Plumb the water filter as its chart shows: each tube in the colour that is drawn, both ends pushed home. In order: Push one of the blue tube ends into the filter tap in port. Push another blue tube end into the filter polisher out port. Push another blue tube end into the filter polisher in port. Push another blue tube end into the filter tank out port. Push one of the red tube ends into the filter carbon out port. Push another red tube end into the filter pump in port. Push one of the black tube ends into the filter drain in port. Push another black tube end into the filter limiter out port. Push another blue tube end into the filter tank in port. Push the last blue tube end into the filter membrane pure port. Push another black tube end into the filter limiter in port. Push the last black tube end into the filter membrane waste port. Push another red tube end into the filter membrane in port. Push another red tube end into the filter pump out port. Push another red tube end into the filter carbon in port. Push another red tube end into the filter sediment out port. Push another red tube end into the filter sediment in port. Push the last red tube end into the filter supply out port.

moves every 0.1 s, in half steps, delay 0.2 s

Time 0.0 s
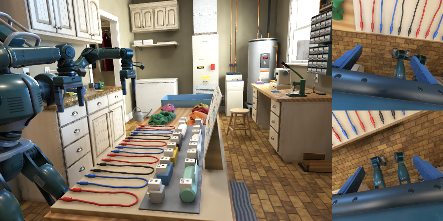C512 R406544477501600500471501404110e359498418 L448545579500600500471500404110e383489618

hold
B501501500
B503505501
B505510502
B507514504
B510518505
B513523505
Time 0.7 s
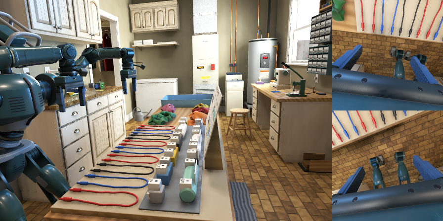C512 R407544479501600501471501404110e361498420 L449545580500600500472500404110e385489620

B515527506
B516530507
B517533508
B518535508
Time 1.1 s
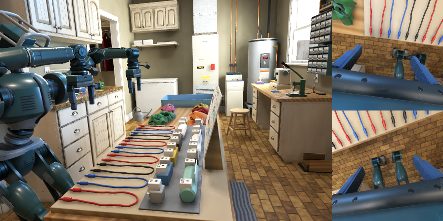C512 R416544488501600501473501404110e371498428 L456545590500600500473500404110e391489628

B519536509
B520537509
B521538509
B520538509
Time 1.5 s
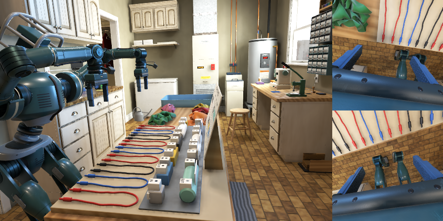C512 R428544503501600501475501403110e385498442 L466545606500600500475500403110e400489642

B520537509
B519535508
B518533508
B516531507
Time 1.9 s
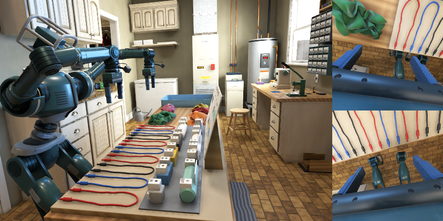C512 R440545517500600501478501403110e400498457 L475545621500600500478500402110e410489658

B515528507
B513524506
B511520505
B509516503
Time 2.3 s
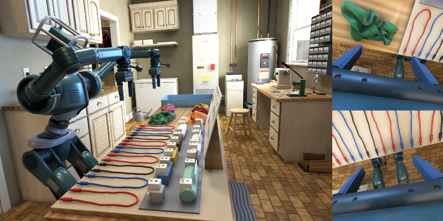C512 R453544533501600500480501402110e412498470 L485545638500600500480500402110e417489671

B506512503
B503507502
hold
hold
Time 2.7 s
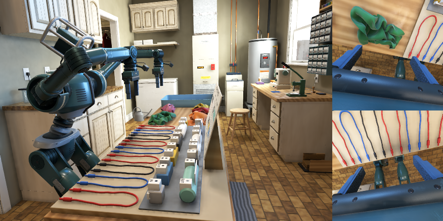C512 R458545540500600500481501402110e419498477 L490545646500600500481500402110e421489678

hold
hold
hold
hold
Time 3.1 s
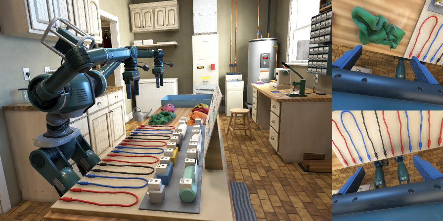C512 R459544541501600501481501402110e419498478 L490545646500600500482500402110e422489679

hold
L498500501
L497500507500498500500
L492502514499496503500
L486504523498492504500
L479506531497490507500e480504517
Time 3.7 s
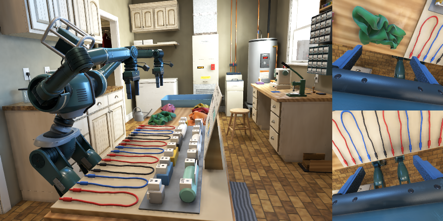C512 R459544541501600501481501402110e419498478 L489545647500600500482500402110e421489679

L472508538495488508500e475504520
L467510542494486509500e471508525
L460514546493484511500e468514529
L454518547491482515500e465518531
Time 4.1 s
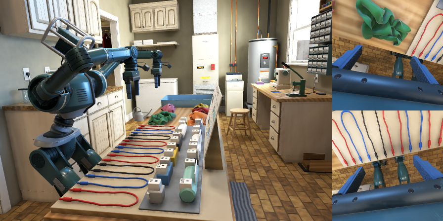C512 R459544541501600501481501402110e419498478 L484547654495600497490497401110e417490683

L448524546487482517500e463524535
L442530540485482518500e461530536
L438536533482484520500e461536536
L433540525479484523500e463542535
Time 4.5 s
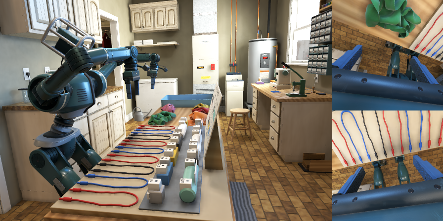C512 R459544541501600501481501402110e419498478 L474551664485598487505488401110e410494690

L433546513477486524500e464548534
L432548500475490527500e470560532
L433550487471496529500e480566529
L439550477470498528500e482570525
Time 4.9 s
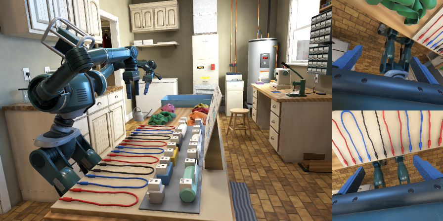C512 R459544541501600501481501402110e419498478 L459560668472591469519474405110e401503698

L450548468472500527500e491574520
L467544462476500522500e506578513
L485542460480500517500e512580509
L499538456482502513500
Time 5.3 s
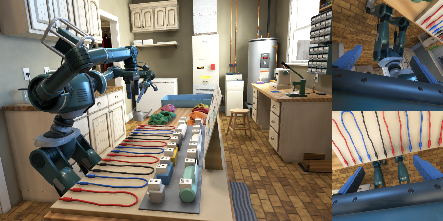C512 R459544541501600501481501402110e419498478 L447571663456575450527458413110e398518703

L508534448486506511500
L513532441490508511500e544568487
L515526437492510510500e551552480
L517518433495514508500e557542474
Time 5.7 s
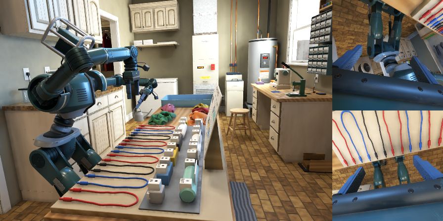C512 R459544541501600501481501402110e419498478 L447579652448563443530451418110e402535703

L515514430499518506500e561534470
L515508430503520505500e565524465
L515502432507522503500e568512461
L515498437510522501500e568498458
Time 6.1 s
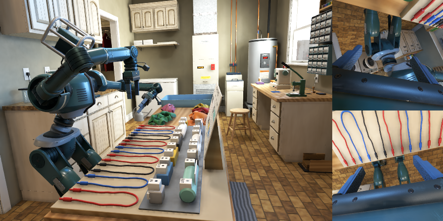C512 R459544541501600500481501402110e419498478 L450583637438559448523450416110e415545698

L514494442513522499500e564486459
L512490448517520497500e562482455
L511488453520520495500e558478453
L513488459519518493500e552470454
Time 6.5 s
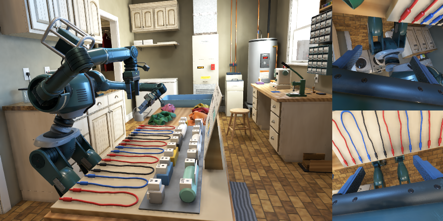C512 R459545541501600501481501402110e419498478 L453582624430562465509458410110e430545689

L512488467521516492500e543460459
L511486472523514491500e539458460
L511484477521514489500e534460460
Re500500500 L511484484520512490500e526460465
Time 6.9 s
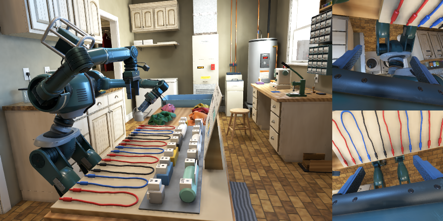C512 R459545541501600500481501402110e419498478 L456580616430570485494473404110e441539679

L512486488520508490500e522464468
L510486489518506491500e515464474
L509488492515506491500e513468476
L507490496512506493500e509472480
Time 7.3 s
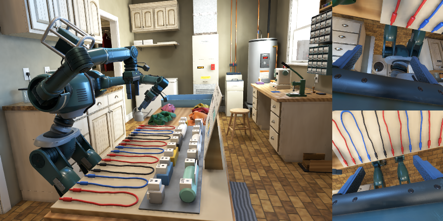C512 R459544541501600501481501402110e419498478 L459576612434576501485489402110e447531671

L505492497510504494500e507478484
L505494497507502496500e504482488
L503496498505500497500e501488494
Le502498496
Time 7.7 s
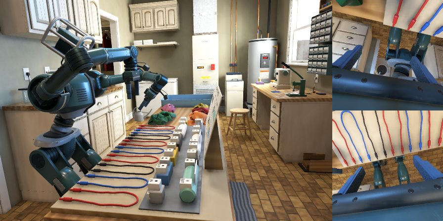C512 R459545541501600501481501402110e419498478 L460574612439578510481499402110e449524666

hold
hold
R497518511502500508460 L500504500500500500460
R495536522503500517460 L500510500499500503460e501496497
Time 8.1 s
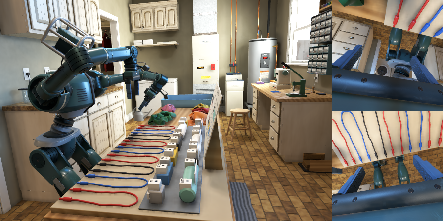C512 R459544541501600501481501402110e419498478 L460574611439579512482500402110e450523665

R493550537504500526460 L501518502500500504460e503496493
R490558548505500532460 L498520501500500504460e503496493
R489560554505500535460 L498520501501500506460
R488556557506500536460 L500520500501500506460
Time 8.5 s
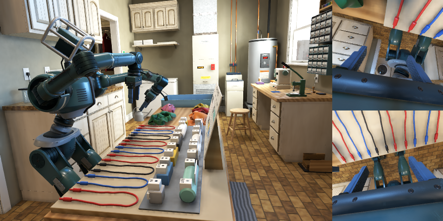C512 R457553547486599503481501402087e423502481 L460577611438577512482500402086e450523665

R488554557508500535460 L500522500501500506460
R490558556508500535466 L500522500500500504467
R490564553508500535500 L498524501500500504500
R490572553506500536500 L498528501500500504500
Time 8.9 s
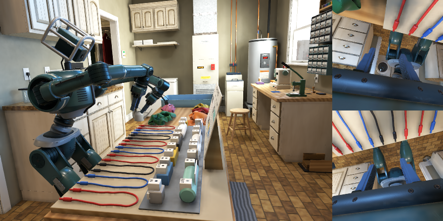C512 R455565559460591508481500402051e432513493 L460581612434574512482500402050e451524663

R491582546507500534500 L500534500500500504500
R491588539506500529500 L500536500500500504500
R493574528505500523500e504560549 L499532498500500504500
R496554517502500515500e501540537 L499524498
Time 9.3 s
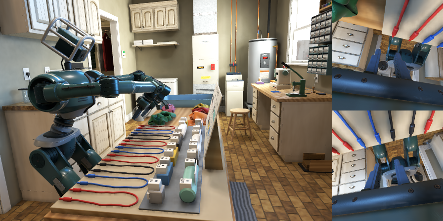C512 R453581570438577512481500402030e438529506 L460588612432572513482500402031e452528662

R498530508501500506500
hold
R500498500500500500500 L500498500500500500500
hold
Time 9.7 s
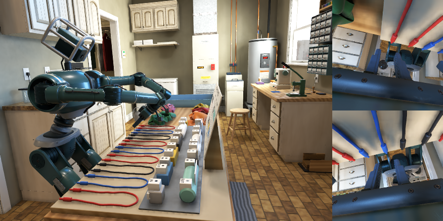C512 R452592573430571513482500402030e438539514 L460592612431571513481500402031e453531661

hold
R504514500
R504530500
R503536498
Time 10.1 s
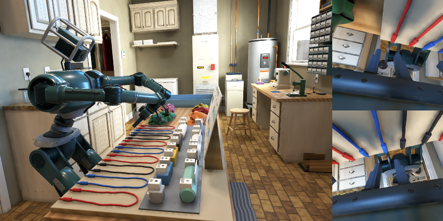C512 R452592573430571513482500402030e438539514 L460592612431571513481500402031e453531661

R502532499
R500528500
R500524500
R500518500
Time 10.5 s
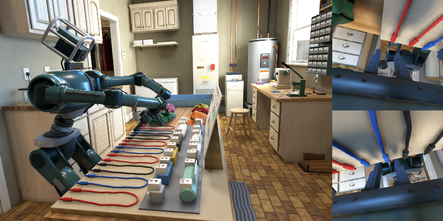C512 R453599573430570513482500402030e438543515 L460592612431571513481500402031e453531661

R501512502
R501506502
hold
hold
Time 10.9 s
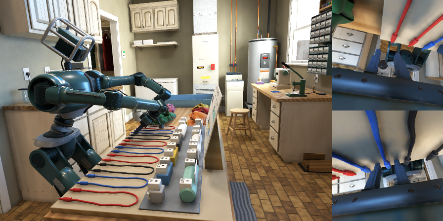C512 R453602573430570513482500402030e438545517 L460592612431571513481500402031e453531661

R500504500499502498470
hold
R501504497500500500500
hold
hold
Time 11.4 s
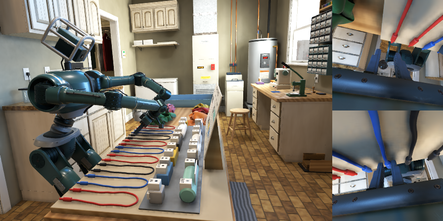C512 R453602573431571514481500402013e438545516 L460592612431571513481500402031e453531661

hold
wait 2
R498486485 L499500487500500500512
R496470470 L496502470
R491462451 L488504446e515500463
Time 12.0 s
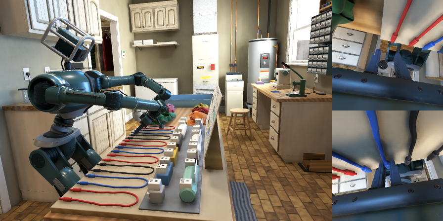C512 R453602573430571514481500402011e438545516 L460592611431571513482500402031e453531661

R486466436 L483506431501500502500e518500449
R487474428e489474425 L481506420
R487484428 L484506421
R489490441 L488506435
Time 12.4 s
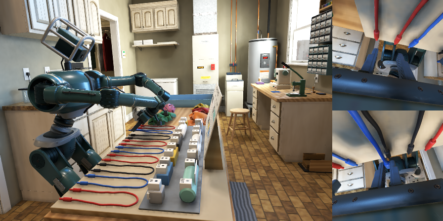C512 R451595561431571514481500402011e437540504 L457593599430570513481500402043e456531653

R493498458 L491508454
R496498479 L495502477
L498500492
hold
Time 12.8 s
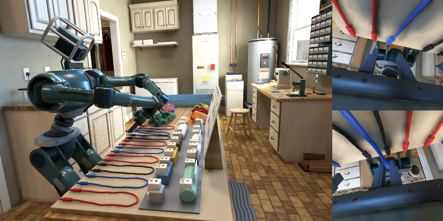C512 R449593550431571514481500402011e435537492 L455594587430570514481500402043e459532643

hold
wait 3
L497510502500504500488
L493522504500510500500
L493530504500510500500
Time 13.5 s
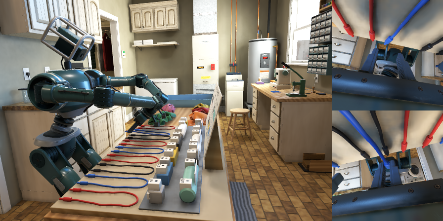C512 R449593550431571513481500402011e435537492 L454594586430571513481500402043e459532642

L497532502500508500500
L498530501
L498524501500502500500
L500518500
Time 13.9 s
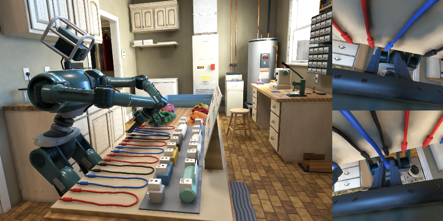C512 R449593550431571513481500402011e435537492 L453600587431570517475500403031e459535640

L500512500
L500506500
L500504500499500498469
hold
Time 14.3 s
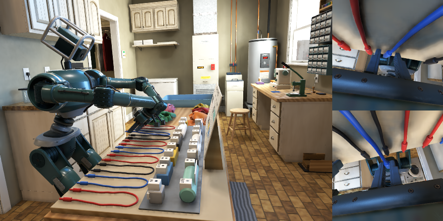C512 R449593550431571513481500402011e435537492 L453603587431570518474500403031e459538640

hold
L499504498500500500500
hold
hold
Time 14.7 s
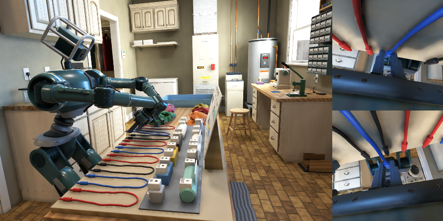C512 R449593550431571513481500402011e435537492 L453603587432571518474500403012e459538640

hold
hold
R502488496499500494500 L499484498499500494500
R503476493496500486500 L502460496496502486500
R507464484495496477500 L506434491493504476500
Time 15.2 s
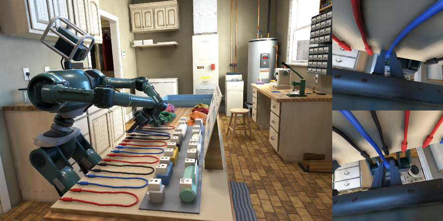C512 R449593550431571513481500402011e435537492 L453603587432571519474500403012e459538639

R510460475496492470500 L509424485491506470500e495434519
R514462466495490465500 L514432477489510467500e495436508
R515472460495490465500 L516446469489512467500e495444496
R519480458496488467500 L520462464488512470500
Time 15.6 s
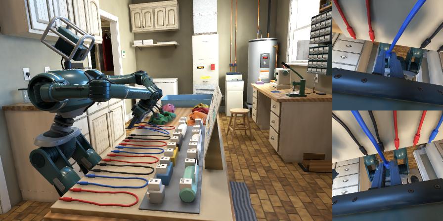C512 R450585546445583508485500401011e433529486 L455590585447583516470500405012e458528644

R523486460498486466500 L522474463488512470500
R525492464498486466500 L524486462486514469500
R528496469499486468500 L525492464486514469500
R529500478501488467500 L527496467486512469500
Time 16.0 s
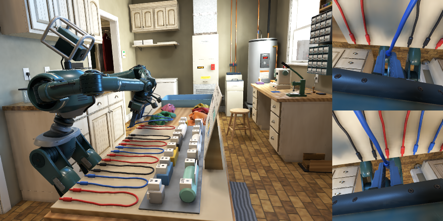C512 R455581537468595502494500400011e428521478 L459582577470594513461500408012e458518642

R528502485500492465500 L528500473486508469500
R523502491500496469500e484486482 L522502482486504473500
R518502496500496477500 L514502489487502480500
R509500499502498487500 L509500495493502488500
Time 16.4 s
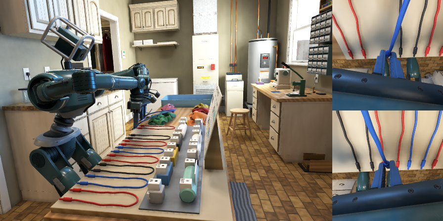C512 R460581532492600500502500400011e423519472 L465582570493600504454500411012e457515641

R503500501
hold
hold
hold
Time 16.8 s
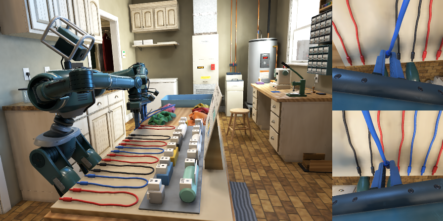C512 R462581532500600500503500400011e422517470 L467582569500600499453500412012e457515643

hold
B500498500
B500495500
B500492500
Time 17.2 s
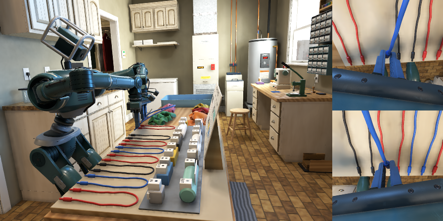C512 R462581532500600500503500400011e422517470 L467582569500600500453500412012e457515643

B500490500
B500487500
B500484500
B500482500
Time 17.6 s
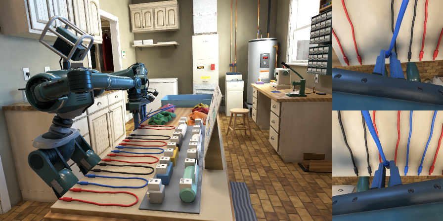C512 R462581529500600500503500400011e421517467 L466582566500600500453500412012e456515640

B500480500
B499477500
B499475499
B500473499
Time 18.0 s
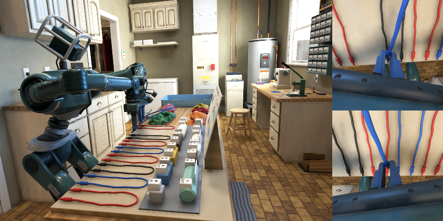C512 R460581521500600500503500400011e420517459 L464582558500600500453499412012e455515633

B500471500
B500469500
B500467500
B500466500
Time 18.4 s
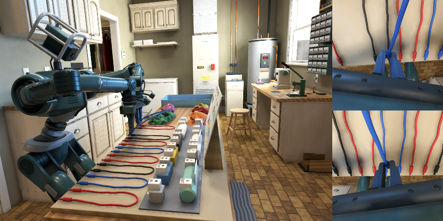C512 R458581509500600500503500400011e417517448 L462582546500600500453499412012e452515621

B500465500
B499463499
B499462499
B500461500
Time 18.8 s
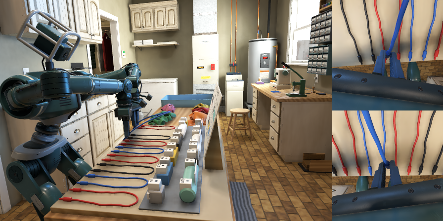C512 R455581494500600500503500400011e415517434 L459582531500600500453500412012e450515607

B500461500
B500460500
B500460500
B500460500
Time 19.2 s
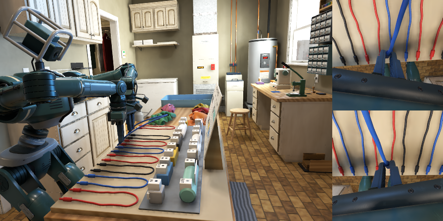C512 R451581477500600500503500400011e411517417 L456582515500600500453500412012e446515590

B499460499
B499460499
B500460500
B500461500
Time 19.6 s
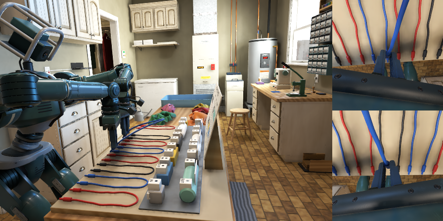C512 R448581460500600500503500400011e408517400 L452582497500600500452500412012e443515573

B500462500
B500463499
B500464500
B499466500
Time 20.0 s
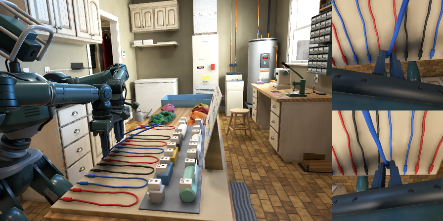C512 R445581444500600500503500400011e404517383 L449582481500600500452500412012e440515557

B499467500
B500469499
B500471500
B500473500
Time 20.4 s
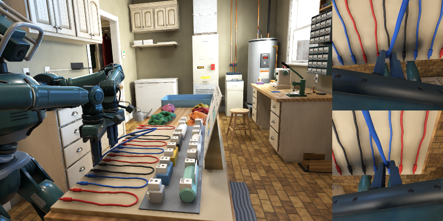C512 R441581429500600500502500400011e401517369 L446582466500600500452500412012e437515542

B500475500
B500477499
B500479500
B500481500
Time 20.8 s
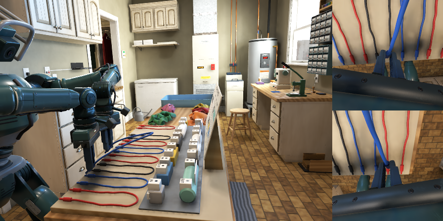C512 R439581418500600500502500400011e399517357 L444582455500600500452500412012e435515530

B500484500
B500487500
B500490500
B500492500
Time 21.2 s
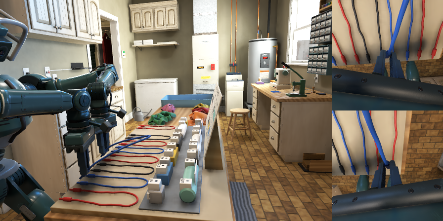C512 R438581410500600500502500400011e397517349 L442582447500600500452500412012e433515522

B499495500
hold
hold
hold
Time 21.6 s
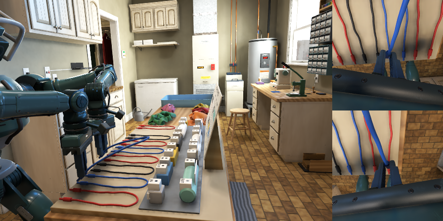C512 R437581407500600500502500400011e396517345 L442582444500600500452500412012e432515518

hold
hold
R511492498500498493500 L514490492497502495500
R526484496501496486500 L530478484493506488500
R542476493503492477500 L550466474487510480500
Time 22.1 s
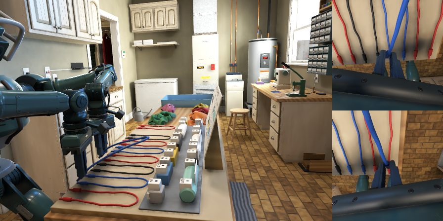C512 R437581407500600500502500400011e396517345 L442582445500600500452500412012e432515518

R558470488503490470500 L569460467484512474500
R567472487502488468500 L581462460482514471500
R573476488503488467500 L588468456482514471500e501496490
R576480491503488467500 L593474452482514474500e502500485
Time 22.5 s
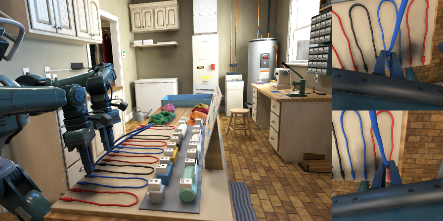C512 R445576406515599502508501400011e394516344 L452575440513599491446499416012e432513518

R578484490506490468500 L596478450480516475500e506512482
R580490493506488468500 L598484449480516475500e508522479
R582494496506488468500 L597490448478514476500e509528473
R582500499507488470500 L593496445478516476500e508532471
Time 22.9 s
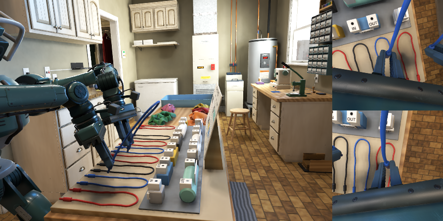C512 R462572403538592507516500401011e393517342 L471570430529592476437500422012e433514514

R581502502508488471500 L591500446476516477500e510536466
R573506504507488472500 L585504450479516480500
R562510506506488475500 L574510459481514481500
R545512505506490480500 L555510471484512486500
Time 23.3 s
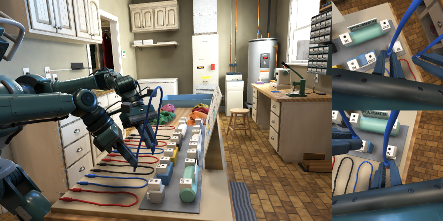C512 R479571402556582515525501403011e395521342 L492568419540581458429500430012e434520508

R529510501506494487500 L538508481488508491500
R514504501503496493500 L518504491492504495500
L505502497
hold
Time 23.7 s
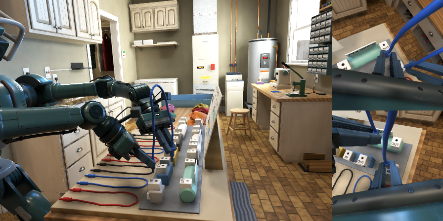C512 R490573403566572522532500405011e396527343 L504570412544572446423500437012e435528502

hold
R500506500499500498500 L517512482
R501512502498500497500 L536522466
R503520501 L540534462
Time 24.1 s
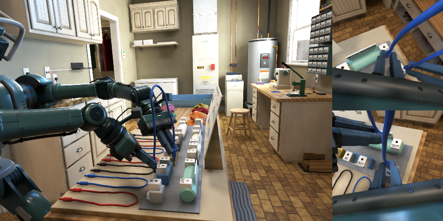C512 R490573403567571523533500406011e396527343 L505570412544571445422500437012e435529502

R501522502 L533538470
R501520502 L522540482
R501518502 L509536492
R501516502 L503528498
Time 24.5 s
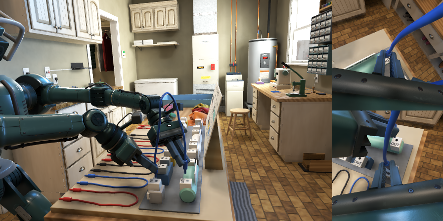C512 R491578403567570522533499406011e396529344 L513578404544571445422500437012e433535487

R500514500 L502518499
R499514498 L500516500
R499518498 L498518501
R498516501
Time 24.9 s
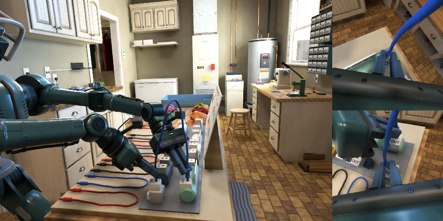C512 R491580403568570522533499406011e397530344 L514583404545571445422500437012e432538483

hold
L498508501
hold
R498508501 L500510500
R500522500499500506500 L500524500503500505500
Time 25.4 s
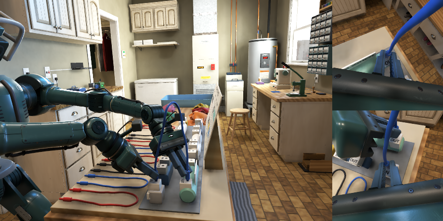C512 R491582403568570522533498405011e397532344 L514584404545570445422500437012e432539483

R500534500498500508500 L500538500507500507500
R500536500498500508500 L499538498
R500534500498500508500
L498528501
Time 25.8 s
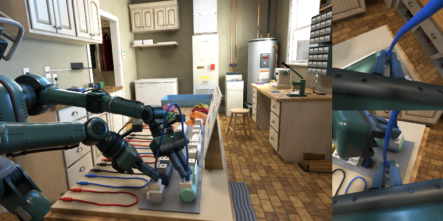C512 R491583403568570522532498405011e397532345 L514585404544571446422500437012e431540480

hold
hold
hold
R500512500500500504500 L500512500502500503500
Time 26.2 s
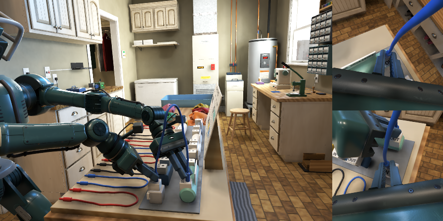C512 R491584403567571522532498405011e397532345 L514586404545571446422500437012e431540479

R500500500502500499500 L500500500498500501500
R500496500 L499498498
hold
R501496502
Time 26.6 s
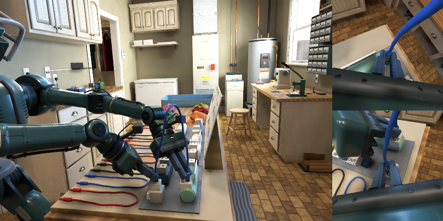C512 R491584403568570522532499405011e397532344 L514586404544571445422500437012e431540481

hold
R501496502500500500519 L499498498500502500518
hold
hold
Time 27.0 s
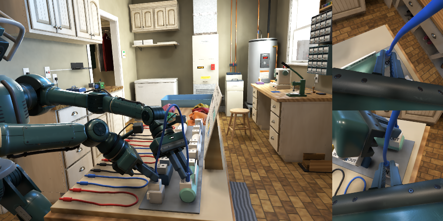C512 R491584403567571522532499405011e397532344 L514585404544571446422500437012e431540481

L501500502
R496500498 L499498503
R484490493498500508500 L490488513505498504500
R469478488495502515500 L479478527512498509500e513468532
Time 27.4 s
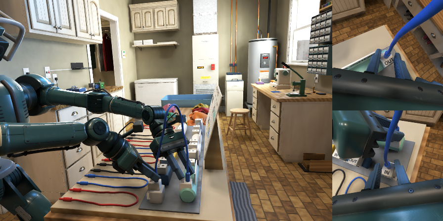C512 R491583404567570522532499405030e397532345 L514585404544571445422500437030e431540481

R451468485491504524500 L466468540519496516500e511452538
R438468484489506532500e494476494 L452468548525492522500e508446532
R435474486490508537500e498456504 L444474551529488524500
R436482488490510537500e501452509 L442480550527486525500
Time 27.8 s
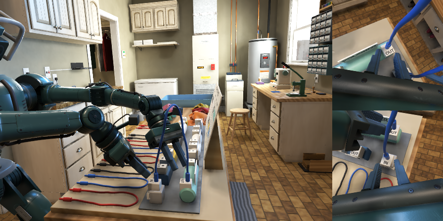C512 R483578401558580517530499405030e396527343 L508580410539580454424500435030e433534487

R438484491490512534500e502460511 L438484548526486526500
R439494496491514536500 L435492547526486526500
R440496497491514536500 L433498544526484526500
R442500501493514535500 L429500541524482528500
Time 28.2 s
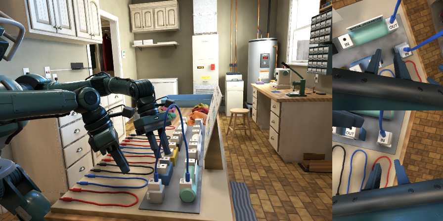C512 R469574399536593508523499403030e395519343 L495576421526593474431500428030e434524493

R443504502493514535500 L427504538522480529500
R444508504495516534500 L427508538521480530500
R445510506497516533500 L424512537520480528500
R446514507498516534500 L421514537518480529500
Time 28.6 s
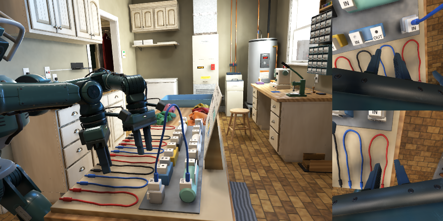C512 R457574399512599501513499401030e396516346 L480576429510599493442500419030e434520496

R447518509498516534500 L419516533516480530500
R448520511499514533500 L421520532514480531500e503508517
R449522513499514533500 L421524528514480531500e502510515
R450524514501516532500 L422524527515480533500e502520515
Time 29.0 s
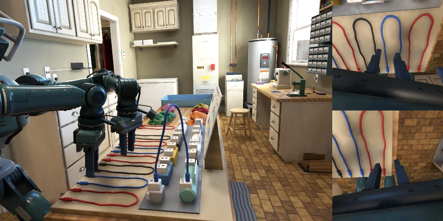C512 R445577401487599499501500400030e399517349 L464579437489599505455500411030e434521500

R451528516502514534500 L423528524514482534500e502526518
R453530515503514536500 L425530523511482533500e503530520
R456532516505514535500 L428532521509484534500e503536517
R458532516505512535500 L433532518509486534500
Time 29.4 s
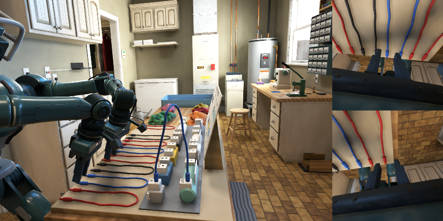C512 R434583404463593503490500400030e401521351 L447585442465593512468500405030e435524503

R462530514506510536500 L440530513509488537500
R463530513506508536500 L448530511508490535500
R473522510506504529500 L464522506506494529500
R483514506505502520500 L479514504504496521500
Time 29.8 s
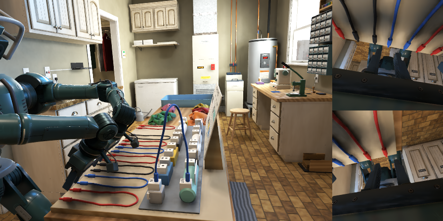C512 R426590408440580511482500402030e403529353 L433591446441580512479499402030e435532506

R490506504502500511500 L489506502503498512500
hold
R500500500500500500500
hold
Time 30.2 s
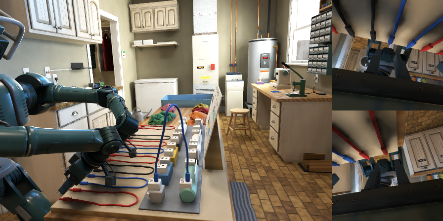C512 R422592409431571514481500402030e404535355 L429594447431571513481500402030e435538506

Re499508498 L500504500e501510502
L499520498
L500536496500498500500
L500538496
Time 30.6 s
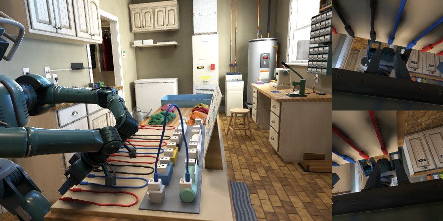C512 R422593409431571514480500402030e404536355 L429595447431571513481500402030e435539506

L501534497
L500526500
L500518500
L500510500
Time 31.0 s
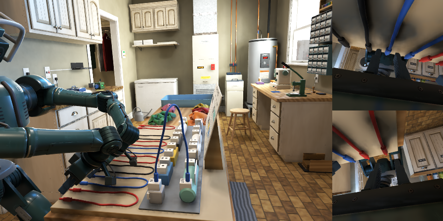C512 R422592409431571514480500402030e404536355 L429602446431571512482500402030e435544504

hold
hold
L500504500500500500470
hold
hold
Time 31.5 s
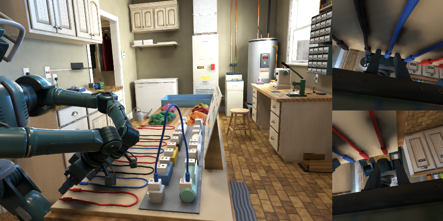C512 R422592409431571514480500402030e404536355 L428604446431571513482500402030e434545504

hold
hold
hold
hold
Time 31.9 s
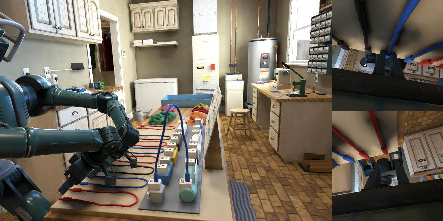C512 R422592409431571514480500402030e404536355 L429604446430571513482500402011e434545504

hold
R503500512500500500512 L502488511
R505500527 L504472526
R509500549 L509462546
R512502565 L513466563e498474558
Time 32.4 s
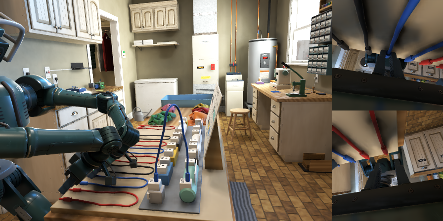C512 R422592410431571514480500402031e404536356 L429603447431571513482500402011e434545505

R514502576 L514474573e496474561
R514502576 L514482573
R510502562 L512490558
R508502544 L509496541
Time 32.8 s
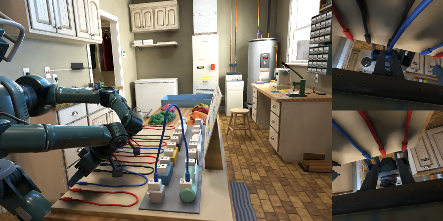C512 R425593422431571514480500402042e409538366 L431596459431571512482500402011e434539517

R505500523 L504498521
L502500508
hold
hold
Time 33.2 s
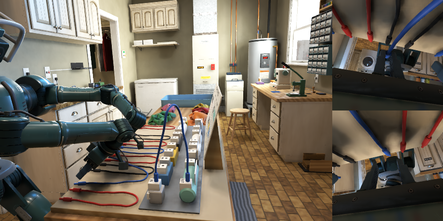C512 R427593433431571514480500402042e411539375 L433595469430571512482500402011e433538524

hold
hold
R496508498500494500488
R492516498500488500500
R493524500501486502500
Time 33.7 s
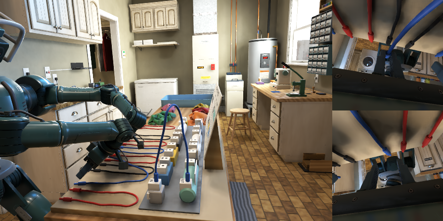C512 R427593433431571514481500402042e411539375 L433595469430571513482500402011e433538524

R494528499500486500500
R496530500500490500500
R497526499500494500500
R499522498
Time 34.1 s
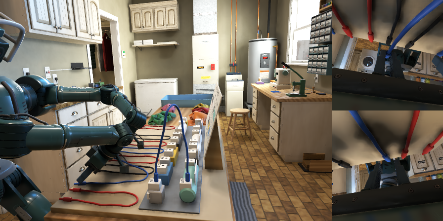C512 R425598432430571507491500400030e412541378 L433595469430571513482500402011e433538524

R500516500
hold
hold
L500500500
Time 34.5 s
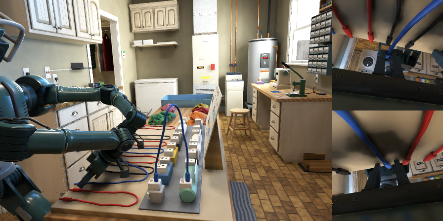C512 R425602432429570506493500400030e412544379 L433595469430571513482500402011e433538524

R500504500499500498470
hold
hold
hold
hold
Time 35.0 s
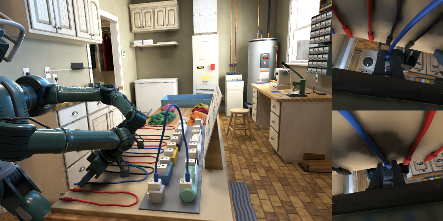C512 R425602432430571505493500400014e412544379 L433595469430571513482500402011e433538524

hold
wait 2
R502486496498500492500e500478488 L503486501499500491500
R506466494497500483500e499456475 L507472500498500482500
R510442494498500473500 L514458501495502473500
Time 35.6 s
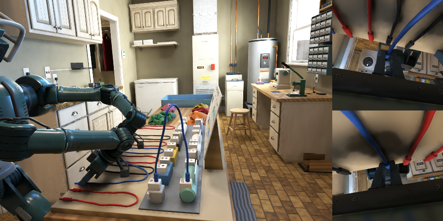C512 R425602432430571506493501400011e412544379 L433595469430571513482500402011e433538524

R518432491499498468500 L523452500492506468500
R527432490500496465500 L534454498492508465500
R534440491499496463500 L541458494492510465500
R539450490497496464500 L550464490492512465500
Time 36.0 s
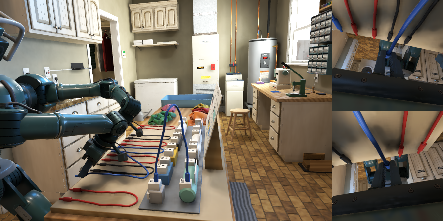C512 R427591431443582504493500400011e411532373 L436586469445583511480500402011e431531528

R544456492498494466500 L557468486491514466500
R550462493500492465500 L562474483489514467500
R554468493500494465500e490460495 L567478480489514467500
R560474494500494465500 L574480476487516468500e500480488
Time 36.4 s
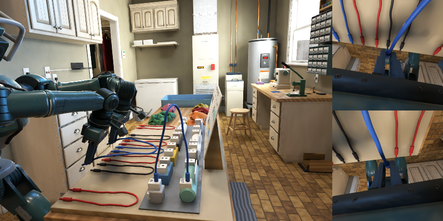C512 R436580429467594501497500400011e409521369 L447578467469595509471500404011e431524529

R562478495500492465500 L579482472487518468500
R566482497502492466500 L582486469485518467500
R569486498502492466500 L583490468485516467500
R572490498502492466500 L587494465484516470500
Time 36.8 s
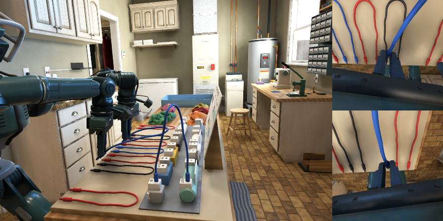C512 R448574427493600499502499400011e407514368 L463574462493600503460500408011e431520527

R574492499502494466500 L590496463482516471500e506506482
R575494501502494466500 L592498462481516469500e506508482
R575498503504492465500 L591500461481516469500e506516482
R575502503504494465500 L591502461479514470500e506524482
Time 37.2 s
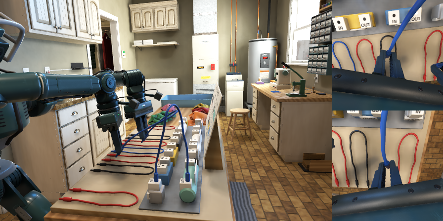C512 R463571427518598501507500400011e407513368 L481572455515598491449500414011e432521523

R574504502504494465500 L590504459477514470500e508524479
R570506504506494464500 L586508461477512470500
R568508503505496462500 L583508463475510471500
R559510501504498465500 L573510469477506474500
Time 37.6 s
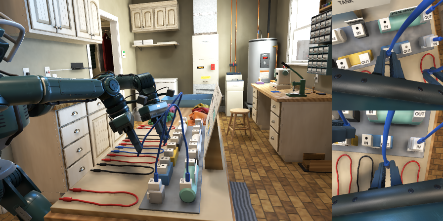C512 R480571427542591505512499401011e408515369 L501572446534590474439500421011e434525518

R550512502504498469500 L561510474478504476500
R536510501506498475500 L545510482483502480500
R523506500504498483500 L529508489487500487500
R509504499502500492500 L513504494493500493500
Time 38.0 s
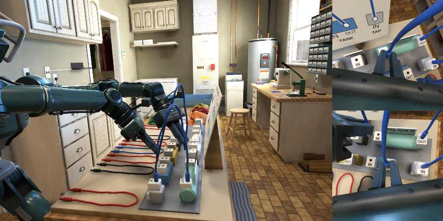C512 R491572428562578508514499401011e408519368 L515574440547578460435500424011e435532514

R503502501
hold
hold
R498514501501500497500 L498518501
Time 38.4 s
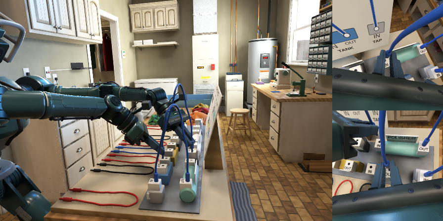C512 R496574428570571510515500401011e408521368 L520575438554571454434500425011e435535513

R497528502500500496500 L497532502
R498530501 L497536502
R499522503 L497528502501500502500
R500518500 L498520501
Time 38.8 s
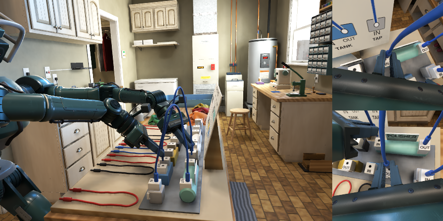C512 R496577428571570510515499401011e409522367 L520578438554571454434500425011e435537514

R500516500 L500516500
R499516498 L500516500
R497518499 L498518501
R499516498 L498516501
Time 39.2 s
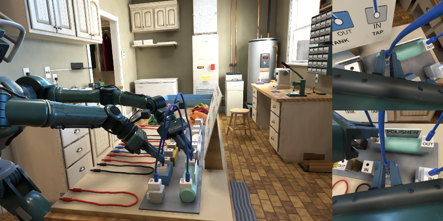C512 R496581428571570510515499401011e409524368 L520583438553571454434500425011e435539514

hold
hold
hold
R500522500499500506500 L499524503503500505500e500498493
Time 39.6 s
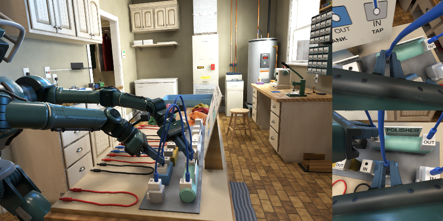C512 R496582428571569510515499401011e409525368 L520584438554570453434500425011e434540514

R500534500498500508500 L499536503507500507500e501504483
R500536500498500508500 L498538501e501508486
hold
hold
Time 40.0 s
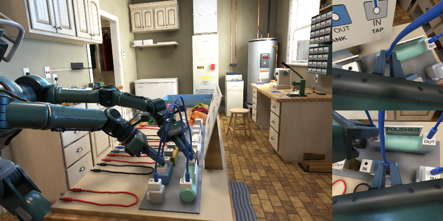C512 R496583428571570510515499401011e409526369 L520585438553571454434500425011e435540513

hold
R500510500500500504500 L501512502502500503500
R500498500500500500500 L501500502499500503500
R500496500 L501496502498500501500
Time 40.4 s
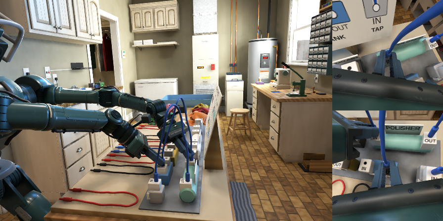C512 R496584428571570510515499401011e410526369 L520586438554571454435501424011e435540512

hold
hold
R500496500502500499518 L500496500500500500519
hold
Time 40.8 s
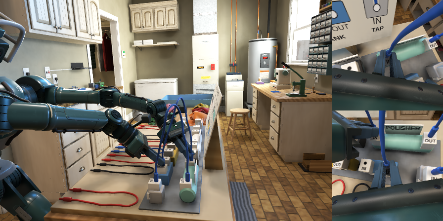C512 R496584428571570510515499401011e409526368 L520586438553571454434500425011e434540513

hold
L500502500
R497500499498500501500 L498500501
R485490498498500508500 L487490510506500506500
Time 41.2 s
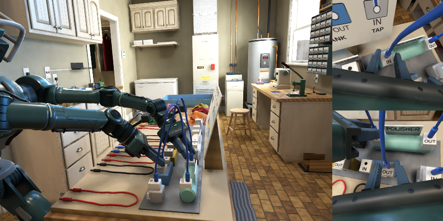C512 R496583428571570510515499401029e409526368 L520585438553571454434500425030e434540513

R468478494498500515500 L475478520512498512500
R450470488497504525500 L457470526516496518500
R437470482495506534500 L445470529522494524500
R431474476494506536500 L436474523524492528500
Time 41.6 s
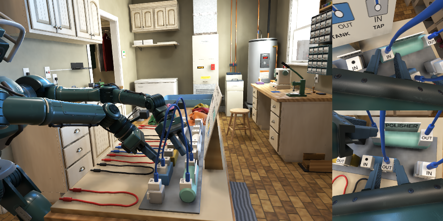C512 R491580427565575509515499401029e409523367 L516582441549576458435500424030e434537515

R431480472496506535500e487468482 L433480513523492530500e499458491
R431486467497508537500 L428486505523490530500e499464484
R431490465497508537500 L425490499521488530500e503472477
R431496460497508537500 L420498493521488530500e500474474
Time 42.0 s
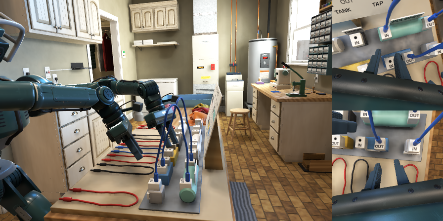C512 R478575423547588505511499401029e406516363 L504577445537589472439500421030e434529516

R433500456497510537500 L417500487521486530500
R433504452499512536500 L414504482519486531500
R433508452499510536500 L414508478517486532500
R433512452499510536500 L412512475517486532500
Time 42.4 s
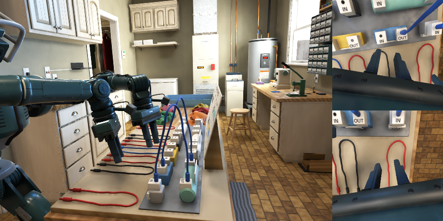C512 R462574414519598501504500400029e403513358 L485576444516598491448501414030e434523512

R434516449500512535500 L409516471517484532500
R435518448500512535500 L410518468514484531500
R436520450500510535500 L411520466514484531500e498510459
R438524453502510534500 L414522466513486532500
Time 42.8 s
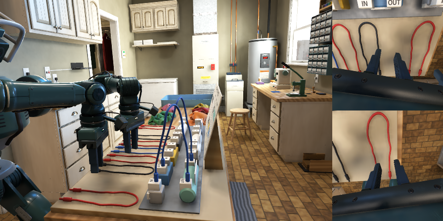C512 R447577403494600501495500400029e399515351 L466578438493600503458500409030e435524503

R438526453502510534500e482518471 L414526466511486533500
R442528456503510536500e484520474 L415528465511486533500
R445530461505510535500e486522478 L417530469511486533500
R449530466505508535500e488528481 L424530472509488534500
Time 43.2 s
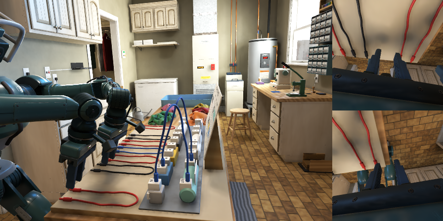C512 R434582393469595503488500401029e395519344 L447583430470595510469500405030e435528495

R452530471506508536500 L430532475509488534500
R457530480506506536500 L438530479508490535500
R460530485505504535500 L447528486507492534500
R470522493506502529500 L463522493505496527500
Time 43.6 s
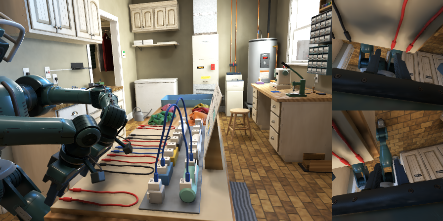C512 R423588386446583511482501402029e393525340 L431590424446583513478501403030e433536487

R483512499504502521500 L477514497504498521500
R493506500502500511500 L490506499
R498502501
R498500501500500500500 L500500500500500500500
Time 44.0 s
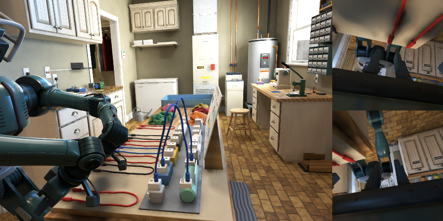C512 R418592385431571514480500402029e394531340 L424594423431571514481500402030e432544483

hold
L500504500
L500520500
L502536499500498500500
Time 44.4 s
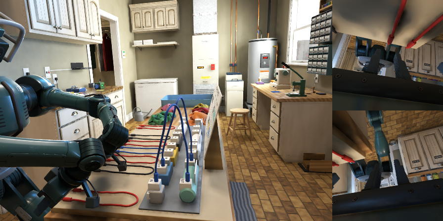C512 R417592385431571514480500402029e394532340 L424594423431571514481500402030e431545483

L501538497
L501532497
L500524500
L501516502
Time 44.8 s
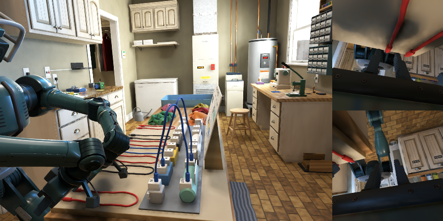C512 R417592385431571514480500402029e394532340 L424601423430571513482500402030e431548482

L501510502
hold
hold
L500504500500500500470
hold
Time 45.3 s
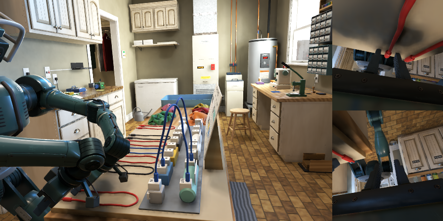C512 R417592385431571514480500402029e394532340 L424604423430571513481500402030e430550481

hold
hold
hold
hold
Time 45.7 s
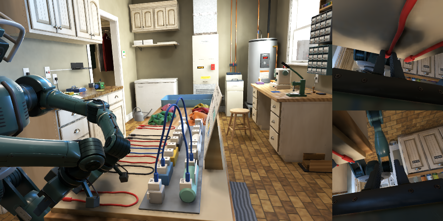C512 R417592385431571514480500402029e394532340 L424604423430570513481500402012e430550481

hold
hold
R503500512500500500512 L502488511
R507502526 L504472526e514478534
R510502550 L510462548
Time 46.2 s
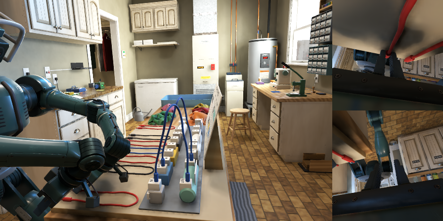C512 R417592385431571514480500402029e394532340 L424603423430571513481500402011e430550481

R513502567 L514464564
R515502578498500501500e538502550 L514472573
R515502578e535500553 L513482572
R513500563 L512490558
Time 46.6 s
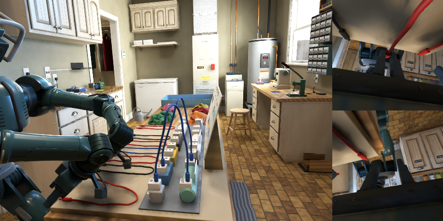C512 R420593397431571514480500402041e398533346 L426596434431571513482500402011e433546492

R508500544 L509496541
R505502523 L504498521
hold
hold
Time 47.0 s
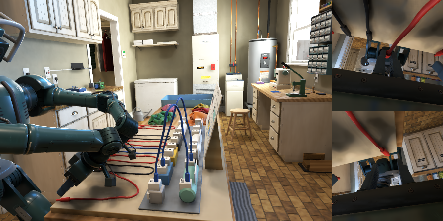C512 R422593409430571513480499402041e404533356 L429594445430570513482500402011e434544504

hold
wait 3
R497506499500494500488
R494516501500488500500
R493524500500486500500
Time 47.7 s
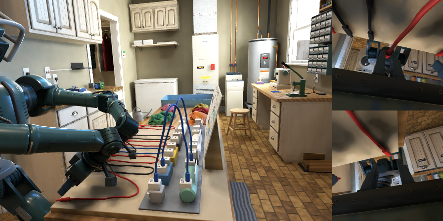C512 R422593409431571514480500402041e405534356 L429594445430570513481500402011e434544505

R494528499502490499500
R496526500502492499500
R497524499
R500520500500498500500
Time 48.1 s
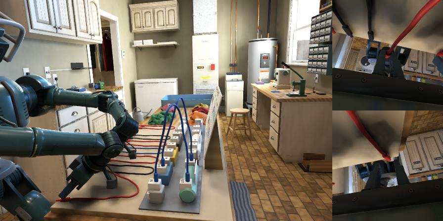C512 R421598409430571508489500401029e406536358 L429594445430570513481500402011e434544505

R500514500
hold
R500502500
R500502500500500500470
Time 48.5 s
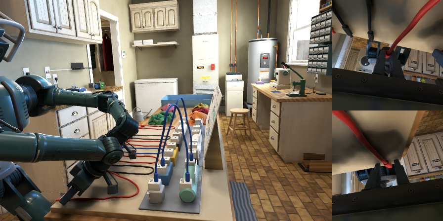C512 R421602409430571507491500400029e406538359 L429594445430570513481500402011e434544505

hold
hold
hold
hold
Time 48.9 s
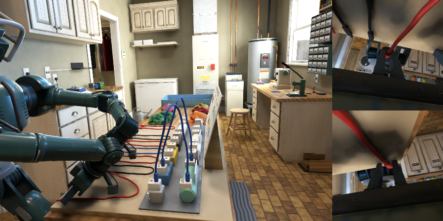C512 R421602409430571507491501400017e406538359 L429594445430570513481500402011e434544505

hold
hold
hold
R502482499499500494500 L503488501499500494500
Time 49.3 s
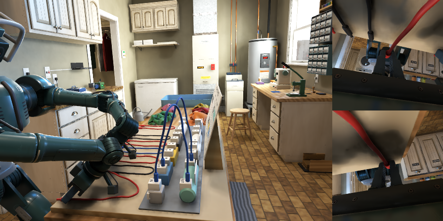C512 R421602409430571507491501400011e406538359 L428594445430570513481500402011e434544505

R503460498499500487500 L507474503498500485500
R509438504497500476500 L510460508496502474500
R514430508497502469500e485430476 L515454512493502469500
R522436512498502466500 L523458514492504468500e500448535
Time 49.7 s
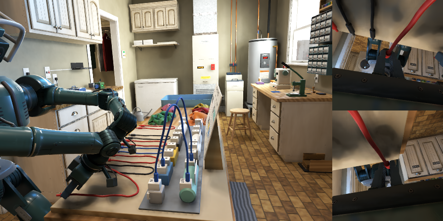C512 R421596409435576506491500400011e405535357 L429591446436576512481500402011e435542506

R526450515496504467500 L527466517493504466500
R530466514496504467500 L531478516493506466500
R533476515496504467500 L534486517492506468500
R535486516496504467500 L534492514492506468500
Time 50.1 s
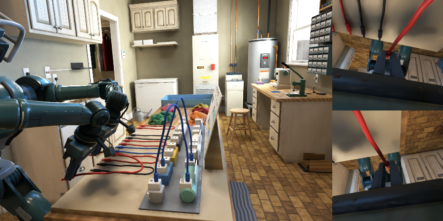C512 R426584412456590505489500401011e403522354 L434583449457590510478500402011e435532514

R536492513497502464500 L534496510491504466500
R536498509497502464500 L534498505491504466500
R532500506496502467500 L532500502492504468500
R524504501495502473500 L525502499492502472500
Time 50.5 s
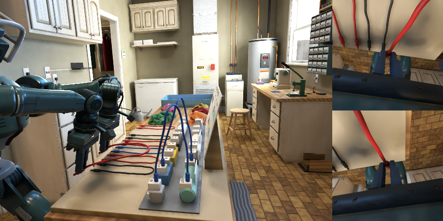C512 R434581415480598503487500401011e401516354 L442581452481598505474500403011e433527521

R518502498496502479500e493482497 L517502497494500478500
R509500499499500487500 L510500496497500488500
hold
hold
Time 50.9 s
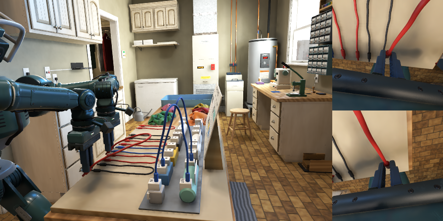C512 R439581415499600500485500401011e400513353 L447581451500600500473500404011e432526525

hold
hold
hold
B500502500
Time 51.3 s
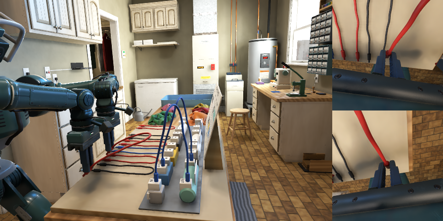C512 R439581415500600500486500401011e400512353 L447581451500600500473500404011e432526525

B500506500
B500510500
R501500502 B500513501
B500516501
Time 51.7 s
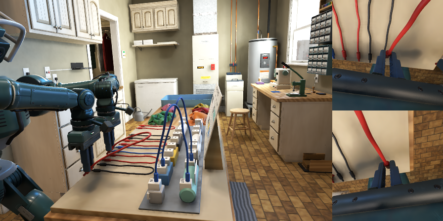C512 R439581417500600500486500401011e400512354 L447581453500600500473500404011e432526526

B500519501
B501522500
B501525500
B501527501
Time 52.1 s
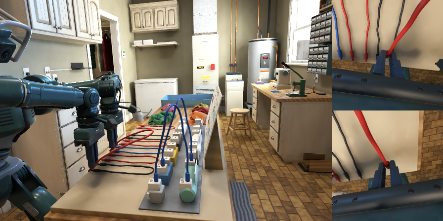C512 R440581423500600500486500401011e401512361 L448581459500600500473500404011e434526532

B500530501
B500532501
B500534501
B501536501
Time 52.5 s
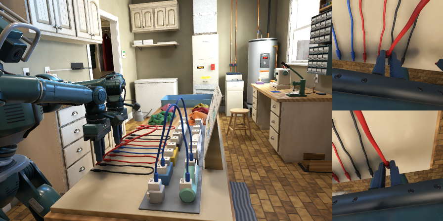C512 R443581436500600500486500401011e404512372 L451581472500600500473500404011e436526544

B501537501
B500538501
B500539502
B501539502
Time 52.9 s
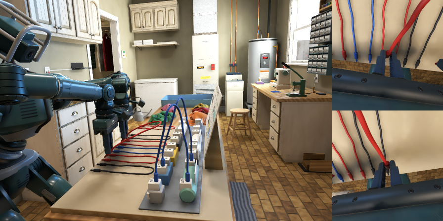C512 R447581452500600500486500401011e408512388 L454581488500600500473500404011e439526559

B501539501
L500500500 B501539501
B500539501
B500538501
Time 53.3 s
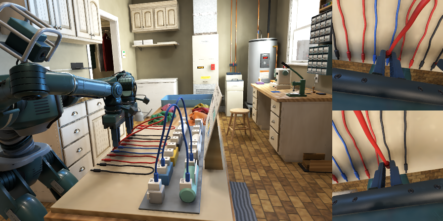C512 R450582469500600500487500401011e411512404 L458581505500600500474500403011e442526576

B500537501
B501535501
B501533501
B501531501
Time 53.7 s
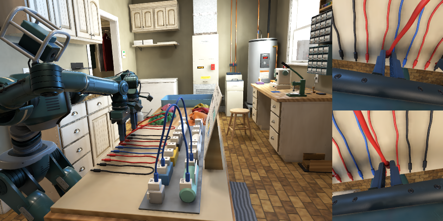C512 R453581485500600500487500401011e415512421 L460581522500600500474500403011e445526593

B500530501
B500527501
B500524501
B501521501
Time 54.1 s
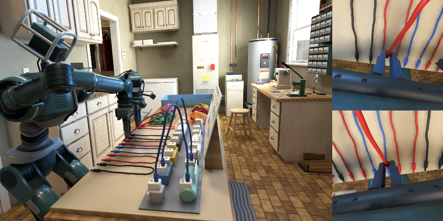C512 R456581499500600500488500401011e418512435 L463581535500600500474500403011e447526607

B500518500
B500515500
B500512500
B500508501
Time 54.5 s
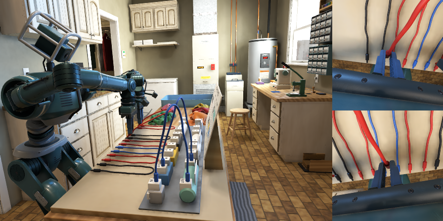C512 R458582508500600500488500401011e420512444 L465581544500600500475500403011e449526616

B500504501
hold
hold
hold
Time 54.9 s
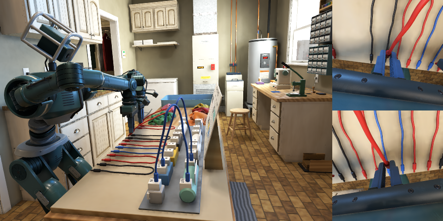C512 R458581511500600500488500401011e421512448 L465581547500600500475500403011e449526620

hold
R514490503500500493500 L517492501499500494500
R529480506499502484500 L538484500496502486500
R548472510497502476500 L566478500493504476500
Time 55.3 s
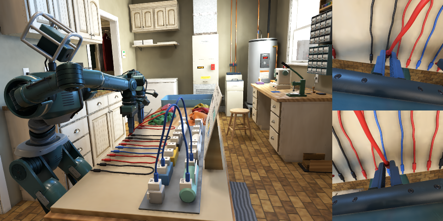C512 R458581511500600500488500401011e421512448 L466581547500600500475500403011e449526620

R563468511496502470500 L586474499490504469500
R574470513495504465500 L599474498489504467500
R578474513497504464500 L604478497490504469500e498492504
R577480511496502467500 L607484495490504469500
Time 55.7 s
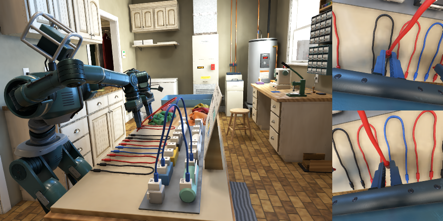C512 R470575513519598498486500401011e421509450 L481576547518598494472500404011e449524621

R578484508497502469500 L609488494488504470500
R578488508497502469500 L606492493489504471500
R577494507498504471500e512498530 L606496493490504473500
R576498505497504472500e514502534 L607500491490504473500
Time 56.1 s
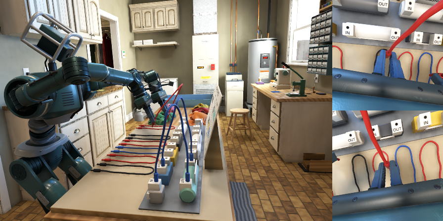C512 R487571515542591494484501401011e423507456 L504573546539591486469499405011e449524621

R576502505496502470500 L606504489489504471500
R569508502497502472500 L596506488489504474500e508520474
R562510497497504476500 L584510488490504476500e506520475
R546510495497504480500 L565510488492502479500e505520478
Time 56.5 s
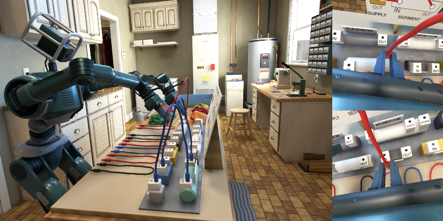C512 R503571516560580491482502402011e426508463 L527573544556581479466499406011e451528616

R533510496498502485500 L546510491493502485500e505518481
R517506497499500491500 L525504494
hold
L499500498499500498500
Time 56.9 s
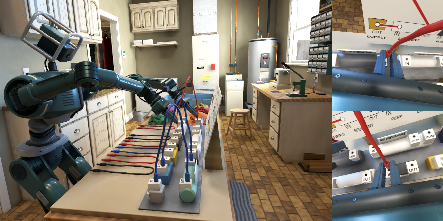C512 R512573515569571488480502402011e428512467 L539575543565572474464499407011e452532611

hold
hold
R500500500
L500502500
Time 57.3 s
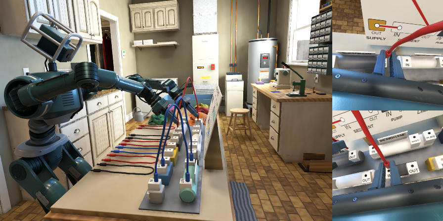C512 R512573515570571488480503402011e428512466 L540575542565571473464499407011e452533611

R499512506499500498500 L499514506
R498528513496500498500 L496528509503500501500
R498532513496500498500 L498532508
R499526506 L500526504
R500518500 L499520503
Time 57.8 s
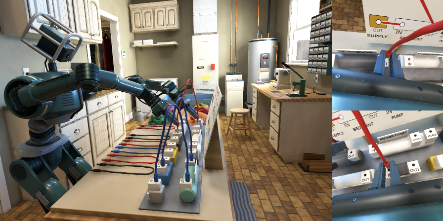C512 R512574515570570488480502402011e429514468 L539577543565571474464499407011e452534612

R500516500 L501516502
R500516500 L500514500
R498518501 L498516501
R500516500 L498516501
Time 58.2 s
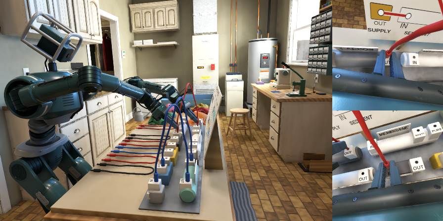C512 R512580517571570487480501402011e430516469 L539583544565571474464500407011e451537612

hold
hold
hold
R500520500501500506500 L500522500503500505500
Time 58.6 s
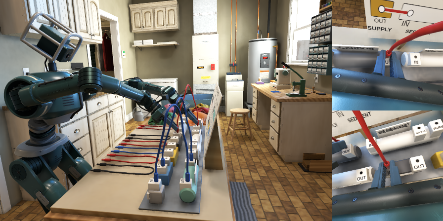C512 R512582517571569486480501402011e430517469 L539584544566571474464500407011e451538612

R500534500502500508500 L500536500504500510500
R500536500502500508500 L498536501504500510500
L498534501
hold
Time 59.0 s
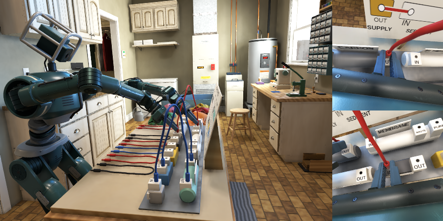C512 R512582517570570487480502402011e430518470 L539585544565571474464500407011e452538611

hold
R500510500499500503500 L500512500502500503500
R500498500500500500500 L500500500500500500500
R500496500500500500500 L500498500
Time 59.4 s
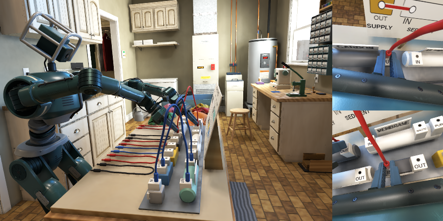C512 R512583517570570487480502402011e430519470 L539586544565572475464500407011e452539611

L500496500e500490500
hold
hold
R500496500500500500518 L500496500499500498519
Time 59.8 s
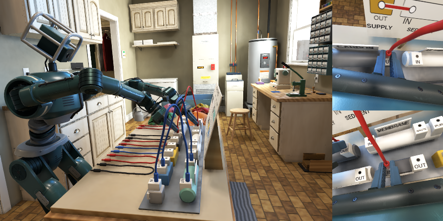C512 R512583517570570487480501402011e430518469 L539586544565572475464500407011e452538611

hold
L500498500
hold
R498500501 L497502502501500502500
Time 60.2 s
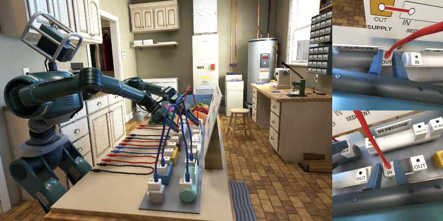C512 R512583517570570487480501402029e430518469 L539585544565571474464500407026e451537612

R483490503500500507500 L484490505504500507500
R468478505503500517500 L469476510507500515500
R449468508505498527500 L449468517510498524500
R435468509507498534500 L434466522513498532500
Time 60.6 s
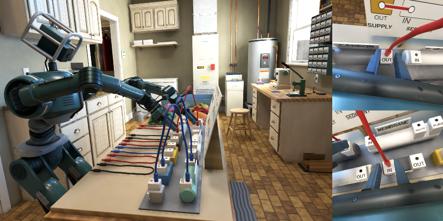C512 R510581517567573487480501402029e430517469 L537584545563574476464500407030e451536612

R431472507506500536500 L425472520513498537500
R431480507507500538500 L423480519513496537500e497468507
R431486507508500540500 L422486518513496537500e496468505
R432492504506500541500 L417492518513496537500
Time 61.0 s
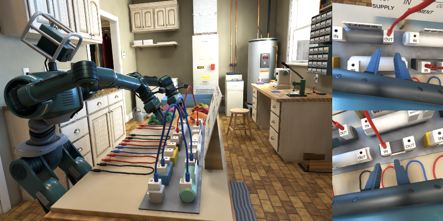C512 R496575519548587491481501402029e427511465 L523578549544588484465500406030e451530615

R433498501505500539500 L413498516514494538500
R433504501507498538500 L412502514514494538500
R434510500507498538500 L411508512511494538500
R435512498505500539500 L409512512511494538500
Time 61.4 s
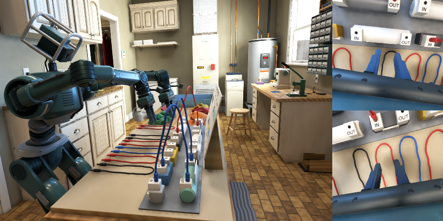C512 R482574520522598497481501402029e426510462 L505576552520598494469500405030e450525616

R438516498506500541500 L409516512511494538500
R438520498508500540500 L409520509511492538500e502508499
R440524497507500538500 L409526509511492540500e502510499
R442526498507498538500 L411528508510494539500
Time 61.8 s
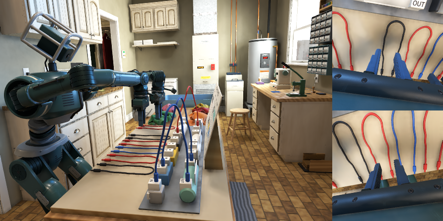C512 R468576520493600502482501402029e427514460 L486578555494600502474500404030e450526617

R447530497507498538500 L414530508510494539500
R449532496507500538500 L418532508510494539500
R450534498505500539500 L424534507507494538500
R453534500504500537500e508540509 L430536505507494538500
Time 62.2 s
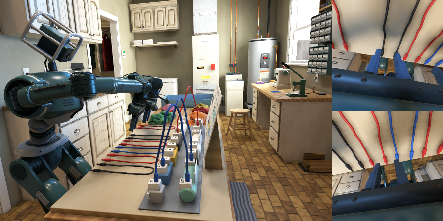C512 R456582520466594507482501402029e428521458 L467584556466594508478500402030e450530618

R459534502506498536500e506540510 L440534506507496538500e501518494
R463532501506500536500e506542513 L449530505509498537500e499534491
R472522501504500530500 L464522503506498529500e502532487
R482512502504500521500 L478514502504500521500e501508490
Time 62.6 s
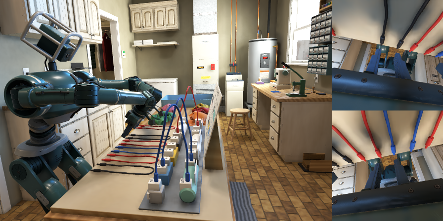C512 R446590520441580511483501402029e429530459 L453592558441580511482500402030e450536617

R489508502503500512500 L489508502502500511500e501496494
L497502499500500504500
hold
hold
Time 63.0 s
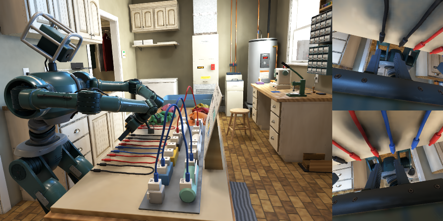C512 R443593520430571513482501402029e429537461 L448594558431571512483500402030e451540615

hold
B500505498
B501512496
B502517494
B502516495
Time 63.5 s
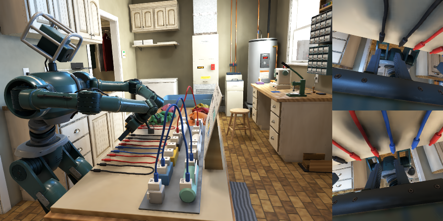C512 R443592520431571513482501402029e429537462 L449594558431571513482500402030e451540615

B501510497
hold
hold
L496518498500498500500 B500500500
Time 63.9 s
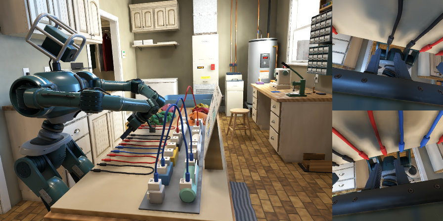C512 R444592525431571514481500402029e430537467 L451594563431571513481500402030e454540620

L496536498
L497540499501498502500
L499532498
L499524498
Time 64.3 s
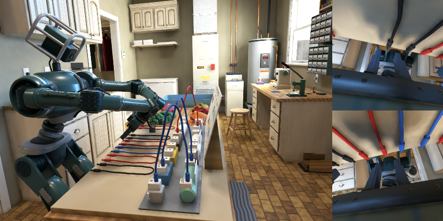C512 R444592525431571514481501402029e430537467 L450598563431571513482500402030e453542620

L500516500
L500510500
hold
hold
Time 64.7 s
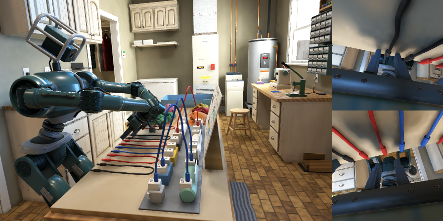C512 R444592525431571514481501402029e430537467 L450603563430571513482500402030e453545619

L500502500500500500470
hold
hold
hold
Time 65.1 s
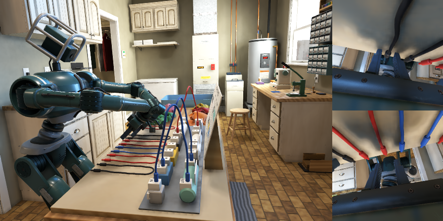C512 R444592525431571514481501402029e430537467 L450603563430570513482500402022e453545619

hold
hold
hold
hold
R503500512500500500512 L500486512
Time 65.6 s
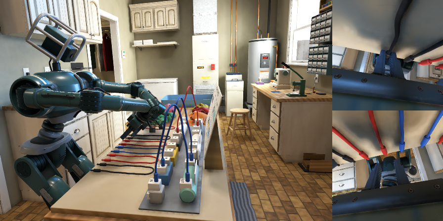C512 R444592525431571514481501402029e430537467 L450603563430570513482500402011e453545619

R505500527 L504470526
R507500550 L510462548
R510502566 L514464564
R514502576 L514474573500500500500e483478557
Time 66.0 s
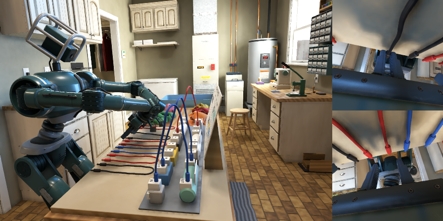C512 R445592529431571514481501402041e431537469 L451600566430571513482500402011e453543621

R514502576 L513484572e485472549
R511502564500500500500 L512490558e489468535
R508500547 L509494541e490478525
R505498523 L505498523
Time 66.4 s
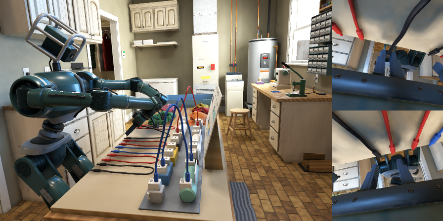C512 R448593545430571514481500402041e434539484 L454595581430571512482500402011e450538633

hold
L500502500
R500500500
hold
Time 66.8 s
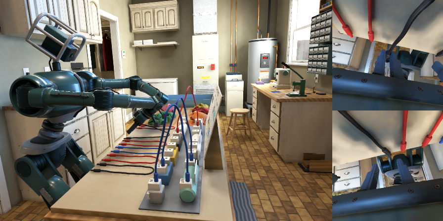C512 R449593549430570514481500402041e434540491 L454594586430571513482500402011e449536636

R500500500
hold
R500500500500500500488
R497506499500496500500
R493514500500492500500
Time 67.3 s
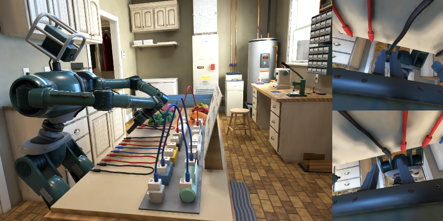C512 R449593549431571514481500402041e434540491 L454594586430571513482500402011e449536636

R491524501500490500500
R491530501499490498500
R496530500499492498500
R498524501500496500500
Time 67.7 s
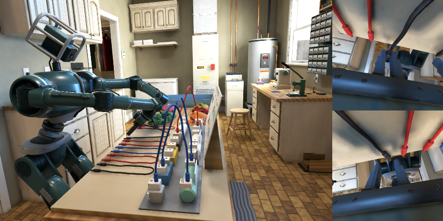C512 R447597549430571510487500401029e434541492 L454594586430571513482500402011e449536636

R500520500
R500516500
R500508500
hold
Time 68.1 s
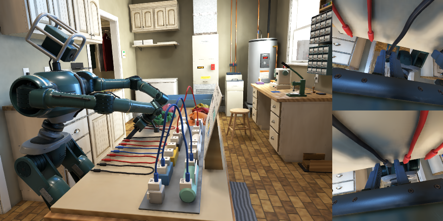C512 R447602549430571508489500401029e433544494 L454594586430571513482500402011e449536636

R500502500500500500470
hold
hold
hold
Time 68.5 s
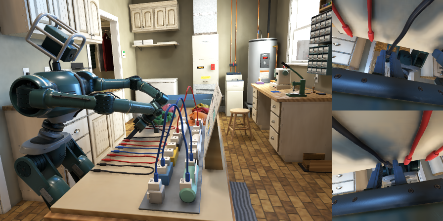C512 R447602550430571508489501401019e433545495 L454594586430571513482500402011e449536636

hold
hold
hold
hold
R500482496498498492500 L502486499499500494500
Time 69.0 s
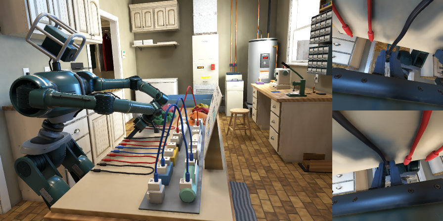C512 R447602549430571508489500401011e433545495 L454594586430571513482500402011e449536636

R501458490497498483500 L504472495498502485500
R504436476499496475500 L505458485496506474500
R508430460497494469500e500420434 L509454473492510468500e496480505
R511438446498492466500 L512460462491514466500e499462498
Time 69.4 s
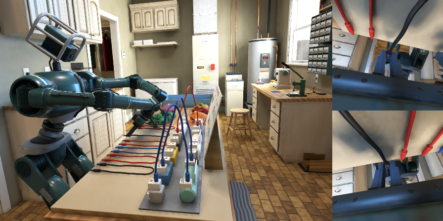C512 R447596548436577506491500400011e434540491 L455590585436576513481500402011e448533637

R511452442499488468500 L513470457492516468500
R514466439500488469500 L515478448490518469500
R517478440500488469500 L518488445488518470500
R521486447499486468500 L521494447488518470500
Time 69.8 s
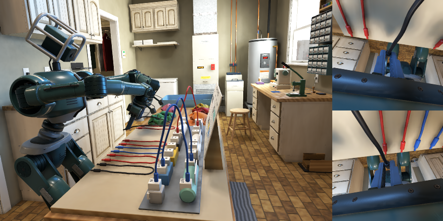C512 R449584536457590501498500400011e432524476 L458582576458590513470500405011e448526637

R523492453499486468500 L521496450488518470500
R526498465501490467500 L522498456486516469500
R526502474502492466500 L525500464484512470500
R522502486503494470500 L522502475486508473500
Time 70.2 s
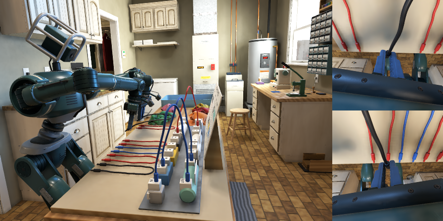C512 R454581525480598498507499400011e428517464 L462581565481598509457500409011e450523632

R517500494503496477500 L515502486489504479500
R509500499502498487500 L507500493493502488500
hold
hold
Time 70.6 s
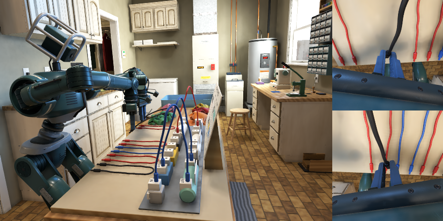C512 R458582523500600499511499401011e424515458 L466581560499600501453500412011e450522633

L500500500500500500500
hold
hold
B500497500
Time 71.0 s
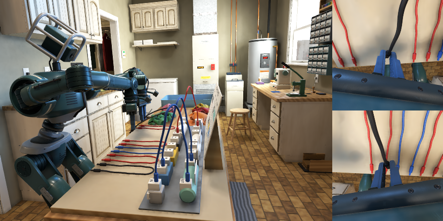C512 R458582523500600499511499401011e424515458 L466581560500600500453500412011e449523633

B500492500
L500500500 B499485500
Le498492501 B499479500
B499474500
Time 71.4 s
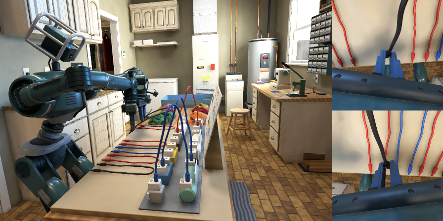C512 R458582521500600499511499401011e424515456 L466581558500600500453500412011e449523632

B499471500
B499468500
B499465500
B499464500
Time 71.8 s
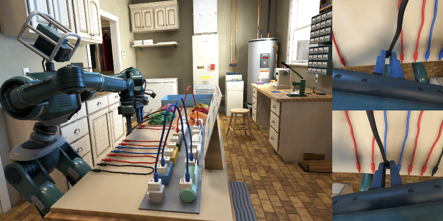C512 R455582510500600499511499401011e421515446 L463581547500600500453500412011e446522622

B499465500
B499467500
B499469500
B499472500
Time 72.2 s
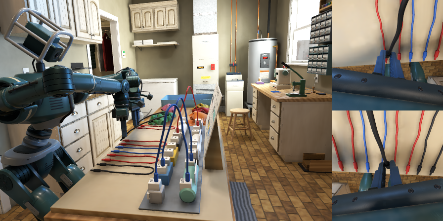C512 R452582495500600499511499401011e418515431 L460581532500600500453500412011e443522607

B499476500
B499481500
R501500502 B500487500
B500493500
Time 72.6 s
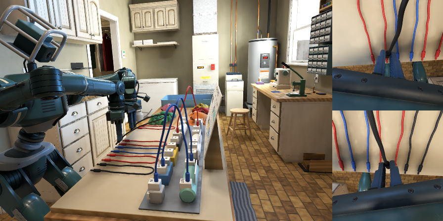C512 R449582483500600499511499401011e415515419 L457581521500600500453500412011e440522595

hold
hold
hold
hold
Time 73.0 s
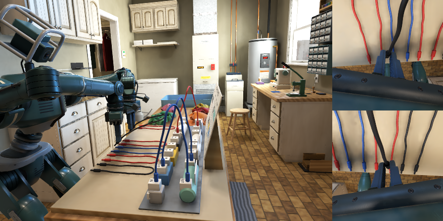C512 R449582481500600499511499401011e415515416 L457581518500600500453500412011e440522591

hold
R512488493500498493500 L514490484496502493500
R525476483502496485500 L532482464492506486500
R542468469505494474500 L556472442486508478500
R556464461505492466500 L574470426483510473500
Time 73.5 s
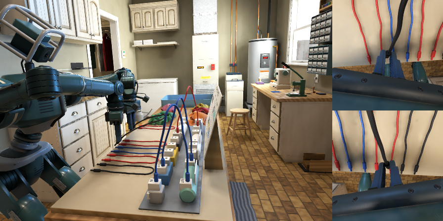C512 R450581480502600499511499401011e414514415 L458581517502600499452500412011e440521591

R564466459505492466500 L584472418482512471500
R568470461504492469500 L587476416482512471500e512494448
R567478464506492471500 L588480418482512474500
R566482466506492471500 L589484419482512474500
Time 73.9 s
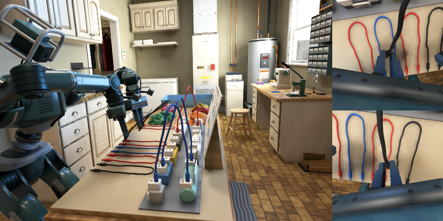C512 R461574473524597503517499401011e409512407 L472575502519597487445500416011e443521582

R567488471506492471500 L588490418481510477500
R569492474506492471500e488512481 L590494417481510477500
R569498479507492472500e493518485 L591498418481512477500
R569500483507492472500e498524489 L588502422481512477500
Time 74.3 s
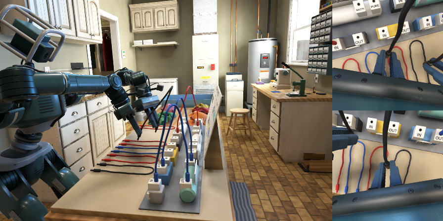C512 R473570466541591508521499402011e405514402 L489572487533591475439500421011e445522570

R565504488508492474500e500524493 L585508432482512478500
R557508493509492476500 L577510441481512481500
R546510498506492480500 L561510458483510484500
R532510499505494485500 L544510476487506487500
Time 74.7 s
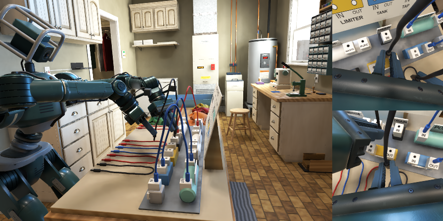C512 R488569462558580515527498404011e405519400 L508571470544581460433500426011e446528555

R517506501504496491500 L526506489493504493500
hold
hold
hold
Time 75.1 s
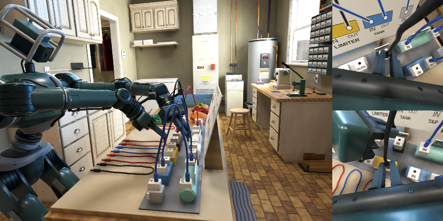C512 R497571461567571522532499405011e405523399 L520574462549571449428500431011e445534548

hold
hold
hold
hold
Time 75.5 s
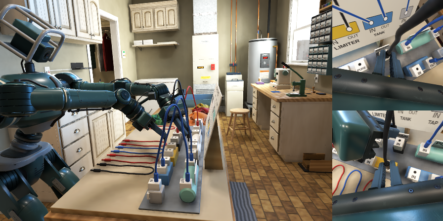C512 R497571461567570522532499405011e405523399 L520574462549571449427500431011e445534547

R511506503 L507508493
R520514506 L513516487502500499500
R521524508 L517526485
R519528507501500497500 L514528489
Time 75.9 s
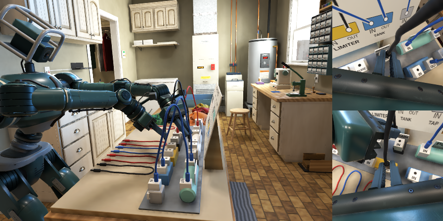C512 R499572461567571522532499405011e406523400 L521575461549571449427500431011e444535546

R512528504 L509526492
R505524504 L504524495
R501518502 L502520499
R500516500 L500516500
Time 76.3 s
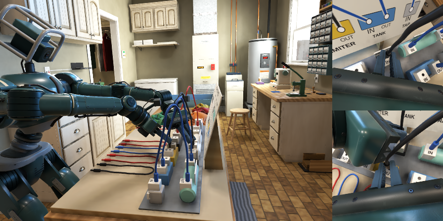C512 R502578462568570522532499405011e408527402 L524580459549571450427501431011e442538539

R500516500 L499516498
R500516500 L498518501
R500518500 L498516501
hold
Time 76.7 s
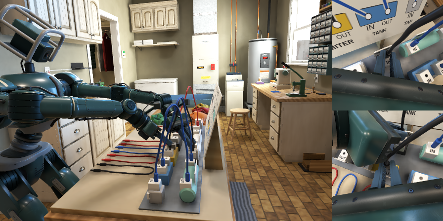C512 R502580462569569522532498405011e409528403 L524583459550571449428501431011e442540538

R500512500
L498506501
hold
R500510500499500503500 L498510501502500503500
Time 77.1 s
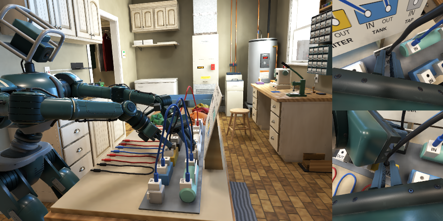C512 R502582462569569522532499405011e409529403 L524584459550570449427501431011e442541539

R500524500497500507500 L498526501506500506500
R500534500496500509500 L498538501507500507500
R500534500 L498536501507500507500
L498532501
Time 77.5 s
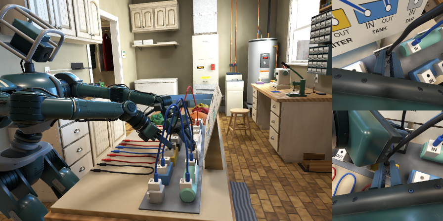C512 R502582462568570521532498405011e409529403 L524585459549571450427502431011e441541537

R500526500
hold
hold
R502510499499500503500 L498512501501500502500
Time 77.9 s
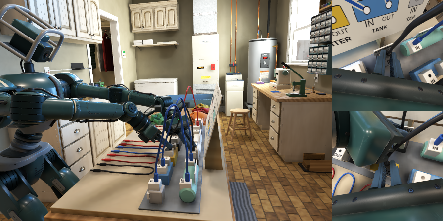C512 R502583462567571521532498405011e410530404 L524586459549572450427502431011e441541535

R502498499502500499500 L498500501498500501500
R502496499 L500496500498500501500
hold
hold
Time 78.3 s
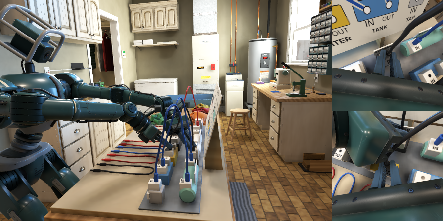C512 R502583462568570522532499405011e409530403 L524586459549571450427501431011e442541537

hold
R502496499499500498518 L500496500500500500519
hold
hold
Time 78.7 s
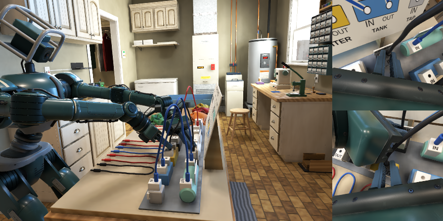C512 R502583462567571522532499405012e409530403 L524586459549572450427501431012e441541537

hold
hold
hold
R492494498500500504500 L493494507504500502500
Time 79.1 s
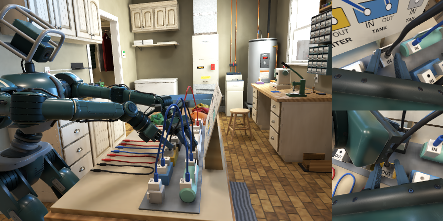C512 R502583462568570522532498405029e409529403 L524585459549572450427501431030e441541537

R477484493497500511500 L483484518509498506500e512476523
R460472489493502519500 L472472534516496514500e510464536
R446468489490506530500 L457468548521494522500e513454537
R439470493489508535500 L448470560525492525500
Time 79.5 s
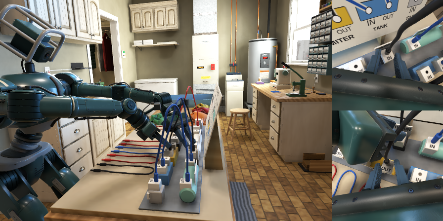C512 R500581462565573521532499405029e408528402 L522584461547574452428501431030e443539540

R440476502489510535500 L444474565526490526500
R441482511489512535500 L443482568524488528500
R442490517491512536500 L442488571524486528500
R444494523491512536500 L440494574524486528500
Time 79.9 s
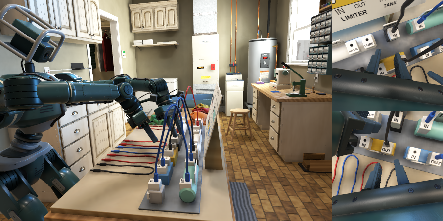C512 R486575461545589511526499403029e408519403 L510577474534589470433501426030e445529549

R447498528493514535500e520476540 L437498576522484529500
R448502534493514535500 L436502579521484530500
R449506539493516535500 L434506580519482531500e501488544
R452510544495516534500 L432508580519482531500e496490551
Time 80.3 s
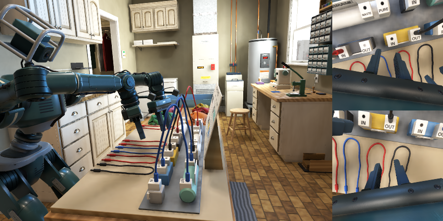C512 R475574466522598503517499401029e411514409 L498575490518598488442501419030e446525558

R453512545497516533500 L432512580518482529500
R452516548499516533500 L432516580516482530500
R453518550499516533500 L432520580515482533500
R455522553499516533500 L431522578515482533500
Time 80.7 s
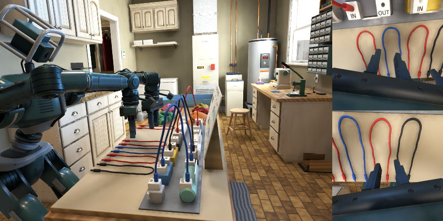C512 R464576476497600499505499400029e416514419 L483578507498600502453501412030e445523569

R458524554502514534500 L430524573513482532500e490512553
R457528552502514534500 L432526570511482533500
R459530551502514534500 L435528566512484535500
R460530550504514533500 L436532560512484535500
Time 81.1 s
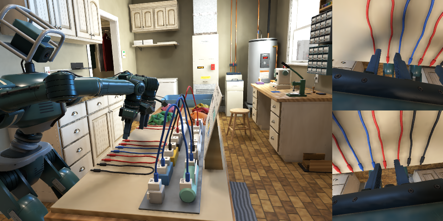C512 R454581487472596501494500400029e421519429 L468582524474596510465500406030e444526581

R463532546505512535500 L439532554510486536500
R464532541506510536500 L443532545509488537500
R467530534508508535500 L448532534508490535500e495514515
R471526525507506531500 L460526522507492531500e502502499
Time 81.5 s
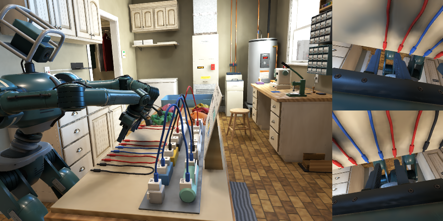C512 R446587497448585508485499401029e424528438 L455589536449585513476500403030e441532590

R479518515504504526500 L474516511506496525500
R488510507502502515500 L484510505503500517500
R497504502501500506500
hold
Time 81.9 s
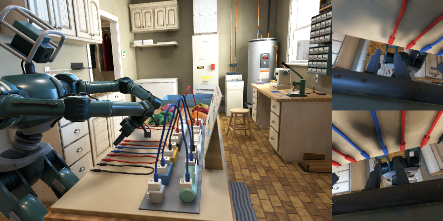C512 R441592502432572513481500402029e424539444 L447594540432572514481500402030e440535591

L502500499500500500500
hold
L500500500
R497510499
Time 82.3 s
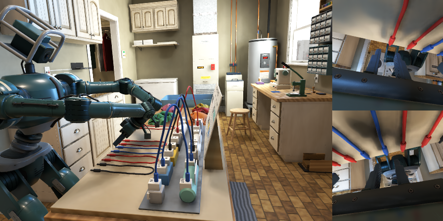C512 R440592502431571514481500402029e424540445 L447594540431571514480500402030e441536591

R496528500e501508506
R496540500
R498536501
R500530500
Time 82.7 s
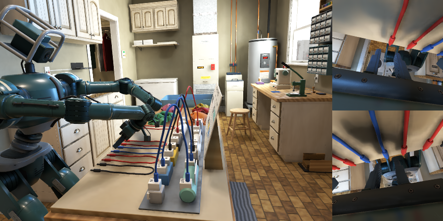C512 R440596502431571513481500402029e424541445 L447594540431571514480500402030e441536591

R502520499
R500512500
R500506500
hold
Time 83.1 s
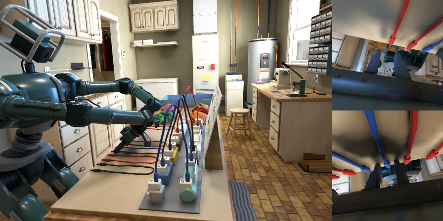C512 R440602502431571514481500402029e424544447 L446594540431571514480500402030e441535590

hold
R500502500500498500471
hold
hold
R499502498
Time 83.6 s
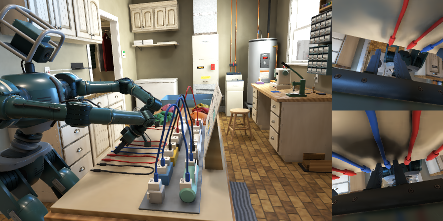C512 R440602503431571513482501402020e424544447 L446594540431571514480500402030e441535590

hold
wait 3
R497486488 L497500488500500500512
R495470473 L494500471
R492462453 L489500451
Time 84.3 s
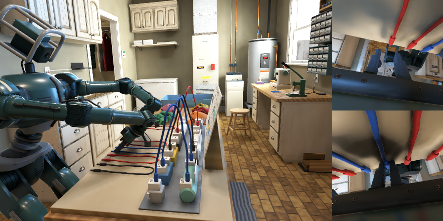C512 R440602503431571513482500402011e424544447 L446594540431571514480500402030e441535590

R487466437 L485502434
R486474427 L483502423
R487482428 L483502423
R488490442e487486449 L487502437498498501500
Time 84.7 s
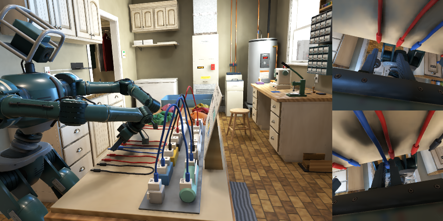C512 R438595493431571513482500402011e423540436 L444594531431571514480500402042e443537584

R491496459e490488464 L490502457e505502466
R495498477 L495500477
L498500492500500500500
hold
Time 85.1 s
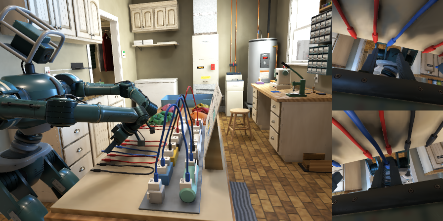C512 R435593481431571513482500402011e420537424 L442595517430571514481500402042e445538574

hold
L500498500
hold
hold
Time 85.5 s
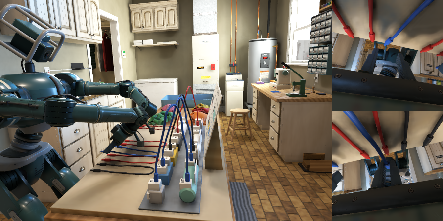C512 R435593480431571513482500402011e420537423 L441595516430571514481500402042e445538573

L500498500
hold
hold
hold
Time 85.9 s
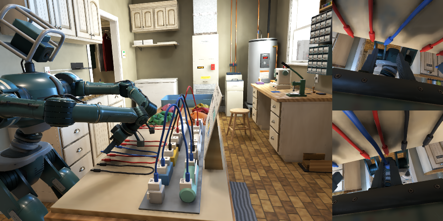C512 R435593480431571513482500402011e420537423 L441594516430571514481500402042e445538573

L497508502500506500488
L495518503500510500500
L493526504500512500500
L495530503500512500500
L496530500500508500500
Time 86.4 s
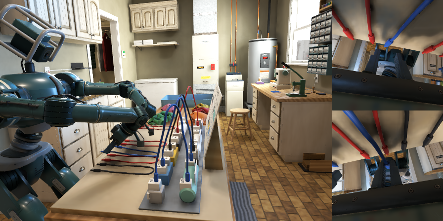C512 R435593480431571513482500402011e420537423 L441597517431570517476500403030e445539572

L498526501500504500500
L500518500
L500512500
L500508500
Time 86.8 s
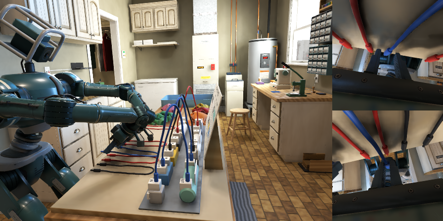C512 R435593480431571513482500402011e420537423 L440603517432570521471500404030e445542570

hold
hold
L500502500499500498470
hold
L500502500500500500500
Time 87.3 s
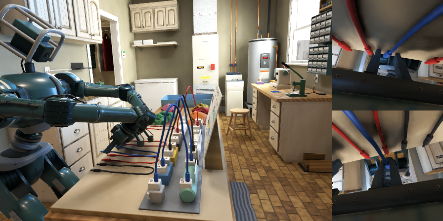C512 R435593480431571513482500402011e420537423 L440603517432570521471500404030e445543570

hold
hold
hold
hold
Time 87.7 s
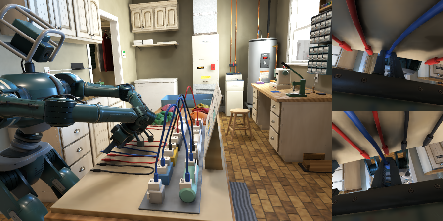C512 R435593480431571513482500402011e420537423 L440603517432570521471500404012e445543570

hold
R503488498498502492500 L502486499498500492500
R505474497497502483500 L505466497495500484500
R509460492496500474500 L512444493491500475500
R516454488495500468500 L519434488490500469500e501442525
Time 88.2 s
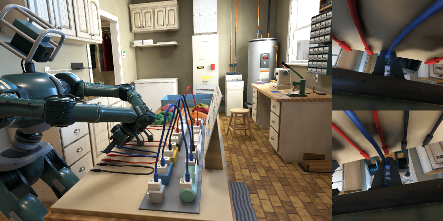C512 R435592480432572513481500402011e420536422 L440603517434572520471500404012e445542571

R522452482493500466500 L527436483489500467500e497440518
R526456477493500466500e482448474 L536442478489502467500e497446507
R533464470493500466500 L544448473489502467500
R540468466492500465500 L553452468489502467500
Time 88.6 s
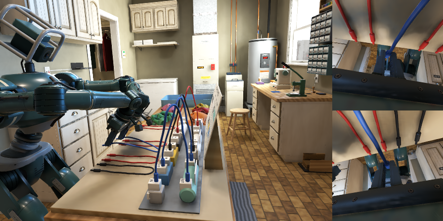C512 R438583477450586510481500402011e417526416 L444590514451586515471500404012e445530576

R544474464492500465500 L561462465489502467500
R548476463492500465500 L567466464488502465500
R553480460492500465500 L574472459486502466500
R558482457492500465500 L579476456486502466500e500480477
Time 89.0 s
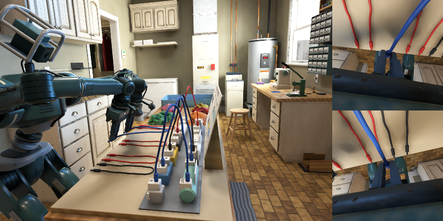C512 R446575470474596505481500402011e412517411 L455580508474596508469500405012e444522574

R560488456495500465500 L583482456488502465500e499480472
R563490457494500464500 L589486457488502465500
R566492459492500465500 L591490458486502466500
R568494461492500465500e488490488 L596492457486502466500
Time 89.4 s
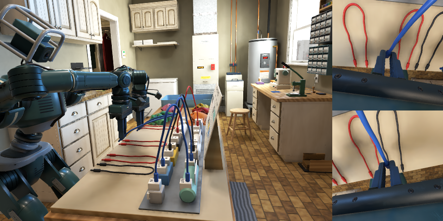C512 R459572461499600500481500402011e408513406 L472574499499600499467499406012e444518569

R569498463492500465500 L597496459486500466500
R568498465494500464500 L595498460486500466500
R569502467494500464500 L595502463486502466500e501512471
R567504471492500465500 L592504467486502466500e500512474
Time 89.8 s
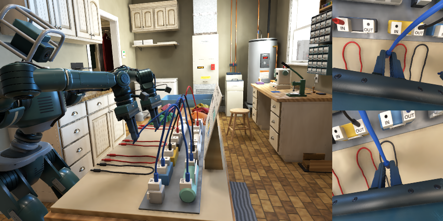C512 R473570452525597494481499402011e406512403 L493572490523597490466499406012e445519562

R565506476492500465500 L590508471485500464500
R560508479494500464500 L585510474485500464500
R552508485495500468500 L573512481487500468500
R542508488494500471500 L561512484488500472500
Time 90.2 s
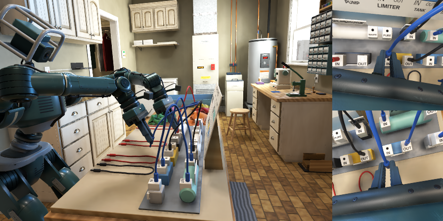C512 R488571446549586489480499402011e405514402 L512573483546587481464498407012e445522556

R531506493495500477500 L545510489491500477500
R521506496497500483500 L529508494493500485500
R511504498499500491500 L512504497495500491500
hold
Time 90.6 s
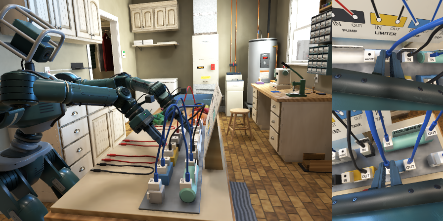C512 R497572443566573486480499402011e406517402 L526575479563574474463498407012e445527553

hold
hold
hold
hold
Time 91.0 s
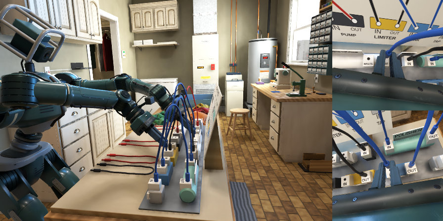C512 R498573443569571485480499402011e406518402 L527575479565570472463497407012e445528553

L500502500
hold
hold
hold
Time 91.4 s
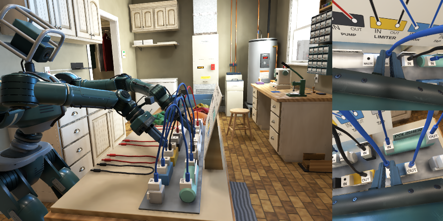C512 R498573443569571485480499402011e406518402 L527576479565571472463498407012e445528553

hold
hold
hold
hold
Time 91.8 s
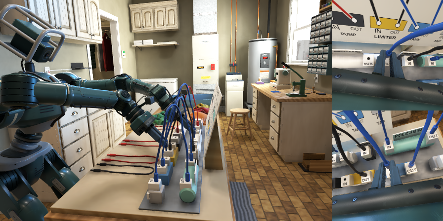C512 R498573443569571485480499402011e406518402 L527576479565571472463498407012e445528553

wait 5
R498516501499500498500 L500514500503500498500
R497530499 L500526500e500506493
R497532499 L500530500503500498500e500506493
R500524500 L500520500
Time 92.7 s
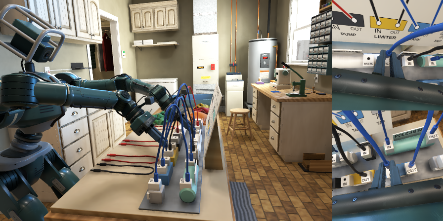C512 R498574443569570485480499402011e406518402 L527577479566571473463499407012e445529553

R500518500 L500516500
R500516500 L501516502
R500518500 L501516502
R498516501 L498518501
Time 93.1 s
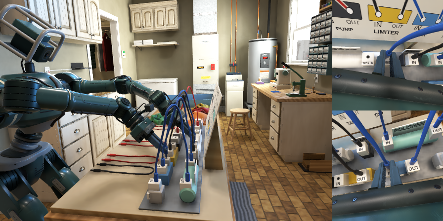C512 R498580443570570485480499402011e407521402 L527582479566570474463500407012e445530552

R497514499
hold
L498508501
hold
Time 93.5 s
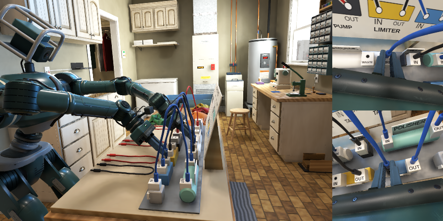C512 R498582443570569485480499402011e407523402 L527584479567569474463500407012e445532552

R498508501 L498508501
R500520500501500506500 L498522501502498508500
R500534500501500509500 L498534501504498510500
R500536500502500508500 L498536501504500510500
hold
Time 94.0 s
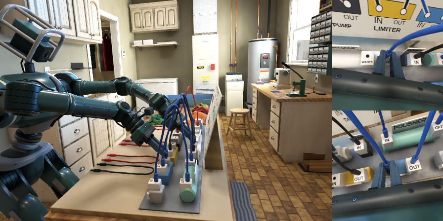C512 R498582443570570485480499402011e408523402 L527584479566570474464500407012e445532551

hold
R499510498499500503500 L498510501501500502500
R500498500500500500500 L500498500500500500500
R500496500500500500500 L500496500500500500500
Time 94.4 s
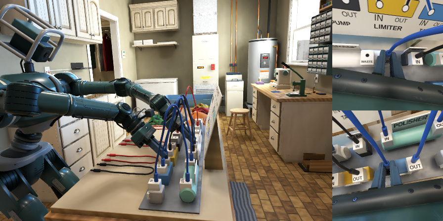C512 R498584443570570485480499402011e408524402 L527586479565571474463500407012e445533550

R500494500
hold
hold
R500500500
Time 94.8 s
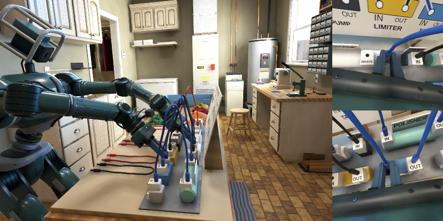C512 R498584443570570485480499402011e408524402 L527586479566571474463500407012e445533551

hold
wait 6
R500500500500500500519 L500496500499500498518
hold
L498500501500500500500
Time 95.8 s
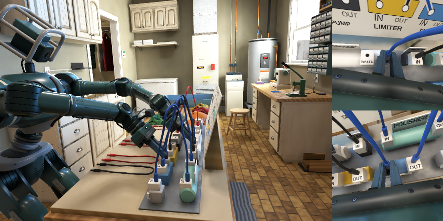C512 R498584443570570485480499402011e408524402 L527586479566571474464500407012e445533551

hold
hold
hold
R496496500501500502500 L497498502501500502500
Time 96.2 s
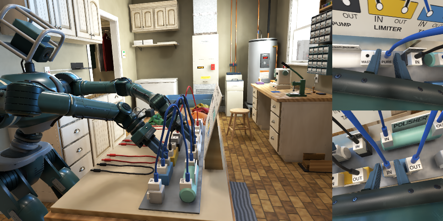C512 R498584443570570485480499402030e408523402 L527585479566571474463500407030e445533551

R482484504502500508500 L483488506502500508500
R466472507503500517500 L466476514508500516500
R450466510504500526500 L449466520511498526500
R436468511507500534500 L433468520513498532500
R430472512507500538500 L425472520513498537500
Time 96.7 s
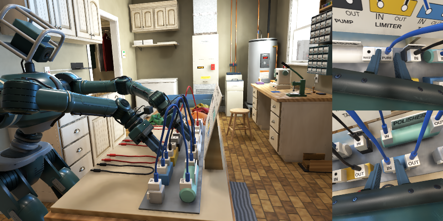C512 R494581444565575486480499402030e406521401 L524583480562575476464500407030e446530553

R431480514508500540500 L423480519514498538500e496468505
R435486512508502540500 L420488519514496538500
R436492511508502540500 L417492518515496536500
R436498511507500538500 L413498516513496537500
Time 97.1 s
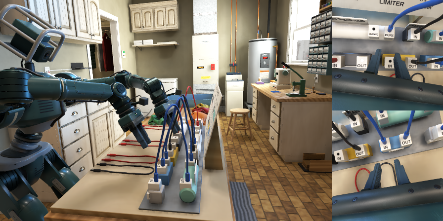C512 R480575447544589491480500402030e404515399 L509577485541590485465500406030e445523556

R435502512507500538500 L413502516513494537500
R436506511507500538500 L412508514514494538500
R439512512507500538500 L410512513512494539500e501504494
R441516511507500538500 L409518512511494538500e502508499
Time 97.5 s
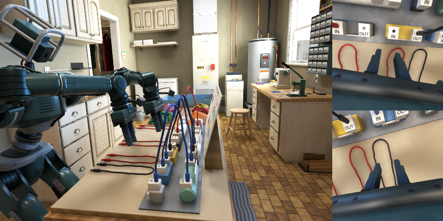C512 R468574449521598496480500402030e403514399 L493576488520598493468500405030e445521557

R441520511508500540500 L411520512511494538500e502512499
R444524511508502540500 L412524510511494538500
R445528510507502538500 L414528508510494539500
R447530509507500538500e512520509 L416530509510494539500
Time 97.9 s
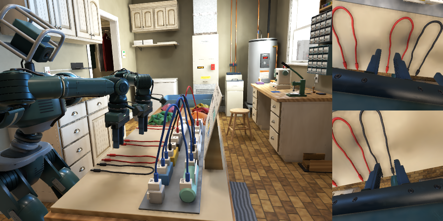C512 R453577452489599502480500402030e405517400 L472579491489599503473500404030e445523557

R450532510507500538500 L421532509510494539500
R454532509509500537500 L427534507510496539500
R456534506509500537500 L433534506509496537500
R459532506507500538500 L440532506509496537500
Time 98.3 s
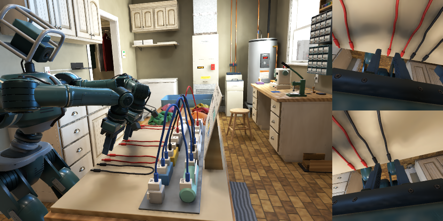C512 R442583454462592508480500402030e407522402 L453585492462592509478500403030e446530557

R465530508506500536500 L450528507506498536500
R475522506506500529500 L467522504506500529500
R483514503505500520500 L480514503504500521500
R491506501 L489506502502500511500
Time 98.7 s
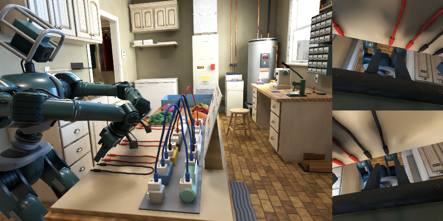C512 R433590456438577513480500402030e410530404 L440592494438578512480500402030e445540556

R497502499499500503500
R500500500 L500500500
hold
hold
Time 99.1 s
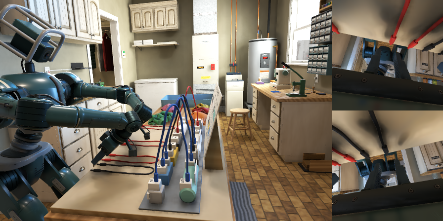C512 R431592456431571514480500402030e411534405 L437594494431571514480500402030e445543554

R500502500
R500518500
R501536497
R499540498
R500534500
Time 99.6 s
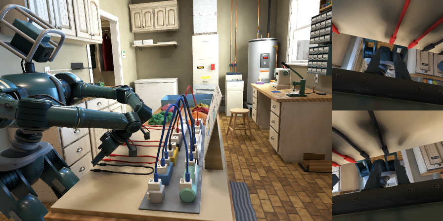C512 R431594456431571514480500402030e411534405 L437594494431571514480500402030e445543554

R501524502
R500516500
R500510500
hold
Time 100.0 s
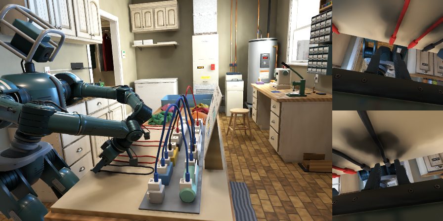C512 R431601456431571514480500402030e411538407 L438594494431571514480500402030e445543554

hold
R500502500500500500470
hold
hold
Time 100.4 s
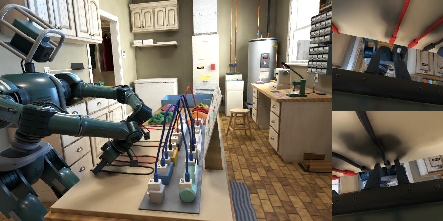C512 R431602456431571514480500402030e412539407 L437594494431571514480500402030e445543554

hold
hold
hold
hold
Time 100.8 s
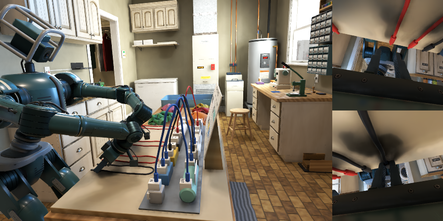C512 R431602456431571514480500402011e412539407 L438594494431571514480500402030e445543554

hold
R498486485e494482490 L499500487500500500512
R494470471 L494500471
R491462454 L487502449501500502500
R487466437 L484502432e486500431
R487474428 L483502423e481496420
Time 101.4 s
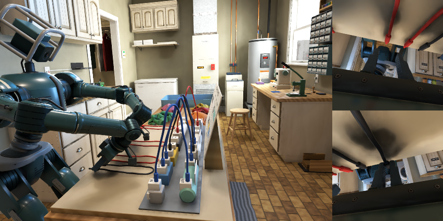C512 R430598452431571514480500402011e410536405 L437594490431571514480500402042e445543551

R487482428 L483502423
R489490441 L486502436
R493496458 L491502454
R495500477 L495502477
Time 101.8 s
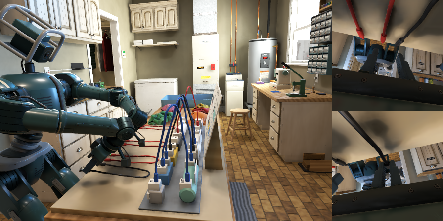C512 R427593437431571515480500402011e403533396 L433594474431571514480500402042e440544535

hold
hold
hold
hold
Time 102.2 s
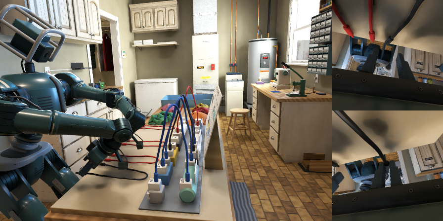C512 R426593433431571514480500402011e400533393 L433595470431571514480500402042e437544528

hold
hold
L498516501500506500488
L497530502500512500500
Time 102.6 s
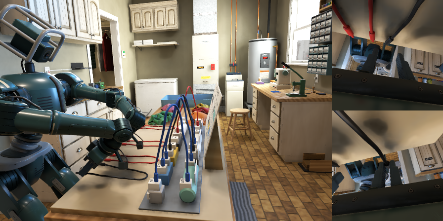C512 R426593433431571514480500402011e400533393 L433595470431571514480500402042e437544528

L496536500500510500500
L497532499500506500500
L498526501
L500518500
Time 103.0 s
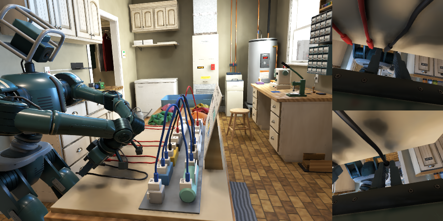C512 R426593433431571514480500402011e400533393 L432600470432571518474500403030e435547525

L502510499
hold
L500502500
L500502500500500500470
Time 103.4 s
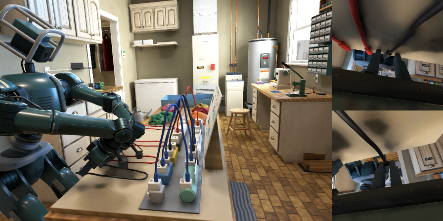C512 R426593433431571514480500402011e400533393 L432603470432571519473500404030e434549524

hold
hold
hold
hold
hold
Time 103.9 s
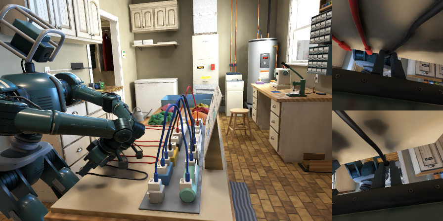C512 R426593433431571514480500402011e400533393 L432603470432571519473500404015e434549524

hold
hold
R502486499498500492500 L501484502498500492500
R506472499497498483500 L506464506495500484500
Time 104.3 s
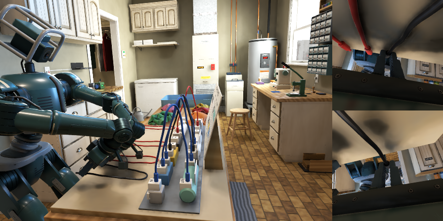C512 R426593433431571514480500402011e400533393 L432603470432570519473500404012e434549524

R512458504496496474500e483460487 L518442515491500475500e536442555
R521452511495496468500 L528432523490500469500
R530452519494494464500 L539432530490502464500
R537458526494492464500 L550440535491502466500
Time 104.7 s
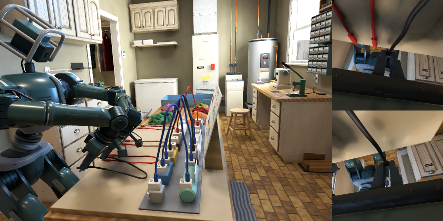C512 R428586433442580511482500402011e398528391 L435595472443580516473500404012e439542531

R547464534495490465500 L559448539489502467500
R554468542495490465500 L566456539489502467500
R560472548497488464500 L575462541489502467500e507456557
R564476550497486464500 L581468540489502467500e504460552
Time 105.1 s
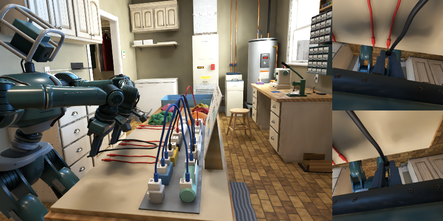C512 R437577440464593504488500401011e397520391 L446582480465593509471499404012e444529545

R570480553498486466500 L587472538489504467500e502470548
R575484557500486465500 L590478536489504467500e499476545
R578488558501486464500 L596482530489502467500
R581490558501486464500e526486538 L598484526489502467500
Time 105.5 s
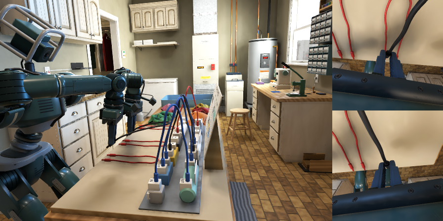C512 R452572451489599500498499400011e403516398 L464576488489599502469499405012e445521557

R582492557501486464500 L601488523489502467500
R584494556502486466500 L601492520489502467500
R585500554504486465500 L602496513487502468500
R585502551506486464500 L602498505486502466500e500506512
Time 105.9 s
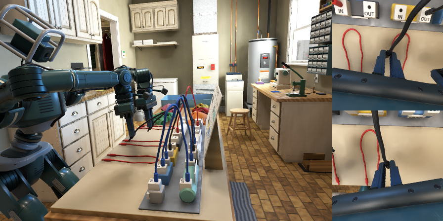C512 R469570463515599500508499400011e409513407 L485573494514599494467499406012e445518564

R582502546507488463500 L599500498486502466500
R579502541507488463500 L597500494486502466500
R576506533507490463500 L591506488485502464500
R571508527507492465500 L586508483485500464500
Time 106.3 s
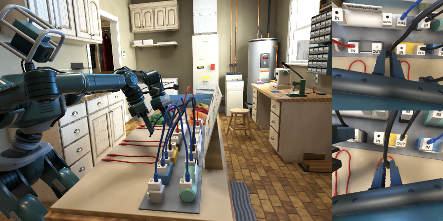C512 R487570474540591506517499402011e414516414 L507572495537592485465498406012e445520566

R561510519508494467500 L575510480487500468500e502518485
R550512512507496470500 L561510481488500472500
R535512504506498475500 L543508485488500477500
R523508503506500482500 L527508490492500484500
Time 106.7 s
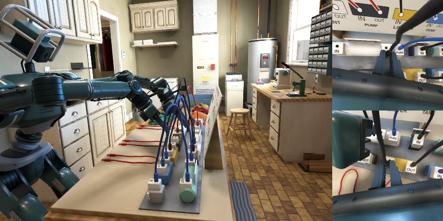C512 R501571479561578513523499403011e417520418 L524574492557578476464499407012e446525564

R512504500504500491500 L512504493496500490500
hold
hold
L500500500
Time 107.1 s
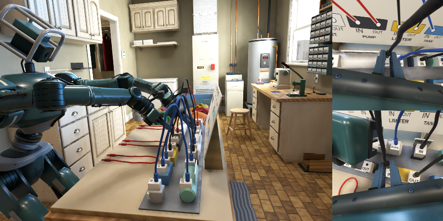C512 R506573480569571516523499403011e417524417 L529575490565571473463498407012e446528563

hold
hold
hold
R497516499 L499516498
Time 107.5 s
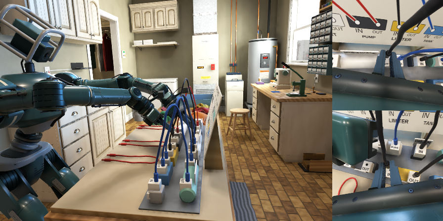C512 R505573480569571516523499403011e417524417 L529575490565571473463498407012e446528563

R497530499499500498500 L499530498503500501500
R499534498 L499532498504500500500
R499526498 L500522500
R500518500502500499500 L500518500
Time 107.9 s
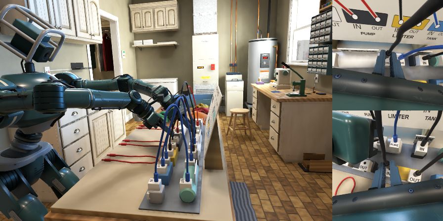C512 R505577480569570516523499403011e417525417 L529579490565571474463499407012e446530562

R500516500 L501516502
R500516500 L500516500
R498516501 L498518501
R499514498 L498516501
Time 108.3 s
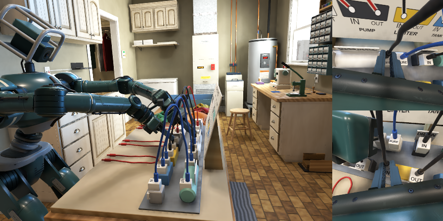C512 R505581480570570516523499403011e417528417 L529583490565571474463500407012e446532561

hold
hold
hold
R500522500497500507500 L500522500501500506500
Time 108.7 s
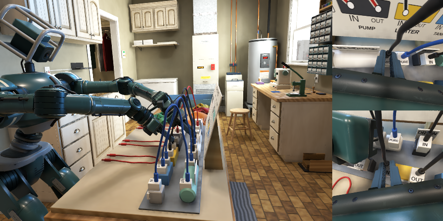C512 R505582480570569516523499403011e417529416 L529584490566571474463500407012e446533562

R500534500496500509500 L500536500504500510500
R500536500498500508500 L500538500
hold
hold
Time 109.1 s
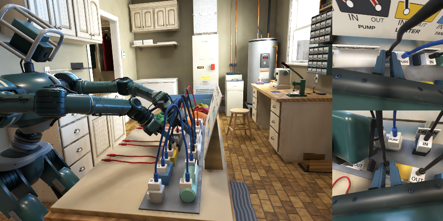C512 R505583480569570516523499403011e418529418 L529585490565572474463500407012e446534560

hold
R499510498500500504500 L499512498500500504500
R500500500501500502500 L500500500500500500500e501488506
R500496500500500500500 L500496500
hold
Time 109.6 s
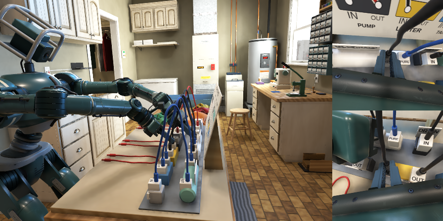C512 R505584480569570516523499403011e418530417 L529586490565572474463500407012e446534560

hold
R500496500500500500519 L500496500499500498518
hold
hold
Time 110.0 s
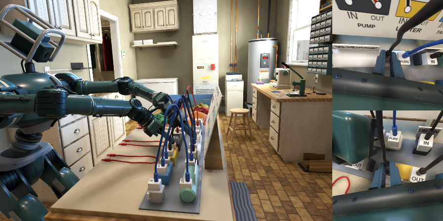C512 R505584480569571516523499403011e418529417 L529586490565572474463500407012e446533561

hold
R497500499 L497500499501500502500
R483490496500500507500 L484490505502500508500
R469480491498502515500 L470478512507500515500
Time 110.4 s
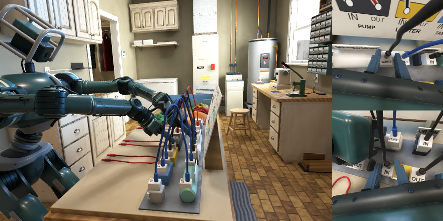C512 R505583480569571516523499403030e418529417 L529585490565571474463500407030e446532561

R453470484494504525500 L453468519509498523500
R439468481491504531500 L439468519512498530500
R434472477491506536500 L432472519514498534500
R434480477491508536500 L428480516514498534500
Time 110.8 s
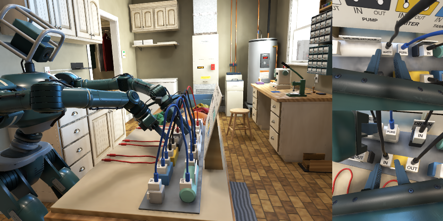C512 R497578477559579513522500402030e416525415 L522580493556580478464500407030e446529564

R433486475493510535500 L427486514512496535500e497474499
R435490474494510536500 L425490511512496535500e496478498
R436496472494512536500 L422496506514496534500e498484489
R434500473494512536500 L419500503513496532500e500490488
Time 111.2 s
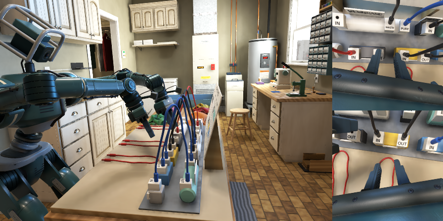C512 R483574472538592506516500401030e414518413 L506576496535593487467499406030e445523565

R434504473496512535500 L418506501511496533500e499496491
R436506472498514534500e491492489 L418508501511494533500
R437512470499514536500 L417512499511494533500
R438514472499514536500 L416514497511494533500
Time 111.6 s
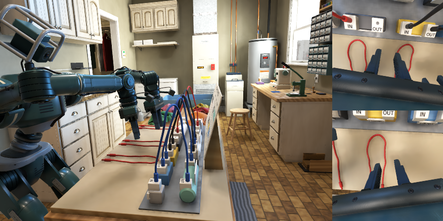C512 R469574467513599501507500400030e412516411 L489576497512599496470500405030e445520564

R439518474499514536500 L417520495509496534500
R438520475500514535500 L418522492509496534500
R440522476500512535500 L419524494509494534500
R444526478502512534500 L420526493509494534500e502522485
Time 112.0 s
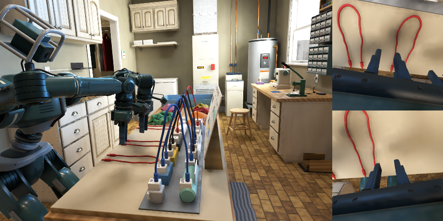C512 R456578461487599500497500400030e411517408 L471579496487599503474500404030e445522562

R446528481502512534500 L424528491508496532500
R447530483503512536500 L427530491508496532500
R449530486505512535500 L430532494508496535500
R454530491505510535500 L438532494508496535500
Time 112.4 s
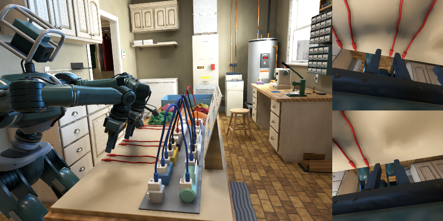C512 R445582457466594504489500401030e409522404 L456584494466594508477500403030e446528559

R459530495506508536500 L445530494508496535500
R464528499508506535500 L451526497507498534500
R472522501505504527500 L467522499505498527500
R482514502503502520500 L478514499504500521500
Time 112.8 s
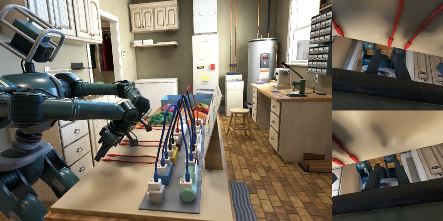C512 R434590455440579512481500402030e409529403 L441591493441580512480500402030e446537555

R491506501502500511500 L489506502
hold
hold
R501500502500500500500
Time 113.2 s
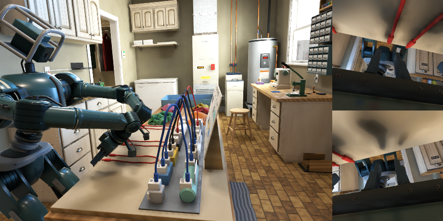C512 R430592455431571514480500402030e410534404 L437594493431571514480500402030e445543553

hold
L502504499
L502520499501498502500e498504497
L502536499501496502500
L502538499
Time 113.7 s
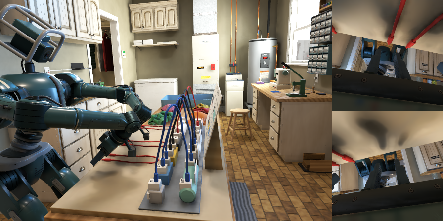C512 R430592455431571514480500402030e410535404 L437594493431571514480500402030e445543553

L502532499500498500500
L502524499
L500516500
L500508500
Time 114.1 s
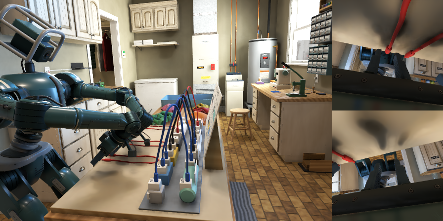C512 R430592455431571514480500402030e410534404 L437601493430571513482500402030e444546552

L500504500
hold
L500502500500500500470
hold
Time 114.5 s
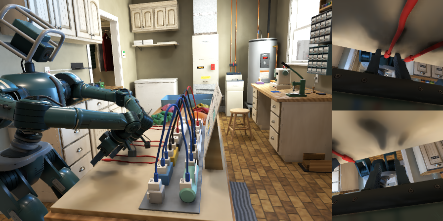C512 R430592455431571514480500402030e410534404 L437604493430571512483500402030e444547552

hold
hold
hold
hold
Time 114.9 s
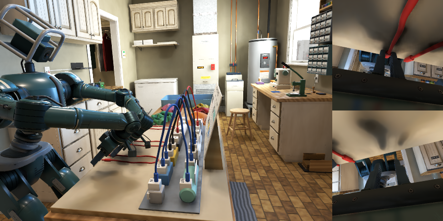C512 R430592455431571514480500402030e410534404 L438604493430571512483500402012e444547552

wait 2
R502500511500500500512 L500486512
R505500527e514496519 L504470526
R510502550e525498536 L510462548
R513502567 L514464564
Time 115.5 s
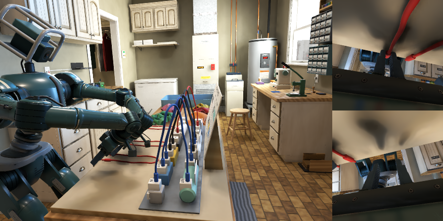C512 R431592457431571514480500402041e410535405 L438602494430571512483500402011e444547553

R514502576 L516472572
R516502575 L515482571e498482565
R513502563500500500500 L512492561e499484548
R509502546 L508498544
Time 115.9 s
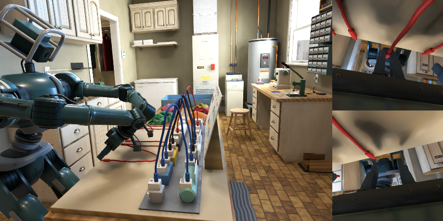C512 R434593471431571514480500402042e416535414 L440595508430571512483500401011e445543565

R505502523 L504498521
R502500508 L501498506
hold
hold
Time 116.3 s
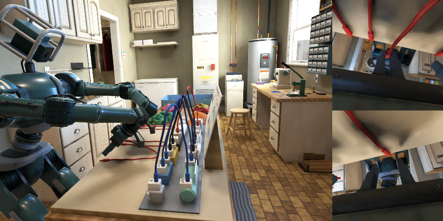C512 R435593479431571514480500402042e420536423 L442594515430570512483500402011e445541573

hold
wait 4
R496506500500494500488
R493514500500488500500
R493522500500486500500
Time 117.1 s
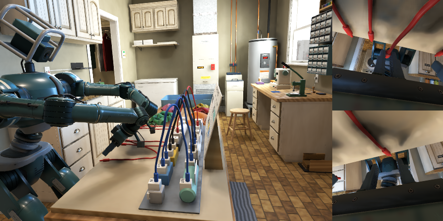C512 R435593479431571514480500402042e420536423 L442594515430570512483500401011e445541573

R493526500500486500500
R494528499500490500500
R497526499500494500500
R500522500
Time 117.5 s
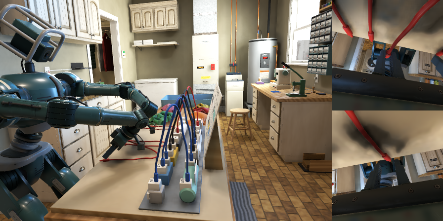C512 R434598479430571507490500400030e421539425 L442594515430570512483500402011e445541573

R500516500
hold
hold
R500502500500500500470
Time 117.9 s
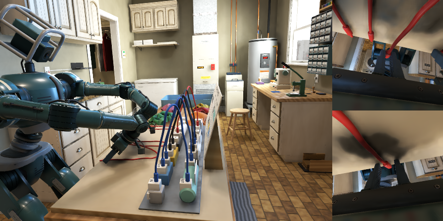C512 R434602479430571506492500400030e421541426 L442594515430571512483500402011e445541573

hold
hold
hold
R499502498
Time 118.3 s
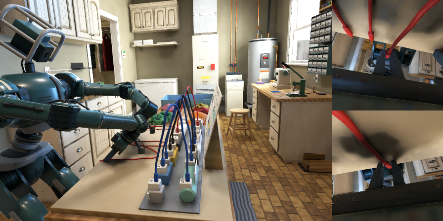C512 R434602479430571506492500400014e421541427 L442594516430571512483500401011e445541573

hold
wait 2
R502484499500500493500 L503488501499500491500
R504462500499500484500 L508472502497500483500
R513440506498500473500e495438477 L516458507495502473500
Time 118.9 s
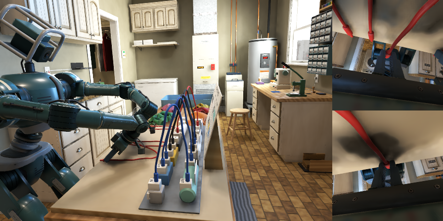C512 R434602479430571506492500400011e421541427 L442594516430570512483500401011e445541573

R522432510496502467500e493426481 L525452510493504466500
R530434514497502464500 L535454516492506465500
R537440517497502464500 L545460517492508465500
R544448522497502464500 L555464520492512465500
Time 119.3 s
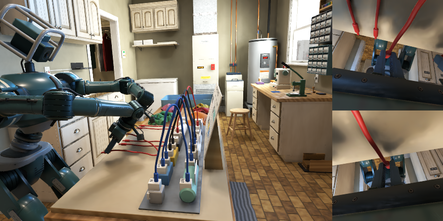C512 R437591480444582505492500400011e420530422 L445586517445583511481500402011e444533579

R552456527497504464500 L563468522491512466500
R557462528497504464500 L570472523491512466500
R561466531497504464500 L576476521491514466500e490478522
R565472530497504464500 L583480520489514467500e491480520
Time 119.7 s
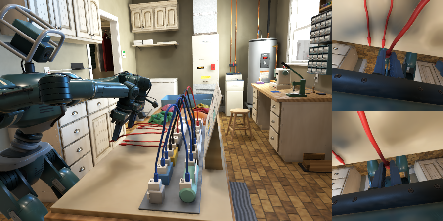C512 R446579485467594503490500401011e419519424 L457578521468595508474500404011e442526585

R569478528497504464500 L587486519487514468500e490488522
R573484528496504467500 L592488516487514468500
R576486528495504465500 L594488512487514468500
R577490526495504465500 L596492511485514467500
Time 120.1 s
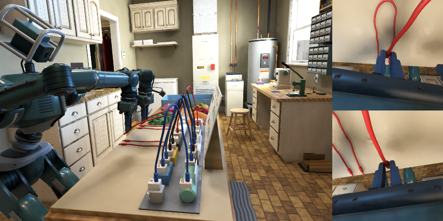C512 R460573491493600501487500401011e420513430 L474574526493600502464500407011e441522589

R577492523497504464500 L597496509483514468500
R581496521497502464500 L599498505483514468500e500512504
R581498518494502464500 L600498499483514468500e499514503
R578500516494504464500 L597502497481512469500e502516499
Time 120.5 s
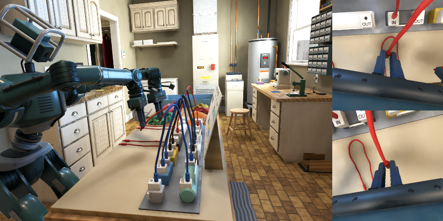C512 R476570496518598498484501401011e421511439 L495572528516598491454499411011e440524592

R576502512494504464500 L595504494478512469500
R571506505494502464500 L590506489478510469500
R569510502494502464500 L585508485478508469500
R558512499495502465500 L574508483480506472500
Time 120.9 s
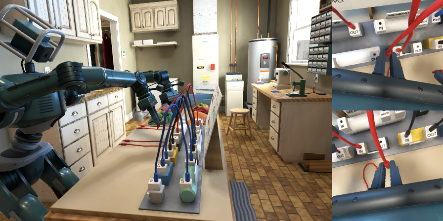C512 R493570500543590493481501402011e422512447 L516572528536590476445499416011e440527591

R547512497496502470500 L562510486480504475500
R536510497494502475500 L544508487483502480500
R524508497497500483500 L527508490489500486500
R509504499499500491500 L513504494
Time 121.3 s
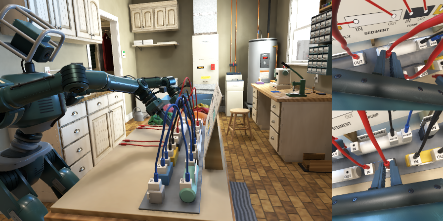C512 R505572500561578489480501402011e422514452 L531574526550578463441500419011e442534588

hold
R500500500
hold
R500502500 L499502498499500498500
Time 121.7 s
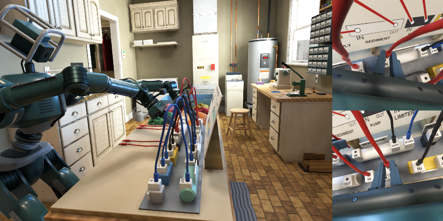C512 R509573499569571487480502402011e423515453 L536575524557571458441500420011e442537588

R498514501499500498500 L497516499
R498528501496500498500 L497530502501500497500
R498532501 L498532501
R499524498 L500526500
R500516500 L499520498e500500500
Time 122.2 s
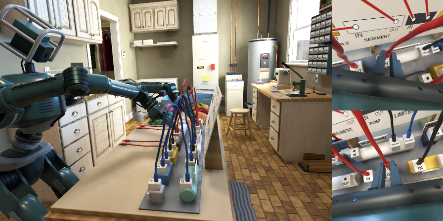C512 R509576500570570486480501402011e423517453 L535578524557570458441501420011e441539589

R500516500e500502504 L499516498e502500499
R498518501 L498514501
R497518499 L498518501
R500516500500500500500
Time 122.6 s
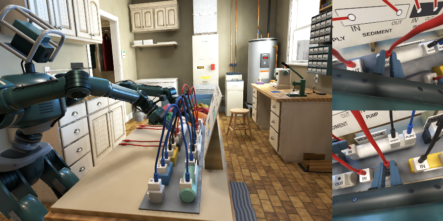C512 R509580500570570486480500402011e423519454 L535583524558570458441501420011e441540589

hold
hold
hold
R500520500501500506500 L500522500504500507500
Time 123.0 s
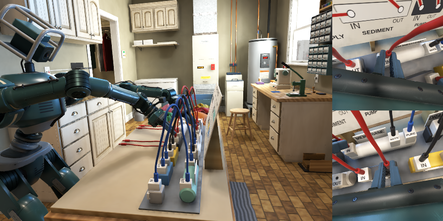C512 R509582500571569486480500402011e423519455 L535584525558569458441501420011e441541589

R500534500501500509500 L500536500505500509500
R500536500 L500536500505500509500
L498534501
hold
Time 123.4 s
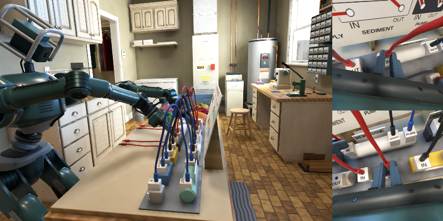C512 R509583500570570486480500402011e424520455 L535585524558571459441501419011e441541587

R500524500502500508500
hold
hold
R500510500501500502500 L500510500499500503500
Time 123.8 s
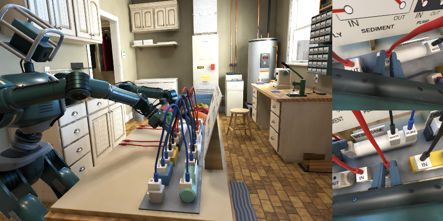C512 R509584500570570486480500402011e424521455 L535586524557571459441501419011e441542587

R502498499499500498500 L500498500498500501500
R502496499 L500496500
L500496500500500500500
hold
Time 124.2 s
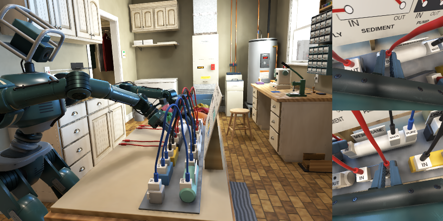C512 R509584500570570486480500402011e424520455 L535586524557571459441501419011e441542588

hold
R502496499501500497518 L499496498499500498519
hold
R500498500500500500500
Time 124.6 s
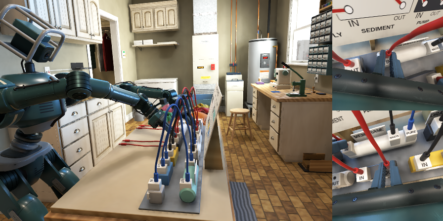C512 R509584500569570486480500402011e424520455 L535586524557571459441501419011e441541588

hold
hold
hold
R489496502500500504500 L494494506502500503500
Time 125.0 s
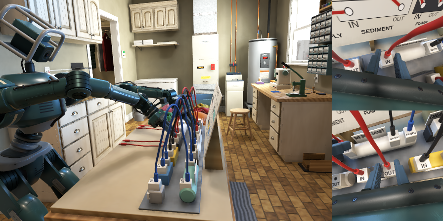C512 R509583499570570486480500402029e424520455 L535585524558570458441501419030e441541588

R477484505502500511500 L481484514506500510500
R460472504504500518500 L463474520512498516500
R443468502506500529500 L447470521517496525500
R434470496507500534500 L438470517520494528500e501454509
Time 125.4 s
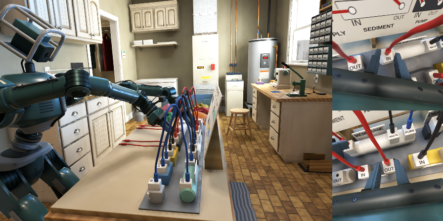C512 R506581500566574487480500402029e423518454 L533583526554574461441501419030e441540589

R431476491506500536500 L431474510521494530500
R431484484506500536500 L427484503522492531500
R431490476508500535500 L424490495520490532500
R432494469508500535500 L420494484519490531500
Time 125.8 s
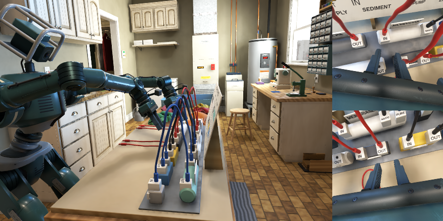C512 R492575499546588491480500402029e422512447 L519577529539588475445501417030e440531592

R431496465506500536500 L415498477519488531500
R431502460506500536500 L413502473517488532500e508478471
R431508456508500535500 L412506467517488532500
R430510451508500535500 L409510462517488532500
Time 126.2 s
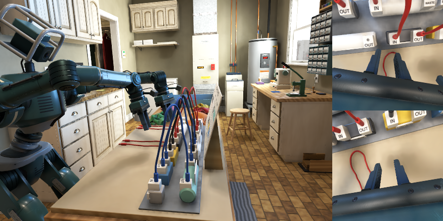C512 R477573493523597496480500402029e420510437 L502576526520597490452501412030e441527589

R431514449506500536500 L407514459515488533500
R433518448506500536500 L406516457513486532500
R433520448506502536500 L407518456513486532500
R436522445508502535500 L409522455513488532500e509510454
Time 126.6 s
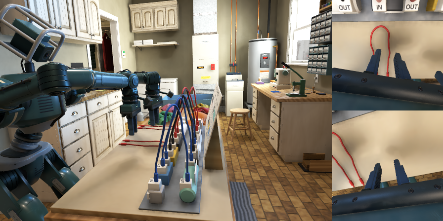C512 R462576482497600501480500402029e418512425 L482578518497600502460501408030e443525581

R436526445508500535500e482524452 L408526453511488533500e508514455
R440528448507500534500 L412526456511488533500
R443528453505500535500 L416528458509488534500
R445530456506500536500 L419530460509488534500
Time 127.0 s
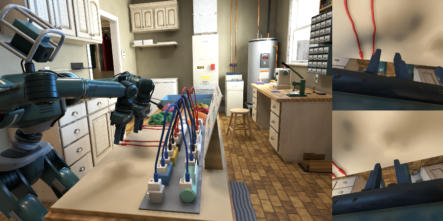C512 R449581471472596507480501402029e414518414 L462583508474596509469501405030e445527572

R448532461506500536500 L426532463508490535500
R453532470508500535500 L433532471508492535500
R459530478508500535500 L442530479508494535500
R466524486505500532500 L455524488505496532500
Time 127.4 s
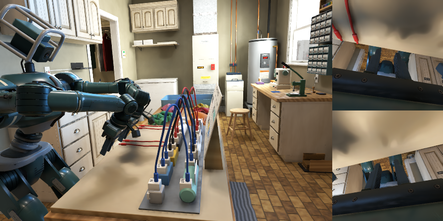C512 R437587462449585511480500402029e411525407 L445589500449585512477500403030e446535563

R477518493503500524500 L472516496505496523500
R487510498502498515500 L486510499502498515500
hold
hold
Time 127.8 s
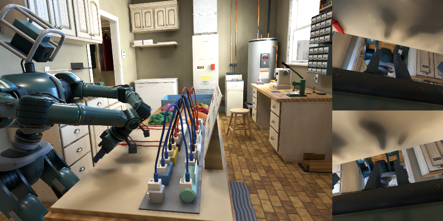C512 R431592459432572514479500402029e411532406 L437594497433573514480500402030e445543559

hold
B500501500
L500500500 B500505500
B500512500
R499500503 B501518500
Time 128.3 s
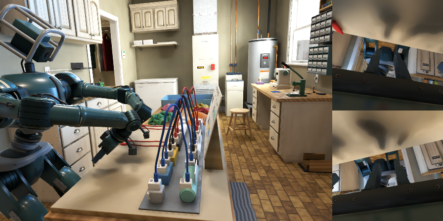C512 R430592460431571514480500402029e412533407 L437594498431571514480500402030e445544558

B501523500
B501528500
B501531500
B501534501
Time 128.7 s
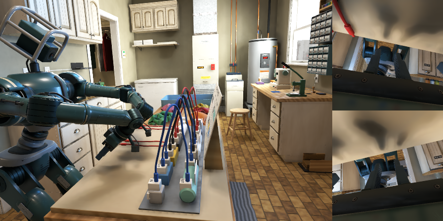C512 R432592468431571514480500402029e413533414 L439594506431571514480500402030e447544565

B501535501
B501535500
B501534500
B501533500
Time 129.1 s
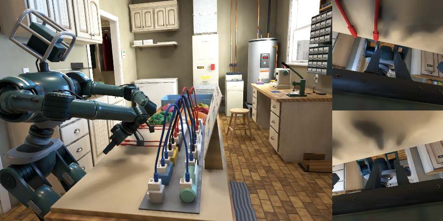C512 R435592483431571514480500402029e417533428 L442594520431571513480500402030e450544579

B501530500
B501526500
B501521501
B501516501
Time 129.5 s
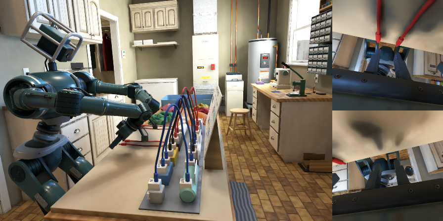C512 R438592496431571514480500402029e420533442 L445594534431571513480500402030e453544593

B500510500
hold
hold
hold
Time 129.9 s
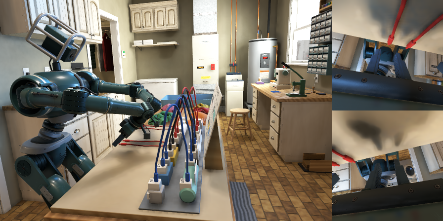C512 R440592502431571514480500402029e421533449 L446594540431571513481500402030e454544600

hold
hold
L500518500
L499536498501498502500
L499540498
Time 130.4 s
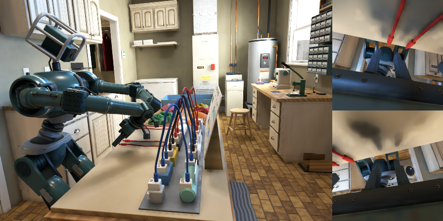C512 R439592502431571514480500402029e421533449 L446594539431571513481500402030e454544600

L500532500
L500524500
L500518500500498500500
L500510500
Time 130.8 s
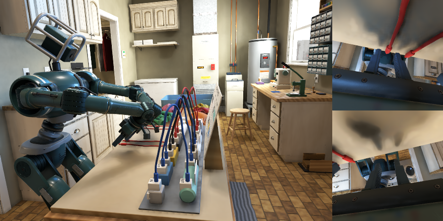C512 R440592502431571514480500402029e421533449 L446601539431571513481500402030e454548599

hold
L500502500500500500470
hold
hold
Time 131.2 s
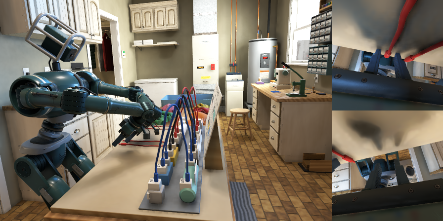C512 R439592502431571514480500402029e421533449 L446604539430571513482500402030e453550599

L500502500
hold
hold
hold
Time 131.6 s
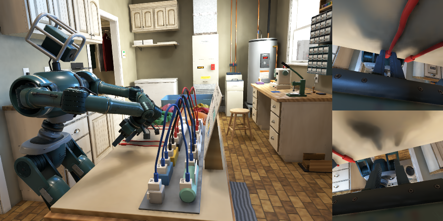C512 R439592502431571514480500402029e421533449 L446604540430571513482500402012e453550599

hold
R503500512500500500512 L502486511
R505500527 L506470525
R509500549 L509462546
R513502567 L512466561
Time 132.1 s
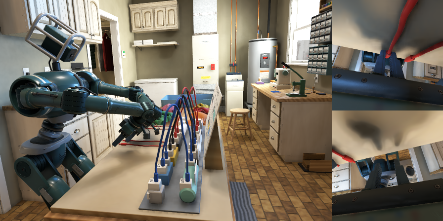C512 R440592503431571514480500402032e422533449 L446603540430571513482500402011e453549600

R515502578 L515474571e499478564
R514502576 L515482571e500468557
R512502561 L511490556e498470543
R507502542 L508496540e497480530
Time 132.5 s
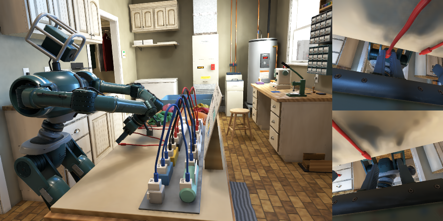C512 R442593516431571514481500402041e427535459 L448596552430571512482500402011e454545612

R505500523 L505500520
L502500508
hold
hold
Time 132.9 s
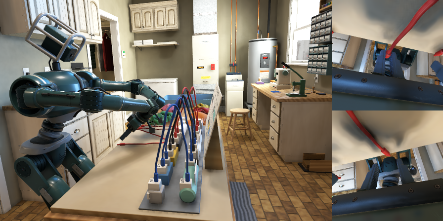C512 R444593526431571514481500402041e430536467 L450594561430570512482500402011e453540619

hold
hold
L501500497
hold
hold
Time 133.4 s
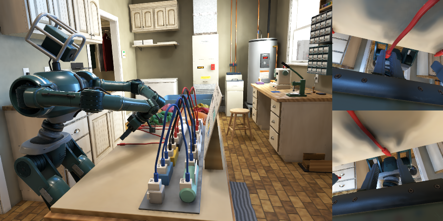C512 R444593526431571514480500402041e430536467 L450594562430570513482500402011e453540619

hold
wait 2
R494516501499496503488
R489534502499490503500
R489538502501490502500 L500500500
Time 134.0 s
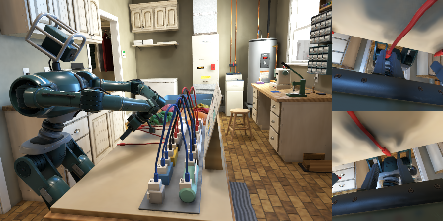C512 R444593526431571514481500402041e430536467 L450594561430570513482500402011e453541619

R496532500500494500500
R499524498
R500518500
hold
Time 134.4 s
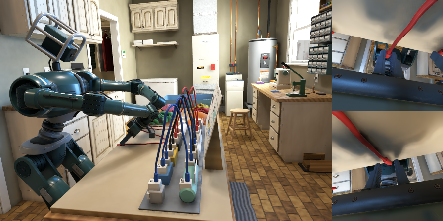C512 R443601526429570510486500401029e431540470 L450594561430570513482500402011e453541619

hold
R500502500500500500470
hold
hold
hold
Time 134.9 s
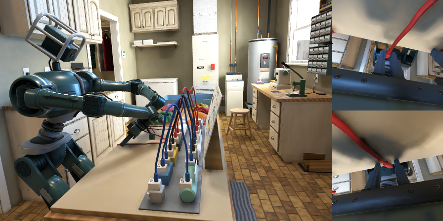C512 R443602526429570510486500401029e431542470 L450594561430570513482500402011e453540619

hold
hold
hold
hold
R502484499499500491500 L503488501499500491500
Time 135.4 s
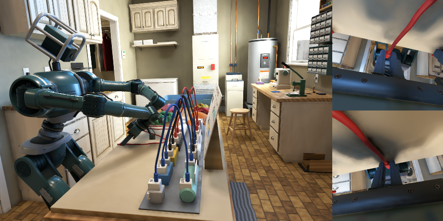C512 R443602526429570510486500401011e431542470 L450594561430570513482500402011e453541619

R504464500498500482500e496454479 L506474501497502483500
R511442503496500474500 L515458505495502473500
R520432506495500468500 L525452510493504466500
R530432510495502465500 L537456517492504465500
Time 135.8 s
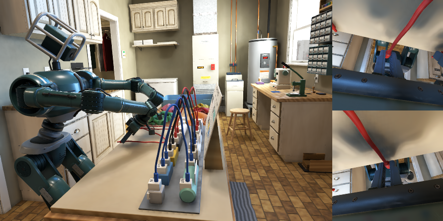C512 R443597526436576509486500401011e430537468 L451591561436576512481500402011e453538620

R535438511497502464500 L546460521492506465500
R542448514497502464500 L555464525492508468500
R550456516495502465500 L563468527492510468500
R555462518495502465500 L572472529491510466500
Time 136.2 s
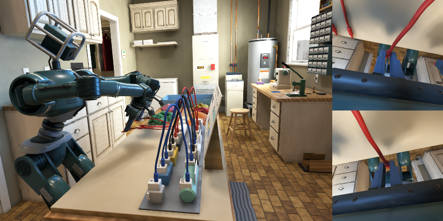C512 R450583528458590507485500401011e429524465 L460581565459591509477500403011e452528627

R560466517494502464500e495456522 L579476529490510464500
R563472515494502464500 L583480529491512466500e485484528
R569476516495502465500 L589484527491512466500
R572480514495502465500 L596486526489512467500
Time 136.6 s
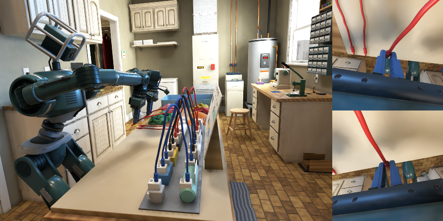C512 R462575532483598503484500401011e429514469 L476576571484599505470500405011e449524634

R574486513495502465500 L597490525487512468500
R576490512495502465500 L601492523485510467500
R577492511495502465500 L602496517485510467500
R578496508494502464500 L603498514485512467500e496512509
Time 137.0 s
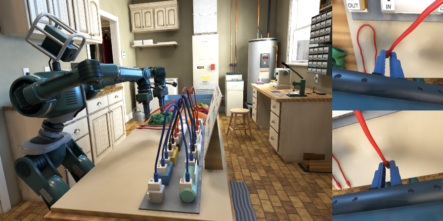C512 R478571535508600499482501402011e429510475 L496573577508600497461500408011e447523638

R577498507494502464500 L602500510485512467500e501512502
R575500503494502464500 L599502505484510466500e501518502
R575504501494502464500 L596504500482508467500e506520494
R572508498494502464500 L592506497480506468500
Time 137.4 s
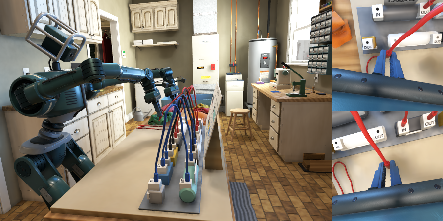C512 R494570536533594494481501402011e430509481 L518572580530594484453500412011e446525639

R566510497494502464500 L587508493481506469500
R557508493495500465500 L574508490482504471500
R545510493496500470500 L561510488483502473500
R532510495495500477500 L543510490486502478500
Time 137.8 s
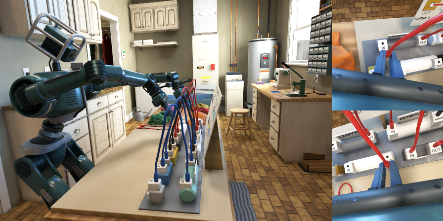C512 R509571536557582490480501402011e431510485 L538573580550582471449500414011e448531638

R521508496497500483500 L528508492489500486500
R511504498 L513504494493500493500
hold
hold
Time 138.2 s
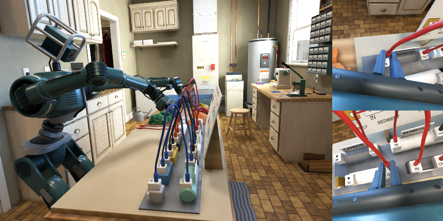C512 R516573535569572487480502402011e431512487 L546575578560571463448500415011e448536636

hold
R500500500499500498500
hold
hold
R500500500
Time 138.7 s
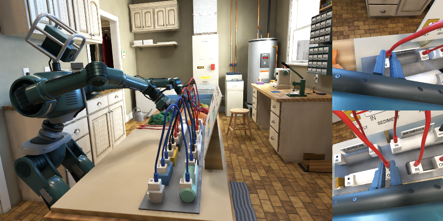C512 R516573535569571487480502402011e431512487 L546575578560571463448500415011e448536636

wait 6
R498514501 L499516503
R497528502 L498530504503500501500
R498532504 L498534504
R499526503e503504512 L498526501
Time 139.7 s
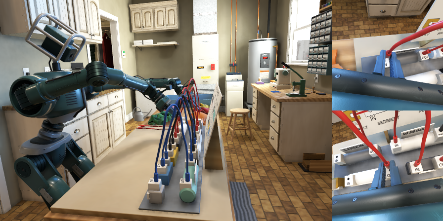C512 R516573535569571487480501402011e431513488 L546575578560571463448500415011e448537636

R500518500e504504510 L500520500
R500514500 L500516500
R497516499498500501500 L500516500
R498516501 L498518501
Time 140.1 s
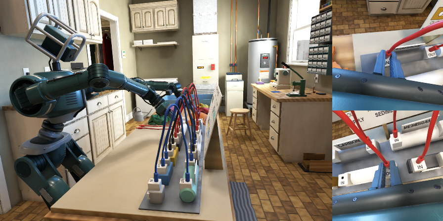C512 R516579535569571487480501402011e432514489 L546582579560571464448501415011e448539636

R498516501
hold
R498508501501500502500 L501510502
hold
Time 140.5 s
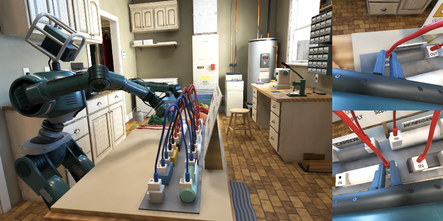C512 R515581535570570486480501402011e432516490 L545584578561571464448501415011e448540637

hold
R500522500501500506500 L501522502503500505500
R500534500502500511500 L500536500504500507500
R498536501 L501536502504498507500
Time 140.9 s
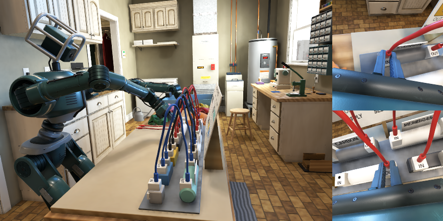C512 R515582535570570486480501402011e432516490 L546584578560571463448501415011e448541636

L501534502
hold
hold
R500512500499500503500 L501512502502500503500
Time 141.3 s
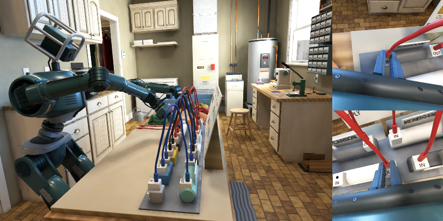C512 R515583535569571487480501402011e433518490 L546586578560572464448501415011e448541635

R500500500500500500500 L501500502500500500500
R500496500500500500500 L500498500
hold
L502496499500500500500
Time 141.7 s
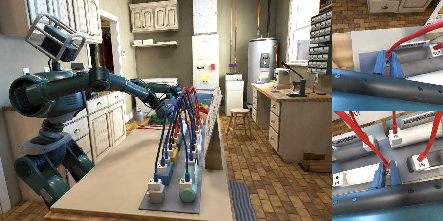C512 R515583535569571486480501402011e433517490 L546586578560571464448501415011e448541636

hold
hold
R500496500499500498518 L500496500499500498519
hold
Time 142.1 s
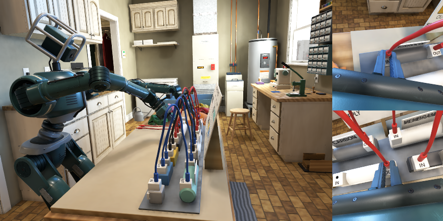C512 R515583535569571486480501402011e433517490 L546586578560572464448501415011e448541636

hold
L500502500
hold
hold
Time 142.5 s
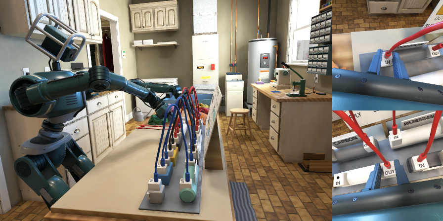C512 R516583535569571486480500402029e432516490 L546585578560571464448501415029e448541636

R498500501501500502500 L498500501501500502500e502490499
R483488503502500508500 L486490508504500507500
R468476505503500517500 L470476516508500514500
R450468510505500527500 L449468524515498524500
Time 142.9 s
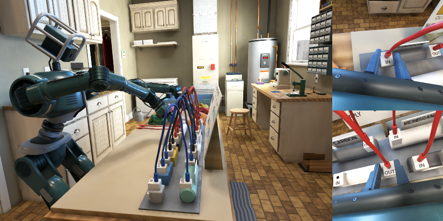C512 R515583535569571486480501402029e432516490 L546586579560572464448501415030e448540636

R436468511507500534500 L437466527519496531500
R430472512507500538500 L430470524518494533500
R430478512507500538500 L425478520518492533500
R435486512507500538500 L421484516519492535500
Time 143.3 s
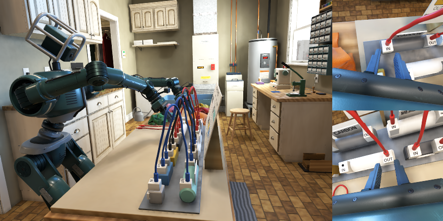C512 R505577537555583489480501402029e431511486 L536580583548583472449501414030e447534640

R435492512507500538500 L417490514519490535500e501468497
R436500511508500540500 L415496510518490536500
R436504511507500538500 L413498507518490536500
R438508510507500538500 L411502503516490534500
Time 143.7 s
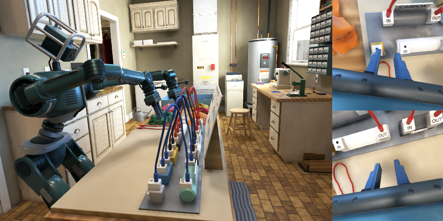C512 R491573540530595494480501402029e430510484 L519576587528595487455501411030e446527641

R439510512507500538500 L409508502515488536500
R441516511507500538500 L408512500513488537500
R442520510506498536500 L409516497513488537500e505496492
R442524510506498536500 L408518495513488537500
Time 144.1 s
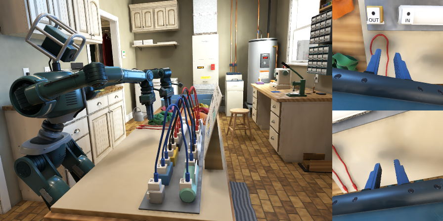C512 R479574542506600499480501402029e431513483 L503575587507600498461501408030e446525641

R445526510506500536500 L409520493511488538500
R447532509507500538500 L411524493511490538500
R451534509507500538500 L417526495510490539500
R453534508507500538500 L421528494510490539500
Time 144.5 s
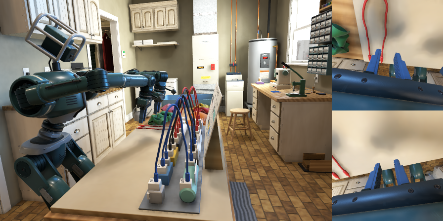C512 R465579545476597505481500402029e433520483 L481579587477597507471500404030e446526641

R456534508506500536500 L429528495510490539500e505512490
R458534507506500536500 L437528497510494539500e506504487
R462532507508500535500 L447526497507494538500e506510487
R473524505507500531500 L461522501504496530500e506508487
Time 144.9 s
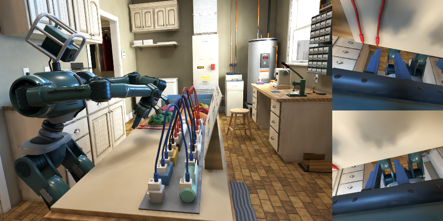C512 R455587547450586510481500402029e434531485 L464585586450586512478500403030e447530639

R482514504505500523500 L478514502504498521500e506502487
R489506502 L489506502503500512500e504498491
R497502499499500503500
hold
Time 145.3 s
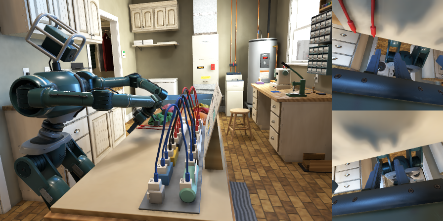C512 R449592548432572514481500402029e434540488 L455589585432573513481500402030e448531636

hold
hold
B500503500
B500507500
B500513500
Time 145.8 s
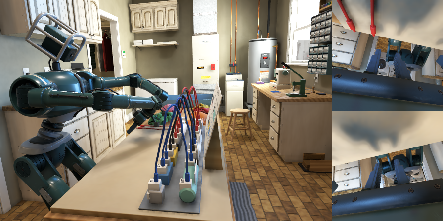C512 R448593548431571513481500402029e434540489 L455590586431571514481500402030e449531636

B500519500
B501524500
B501528500
B500531500
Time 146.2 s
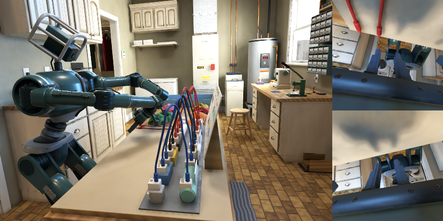C512 R449592553431571513481500402029e435540494 L456590591431571514480500402030e450531641

L500500500 B500534499
B501536499
B501537500
B501536500
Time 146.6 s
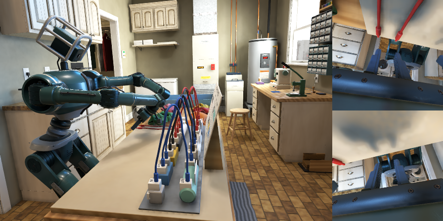C512 R452592565431571513481500402029e437540506 L458590603431571514480500402030e452531653

B500535500
B500533500
B500530500
B501527500
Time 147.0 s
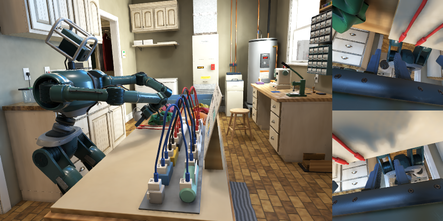C512 R455592581431571513481500402029e440540522 L462590619431571514480500402030e456531669

R500500500 B501523500
B500518500
B500513499
B500508499
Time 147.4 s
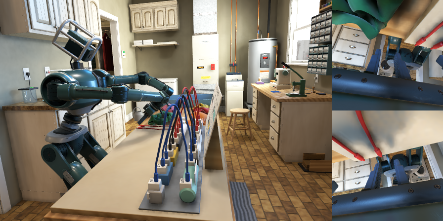C512 R458593593431571513481500402029e443540534 L464590631431571514480500402030e458531680

hold
hold
hold
hold
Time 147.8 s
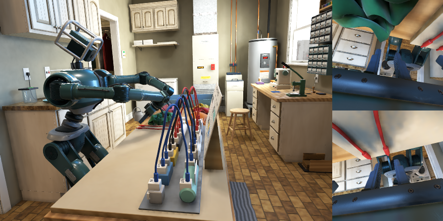C512 R458593596431571513481500402029e444540537 L465590634431571514480500402030e459531684

hold
R497518499
R494536499501498502500
R494540499
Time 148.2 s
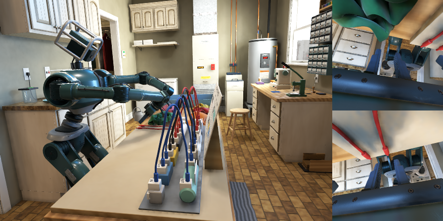C512 R458592596431571514481500402029e444540537 L465590634431571514480500402030e459531684

R497532499
R500524500
R500518500
hold
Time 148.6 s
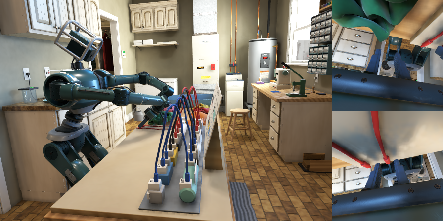C512 R457600596430570513481500402029e443544538 L465590634431571514480500402030e459531684

hold
R500502500500500500470
hold
hold
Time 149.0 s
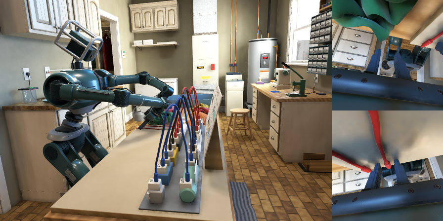C512 R457602596430571513481500402029e443545539 L465590634431571514480500402030e459531684

hold
hold
hold
hold
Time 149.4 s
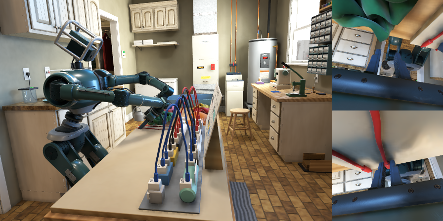C512 R457602596430571513482500402011e443545539 L465590634431571514480500402030e459531684

hold
R497486488 L497502488500500500512
R494470471 L494506471
R491462451 L487510449
R488464435 L484512432
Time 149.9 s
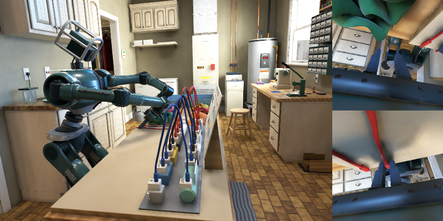C512 R457600594430571513481500402011e443545537 L465590632431571514480500402036e459531683

R484474425 L482514422
R486482427e485480429 L481514423
R487490440 L485514437
R493496458 L489510455e507502465
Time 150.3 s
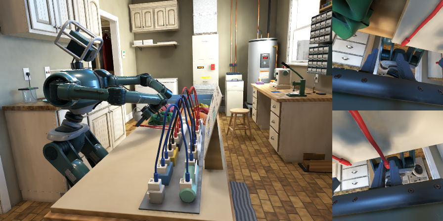C512 R454594580431571514481501402011e441540522 L461593618431571514480500402042e462534674

R495500477 L494504475498500501500
hold
hold
hold
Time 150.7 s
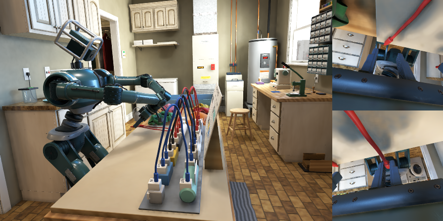C512 R452593572430571513481500402011e439538514 L459594609431571514480500402042e464535666

hold
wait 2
L497508502500506500488
L492518502502512499500
L490526504502514499500
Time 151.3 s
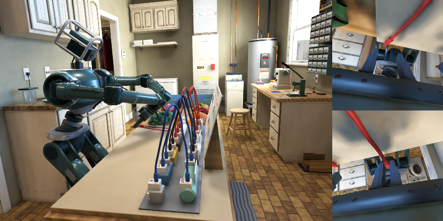C512 R452593573430571513481500402011e439538514 L459594609431571514480499402042e464535666

L492528502500512500500
L497528502500508500500
L498526501500506500500
L500520500
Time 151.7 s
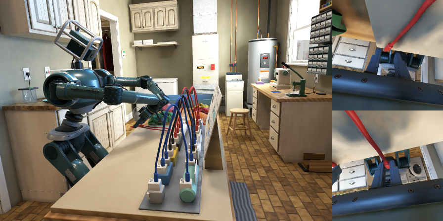C512 R452593573430571513481500402011e439538514 L457600610433571521471500404030e464537664

L500514500
hold
hold
L500504500500500500470
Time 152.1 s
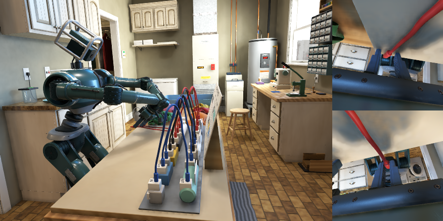C512 R452593573430571513481500402011e439538514 L457603610433571522469500405030e464540662

hold
hold
hold
hold
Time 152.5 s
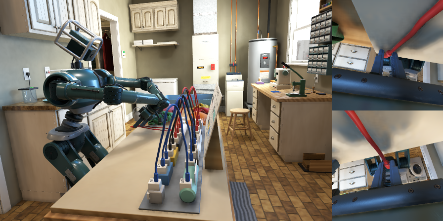C512 R452593573430571513481500402011e439538514 L458603610433571522468500405014e464540662

hold
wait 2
R503486498498500492500 L501484502498500492500
R505472497497500483500 L504464502495500484500
R511456495495498473500 L512442500491502475500e498444532
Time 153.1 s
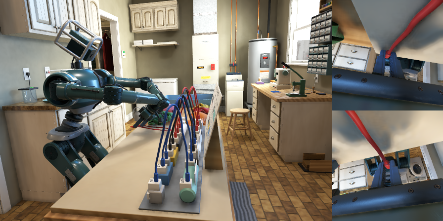C512 R452593573431571513481500402011e439538514 L458603610433571522468500405012e464540662

R517450494493494466500 L519432500489504467500e493432535
R526452493494492464500 L526432500488506465500
R532458495495490465500 L533440501487508468500
R541462494495488465500e494450499 L540448496487508468500
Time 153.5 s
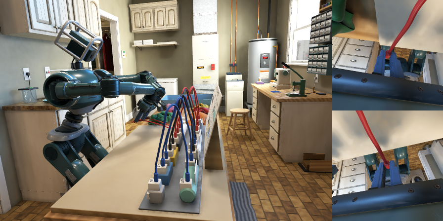C512 R455583571447585508484500401011e438529510 L461591610450585518466500406012e464529668

R545468493497488464500e496456500 L545458496487510468500
R551472495497486464500e494462501 L551464492485512467500
R553478495498486466500 L555468490485512467500
R559480497500484465500 L559472489486512469500
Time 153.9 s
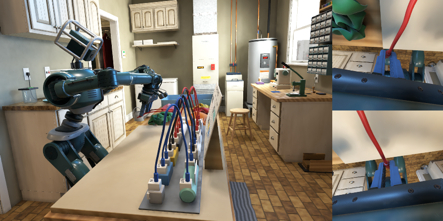C512 R464575570471596502493500400011e436520509 L470580610473595512460500408012e462519673

R562484497501484464500 L560478487484512470500
R564488498502484466500 L565482484482512471500
R568490500502484466500 L567484482482512471500
R573492500502484466500 L568488481481512469500
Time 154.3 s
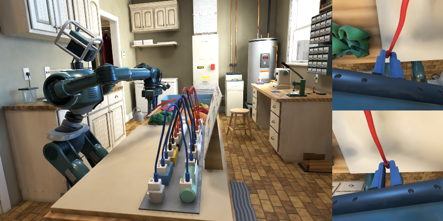C512 R477571569496600500504500400011e435515509 L483575607496600502451499413012e460516676

R573494500504484465500 L569492479481512469500
R573498500505484466500 L571494478479512470500e497508511
R573500500507484465500 L571496478478512471500e499512510
R574502502509486464500 L571500478478510471500e498516513
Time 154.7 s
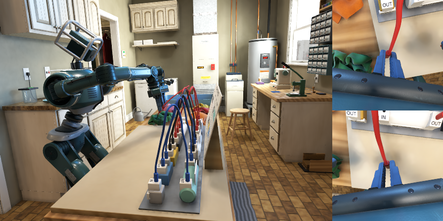C512 R493570569521598503517499401011e435515509 L497572603517598488443500418012e459517679

R572502503509488464500 L570504476478510471500
R569506502510488466500 L567506475476508472500
R567508501511490465500 L563506476476506472500
R557510500512494467500 L555508478477506474500
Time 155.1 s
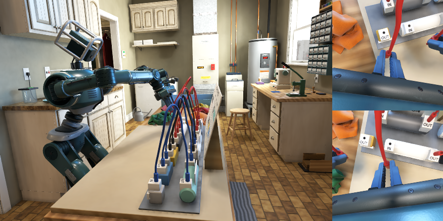C512 R508570569545589511526499404011e435518507 L513573598535589470437499423012e459521681

R547510500510496470500 L545508482478504476500
R533508501507496477500 L533508489481500481500
R523506500506498482500e499510494 L521508492487500487500
R512504500504500491500e498500497
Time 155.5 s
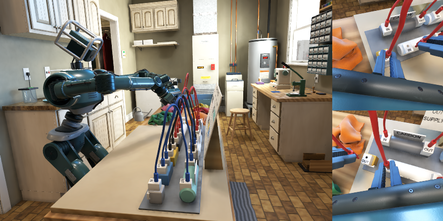C512 R520572569563575520531499405011e435523504 L524574593549575456434499425012e459527683

L502502499
L500500500
hold
hold
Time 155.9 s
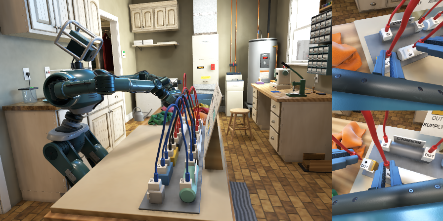C512 R522573569567571521531499405011e434525504 L526575593552571453434499425012e459530683

hold
R497516499499500498500 L499516498499500498500
R497530499 L498530497501500497500e500506500
R497534499501500497500 L499532498
R498526501 L499522498
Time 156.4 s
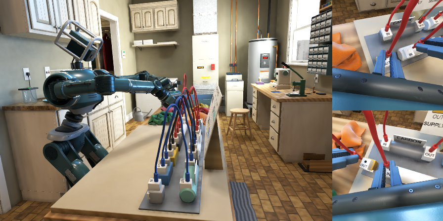C512 R522575569568571521531498405011e434525504 L525577592553571453434499425012e459530683

R498520501 L500520500
R500516500 L500516500
R499516498 L500516500
R499518498 L498516501
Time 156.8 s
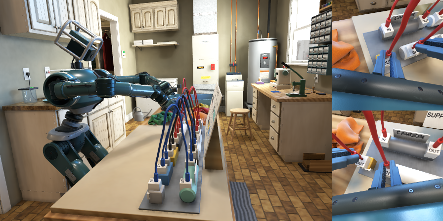C512 R522580569568570521531498405011e434528503 L525582592553571453434500425012e459532683

R497516499499500503500 L498514501
hold
hold
hold
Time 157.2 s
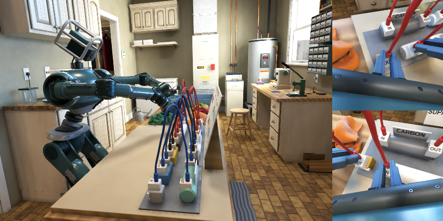C512 R522582569569569521531498405011e434530503 L525584592553570453434500425012e459533683

R497520499497500507500 L500522500503500505500
R498534501496500509500 L500534500507500507500
R497536499 L500536500507500507500
R497532499498500508500
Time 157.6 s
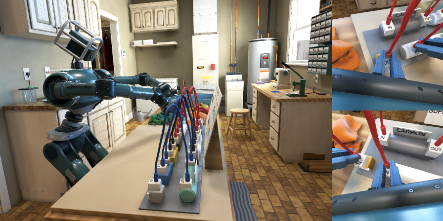C512 R522583569568570521531498405011e435530504 L525585592553571453434500425012e460534682

hold
hold
R499510498500500504500 L500510500499500503500
R500498500501500502500 L500498500498500501500
R500496500500500500500 L500496500
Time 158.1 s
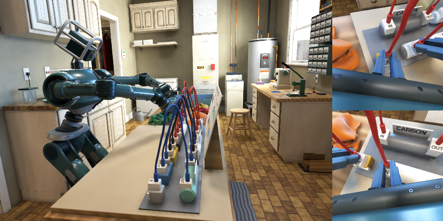C512 R522584569568570520531498405011e435530504 L525586592553571454434500425012e460534681

L500494500500500500500
hold
hold
L500500500500500500500
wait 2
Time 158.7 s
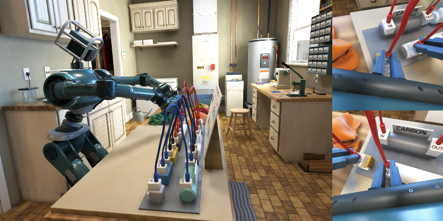C512 R522584569568571521531498405011e435530504 L525586592552572453434500425012e460534682

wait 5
R500496500502500499519 L500500500500500500518
hold
hold
hold
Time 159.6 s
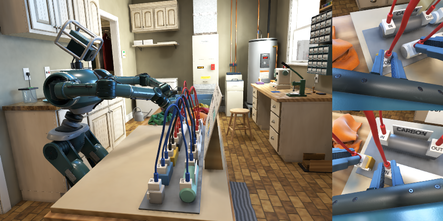C512 R522583569568570521531498405020e435530504 L525586592552572453434500425021e460534682

R494500499 L497496502
R482484494 L486480511499500498500
R467466488 L474462523
R447446483 L459444537
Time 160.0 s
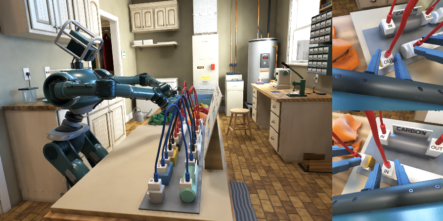C512 R521583569568570521531499405030e435530504 L525585593552571453434500425030e460534682

R432436481 L447432544
R422432484 L438432548
R419438486498500501500 L434438545e461470555
R419452491 L432450539e460472550
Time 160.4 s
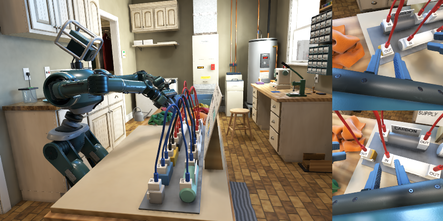C512 R509571566568570521531498405030e429524495 L515573601553571453434500425030e455530692

R425464497 L434466531
R440478502 L445480522
R458492505 L460490515
R479498504 L481498507
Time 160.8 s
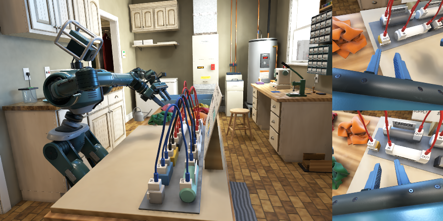C512 R492561564568570521531498405030e421517487 L501563608553571453434499425030e446525703

L494500501
hold
hold
hold
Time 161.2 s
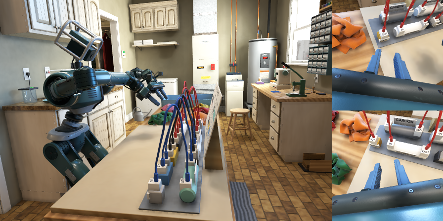C512 R489560565568570521531498405030e419516486 L498562610552571453434499425030e444525706

hold
hold
hold
hold
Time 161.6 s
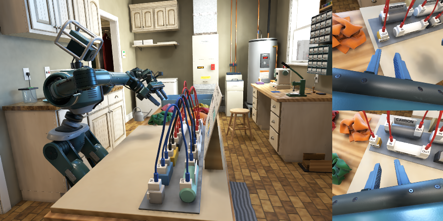C512 R489560565568570521531498405030e419516486 L498562609552571453434499425030e444525706

hold
hold
hold
hold
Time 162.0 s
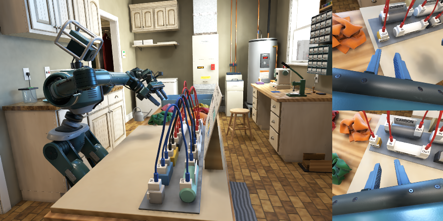C512 R489560565568571521531498405030e419516486 L498562609552571453434499425030e444524706

done
